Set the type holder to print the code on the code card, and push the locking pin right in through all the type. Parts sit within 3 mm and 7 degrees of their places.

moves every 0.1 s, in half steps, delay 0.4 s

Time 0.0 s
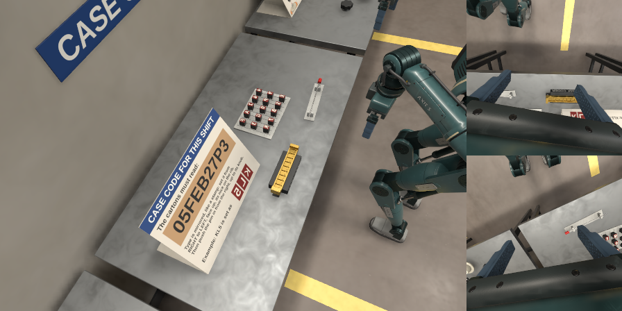C557 R610676492501600500441500419110e673634530 L586689394500600500442500419110e620649330

hold
B500501500
B501503501
B503507503
B505510505
B506514506
B507517507
B509520509
B510523510
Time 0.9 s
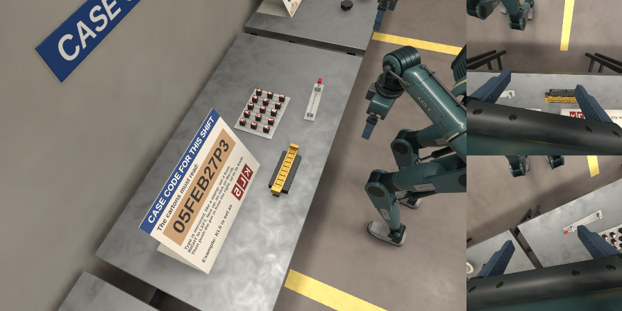C557 R609676491500600499442500419110e671634529 L585689393500600500442500418110e619649329

B511526511
B512528512
B513530513
B514532514
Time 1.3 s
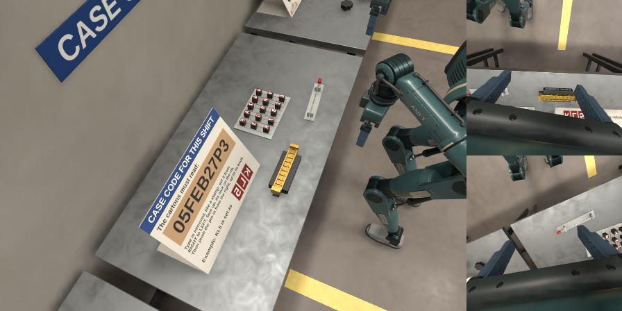C557 R601676485500600499443500418110e662634525 L579689387500600500444500417110e615649323

B514535515
B515536516
B516537516
B516538516
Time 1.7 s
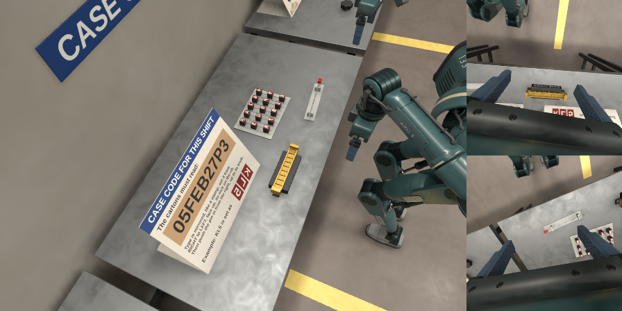C557 R588676475501600500446500416110e648634516 L569689376500600500447500415110e608649313

B516539516
B517540517
B517539517
B516539517
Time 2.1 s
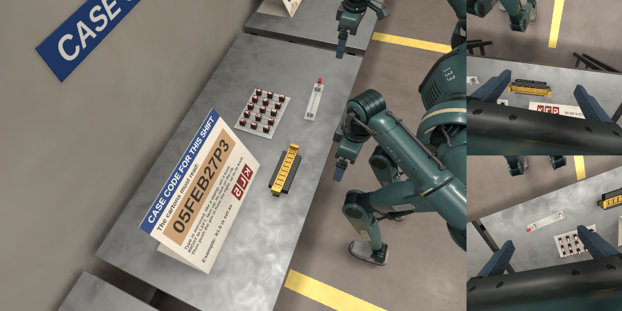C557 R571676461501600500451500413110e630634505 L558689361500600500451500413110e599649300

B516540517
B516538517
B516537516
B515535515
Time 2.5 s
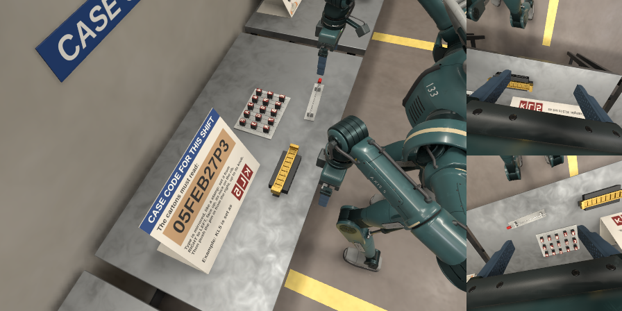C557 R554676445501600500455500411110e611634492 L546689344500600500456500410110e591649286

B514534515
B513532514
B513530513
B512527512
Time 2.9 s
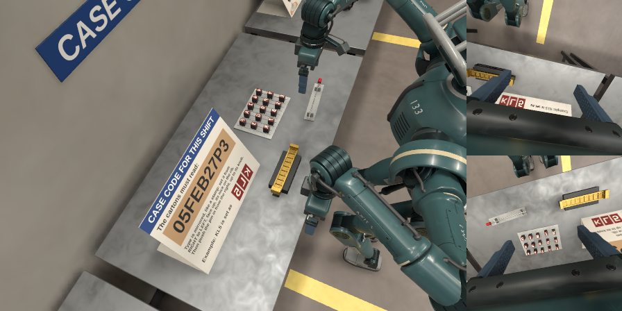C557 R539676428501600500460500409110e593634478 L535689327500600500460500408110e583649271

B511525511
B509522509
B508519508
B507516507
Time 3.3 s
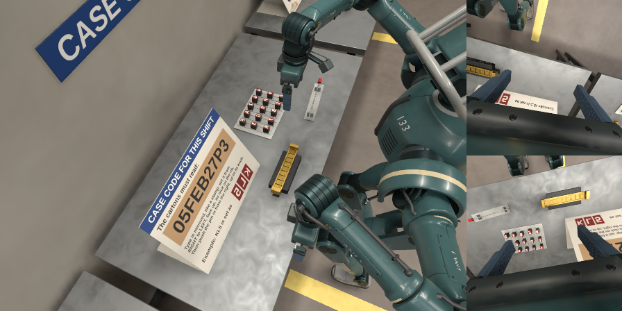C557 R526676413501600500463500407110e578634465 L527689312500600500464500407110e577649258

B506513506
B504509504
B502505502
hold
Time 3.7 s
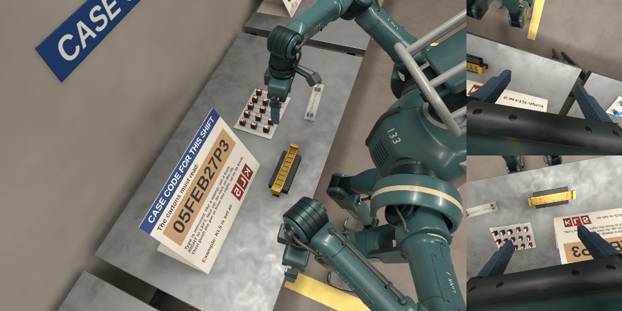C557 R518676402501600500466500406110e568634456 L522689302500600500467500406110e573649249

hold
hold
hold
R497512516500512500500
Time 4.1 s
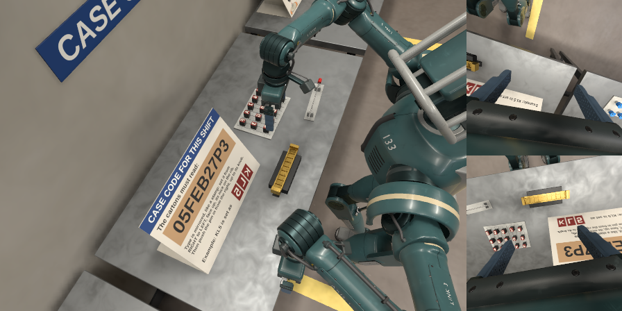C557 R514676398501600500467500405110e564634452 L520689297500600500468500405110e571649245

R492524531500526500500
R491532541500534500500
R491534543500538500500
R490534545500538500500
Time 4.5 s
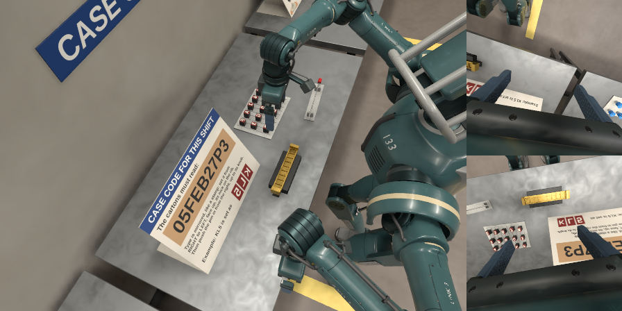C557 R514676398501600500467500405110e564634452 L520689297500600500468500405110e571649246

R488534544500538500500
R490536545500538500500
R490534545500538500500e511508524
R490534545500538500500e512504521
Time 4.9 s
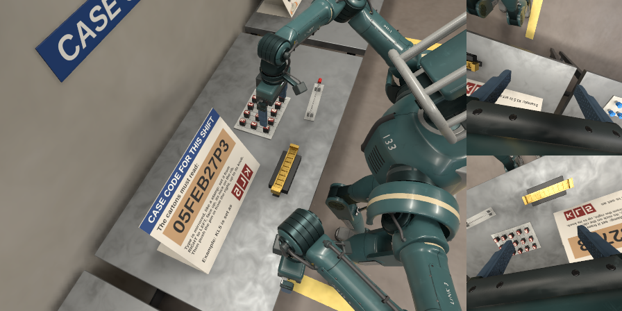C557 R513683406501600500446500416110e565636458 L520689297500600500468500405110e571649245

R491534543500538500500
R490534545499538502500
R490536545499538502500
R490536545500538500500
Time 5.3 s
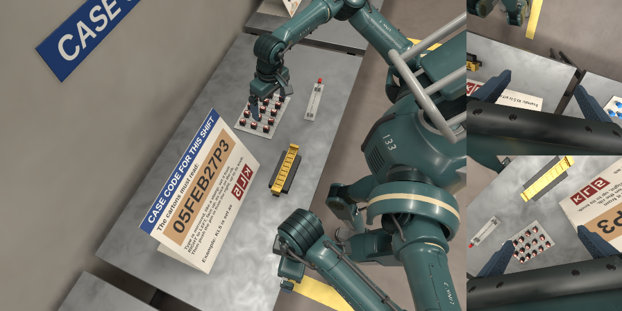C557 R511690416501600500425500434110e567639464 L520689297500600500468500405110e571649245

R490534545500538500500
R488534544502538501500
R490534545502538501500
R490534545500538500500
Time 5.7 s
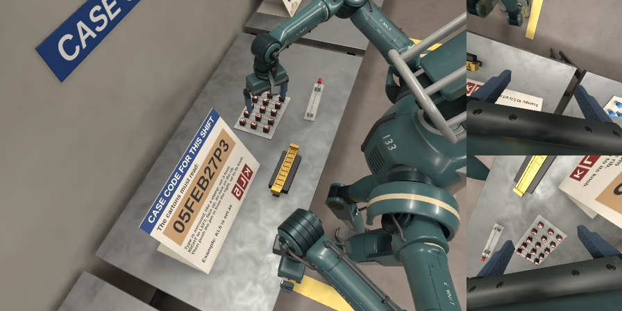C557 R509698425500600499409500459110e569641469 L520689297500600500468500405110e571649245

R490536545500538500500
R490536545500538500500
R489534543500538500500e503510509
R490534545500538500500e503510509
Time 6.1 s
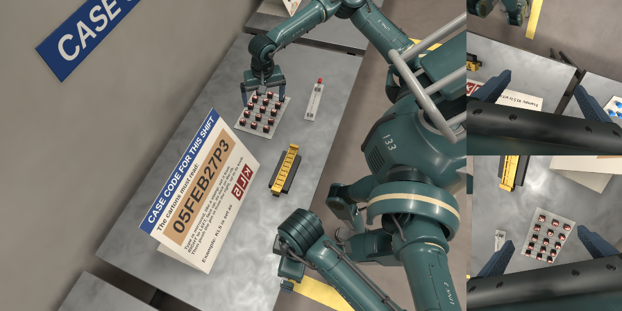C557 R506706435500600500401500486110e571644473 L520689297500600500468500405110e571649245

R491534543499536502500e501510509
R492532539499534502500e501512509
R492526533500528500500
R496514520500516500500
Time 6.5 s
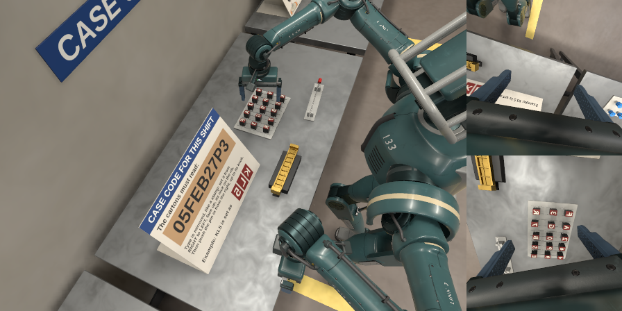C557 R504714446501600500402501519110e571648476 L520689297500600500468500405110e571649245

hold
R500500500502500501500
hold
R499502502500500500460
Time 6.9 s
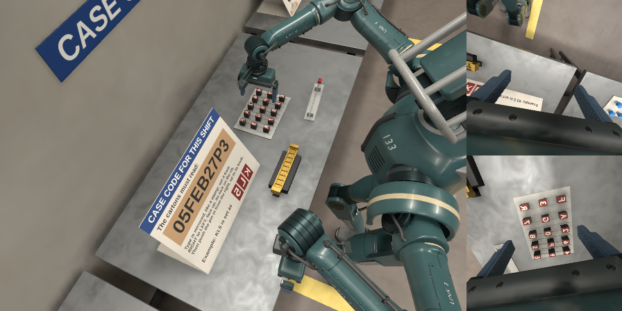C557 R503720453500600500408500539110e572650477 L520689297500600500468500405110e571649245

R502516507500500500460
R507534513500500500460
R510552520500500500460
R511566524500500500460
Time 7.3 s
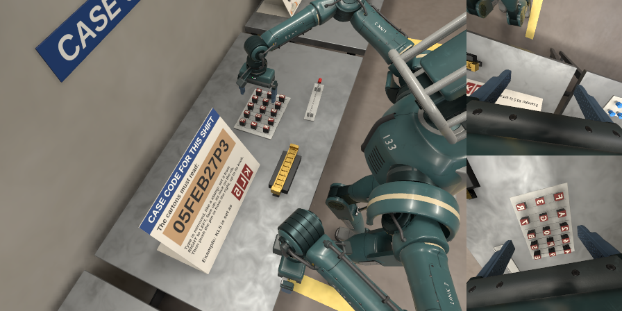C557 R502721454500600500409500542110e572650477 L520689297500600500468500405110e571649245

R513572527500500500460
R513568525501500498461
R510556520
R506540514e506532514
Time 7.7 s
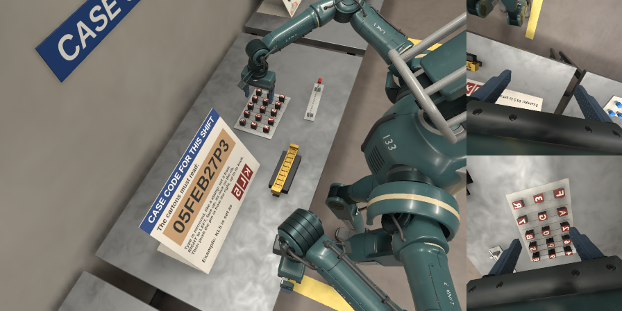C557 R504727456500600500409500542079e572653479 L520689297500600500468500405110e571649245

R504520508
R501506503
hold
hold
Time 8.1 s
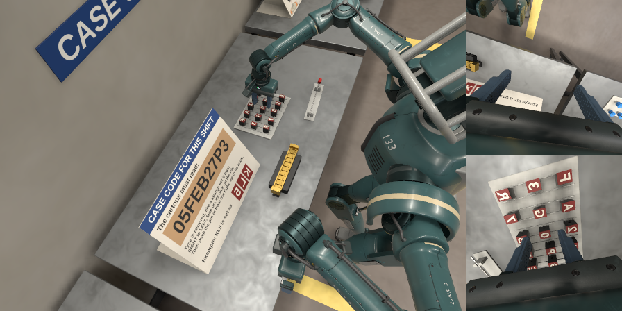C557 R506742462501600500409501542043e572660482 L520689297500600500468500405110e571649245

R500508500499498502500
R500516500
R501520498
R499518497
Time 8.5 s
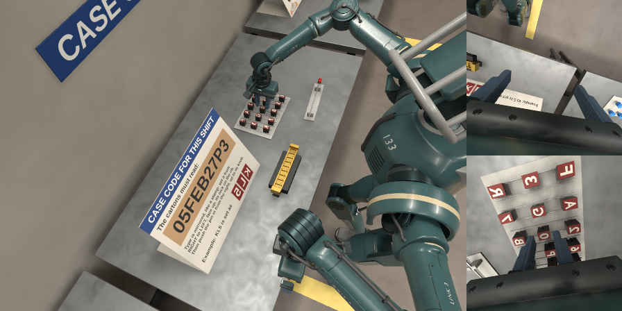C557 R507744463501600501409501542031e573663484 L520689297500600500468500405110e571649245

R498510499
hold
hold
hold
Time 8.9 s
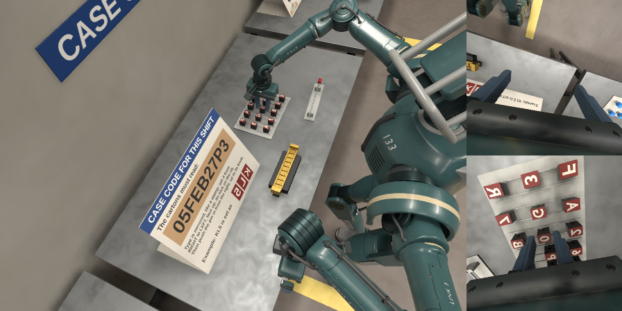C557 R507747463500600500409500541031e573664484 L520689297500600500468500405110e571649245

R500500500498500499469
hold
hold
hold
hold
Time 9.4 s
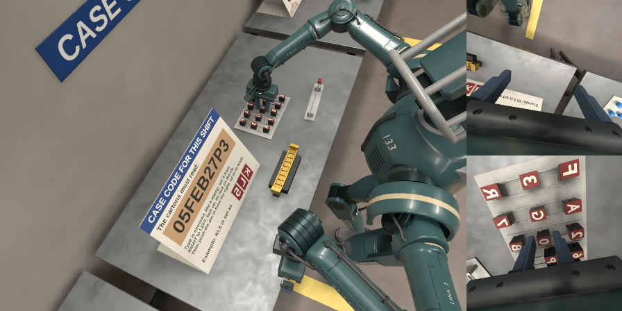C557 R507748462500600500409500541031e572665484 L520689297500600500468500405110e571649245

hold
R500490500
R502468501
R504446495
R509430484
R518438462
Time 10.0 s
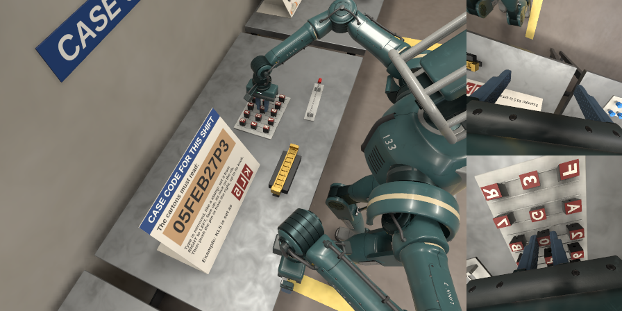C557 R507748462500600499409501541021e572665484 L520689297500600500468500405110e571649245

R530456432
R540476412e500466487
R546482401
R548484402
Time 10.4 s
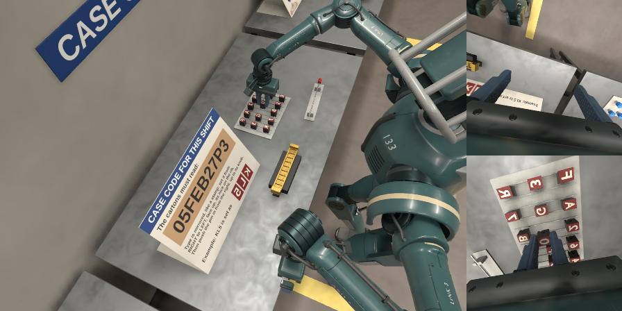C557 R507738461500600499409500541021e575660484 L520689297500600500468500405110e571649245

R546486401
R546486401500502500500
R545484403
R544490407e475474459
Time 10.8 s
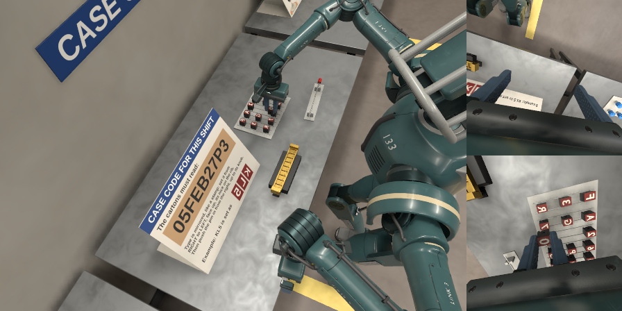C557 R515731444500600500409500541021e575653482 L520689297500600500468500405110e571649245

R538498418e474478456
R528512437
R515528465
R507530485
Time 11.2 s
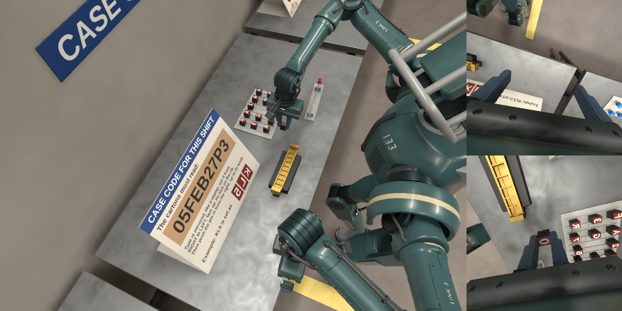C557 R525728422500600500409500542021e571648476 L520689297500600500468500405110e571649245

hold
R500504500
hold
hold
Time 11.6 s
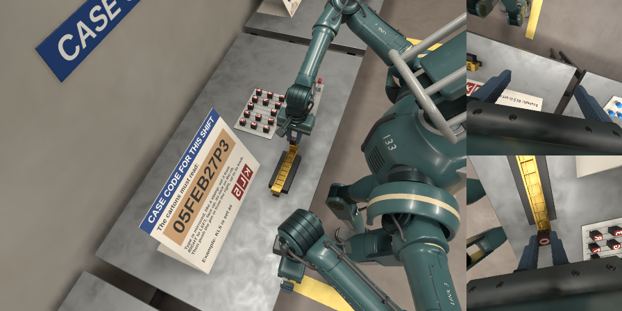C557 R531730409500600500409500542021e566645468 L520689297500600500468500405110e571649245

R497512501
R497526503498498499500
R497536503
R499536502
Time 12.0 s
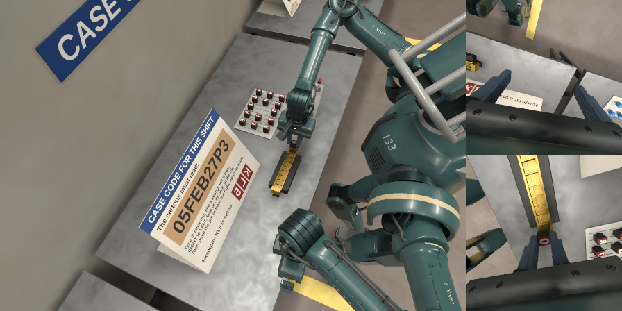C557 R531732408500600500409500542021e565646468 L520689297500600500468500405110e571649245

R500530500
R501522498
hold
hold
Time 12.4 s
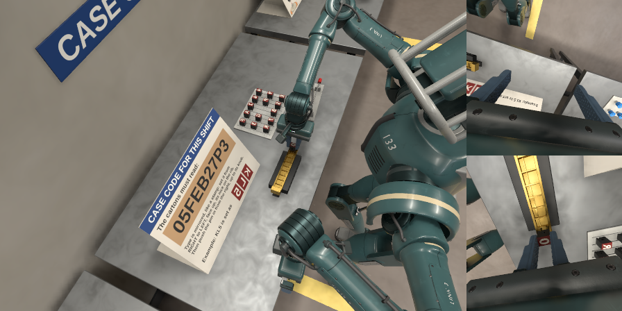C557 R531738409500600499409501541021e563649468 L520689297500600500468500405110e571649245

hold
R500500500500500500510
hold
hold
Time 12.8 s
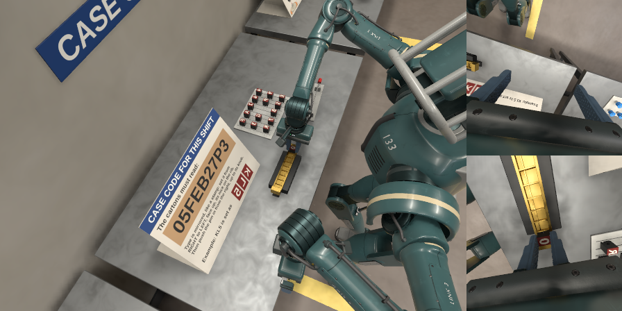C557 R531742409500600499409500541021e562652467 L520689297500600500468500405110e571649245

hold
R500490500
R499472502
R498460512
R497460530
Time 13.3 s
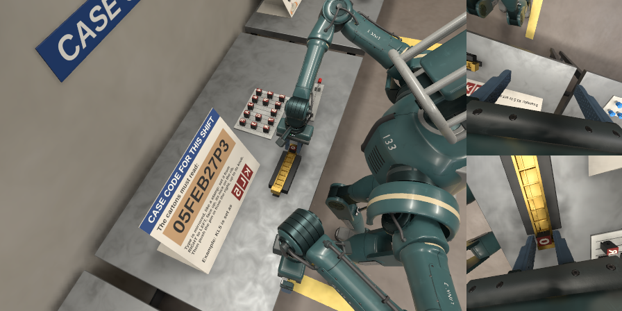C557 R531742409500600499409500541031e562652467 L520689297500600500468500405110e571649245

R492476554e535488534
R488494580
R485504596
R484508604
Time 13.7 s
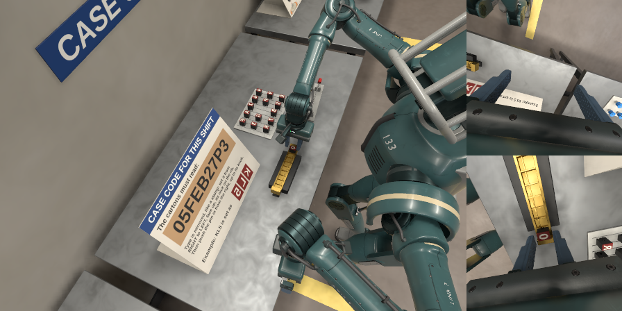C557 R531736409500600499409500541031e564649469 L520689297500600500468500405110e571649245

R484508604
R482508603
R482508603e539514531
R485508602
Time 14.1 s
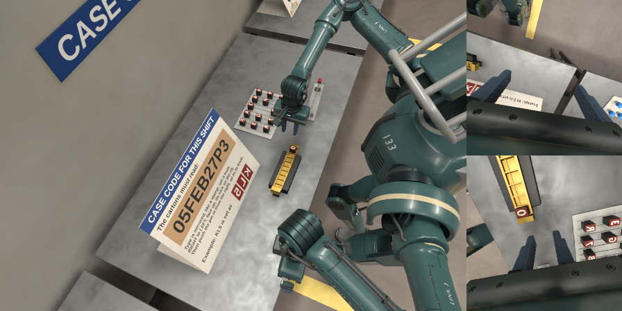C557 R528734425500600499409500541031e573650478 L520689297500600500468500405110e571649245

R485512596502500501500
R486522586e522538524
R489532562e511542518
R494538532e501530509
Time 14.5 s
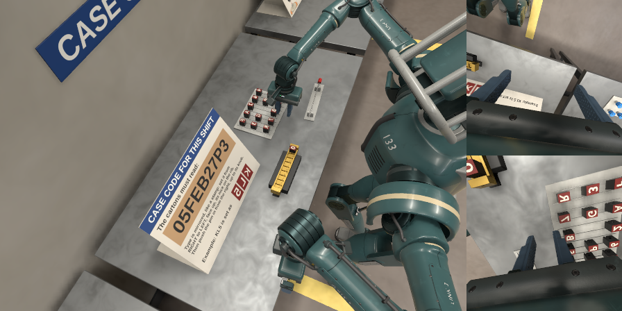C557 R525736448500600499409501541031e583654488 L520689297500600500468500405110e571649245

R498530512e496512501
R499514502e496504499
hold
hold
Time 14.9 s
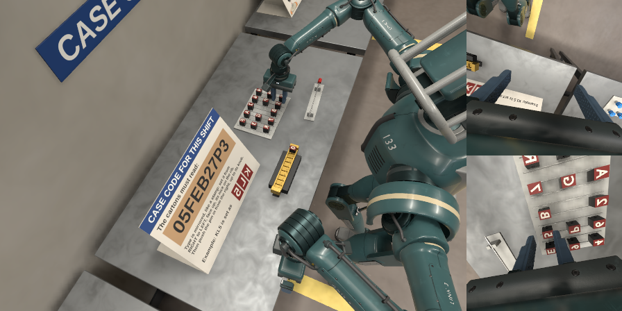C557 R523740465501600499409501541031e588661493 L520689297500600500468500405110e571649245

hold
R500508500
R501518498
R501522498
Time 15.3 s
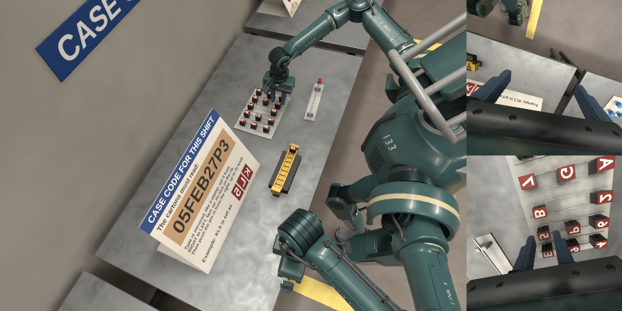C557 R522744467500600499409500541031e587663493 L520689297500600500468500405110e571649245

R500518500
R500510500
R500504500
hold
hold
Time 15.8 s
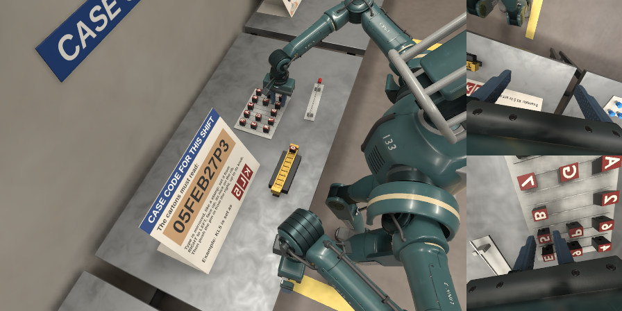C557 R522748467500600499409500541031e586664493 L520689297500600500468500405110e571649245

R500500500500500500469
hold
hold
hold
hold
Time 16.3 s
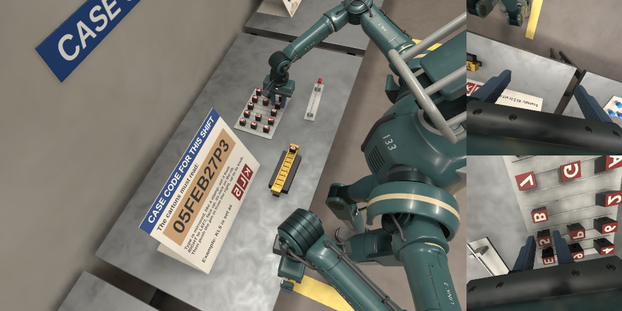C557 R522749467500600500409500541031e586665493 L520689297500600500468500405110e571649245

hold
R500488500
R500466500
R500444494
R504430480
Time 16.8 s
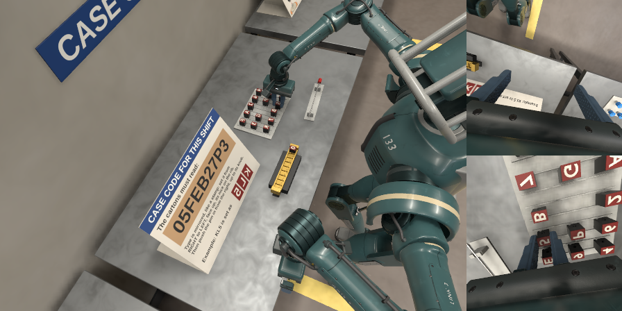C557 R522749467500600499409500541021e586665493 L520689297500600500468500405110e571649245

R506438454
R510458421e483468482
R510476401e467468473
R511482390
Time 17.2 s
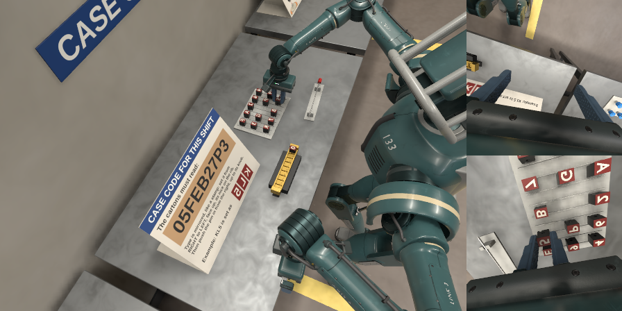C557 R522740466500600499409500541021e588662493 L520689297500600500468500405110e571649246

R512484388
R514484389
R513484391
R514484389e449474442
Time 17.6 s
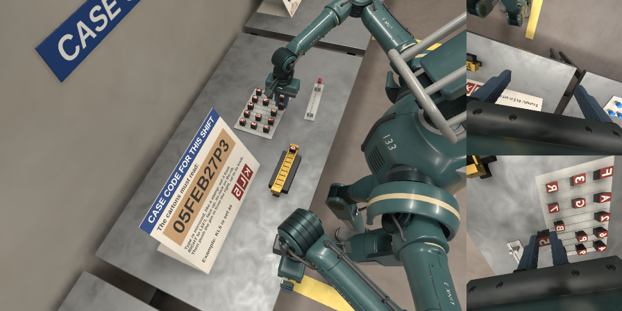C557 R524731448500600500409500541021e585655489 L520689297500600500468500405110e571649245

R512488395e451474436
R512494403
R509512423
R504540453
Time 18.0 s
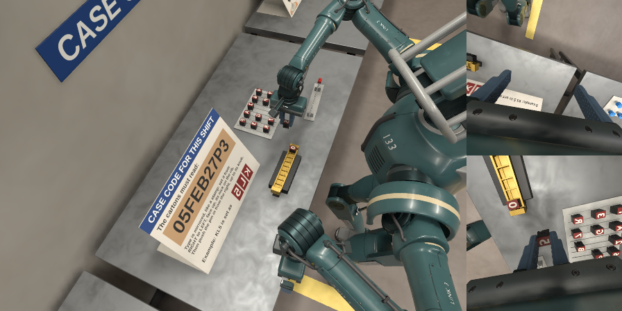C557 R527728424500600500409500541021e574651480 L520689297500600500468500405110e571649245

R500554481
R500554494
R500536500
R501518503
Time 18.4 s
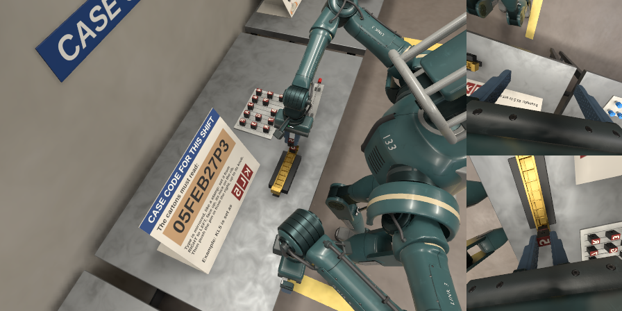C557 R529729406500600500409500541021e564647468 L520689297500600500468500405110e571649246

R500504500
hold
hold
R500506500
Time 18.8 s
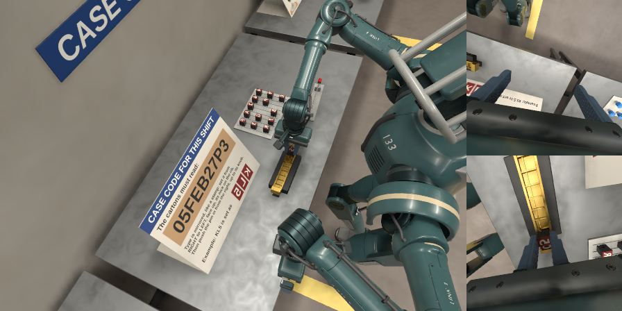C557 R529738404500600500409500541021e560652465 L520689297500600500468500405110e571649245

R500512500
R500516500501500498500
R500514500
R500512500
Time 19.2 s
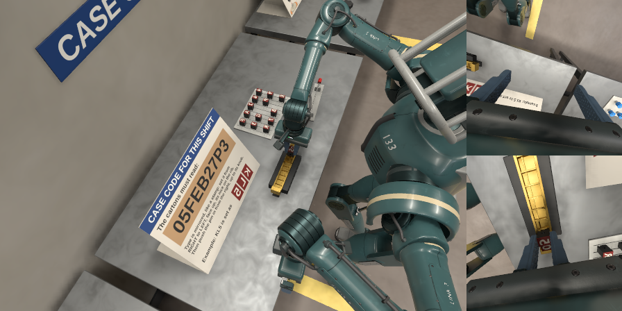C557 R529739404500600500409500541021e560653465 L520689297500600500468500405110e571649245

hold
hold
R500504500
R500496500500500500500
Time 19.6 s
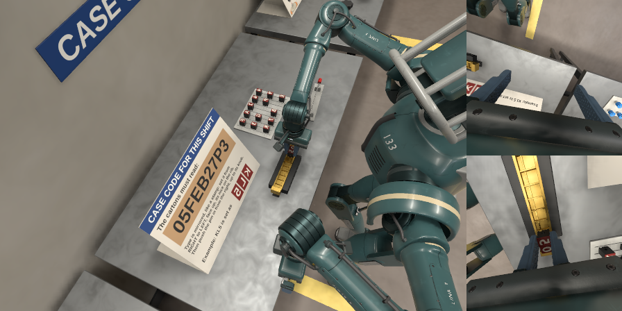C557 R529740404500600500409500541021e559654465 L520689297500600500468500405110e571649245

R500488500
R500484500
R500488500
hold
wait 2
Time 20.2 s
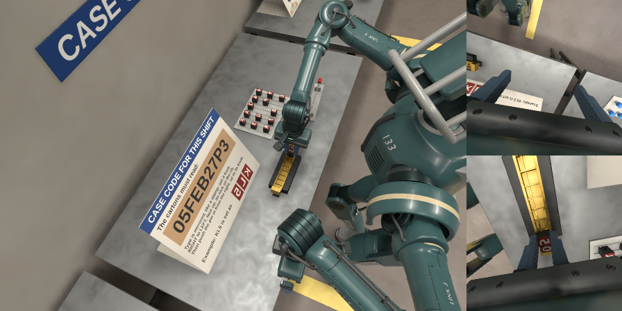C557 R529739404500600500409500541021e559653465 L520689297500600500468500405110e571649245

R499510502
R499518502
R500520500
R500516500e495502494
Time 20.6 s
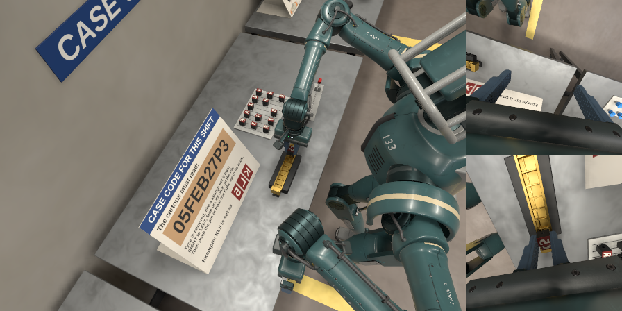C557 R529738404500600500409500541021e560652465 L520689297500600500468500405110e571649245

R500510500500500500500
hold
hold
hold
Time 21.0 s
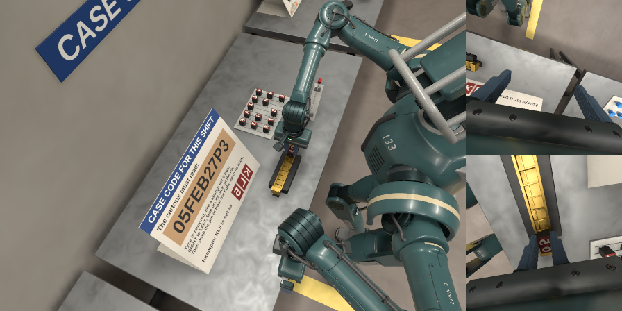C557 R529741404501600500409500541021e559654465 L520689297500600500468500405110e571649245

R500500500500500500510
hold
hold
hold
R500488500
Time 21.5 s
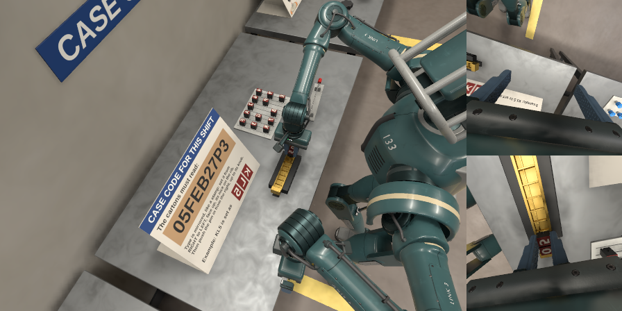C557 R529742404501600500409501541021e559654464 L520689297500600500468500405110e571649245

R500466500
R491456508
R478464524
R458478546
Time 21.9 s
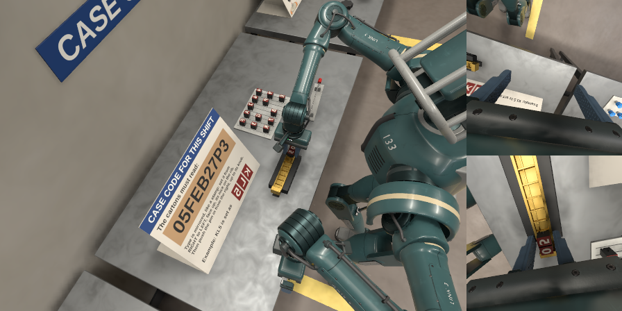C557 R529742404501600500409501541031e559654464 L520689297500600500468500405110e571649245

R444494566
R435506580
R433508588
R430508589e507518517
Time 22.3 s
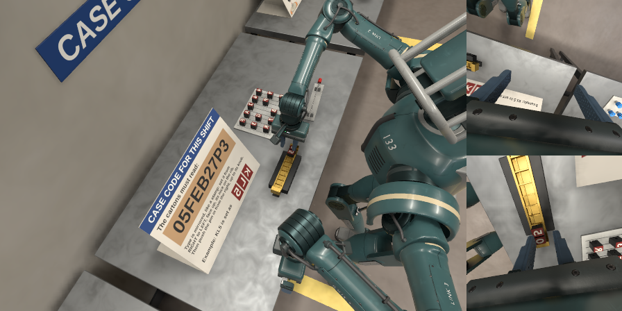C557 R525734408501600500409500541031e561651466 L520689297500600500468500405110e571649245

R426506588
R422506582501500503500
R418508575
R422514562
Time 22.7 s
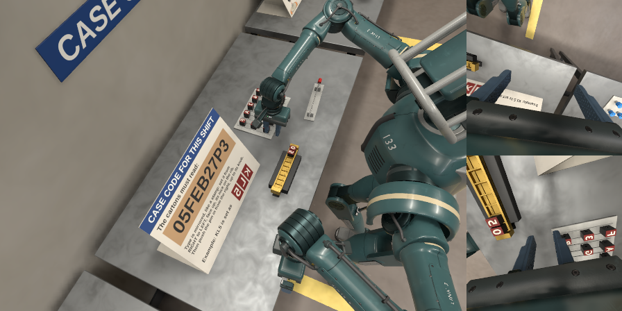C557 R512735425501600500409501541031e564655472 L520689297500600500468500405110e571649245

R432520542
R450528524
R474538511
R491536503
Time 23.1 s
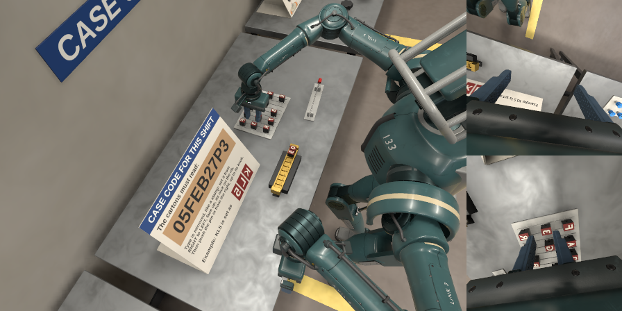C557 R495736443501600500409501541031e562661472 L520689297500600500468500405110e571649245

R498518499499500502500
hold
hold
R498506499
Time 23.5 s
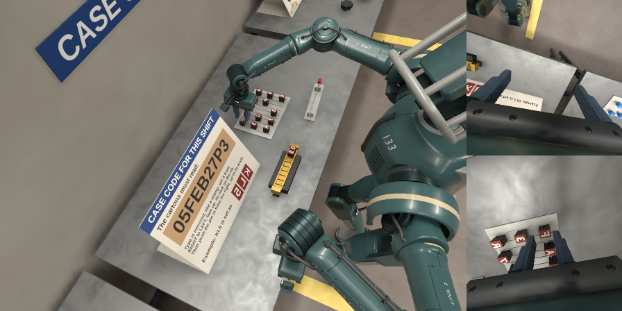C557 R486743448501600500409501541031e556669467 L520689297500600500468500405110e571649245

R499516502
R500520500
R500516500
R500510500
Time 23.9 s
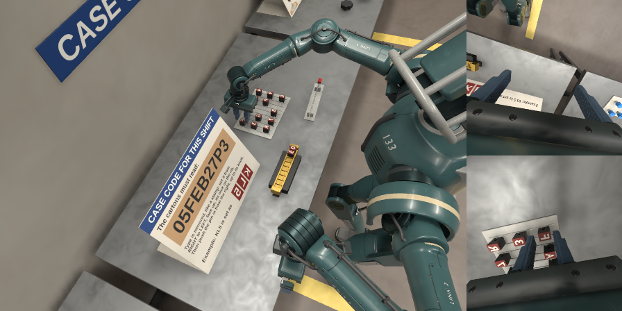C557 R486745448500600500409500541031e556670467 L520689297500600500468500405110e571649245

hold
hold
hold
R500500500501500498469
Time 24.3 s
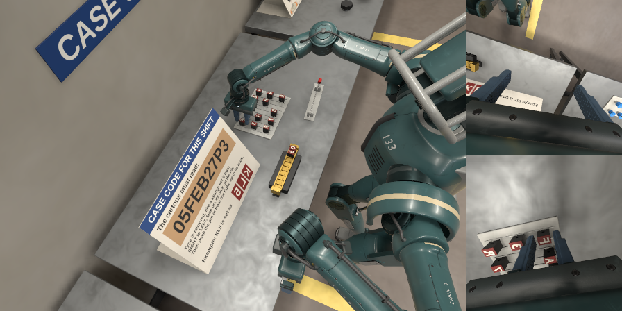C557 R486748448500600500409500541031e556672467 L520689297500600500468500405110e571649245

hold
R501500498500500500500
hold
R500490500
R500470500
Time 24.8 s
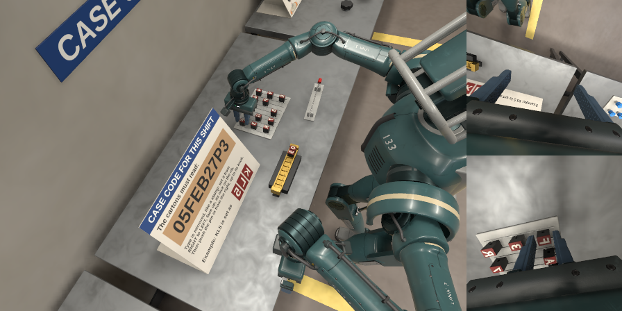C557 R486748448500600500409500541026e555672466 L520689297500600500468500405110e571649245

R503446499
R510430495
R524436484e517452512
R542458471
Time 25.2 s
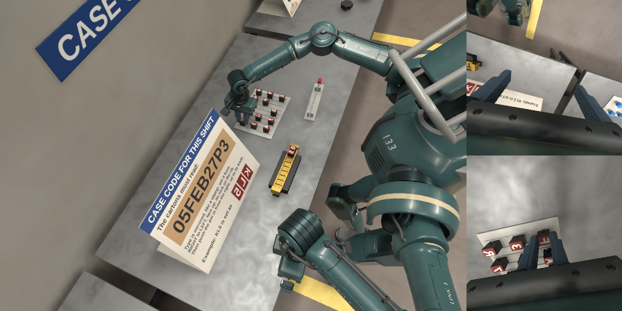C557 R486748448500600500409500541021e556672466 L520689297500600500468500405110e571649245

R559476458
R569484442
R571484426
R568486417
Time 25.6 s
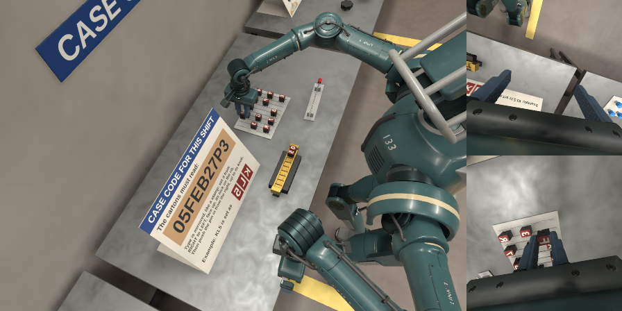C557 R489735446500600500409500541021e558664468 L520689297500600500468500405110e571649245

R565486412e501468484
R562488410
R559488412
R559488412
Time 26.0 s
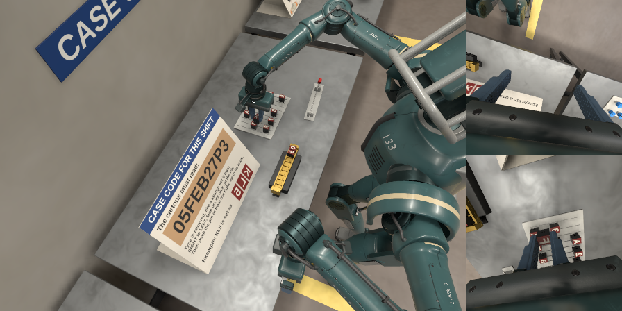C557 R502730434500600500409500541021e564656473 L520689297500600500468500405110e571649245

R556490421
R547498437501500498500
R535518456
R518544476
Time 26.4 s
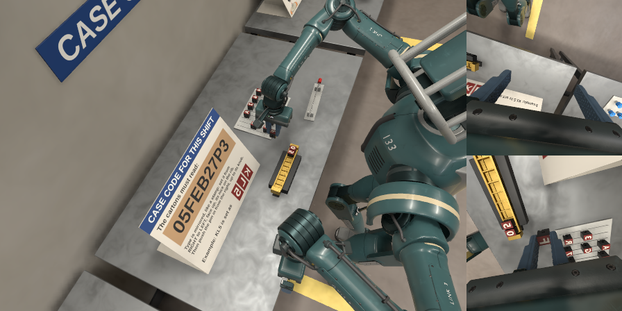C557 R516727415500600500409500541021e563650468 L520689297500600500468500405110e571649246

R507556492e484520491
R503552497498498499500e485522493
R502536501e491514495
Re496506499
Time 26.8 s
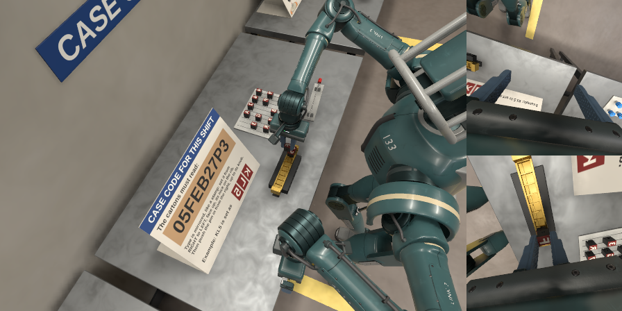C557 R526727401500600501409500541021e560647462 L520689297500600500468500405110e571649246

R500502500
hold
hold
R499506502
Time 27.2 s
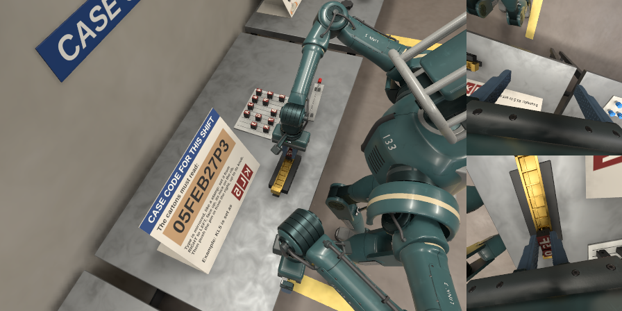C557 R527738400501600500409501540021e557652460 L520689297500600500468500405110e571649245

R499514502500502500500
R499516502
R500514500
R500508500
hold
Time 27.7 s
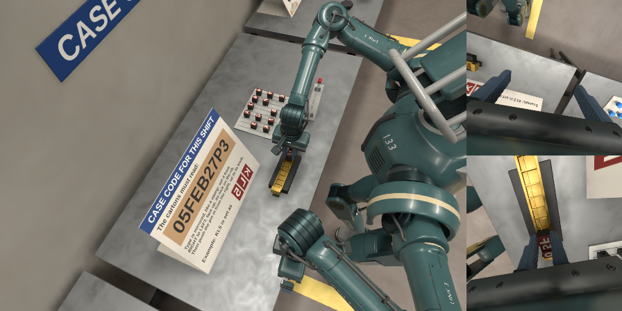C557 R527739400501600500409501540021e557652460 L520689297500600500468500405110e571649245

hold
R500502500500500500510
hold
hold
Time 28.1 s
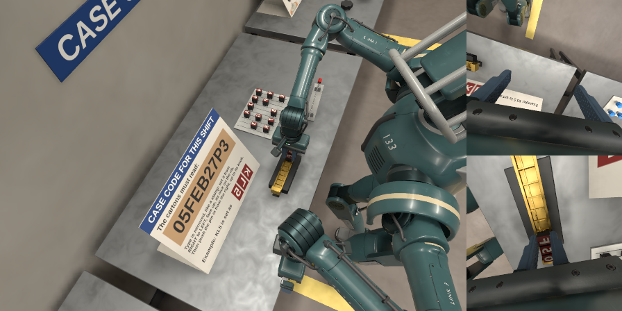C557 R527741400501600500409501541021e556653460 L520689297500600500468500405110e571649245

hold
R500488500
R500468500
R500458515
R501462538
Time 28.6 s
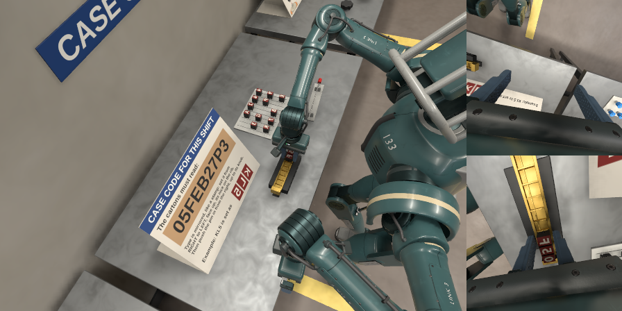C557 R527742400501600500409501541031e556654460 L520689297500600500468500405110e571649245

R501476565
R499494590
R498504606
R498506608e558508562
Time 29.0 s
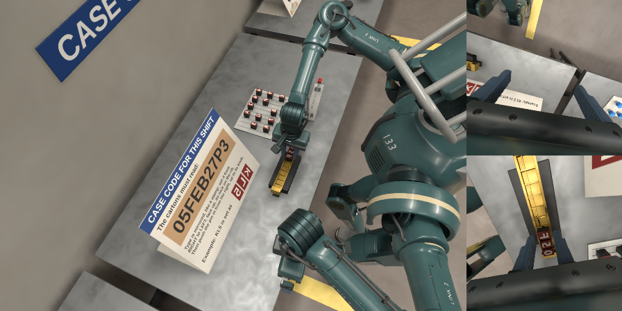C557 R527736401501600500409501541031e558651462 L520689297500600500468500405110e571649245

R498506613e561508559
R499504609e560514555
R499506611502500501500e560516550
R499508611e558518543
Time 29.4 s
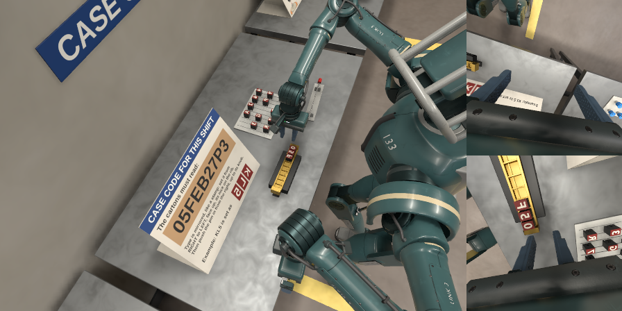C557 R527734419501600500409501541031e568651475 L520689297500600500468500405110e571649245

R498506613e554518536
R498506613e551518531
R498510606e544530528
R498516594e536540526
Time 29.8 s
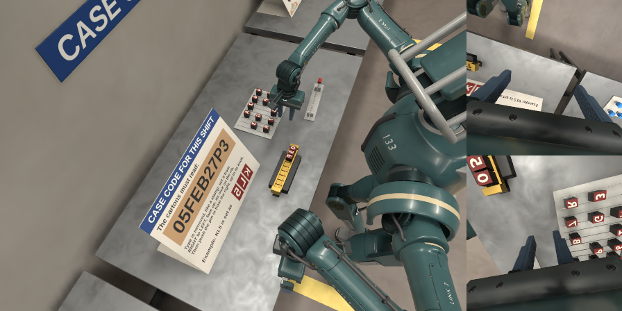C557 R527735443501600500409501541031e581654487 L520689297500600500468500405110e571649245

R499528569e520534517
R499538537e503518505
R500534515
R499516502
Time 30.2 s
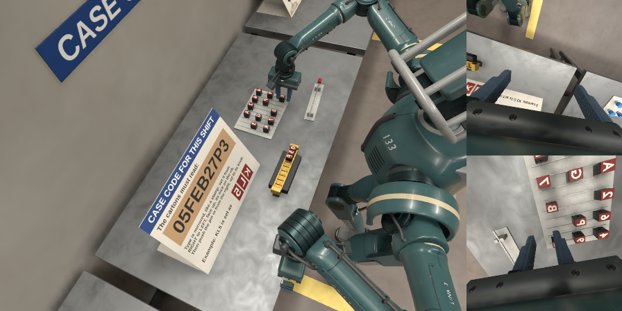C557 R527737467501600500409501541031e592659494 L520689297500600500468500405110e571649245

hold
hold
hold
R499510497499500502500
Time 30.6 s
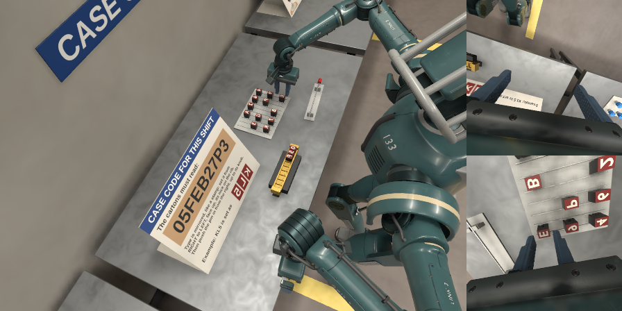C557 R527744477501600500409501541031e594664496 L520689297500600500468500405110e571649245

R499518496
R501522496
R501518498
R500512500
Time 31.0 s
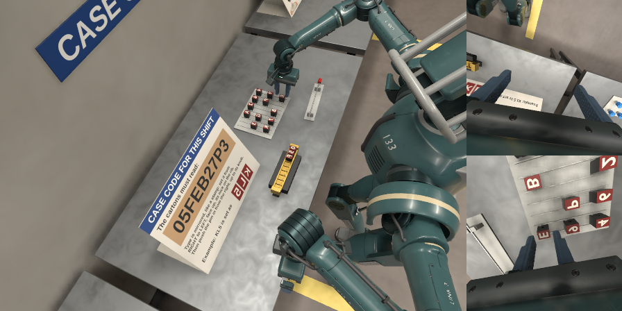C557 R527744476501600500409500541031e594665496 L520689297500600500468500405110e571649245

hold
hold
hold
R500500500500500500469
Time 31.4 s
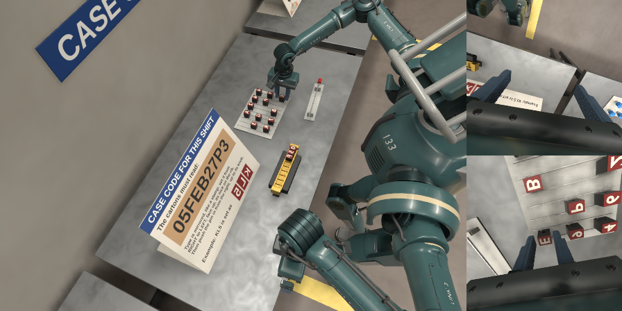C557 R527748476500600500409500541031e594666496 L520689297500600500468500405110e571649245

hold
hold
hold
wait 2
R500490500
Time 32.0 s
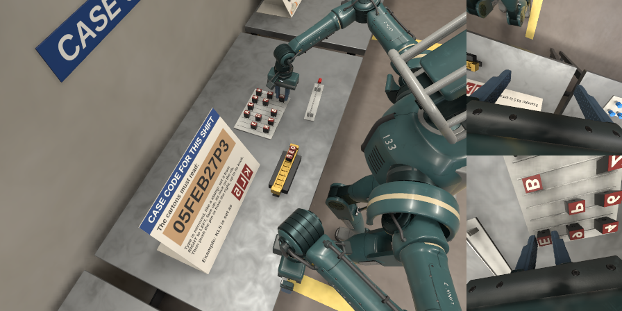C557 R527749476500600500409500541022e594666496 L520689297500600500468500405110e571649245

R500470500
R500448494
R500432485
R499438462
R499458430
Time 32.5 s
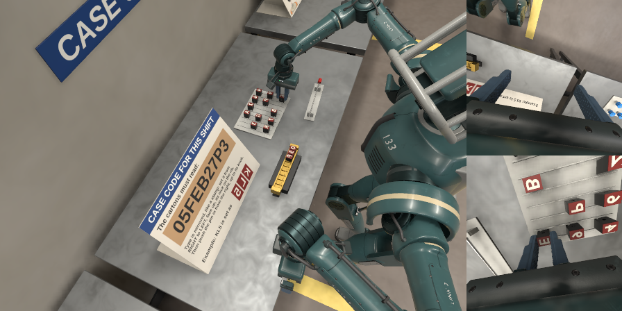C557 R527748476500600500409500541021e594666496 L520689297500600500468500405110e571649245

R500476408e465472479
R498484399
R498488393
R498490393
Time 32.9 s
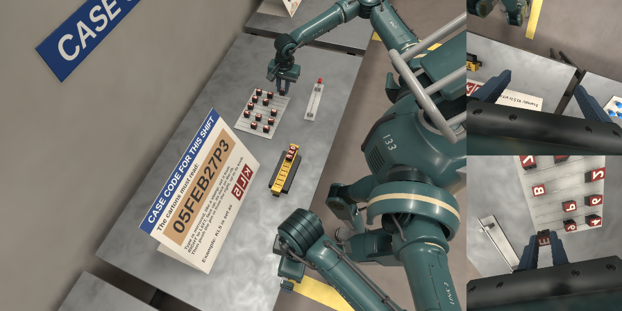C557 R527735472500600500409500541021e595662496 L520689297500600500468500405110e571649245

R497488394
R499488397e445476454
R499490395e443476447
R497488394e443480442
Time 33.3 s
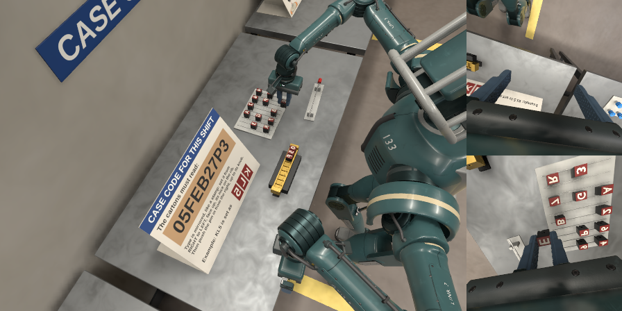C557 R526731451500600500409500541021e586657491 L520689297500600500468500405110e571649245

R497488394498500499500e444484438
R499488395e448486433
R499494401e452490433
R498500411
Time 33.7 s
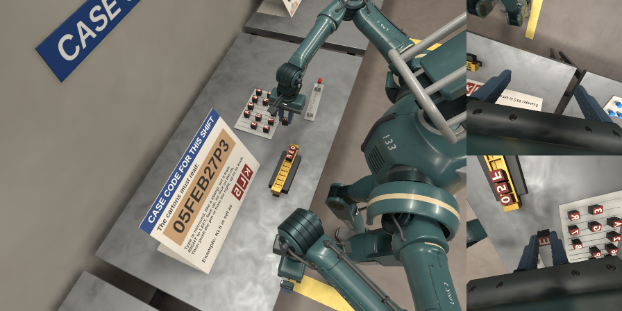C557 R526729428500600501409500541021e574652481 L520689297500600500468500405110e571649246

R498518432
R500542460
R500554485
R499550497
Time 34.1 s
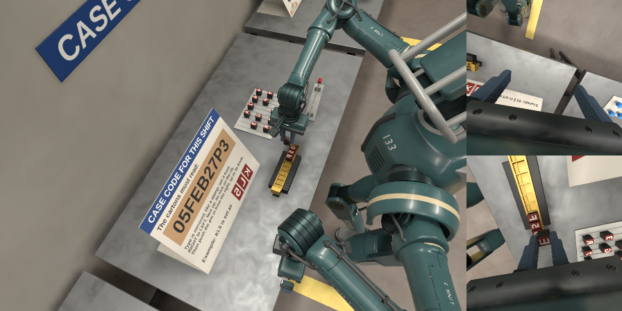C557 R525726405500600500409500541021e562649466 L520689297500600500468500405110e571649245

R498536499
R500516500
hold
hold
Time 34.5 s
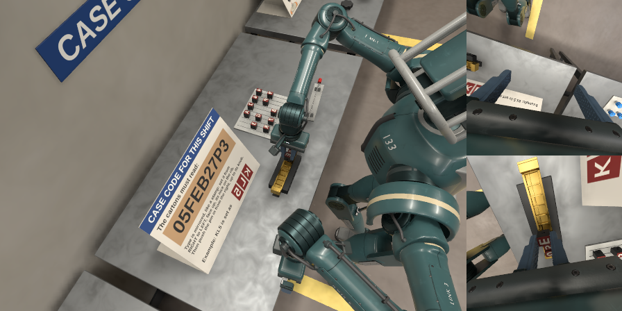C557 R525735395500600500409500541021e555653458 L520689297500600500468500405110e571649245

hold
R500508500
R499514502501498498500
R499516502
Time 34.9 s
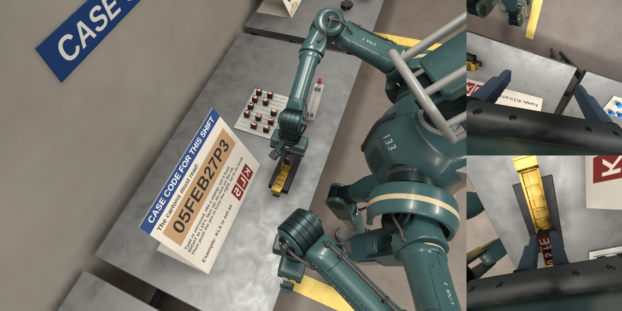C557 R525738395500600500409500541021e555655458 L520689297500600500468500405110e571649245

R500514500500500500500
hold
R500502500
hold
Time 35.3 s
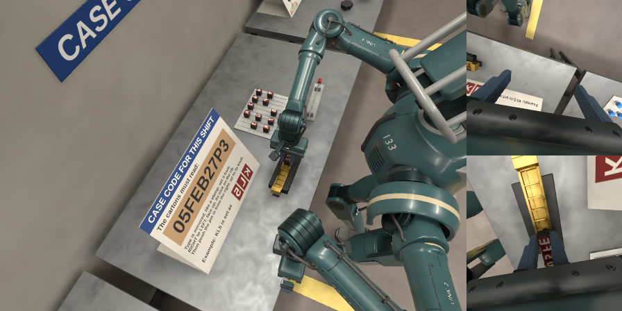C557 R525740396501600500409501541021e554655458 L520689297500600500468500405110e571649245

hold
R500500500500500500510
hold
hold
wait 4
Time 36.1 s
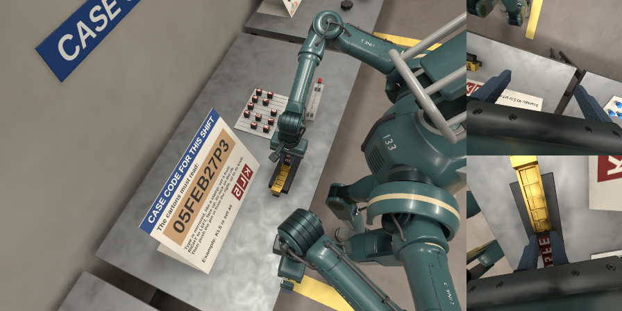C557 R525742396501600500409500541021e554656458 L520689297500600500468500405110e571649245

hold
R500488500
R500470500
R498460512
R496462534
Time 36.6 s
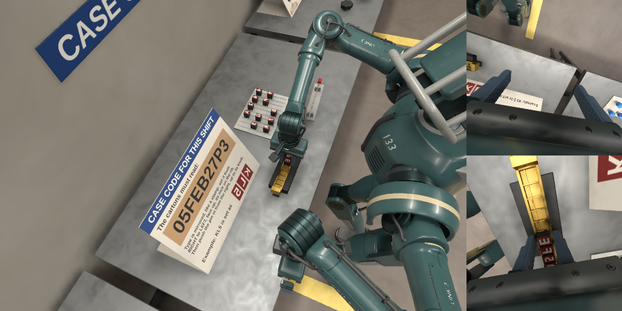C557 R525742396501600500409500541031e554656458 L520689297500600500468500405110e571649245

R494476561e532486546
R490494587e540496559
R487506601e545506564
R485508608
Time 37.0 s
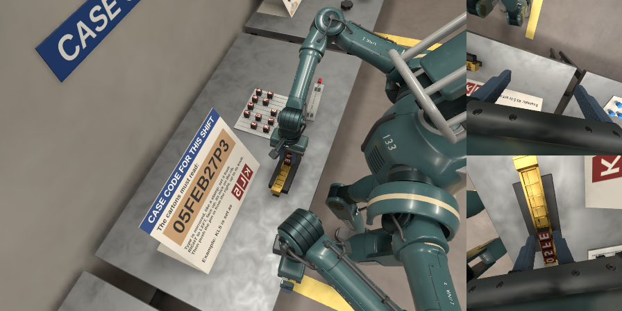C557 R525736397500600500409500541031e555654459 L520689297500600500468500405110e571649245

R486506607
R487508607
R487508609499500502500
R486508607
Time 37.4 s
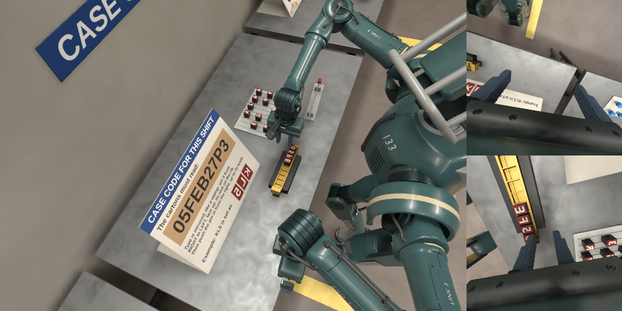C557 R523734417501600500409501541031e566654474 L520689297500600500468500405110e571650245

R487512601e540512533
R488520593502502501500
R490530566
R494538534
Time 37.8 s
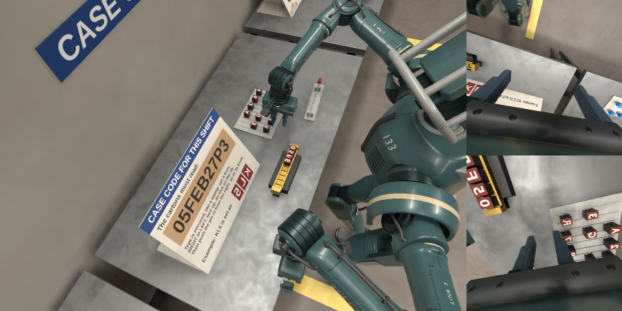C557 R520736437500600499409501541031e574657483 L520689297500600500468500405110e571650245

R498532512
R499516502
hold
hold
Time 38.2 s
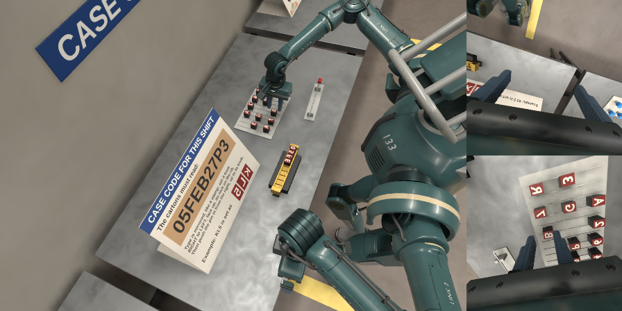C557 R518740456500600499409500541031e581661489 L520689297500600500468500405110e571649245

R500508500
R499516502500498500500
R499520502
R498518499
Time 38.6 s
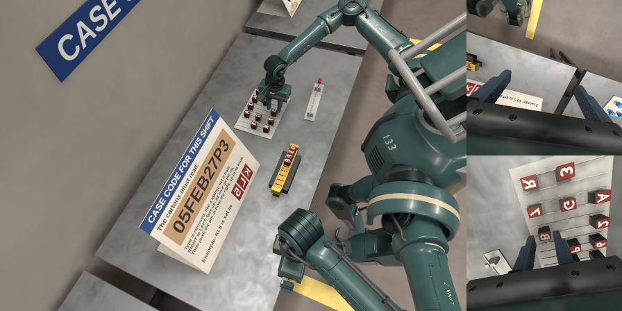C557 R518744458500600500409500541031e580663489 L520689297500600500468500405110e571649245

hold
R500502500
hold
hold
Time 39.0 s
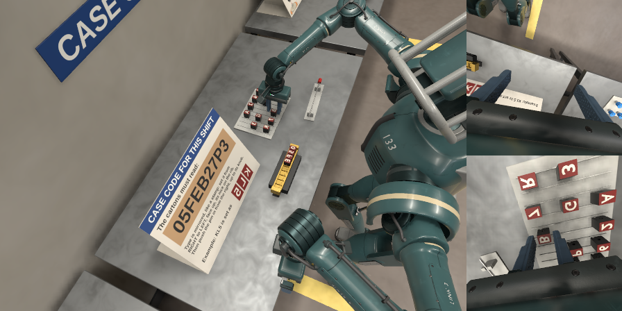C557 R517748458500600500409500541031e579665489 L520689297500600500468500405110e571649245

R500500500500500500469
hold
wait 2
R500496500
R500480500
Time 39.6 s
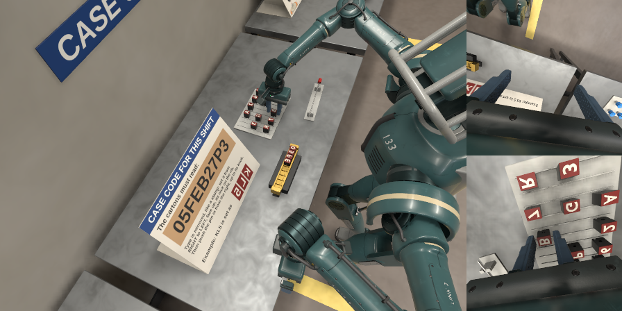C557 R517748458500600500409500541030e579665489 L520689297500600500468500405110e571649245

R501460498
R500442492
R503432478
R505446449e489464482
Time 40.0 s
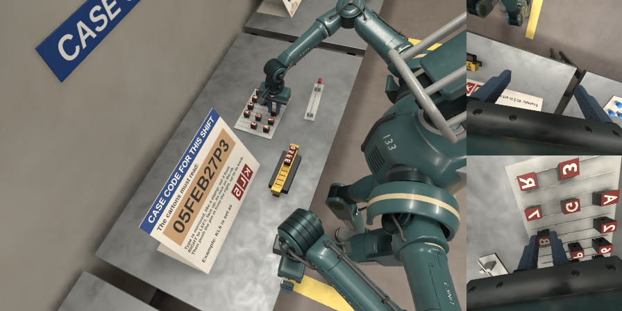C557 R518748458500600500409500541021e579665489 L520689297500600500468500405110e571649245

R506464420
R509480404
R510486401
R509486396
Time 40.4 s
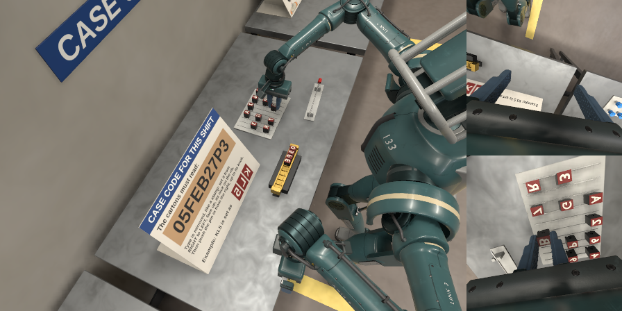C557 R518737456499600499409500541021e581660489 L520689297500600500468500405110e571649245

R509486396501500498500
R510486394e453478441
R509486396e456478438
R509486396e457482436
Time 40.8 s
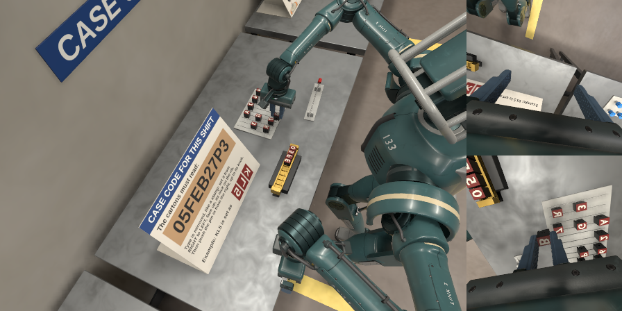C557 R519731436500600500409500541021e575654482 L520689297500600500468500405110e571649245

R508488400e460488435
R508496408498500499500e463494436
R507508425
R505530451
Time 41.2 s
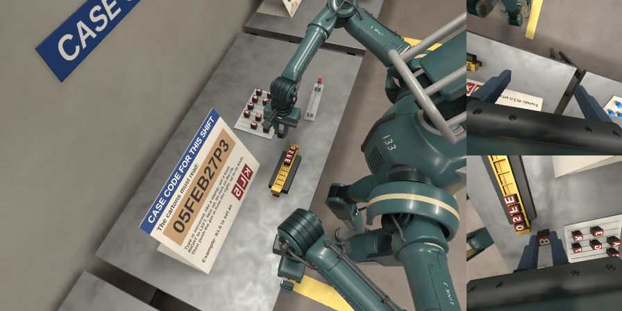C557 R521728414501600501409500541021e564650470 L520689297500600500468500405110e571650246

R503550478
R500554494
R501544498
R500524500
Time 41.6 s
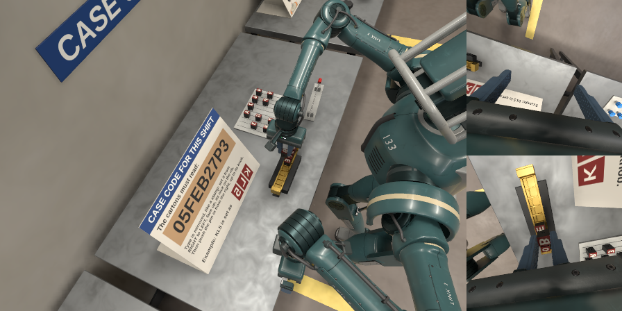C557 R523727394501600500409501541021e556649456 L520689297500600500468500405110e571649245

hold
hold
hold
R502508501
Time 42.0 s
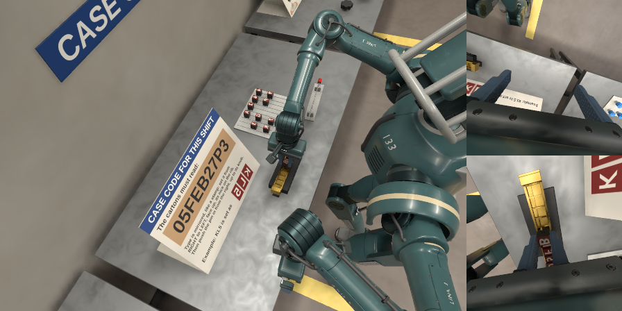C557 R523737391501600500409501541021e553654453 L520689297500600500468500405110e571649245

R502514501
R502516501
R499514502
hold
R498502499
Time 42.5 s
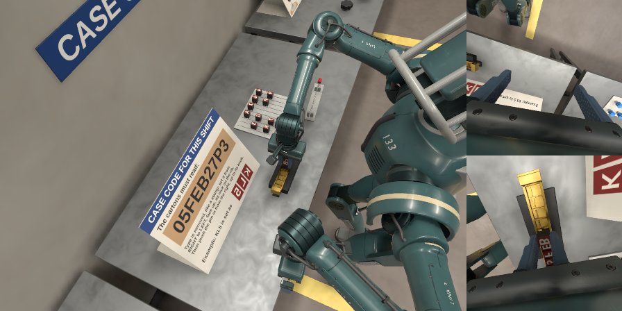C557 R523739391501600500409501541021e553654453 L520689297500600500468500405110e571649245

hold
hold
R500500500500500500510
hold
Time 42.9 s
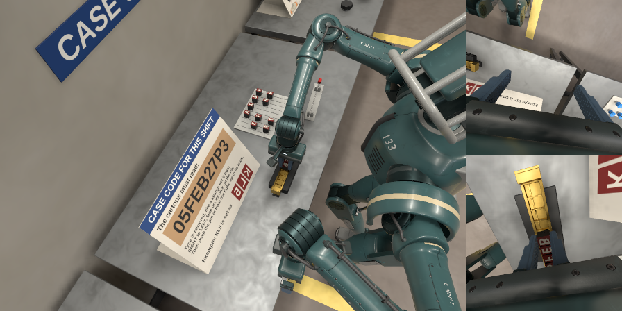C557 R523742392501600500409501541021e552656453 L520689297500600500468500405110e571649245

hold
hold
R500498500
R500480500
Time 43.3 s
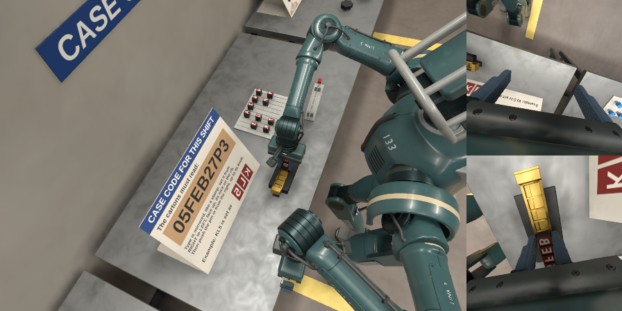C557 R523742392501600500409501541030e552656453 L520689297500600500468500405110e571649245

R499462504
R494458519
R486468538
R474484563
R467498586
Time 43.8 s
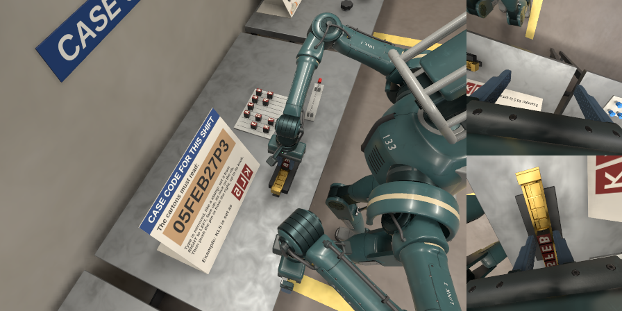C557 R523739392501600500409501541031e552655453 L520689297500600500468500405110e571649245

R464506596e529508553
R463506597e529510549
R463504597e526514544
R463506597e525514539
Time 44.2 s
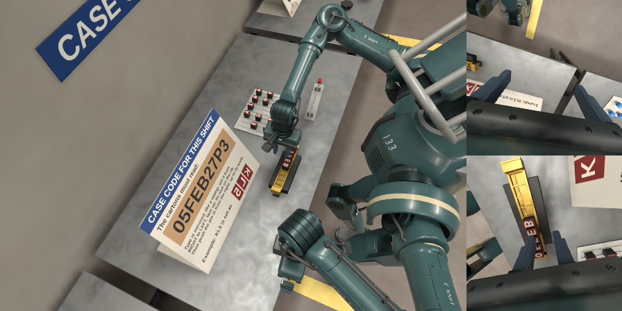C557 R519733402501600500409501541031e556653460 L520689297500600500468500405110e571649245

R461506599
R461506599501500503500
R463506597
R463506597
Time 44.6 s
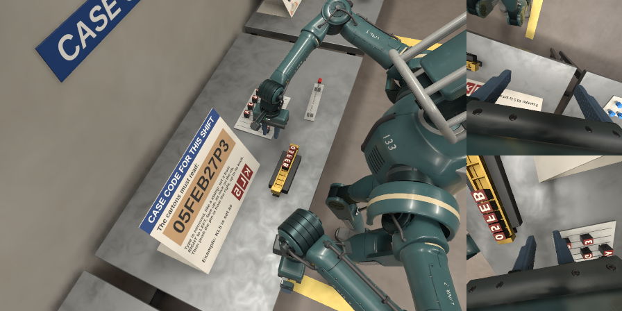C557 R510735426501600500409501541031e564656472 L520689297500600500468500405110e571649245

R461506599
R462506595
R467514586
R473524571
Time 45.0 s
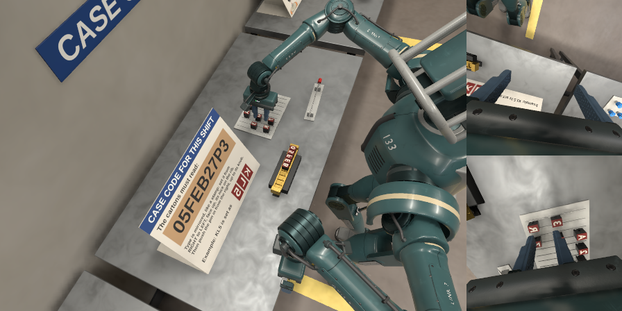C557 R503736444500600500409500541031e567659477 L520689297500600500468500405110e571649245

R484534543
R493534517
R497522503
hold
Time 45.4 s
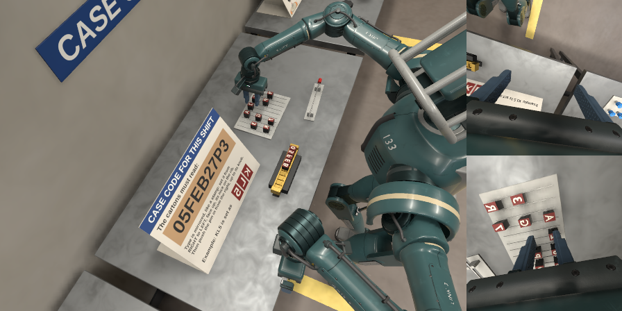C557 R496739464500600500409500541031e567665479 L520689297500600500468500405110e571649245

hold
R500500500
R500502500
R500510500
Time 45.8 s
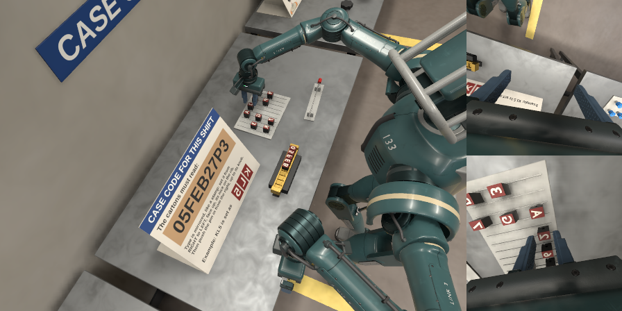C557 R494744468500600500409500541031e566669479 L520689297500600500468500405110e571649245

R502518501
R500520500
R500518500
hold
hold
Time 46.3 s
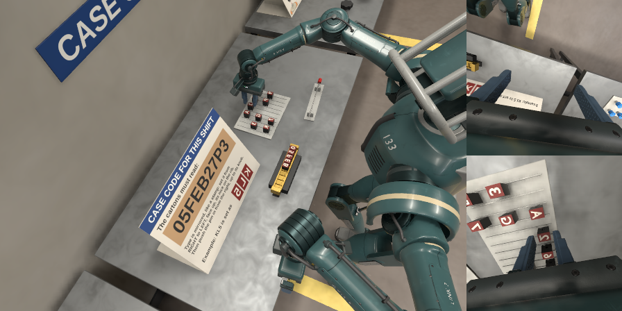C557 R495746468500600500409500541031e566670479 L520689297500600500468500405110e571649245

R500500500
hold
R500500500498502499469
hold
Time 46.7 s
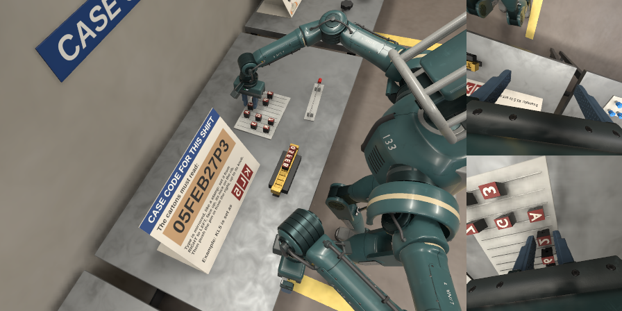C557 R495748468500600500409500541031e565671479 L520689297500600500468500405110e571649245

R500500500500500500500
hold
R500496500
R500480500e501482498
R501458498
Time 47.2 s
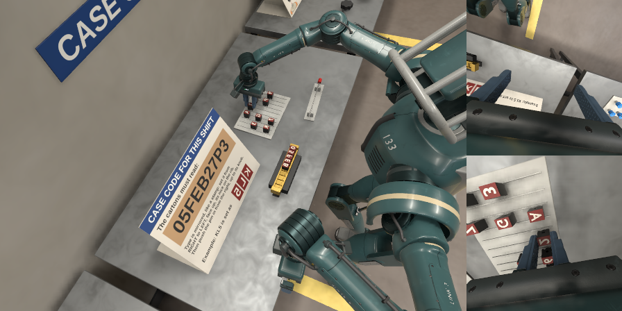C557 R495748468500600499409500541021e565672479 L520689297500600500468500405110e571649245

R504438489
R510430474
R520446443
R528470417501500498500
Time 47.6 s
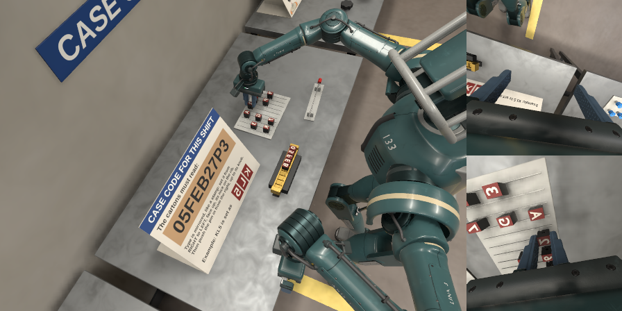C557 R495745468500600500409500541021e565670479 L520689297500600500468500405110e571649245

R533484401
R534488398
R535488394e488474477
R535488394e484474472
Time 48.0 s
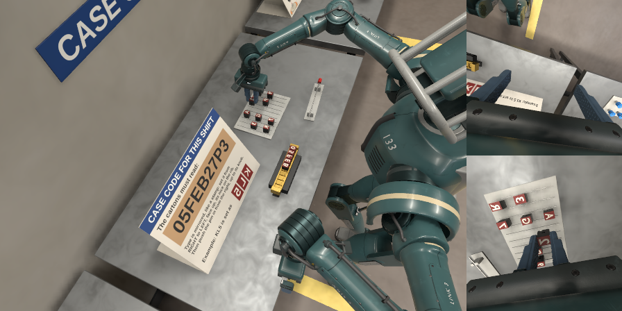C557 R498733459500600500409500541021e568662479 L520689297500600500468500405110e571649245

R535488396e481476467
R534490398e478480464
R534490398e477480459
R535488396
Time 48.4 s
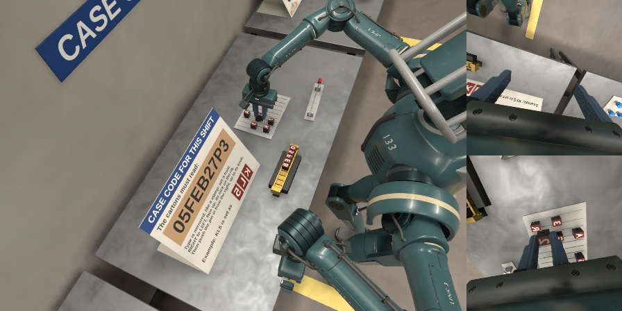C557 R505730437500600500409500541021e566657476 L520689297500600500468500405110e571649245

R535488396
R534490398
R532496403
R528506419
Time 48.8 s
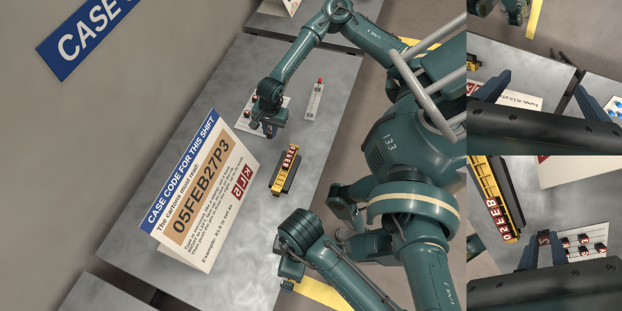C557 R512728414500600500409500541021e562652468 L520689297500600500468500405110e571649245

R520528443
R510550469
R503556490498500499500e487522488
R501548498
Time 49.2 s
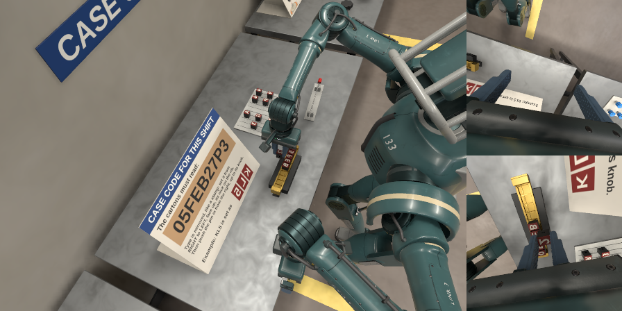C557 R519726393500600500409500541021e556649456 L520689297500600500468500405110e571649245

R500526500
hold
hold
hold
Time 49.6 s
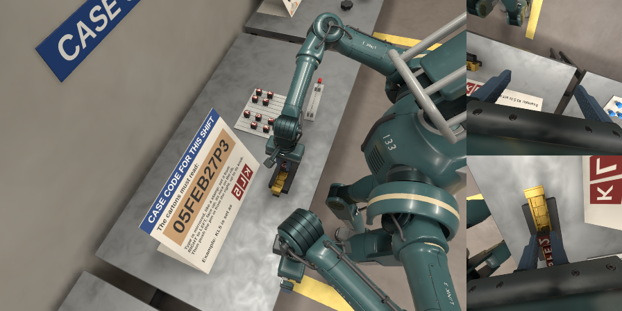C557 R521737387501600500409501541021e551653449 L520689297500600500468500405110e571650245

R499508502
R501514503
R501516503
R500514500
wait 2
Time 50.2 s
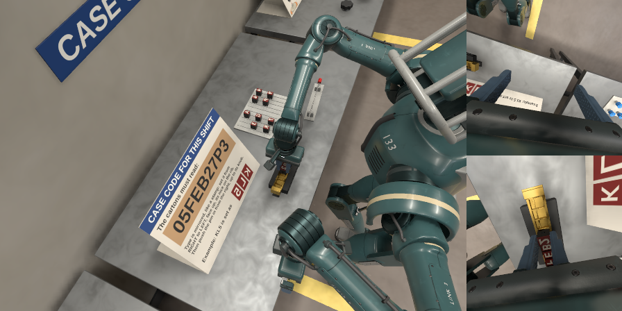C557 R521739387500600500409501541021e551654449 L520689297500600500468500405110e571650245

hold
R500502500500500500510
hold
R500500500
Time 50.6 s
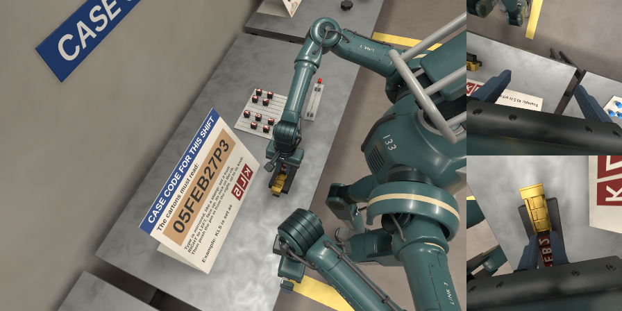C557 R521742387501600500409501541021e551656449 L520689297500600500468500405110e571650245

hold
R500488500
R499470502
R498460512
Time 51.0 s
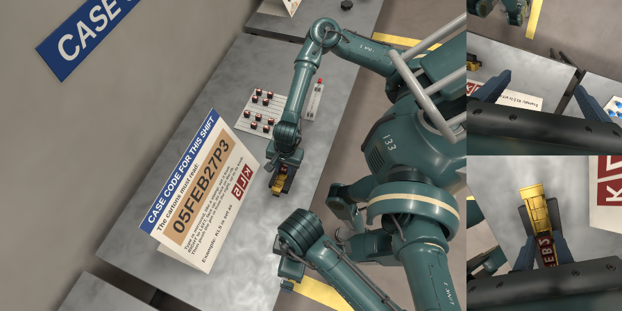C557 R521742387501600500409501541031e550656449 L520689297500600500468500405110e571650245

R497462530
R493476556
R489494581
R488506599
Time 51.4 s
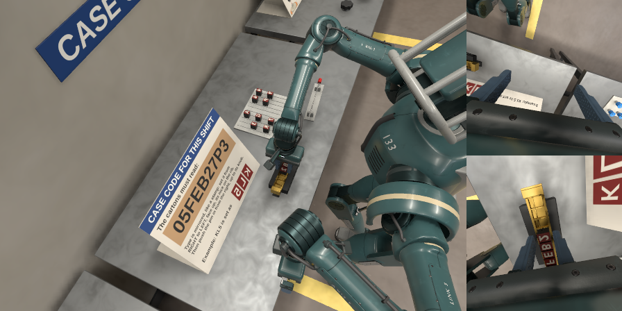C557 R521737388500600500409500541031e551654449 L520689297500600500468500405110e571650245

R488508605e539506569
R489508603e540504561
R487506603
R486508607
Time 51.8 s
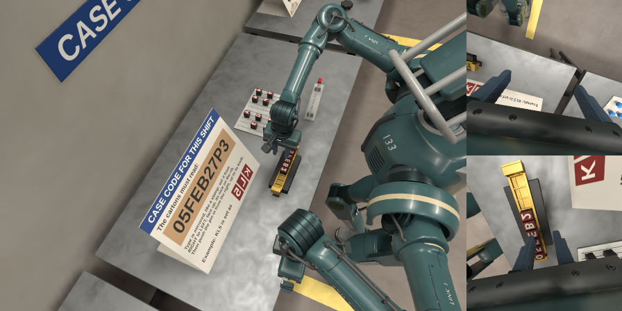C557 R519734401500600499409501541031e556652458 L520689297500600500468500405110e571650245

R487508607
R488512599
R490520587
R492530565
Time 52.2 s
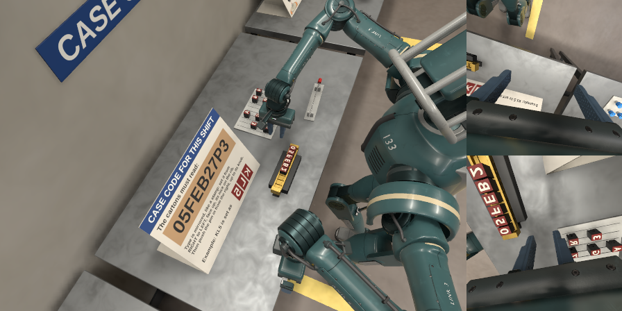C557 R517735424501600499409501541031e565654473 L520689297500600500468500405110e571649245

R496538534
R499532510e496508499
hold
R498502499
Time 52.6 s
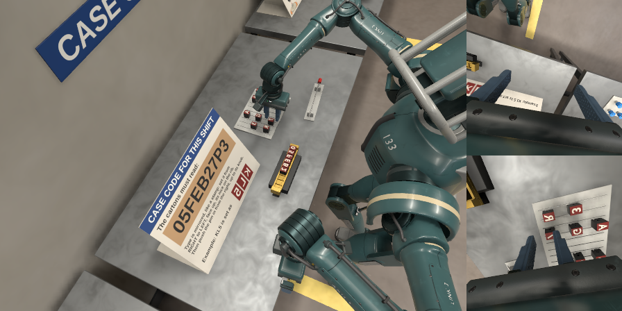C557 R515739444501600499409501541031e573658482 L520689297500600500468500405110e571649245

hold
R500500500
R500504500
R498514499499500502500
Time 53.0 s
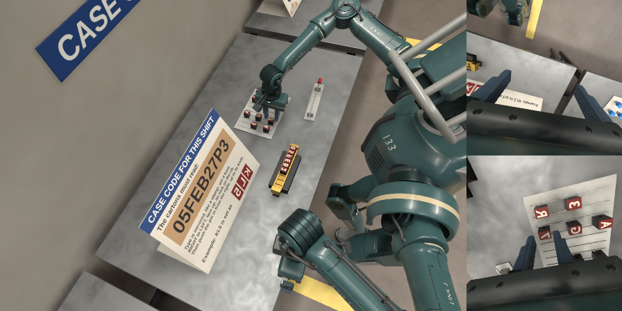C557 R514744447501600499409501541031e573661483 L520689297500600500468500405110e571650245

R498520499
R498520499
R498514499
hold
hold
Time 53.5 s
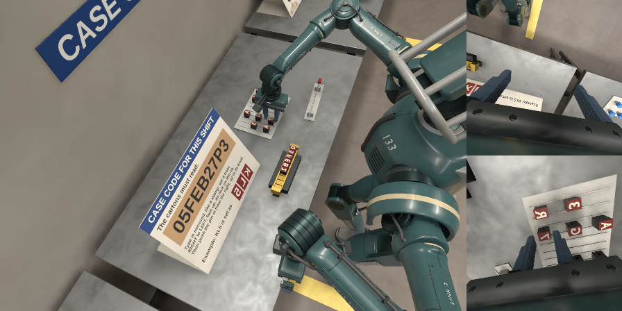C557 R514745447500600499409501541031e573661483 L520689297500600500468500405110e571650245

hold
R500500500500500500469
hold
hold
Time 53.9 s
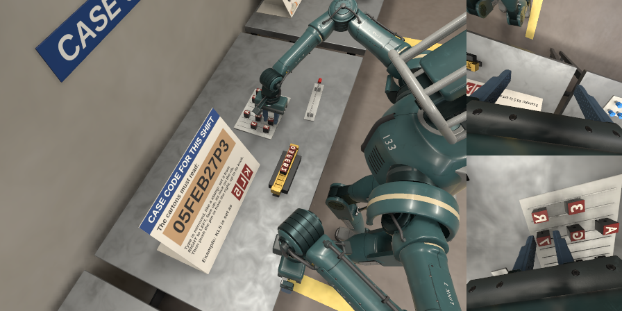C557 R514748447500600499409500541031e572663483 L520689297500600500468500405110e571650245

hold
hold
hold
R500490500
R502472501
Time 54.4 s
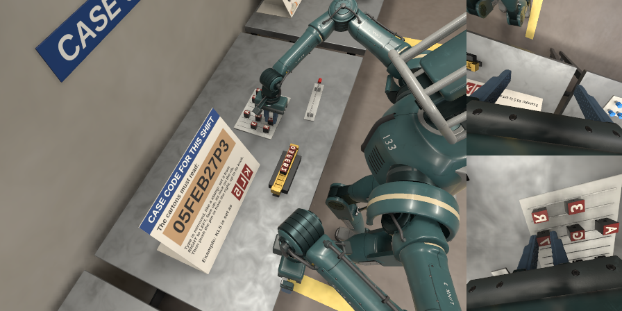C557 R514748447500600499409500541021e572663483 L520689297500600500468500405110e571650245

R501450496
R502434488
R503436465
R505456437
R508472414e468472461
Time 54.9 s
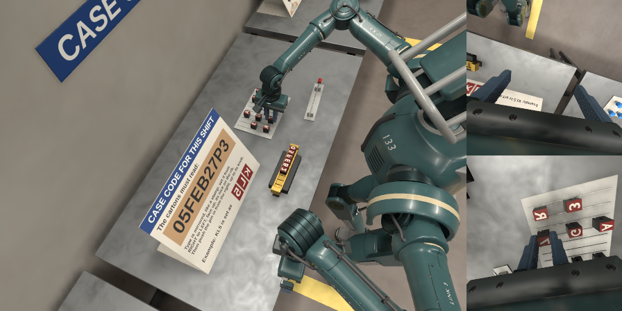C557 R514745447500600499409500541021e573662483 L520689297500600500468500405110e571650245

R509482404
R508486400500500500500
R509488398
R509486398
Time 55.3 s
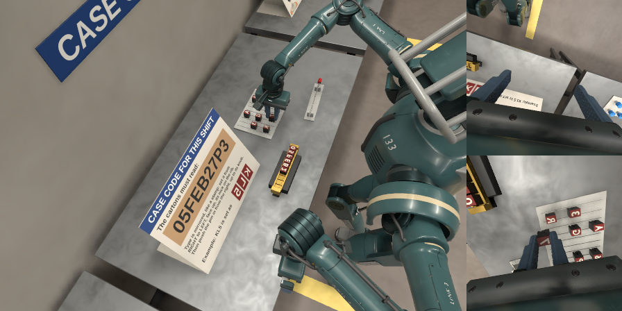C557 R515733437500600499409500541021e573656481 L520689297500600500468500405110e571650245

R509486398
R509486398e463484430
R508486400
R508492406500500500500
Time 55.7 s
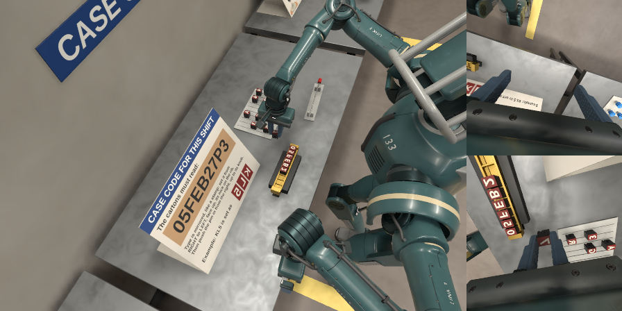C557 R517729413500600500409500541021e562651467 L520689297500600500468500405110e571649245

R507502418
R504520440
R503542470
R502554488
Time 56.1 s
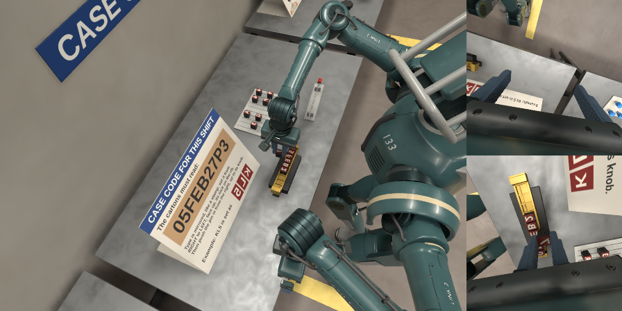C557 R518726394500600500409500541021e556648456 L520689297500600500468500405110e571649245

R499548496
R500534500
hold
hold
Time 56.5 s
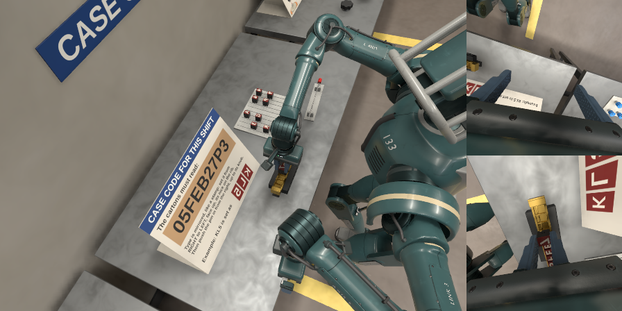C557 R519733383500600500409500541021e551651445 L520689297500600500468500405110e571649245

R500500500
hold
R500504500
R499510502
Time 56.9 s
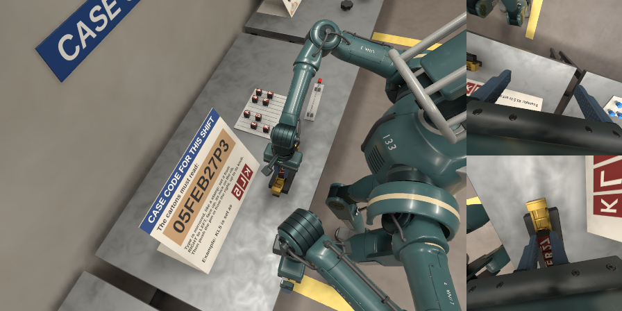C557 R519738383500600500409500541021e550654444 L520689297500600500468500405110e571649245

R499514502
R500516500
R500512500
hold
hold
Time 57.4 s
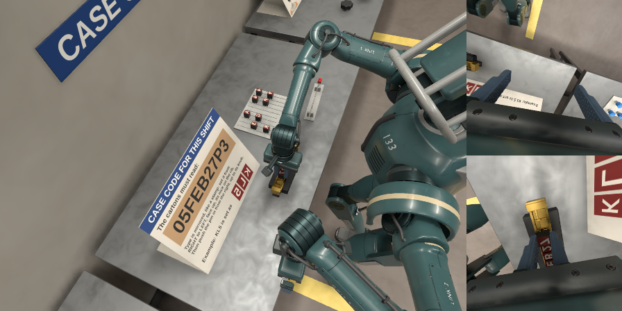C557 R519740383500600500409500541021e549655444 L520689297500600500468500405110e571649245

R500500500501500498510
hold
hold
hold
R500490500
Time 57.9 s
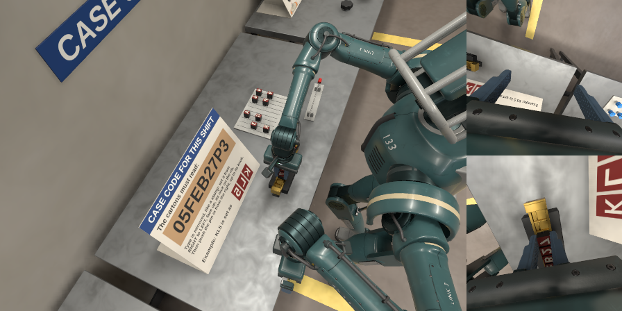C557 R519742383500600500409500541021e549656444 L520689297500600500468500405110e571649245

R500468500
R500458515
R496462539e521474534
R492478567e526482552
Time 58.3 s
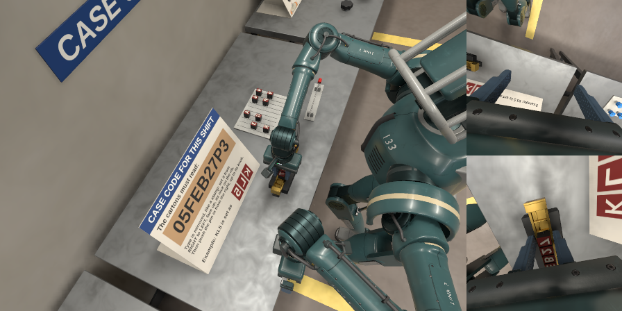C557 R519742383501600500409501541031e549656444 L520689297500600500468500405110e571649245

R490492593e530494570
R487502607500500500500e536502578
R488506613e541506578
R488506613e542508572
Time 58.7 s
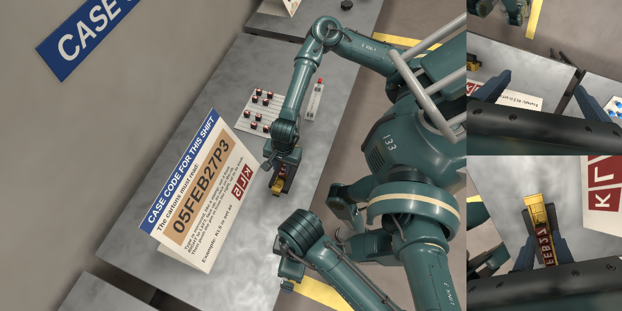C557 R519734388501600500409501541031e553651451 L520689297500600500468500405110e571650245

R488506612
R486506611
R486506613
R488506612
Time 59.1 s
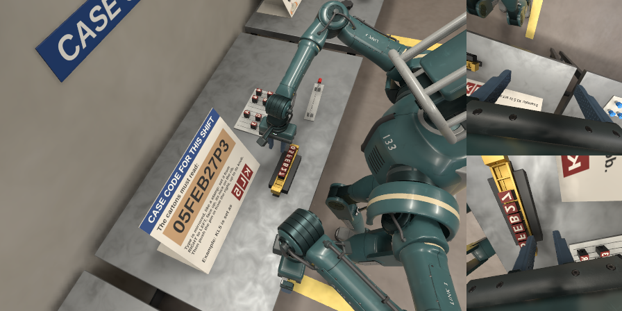C557 R516734408501600500409501541031e559652464 L520689297500600500468500405110e571650245

R488506612
R488504613501500503500e541510538
R486504611e535508530
R487508607
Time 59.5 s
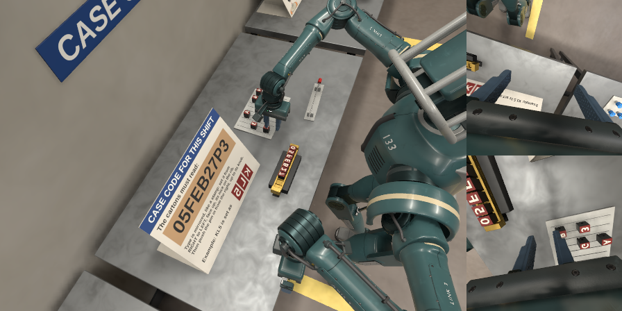C557 R514735432501600500409501541031e568655477 L520689297500600500468500405110e571650245

R488518597
R492528573
R496538539
R498532514
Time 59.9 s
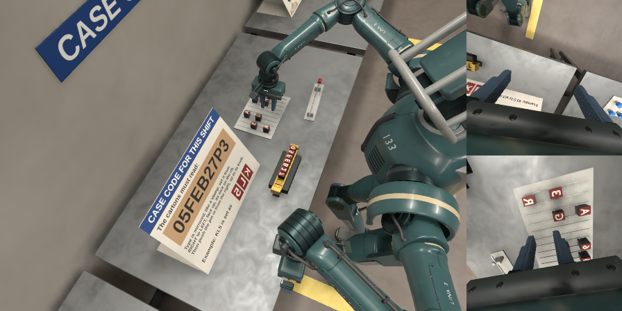C557 R511736457500600500409500541031e577658485 L520689297500600500468500405110e571649245

R497516503
hold
R501500498
hold
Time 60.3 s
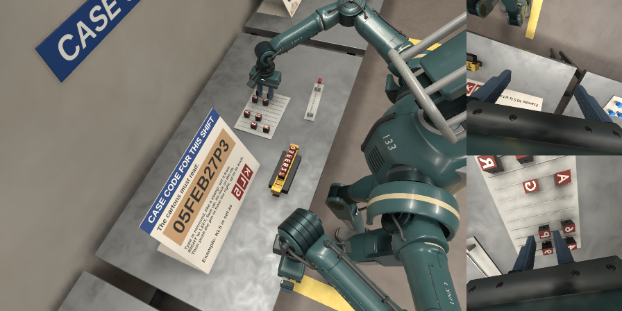C557 R510742472500600500409500541031e579663488 L520689297500600500468500405110e571650245

R500504500
R503512499
R503518499498500499500
R503520499
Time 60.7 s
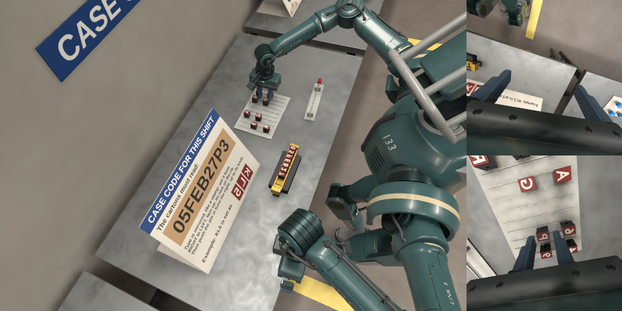C557 R510744472500600500409500541031e578664488 L520689297500600500468500405110e571649245

R500514500
hold
hold
hold
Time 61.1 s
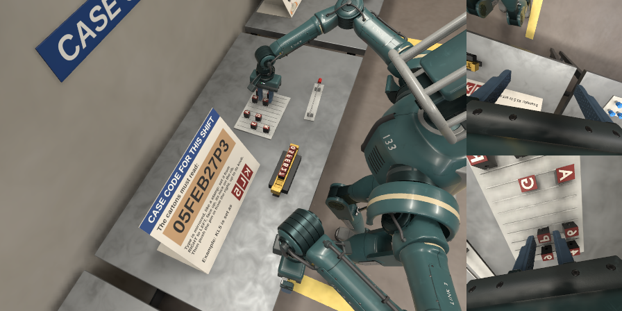C557 R510747472500600500409500541031e578665488 L520689297500600500468500405110e571649245

R500500500500500500469
hold
hold
hold
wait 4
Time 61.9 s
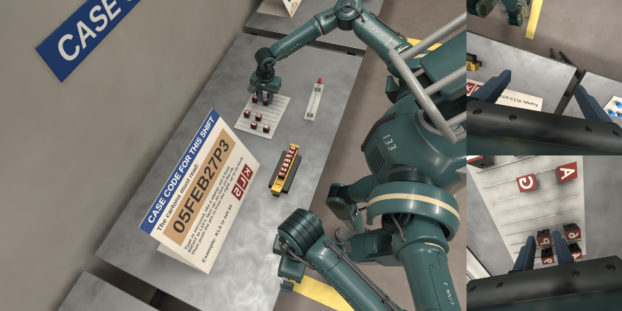C557 R510748472500600499409500541031e578666488 L520689297500600500468500405110e571649245

R500490500
R500470500
R500448494
R501432484
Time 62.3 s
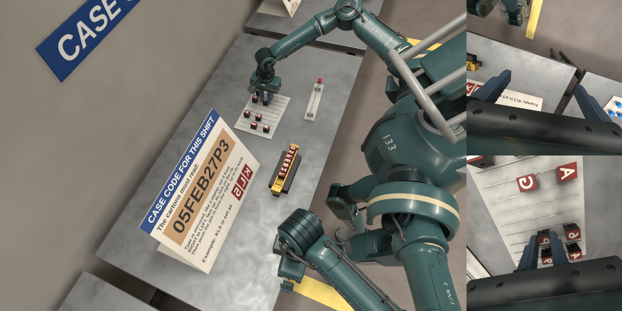C557 R510748472500600499409500541021e578666488 L520689297500600500468500405110e571649245

R504436459501500498500e501462490
R506458427e489464482
R509480404
R508488395
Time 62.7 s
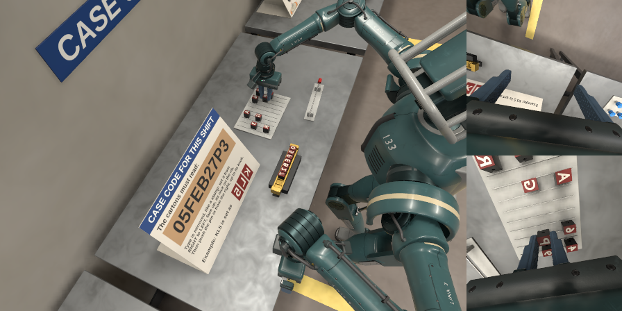C557 R510739471500600499409500541021e580662489 L520689297500600500468500405110e571649245

R509490392
R509490392
R508490394e463478457
R508490394
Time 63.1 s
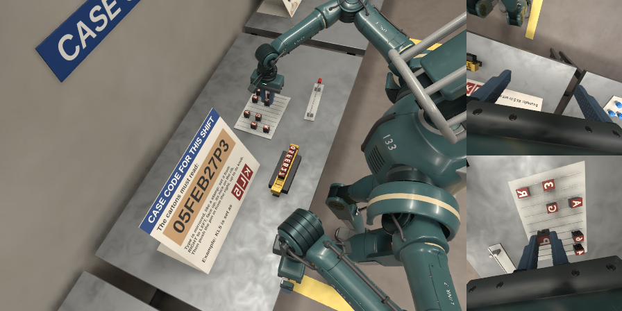C557 R511732455501600500409501541021e577657485 L520689297500600500468500405110e571649245

R510490394
R510490394
R508490394
R509490392
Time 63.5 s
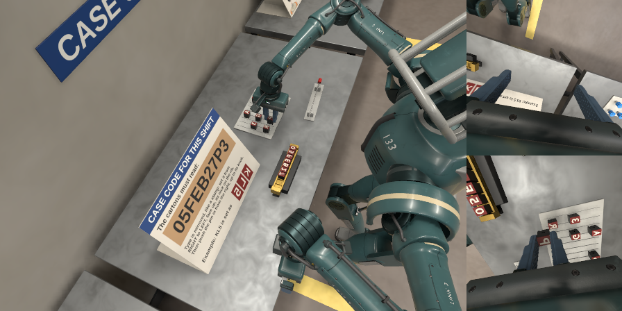C557 R513730432501600500409500541021e570653477 L520689297500600500468500405110e571649245

R508492394e464486426
R509490392
R509494398
R507500410
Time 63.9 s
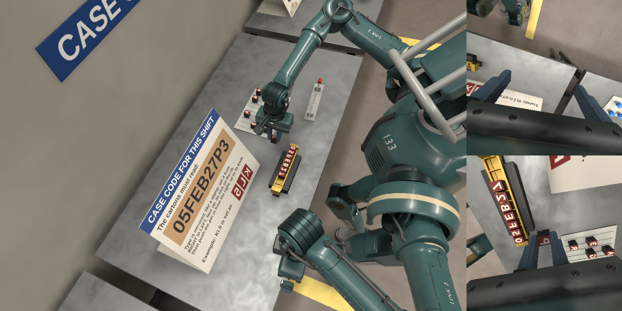C557 R515728409501600500409501541021e561650465 L520689297500600500468500405110e571649245

R505520430
R503542457
R501556484
R501552496
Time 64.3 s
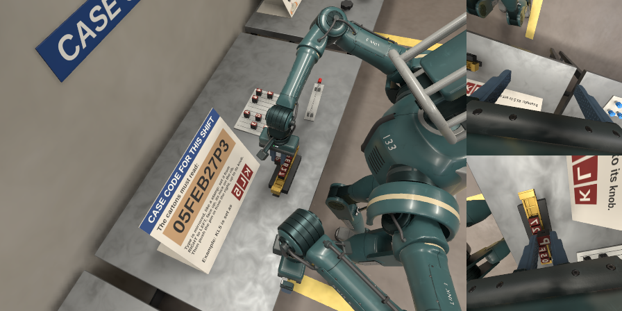C557 R517726386501600500409501541021e554648449 L520689297500600500468500405110e571649246

R502536501
R500516500
hold
hold
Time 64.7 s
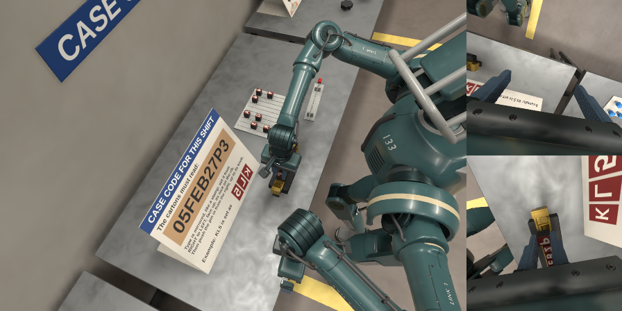C557 R517735378501600500409501541021e549652440 L520689297500600500468500405110e571649245

hold
R499506502
R499514502
R499516502
R500512500
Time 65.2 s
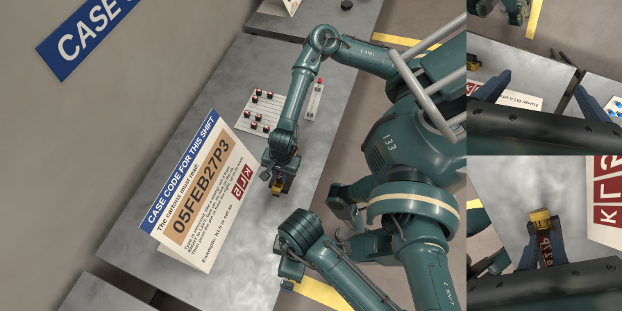C557 R517739378500600500409501541021e548655440 L520689297500600500468500405110e571649245

R500506500
hold
R500502500
hold
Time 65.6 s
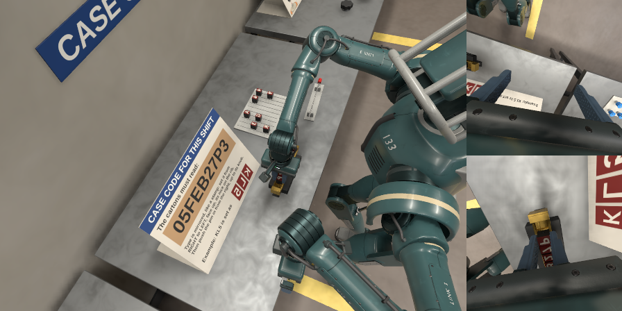C557 R517741379501600500409501541021e548656440 L520689297500600500468500405110e571650245

R500502500501500498510
hold
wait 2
R501496498
R500480500
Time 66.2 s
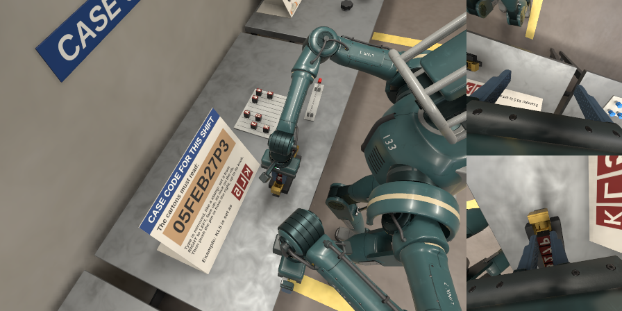C557 R517742379501600500409501541022e548656440 L520689297500600500468500405110e571649245

R499462504
R495458517
R489466536
R482484564e517486545
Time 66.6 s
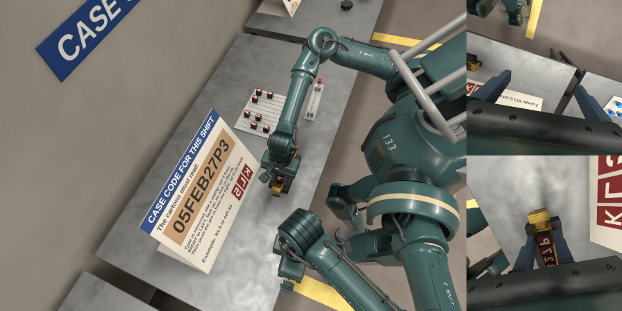C557 R517742379501600500409501541031e548656439 L520689297500600500468500405110e571650245

R477498587
R474504597
R475504601
R475504601
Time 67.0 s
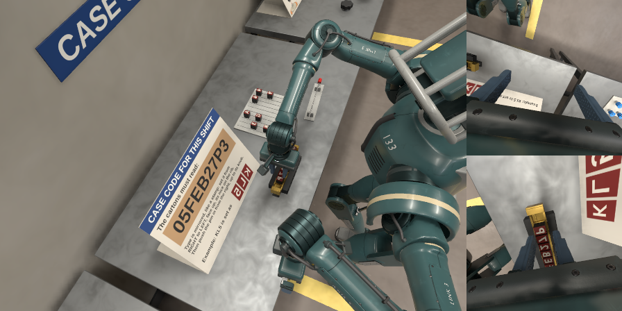C557 R516734382501600500409501541031e550653443 L520689297500600500468500405110e571649245

R475504601499500502500
R472504602
R471506600
R466508601
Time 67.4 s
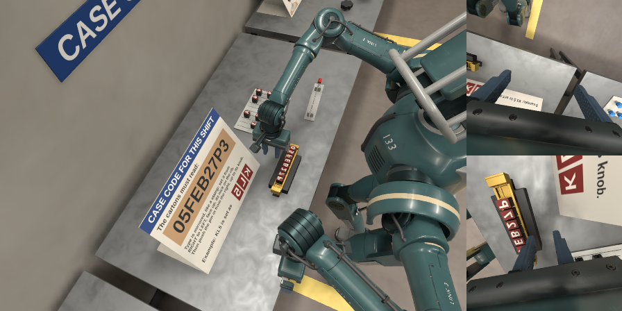C557 R511734402501600500409501541031e555653457 L520689297500600500468500405110e571649245

R462510593e512516523
R465518577502500501500
R473528554
R482536532
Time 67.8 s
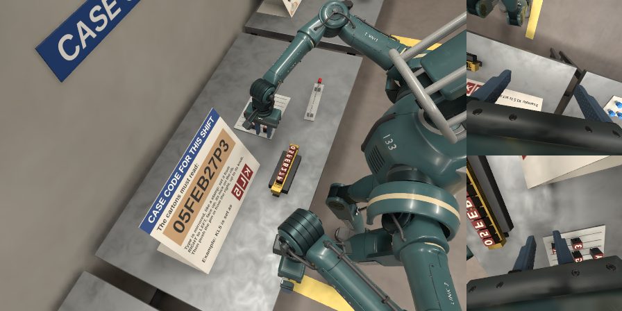C557 R505735424500600499409501541031e561656469 L520689297500600500468500405110e571649245

R492536512
R497524503
hold
R500500500
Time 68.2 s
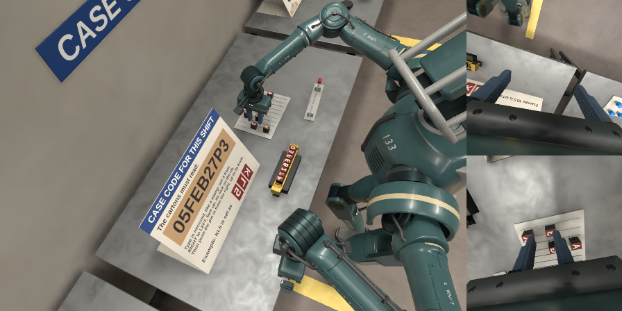C557 R498739441501600500409501541031e562661472 L520689297500600500468500405110e571649245

hold
R500500500
R500508500
R499516502
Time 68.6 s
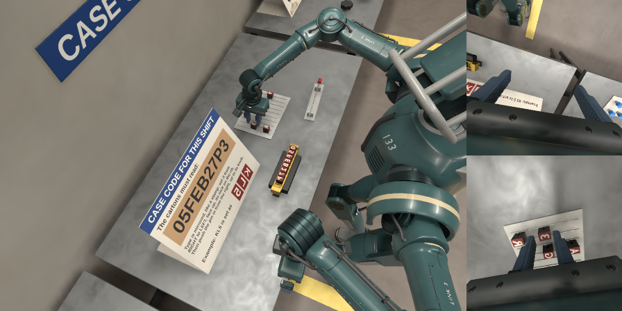C557 R497744443501600500409501541031e561664472 L520689297500600500468500405110e571649245

R497520501
R498518499
R500512500
hold
hold
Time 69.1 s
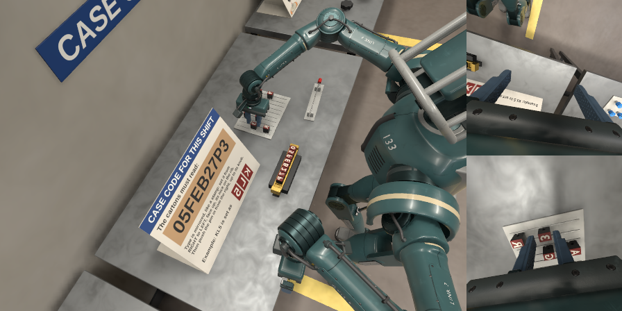C557 R497746443500600500409500541031e561665472 L520689297500600500468500405110e571649245

hold
R500500500500500500469
hold
hold
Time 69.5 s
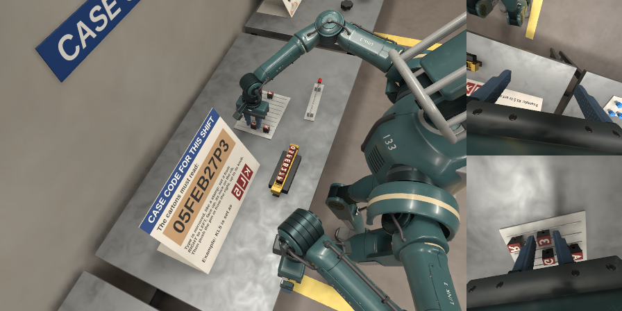C557 R497748443500600500409500541031e560666472 L520689297500600500468500405110e571649245

hold
hold
hold
R500490500
R500470500
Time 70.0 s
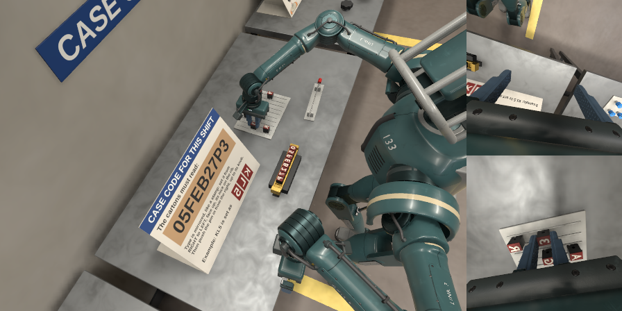C557 R497748443500600500409500541021e560666472 L520689297500600500468500405110e571649245

R502448494
R505434485
R511438466
R518456436e495462477
R523474413
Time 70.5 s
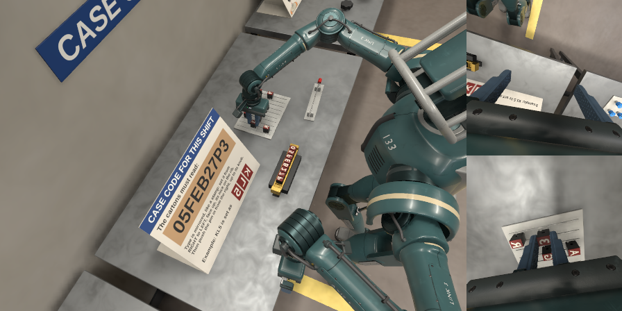C557 R497744443500600500409500541021e561665472 L520689297500600500468500405110e571649245

R526484403
R527488400
R527488400
R527488400
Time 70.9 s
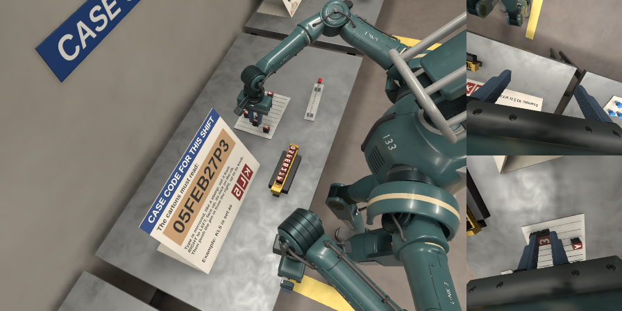C557 R500733433500600500409500541021e562657470 L520689297500600500468500405110e571649245

R527488400
R527488401
R527486400
R526488403e483486434
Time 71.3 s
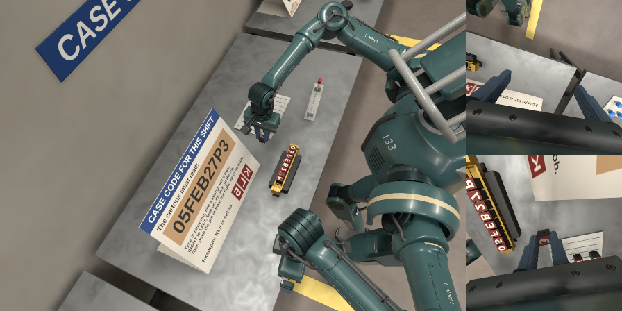C557 R505730411500600500409500541021e558653462 L520689297500600500468500405110e571649245

R526490403e484488430
R523506421e485498441
R515528446
R507544471
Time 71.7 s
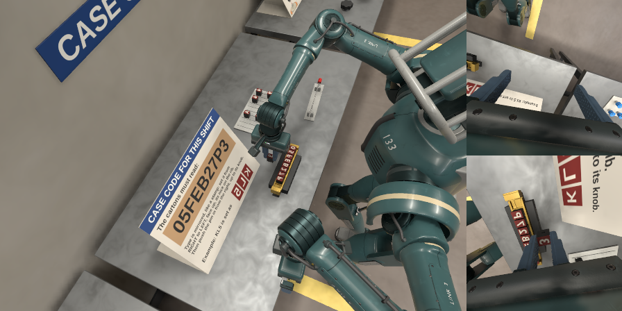C557 R511727390500600500409500541021e553650450 L520689297500600500468500405110e571649245

R504544489
R501532498
R499516502
hold
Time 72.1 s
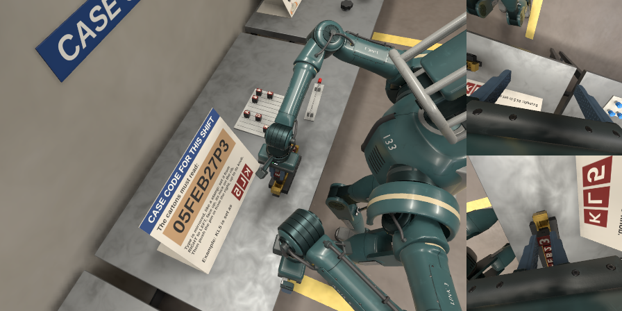C557 R515730375500600500409500541021e550650437 L520689297500600500468500405110e571649245

hold
R500514500
R500528500
R500530500
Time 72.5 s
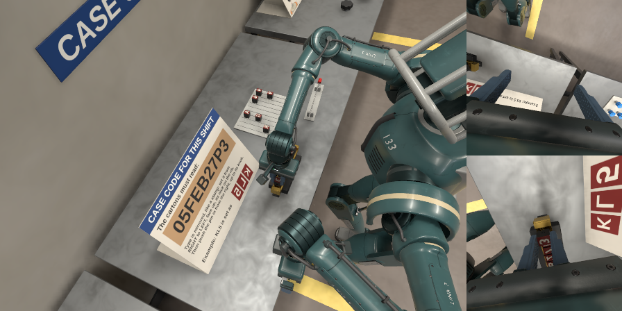C557 R515736374500600500409500541021e548653435 L520689297500600500468500405110e571649245

R500522500
R500512500
hold
hold
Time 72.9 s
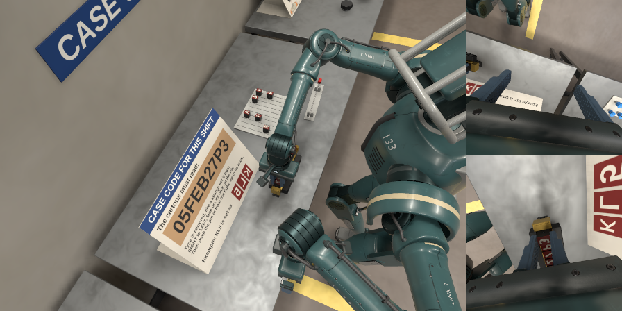C557 R515739374500600500409500541021e548655435 L520689297500600500468500405110e571649245

R500502500501500498523
hold
hold
hold
hold
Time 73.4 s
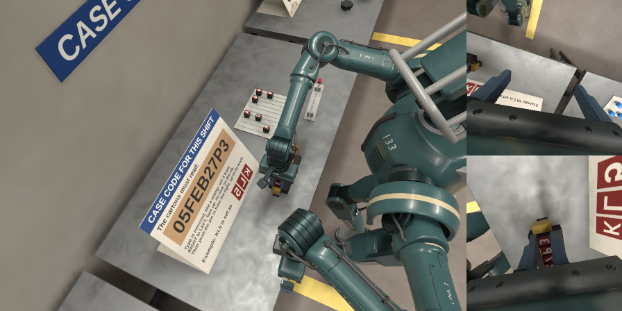C557 R515742374500600500409500541021e547656435 L520689297500600500468500405110e571649245

hold
R500496500
R500480500
R500462500
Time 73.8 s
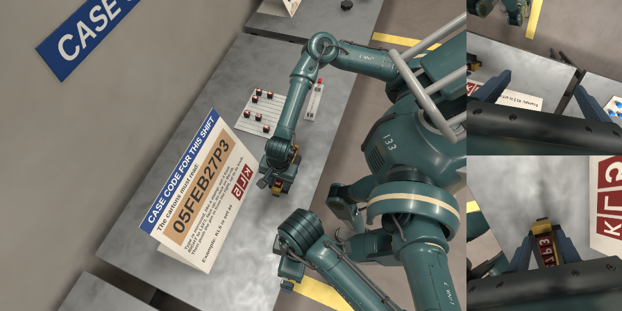C557 R515742374501600500409501541044e547657435 L520689297500600500468500405110e571649245

R502448507
R509444519
R520462544500498500500
R529486568
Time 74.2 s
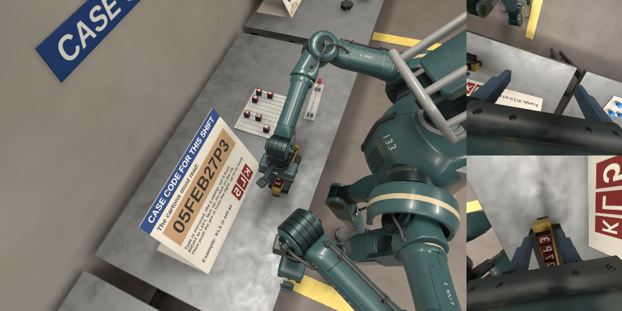C557 R515738374501600500409501541044e548655435 L520689297500600500468500405110e571649245

R536500587500498500500e534478578
R540504594e541480582
R542504595500498500500e545488583
R542504595e551494585
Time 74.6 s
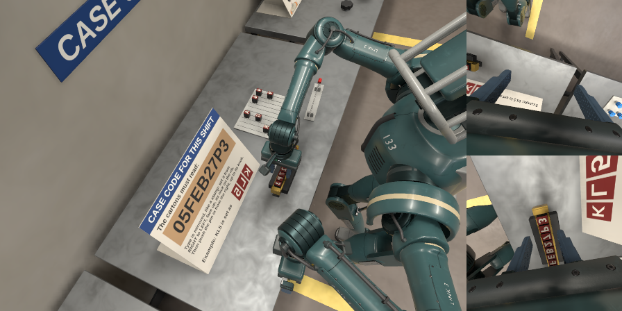C557 R518730381501600500408501540044e550650441 L520689297500600500468500405110e571649245

R541504597501498498500e557496581
R540504594501496498500
R542504595
R542504595
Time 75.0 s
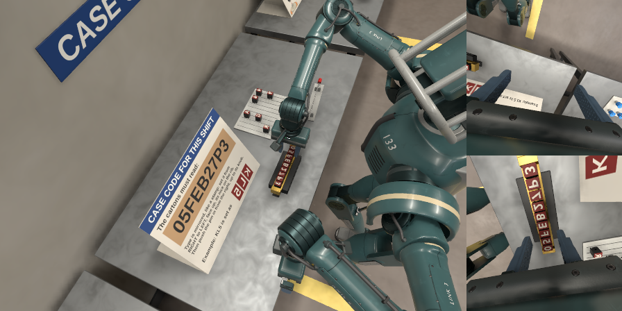C557 R527730401500600500408500539044e559646459 L520689297500600500468500405110e571649245

R539502596502498501500
R541504597e587512563
R542504595501498498500e592530562
R542504595501496498500e596550561
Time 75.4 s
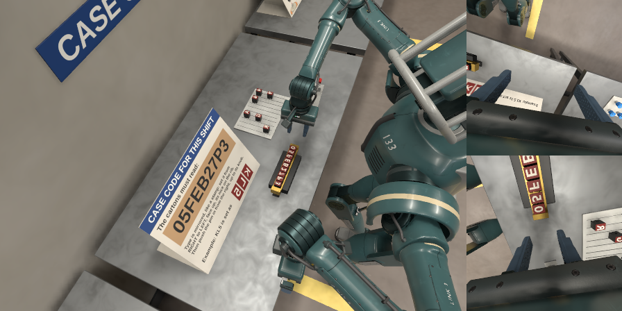C557 R536731421501600499407501537044e573646476 L520689297500600500468500405110e571650245

R542504595e600562554
R541504597502498501500e603560540
R540504594502498501500e599552527
R536502587e589552517
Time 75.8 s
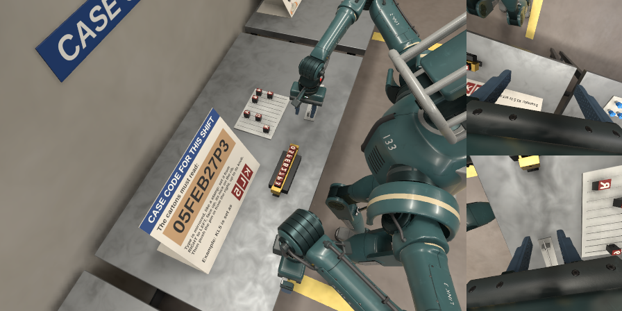C557 R545732442500600499406501535044e592651491 L520689297500600500468500405110e571650245

R527502567e565540508
R519502548503498499500e543524503
R509500524e518514502
Re504506501
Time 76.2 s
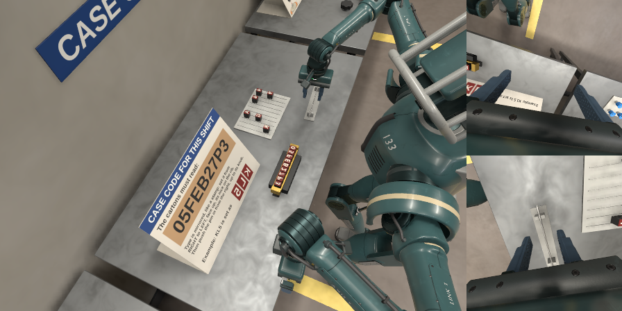C557 R554733462500600499406500533044e614663501 L520689297500600500468500405110e571650245

hold
hold
R503512509500500500476
R507524519
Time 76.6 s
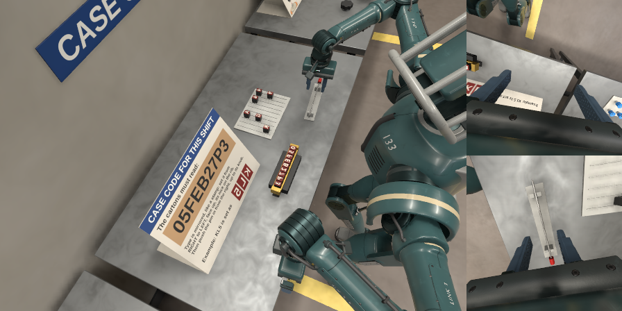C557 R558733470500600500405500532044e625670502 L520689297500600500468500405110e571650245

R512540529
R513550533
R511550526
R506544514
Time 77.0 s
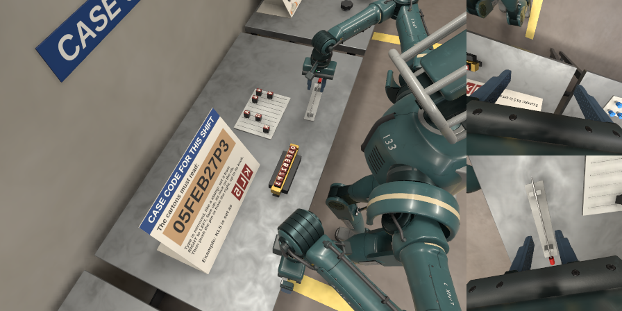C557 R558735471501600500405500533033e625671502 L520689297500600500468500405110e571649245

R502536507
R501528503
R500516500
hold
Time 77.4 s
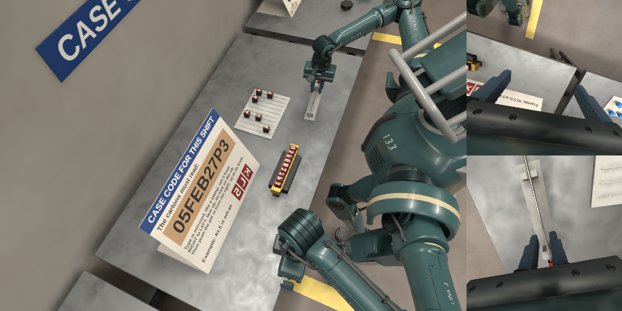C557 R561745477501600500405501532020e629674502 L520689297500600500468500405110e571649245

hold
hold
R500500500500500500480
hold
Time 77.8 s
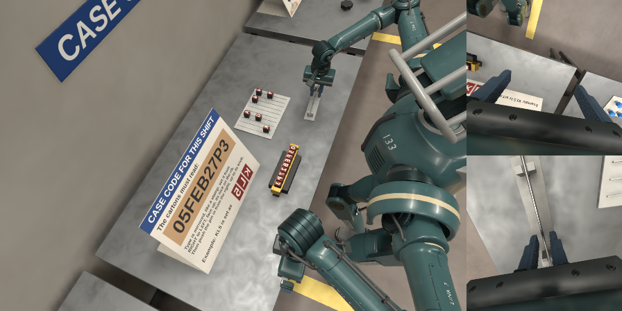C557 R561750478500600500405500532020e629675502 L520689297500600500468500405110e571649245

hold
hold
hold
hold
R500488500
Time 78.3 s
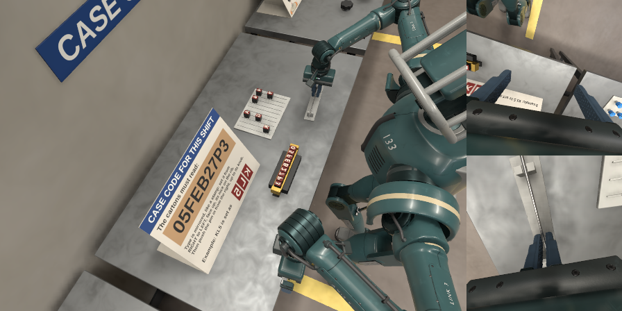C557 R561750478500600500405500532004e628675502 L520689297500600500468500405110e571649245

R500470500
R501450498
R498434493
R491440476498502499500
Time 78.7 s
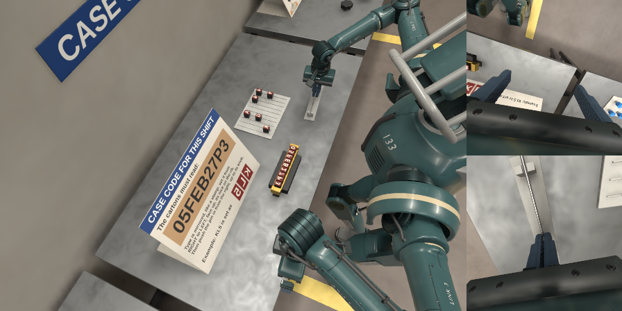C557 R561750478501600500405500533003e628675502 L520689297500600500468500405110e571649245

R480460450498504499500
R471484426500506500500
R463498411500508500500
R462504406500508500500e402468490
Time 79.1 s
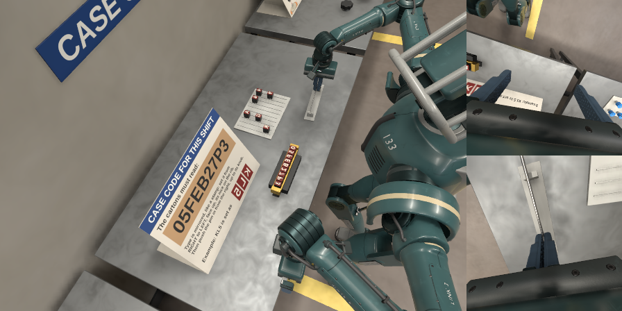C557 R560738476500600500406500533003e630675502 L520689297500600500468500405110e571649245

R464506409500508500500e399466481
R469514423
R479530447498502499500
R488540471497502501500
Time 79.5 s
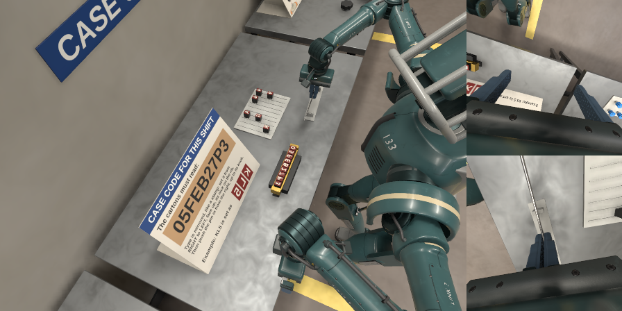C557 R554735460501600500407500537003e617669502 L520689297500600500468500405110e571649245

R494540486
R498530493
hold
hold
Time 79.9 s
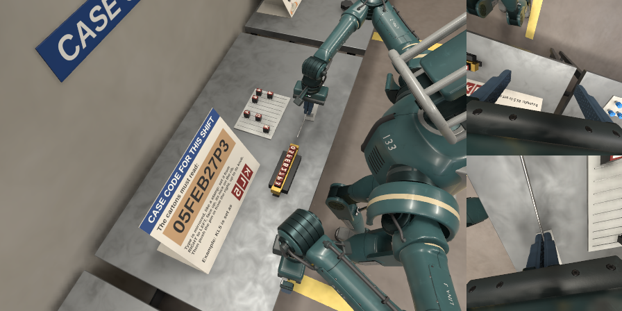C557 R548740446501600500409501540003e599665498 L520689297500600500468500405110e571649245

hold
hold
R497500495
R493500487
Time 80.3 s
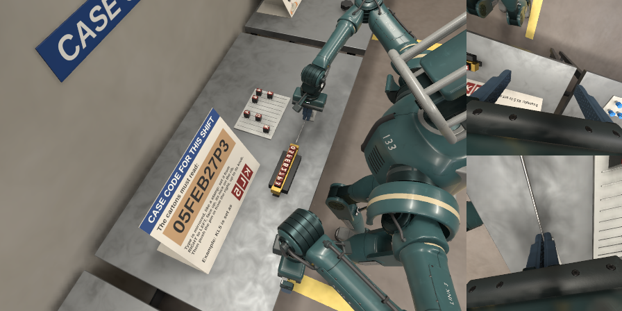C557 R547745445500600500409500541003e595667497 L520689297500600500468500405110e571650245

R493502483
R493502483
R495500488
hold
hold
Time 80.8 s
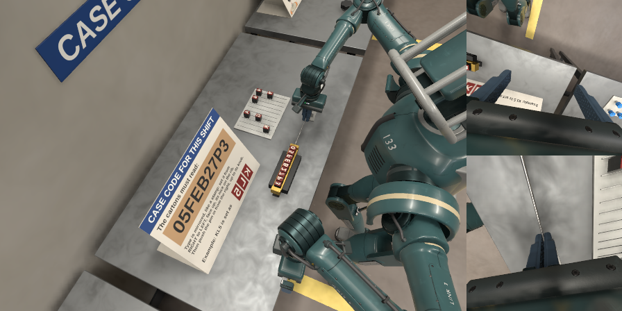C557 R547745443500600500409500541003e594667497 L520689297500600500468500405110e571650245

R500498500
R504498508
R502496507
R500496500
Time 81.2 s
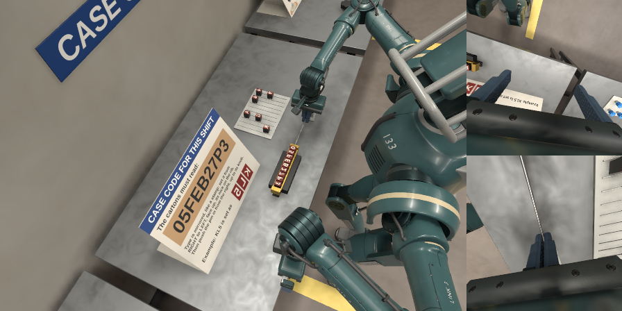C557 R546745443501600501409500541003e592667496 L520689298500600500468500405110e571650246

R495498490
R494498486
R495500490
hold
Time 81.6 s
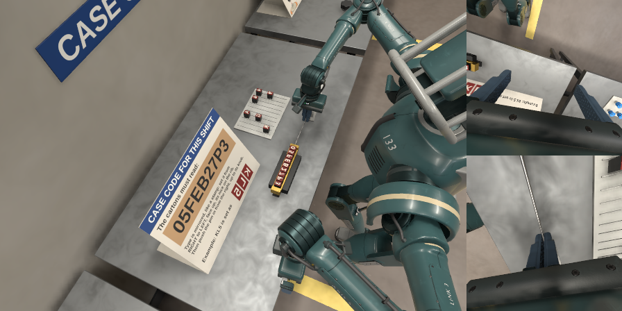C557 R547744443500600500409500541003e594667497 L520689297500600500468500405110e571650245

hold
hold
R500498500
R502498507
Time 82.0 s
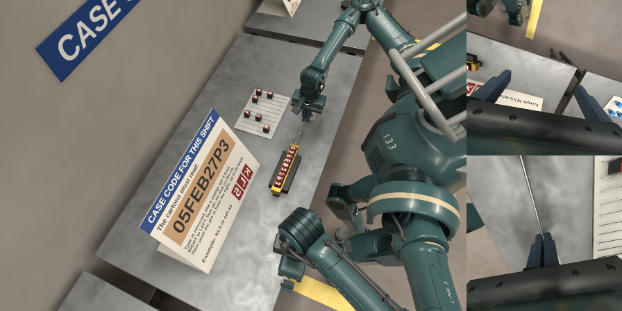C557 R546744443501600501409500541003e592667496 L520688298500600500468500405110e571650245

R503500509e513496504
R504506508
R501506498
R496502492
R493500487
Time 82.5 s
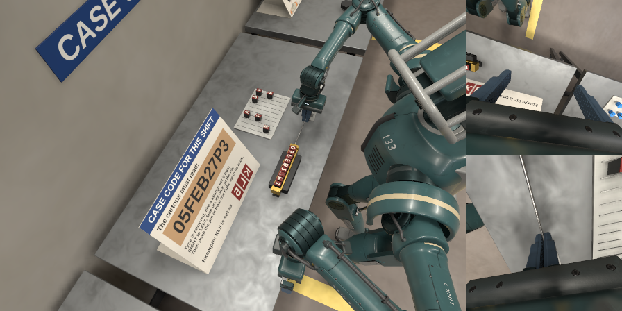C557 R546744443500600500409500541003e594667497 L520689297500600500468500405110e571650245

R495500488
R497500491
hold
hold
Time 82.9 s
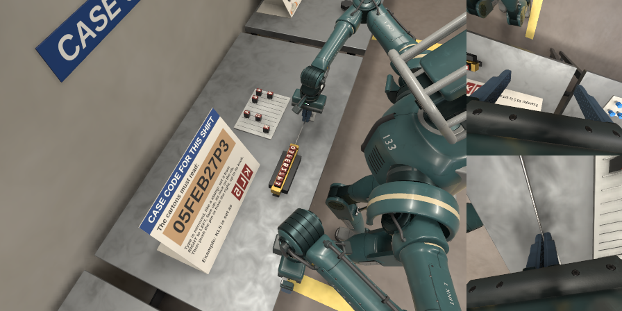C557 R547745443500600500409500541003e593667496 L520689297500600500468500405110e571650245

R499498497
R501498503
R503496509
R507496513
R505498510
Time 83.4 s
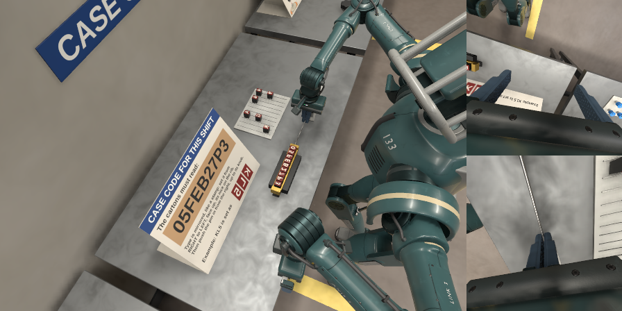C557 R546745443501600501409500541003e592667496 L520689297500600500468500405110e571650246

hold
hold
hold
R501500498505500497500
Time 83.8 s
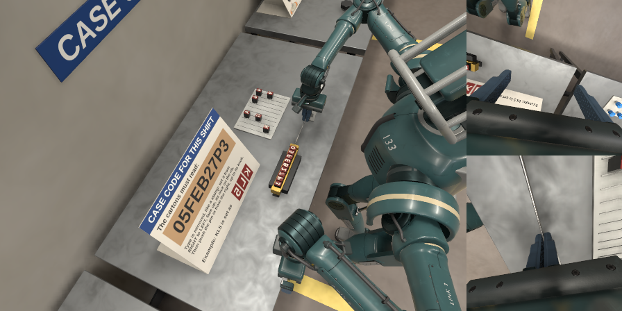C557 R547745444500600500409500541003e595667497 L520689297500600500468500405110e571650245

R501500498508500496500
hold
R500500500503500499500
hold
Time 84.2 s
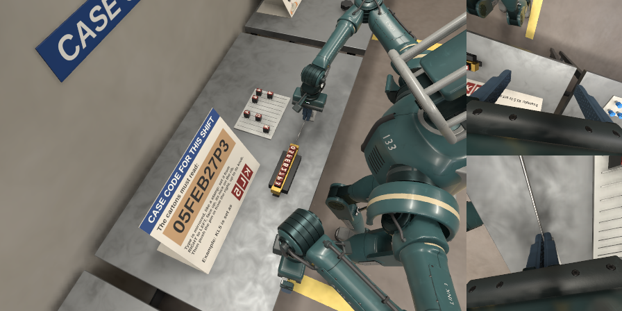C557 R547745444500600500409500541003e595667497 L520689297500600500468500405110e571650245

hold
R498502493
R495502488
R494500486
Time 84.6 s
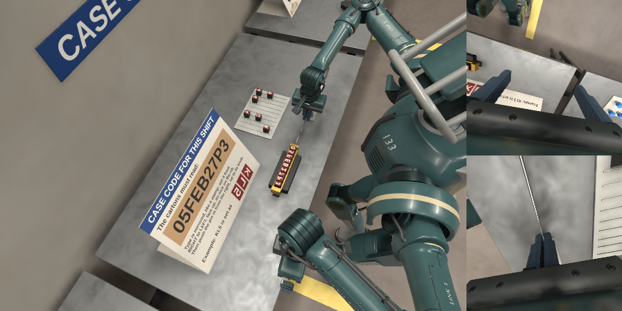C557 R547745444502600504409501541003e593666496 L520689297500600500468500405110e571650245

R493500487
R497500491
R497500491
hold
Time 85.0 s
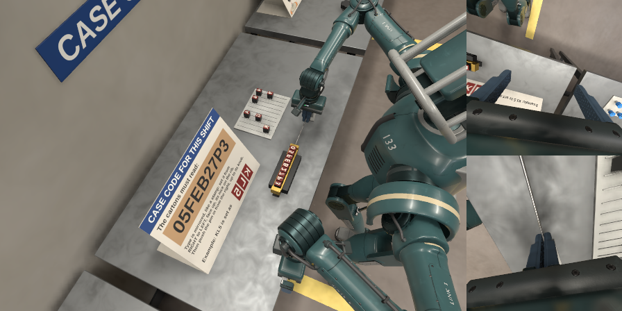C557 R547745443502600504409500541003e591666495 L520689297500600500468500405110e571650245

hold
R499498496 L497508518504498495500
R500498500 L493518542505494489500
R502500507 L492528567507490483500
R503500509 L490532585510490480500
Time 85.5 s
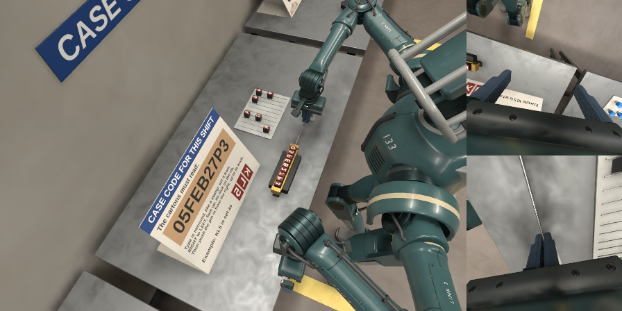C557 R547745442503600505409501541003e589666495 L520689297500600500468500405110e571650246

R504500508 L488534599513488479500
L487538603513486477500
L488540605513486477500
L487538607515486478500
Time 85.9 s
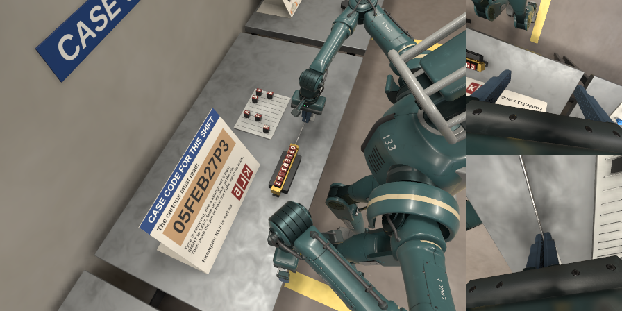C557 R547745443502600504409500541003e591666495 L519692305507600503472505404110e565645249

L487538607515484478500e420500563
L486538605516486476500e414530553
L486538605516486476500e414552546
L485538608514484475500e417560550
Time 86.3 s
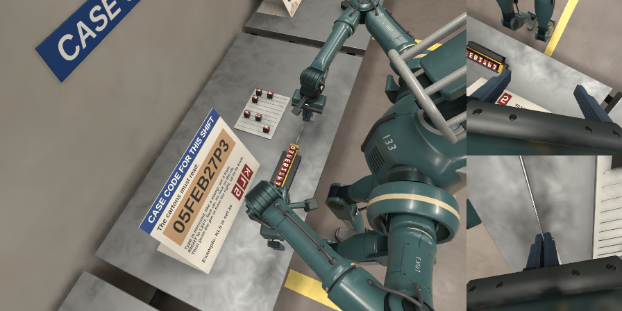C557 R547745444502600504409500541003e592667496 L517700327524596513483517403110e550634262

L486534605513484477500e430550558
L488534605515486478500e440542565
R502500501 L488536605515486478500e443556562
L486534598513486477500e450560560
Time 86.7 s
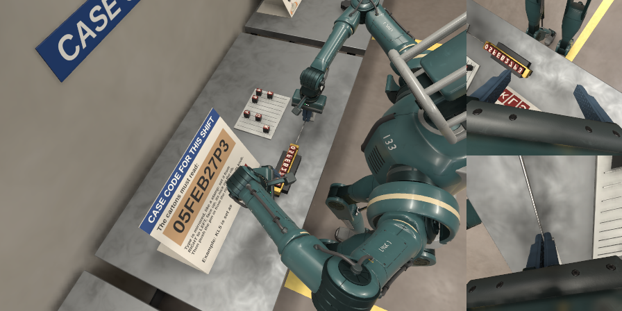C557 R547745444502600504409500541003e592667496 L514708350539588525498528404110e531639275

L488526578510488482500
L492518554508492488500
L495508530
L497502510503498499500
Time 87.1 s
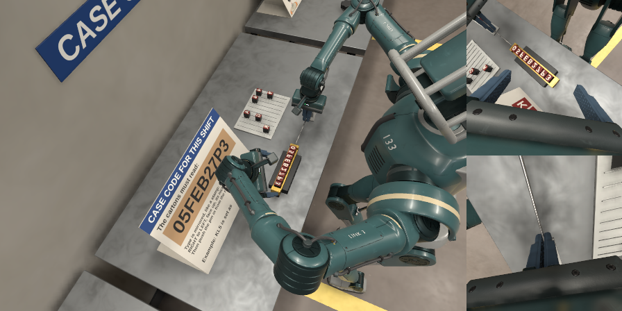C557 R547745444502600504409500541003e592666496 L511715372551577538513536408110e517650289

L499500502
hold
hold
R498500499503500499500
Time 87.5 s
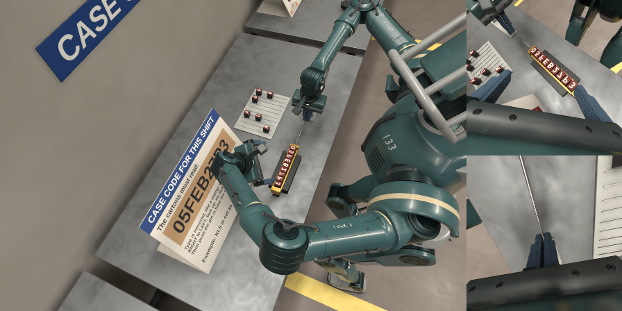C557 R547745444502600504409501541003e592667496 L509719384556570545522539411110e512657298

R498502499504502499500
R498502499503502499500
hold
hold
R499500496
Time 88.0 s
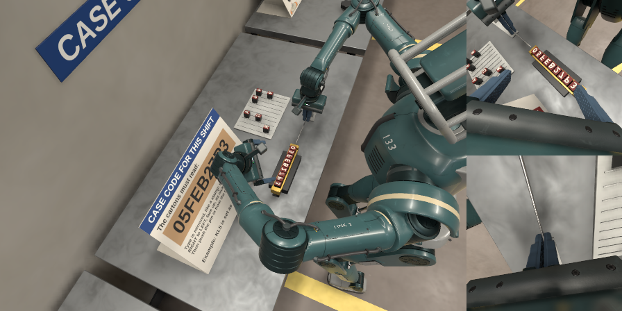C557 R547745444503600505409501541003e592666496 L509719385556569545523540411110e512656298

R497500491
R495500488
R497500491
R497500495
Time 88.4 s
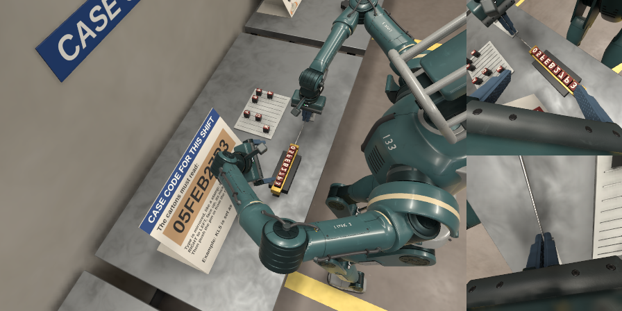C557 R547745444503600506409501542003e591666495 L509719384556569545523540411110e512656298

hold
hold
hold
R496500486 L504494480498502506500
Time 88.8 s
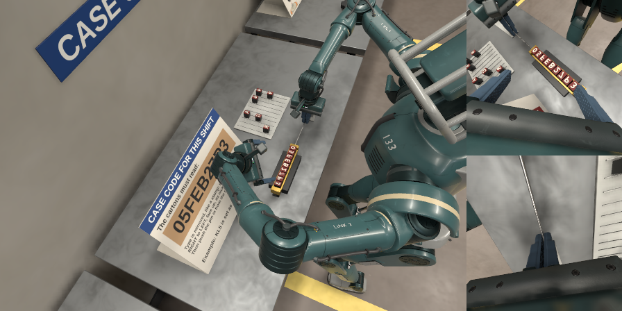C557 R546745442503600506409501541003e588666494 L509719384556569545523540411110e512656298

R489500474e470490482 L507486456495506511500
R485498466 L508474429491508516500
R484498466 L509468411490512520500
R485500466 L513464399488514524500
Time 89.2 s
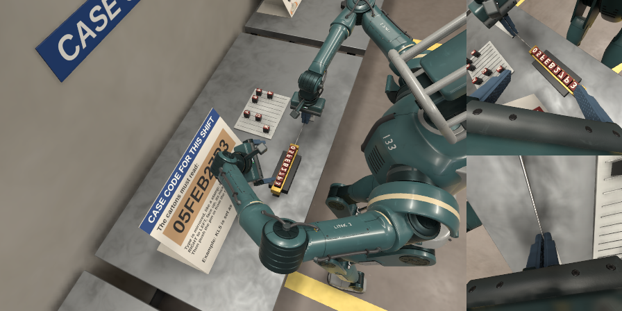C557 R546745441503600506409501542003e588666494 L509719384556570545522539411110e512656298

R485500466 L514464395487514523500
R484500466 L514464395487514523500
R484500466 L513464393486514525500
R484500466 L513462393486516525500
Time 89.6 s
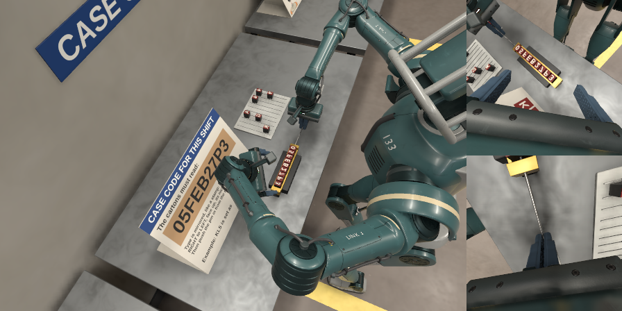C557 R543745434503600506409501542003e581665490 L511713368549579537511536407110e518650287

R485500466 L514462393485516522500
R485500466 L514462395485514522500
R485500466 L512462395486514525500
R485500466 L512462395486514525500
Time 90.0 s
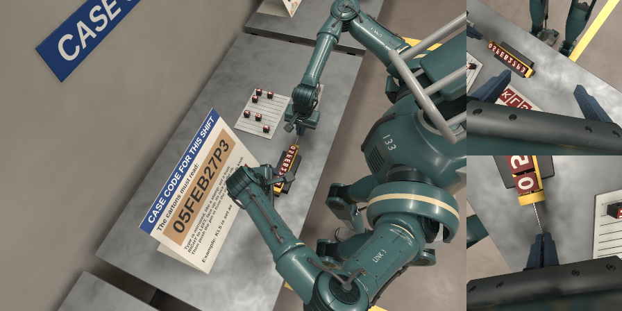C557 R539745427503600506409501542003e574665485 L514706345535590525496528404110e531645271

R486500471 L512462395485514522500
R493500483 L511462397485514522500
L510466407487514521500
L508476435489510513500e522542482
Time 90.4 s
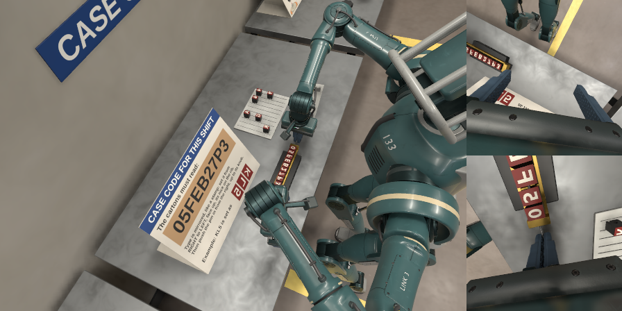C557 R536745420503600506409501542003e567665480 L517698323520597513481517403110e545651255

L505486464494504506500e521502492
L503490478494502505500e521488494
L502492480497502503500e523486495
L502494482497502503500e521490494
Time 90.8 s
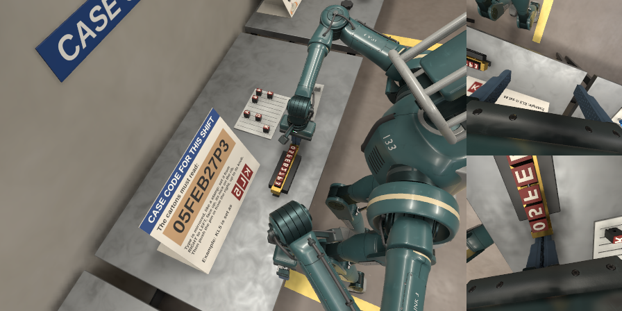C557 R535745416503600506409500542003e564666477 L519691303504600504470504405110e554667246

L502496488e514494496
L501500496
hold
hold
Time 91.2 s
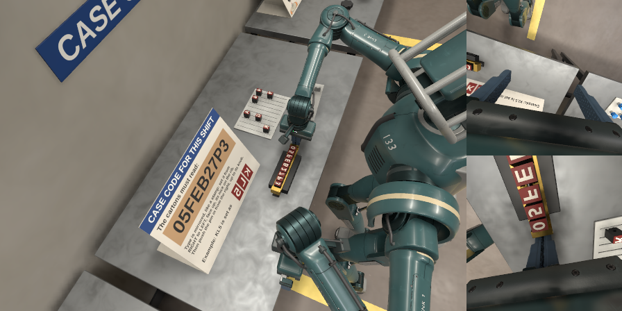C557 R535745417503600506409501542003e564665477 L519689298501600501468501405110e558667244

R500500500500500500525
hold
hold
hold
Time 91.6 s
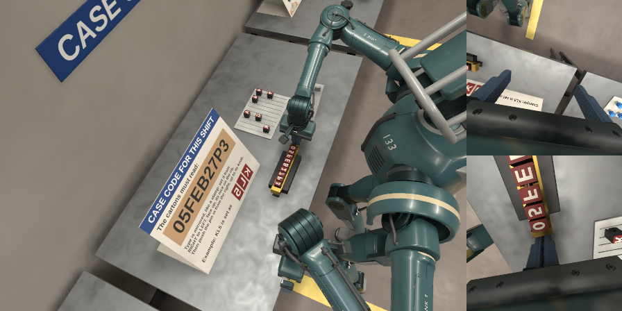C557 R535745417503600506409500542003e564665477 L520689297500600500468500405110e560667243

hold
hold
R501500503
R505500516
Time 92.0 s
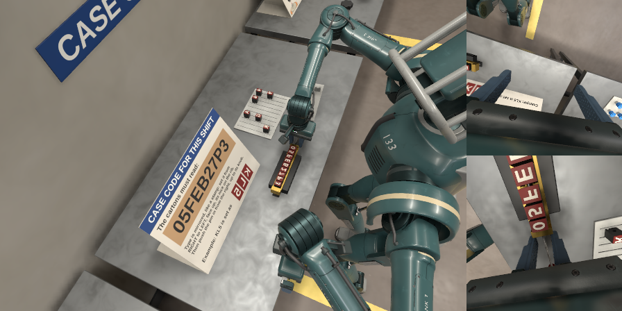C557 R535745417503600506409500542027e564665477 L520689297500600500468500405110e560667243

R515500534497500501500
R523498553495500503500e554492548
R531498568495500503500
R533498575495498503500
R532500573496498501500
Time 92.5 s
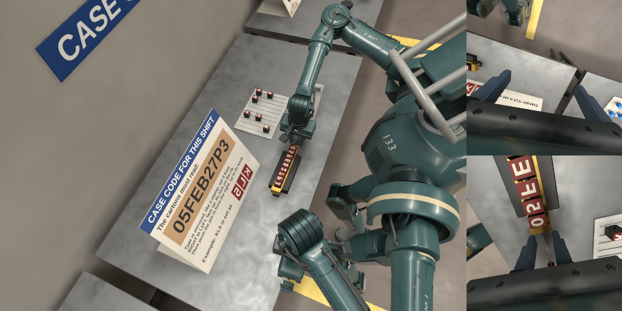C557 R536745420503600505409500542028e568665480 L520689297500600500468500405110e560667243

R526500558496500501500
R518500541
R508500521
hold
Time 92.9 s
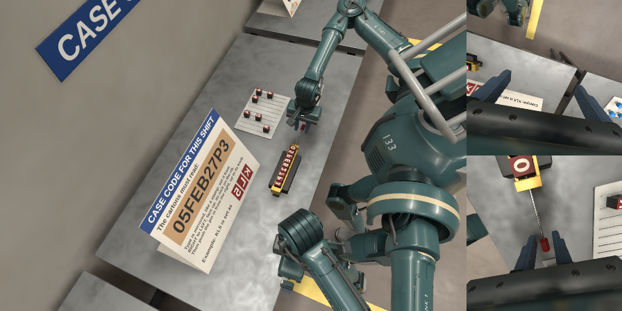C557 R542745433501600501409500541028e580665489 L520689297500600500468500405110e560666243

R500500500
hold
R500498500500500500472
hold
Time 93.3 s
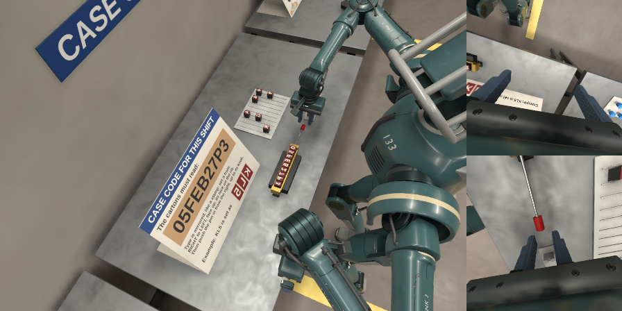C557 R545745441501600500409501541028e591667495 L520689297500600500468500405110e560666243

R500500500
hold
hold
hold
R499500497
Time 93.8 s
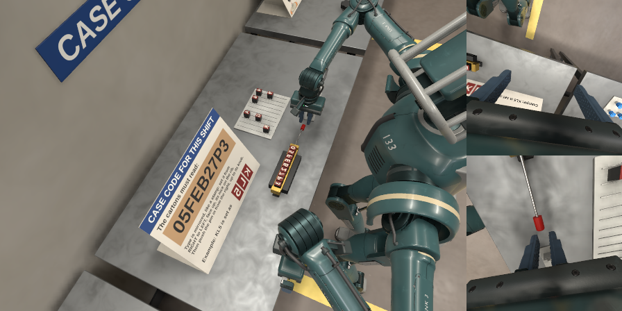C557 R545745441501600500409501541013e591667495 L520689297500600500468500405110e560666243

R494500486
R487500473
R484500466
R483500461
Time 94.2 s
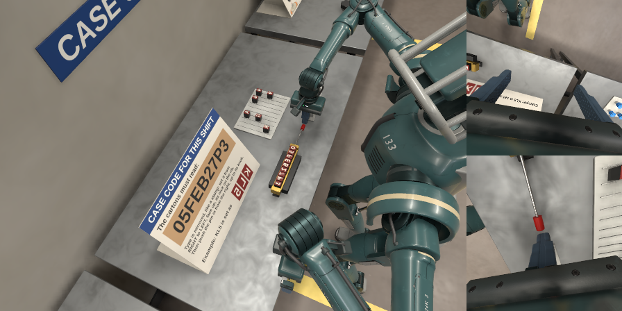C557 R545745441501600500409501541000e591667495 L520689297500600500468500405110e560666243

R483500459e459494477
R483500461e458492472
R483500461
R483500461
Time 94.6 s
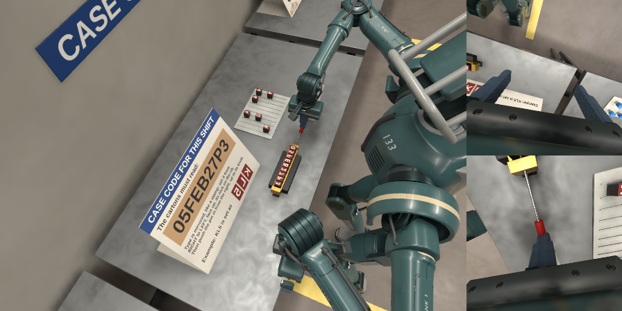C557 R543745435501600500409501541000e586667493 L520689297500600500468500405110e560666243

R485500466
R489500476
R491500481
R494500486
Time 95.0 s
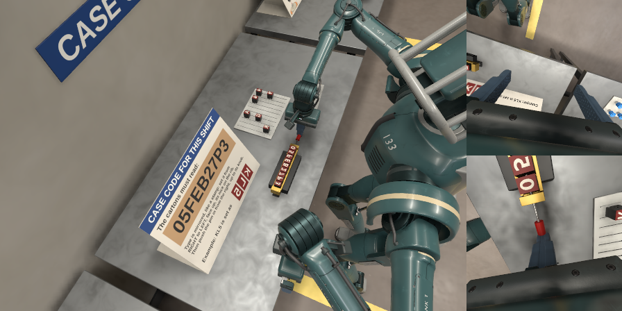C557 R539745426501600500409501541000e577665487 L520689297500600500468500405110e560667243

hold
R498500493
hold
hold
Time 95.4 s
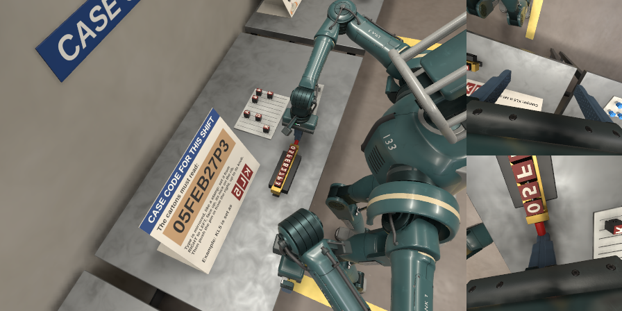C557 R537745421501600500409501541000e571666483 L520689297500600500468500405110e560667243

R504496508497498501540
R509488519497498501540
R510466522500500500540
R510442516500500500540
R512424508500500500540e529458509
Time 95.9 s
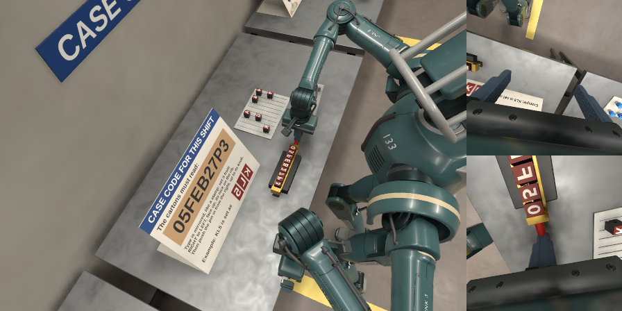C557 R537745421501600501409501541000e570665482 L520689297500600500468500405110e560667243

R518416502500500500540
R530418497500500500540
R535426496500500500540
R533442496501500498540
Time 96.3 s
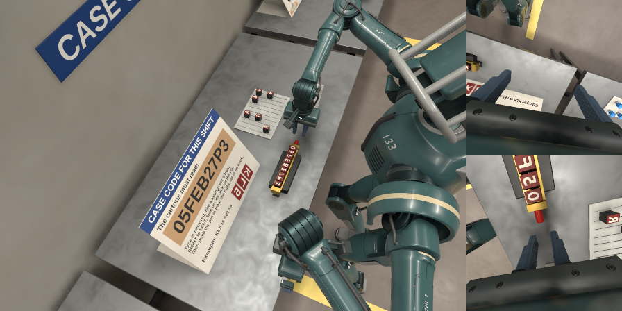C557 R538738425500600500409500540028e576662486 L520689297500600500468500405110e560667243

R523462495501500498540
R511482497500500500537
R504494501
hold
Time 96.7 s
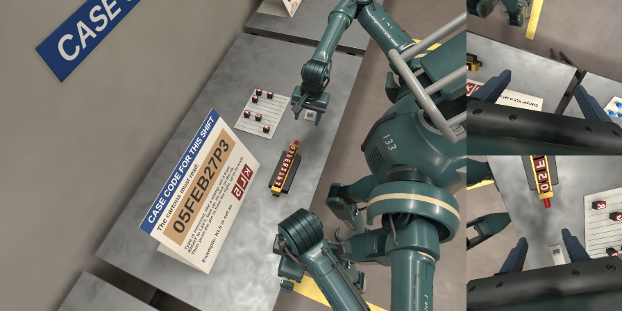C557 R544720424500600500409500540064e583654488 L520689297500600500468500405110e560667243

hold
hold
hold
hold
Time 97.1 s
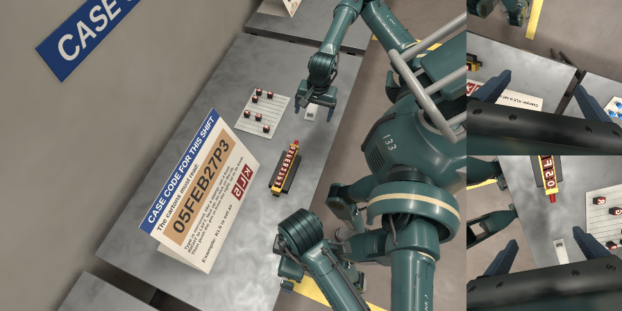C557 R547715424500600500409500540100e585652488 L520689297500600500468500405110e560667243

hold
hold
hold
hold
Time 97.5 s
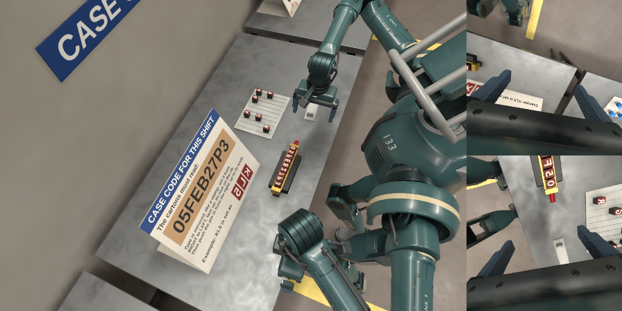C557 R547715424500600500409500540110e585652488 L520689297500600500468500405110e560667243

hold
hold
hold
hold
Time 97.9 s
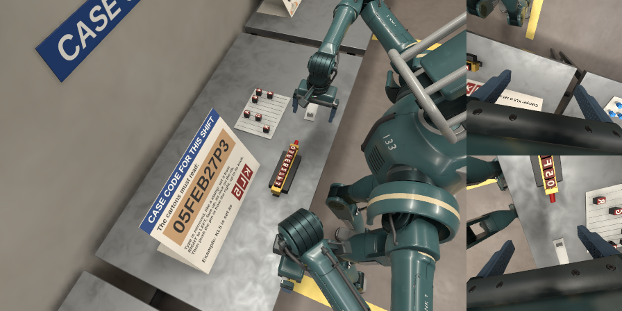C557 R547715424500600500409500540110e585652488 L520689297500600500468500405110e560667243

done
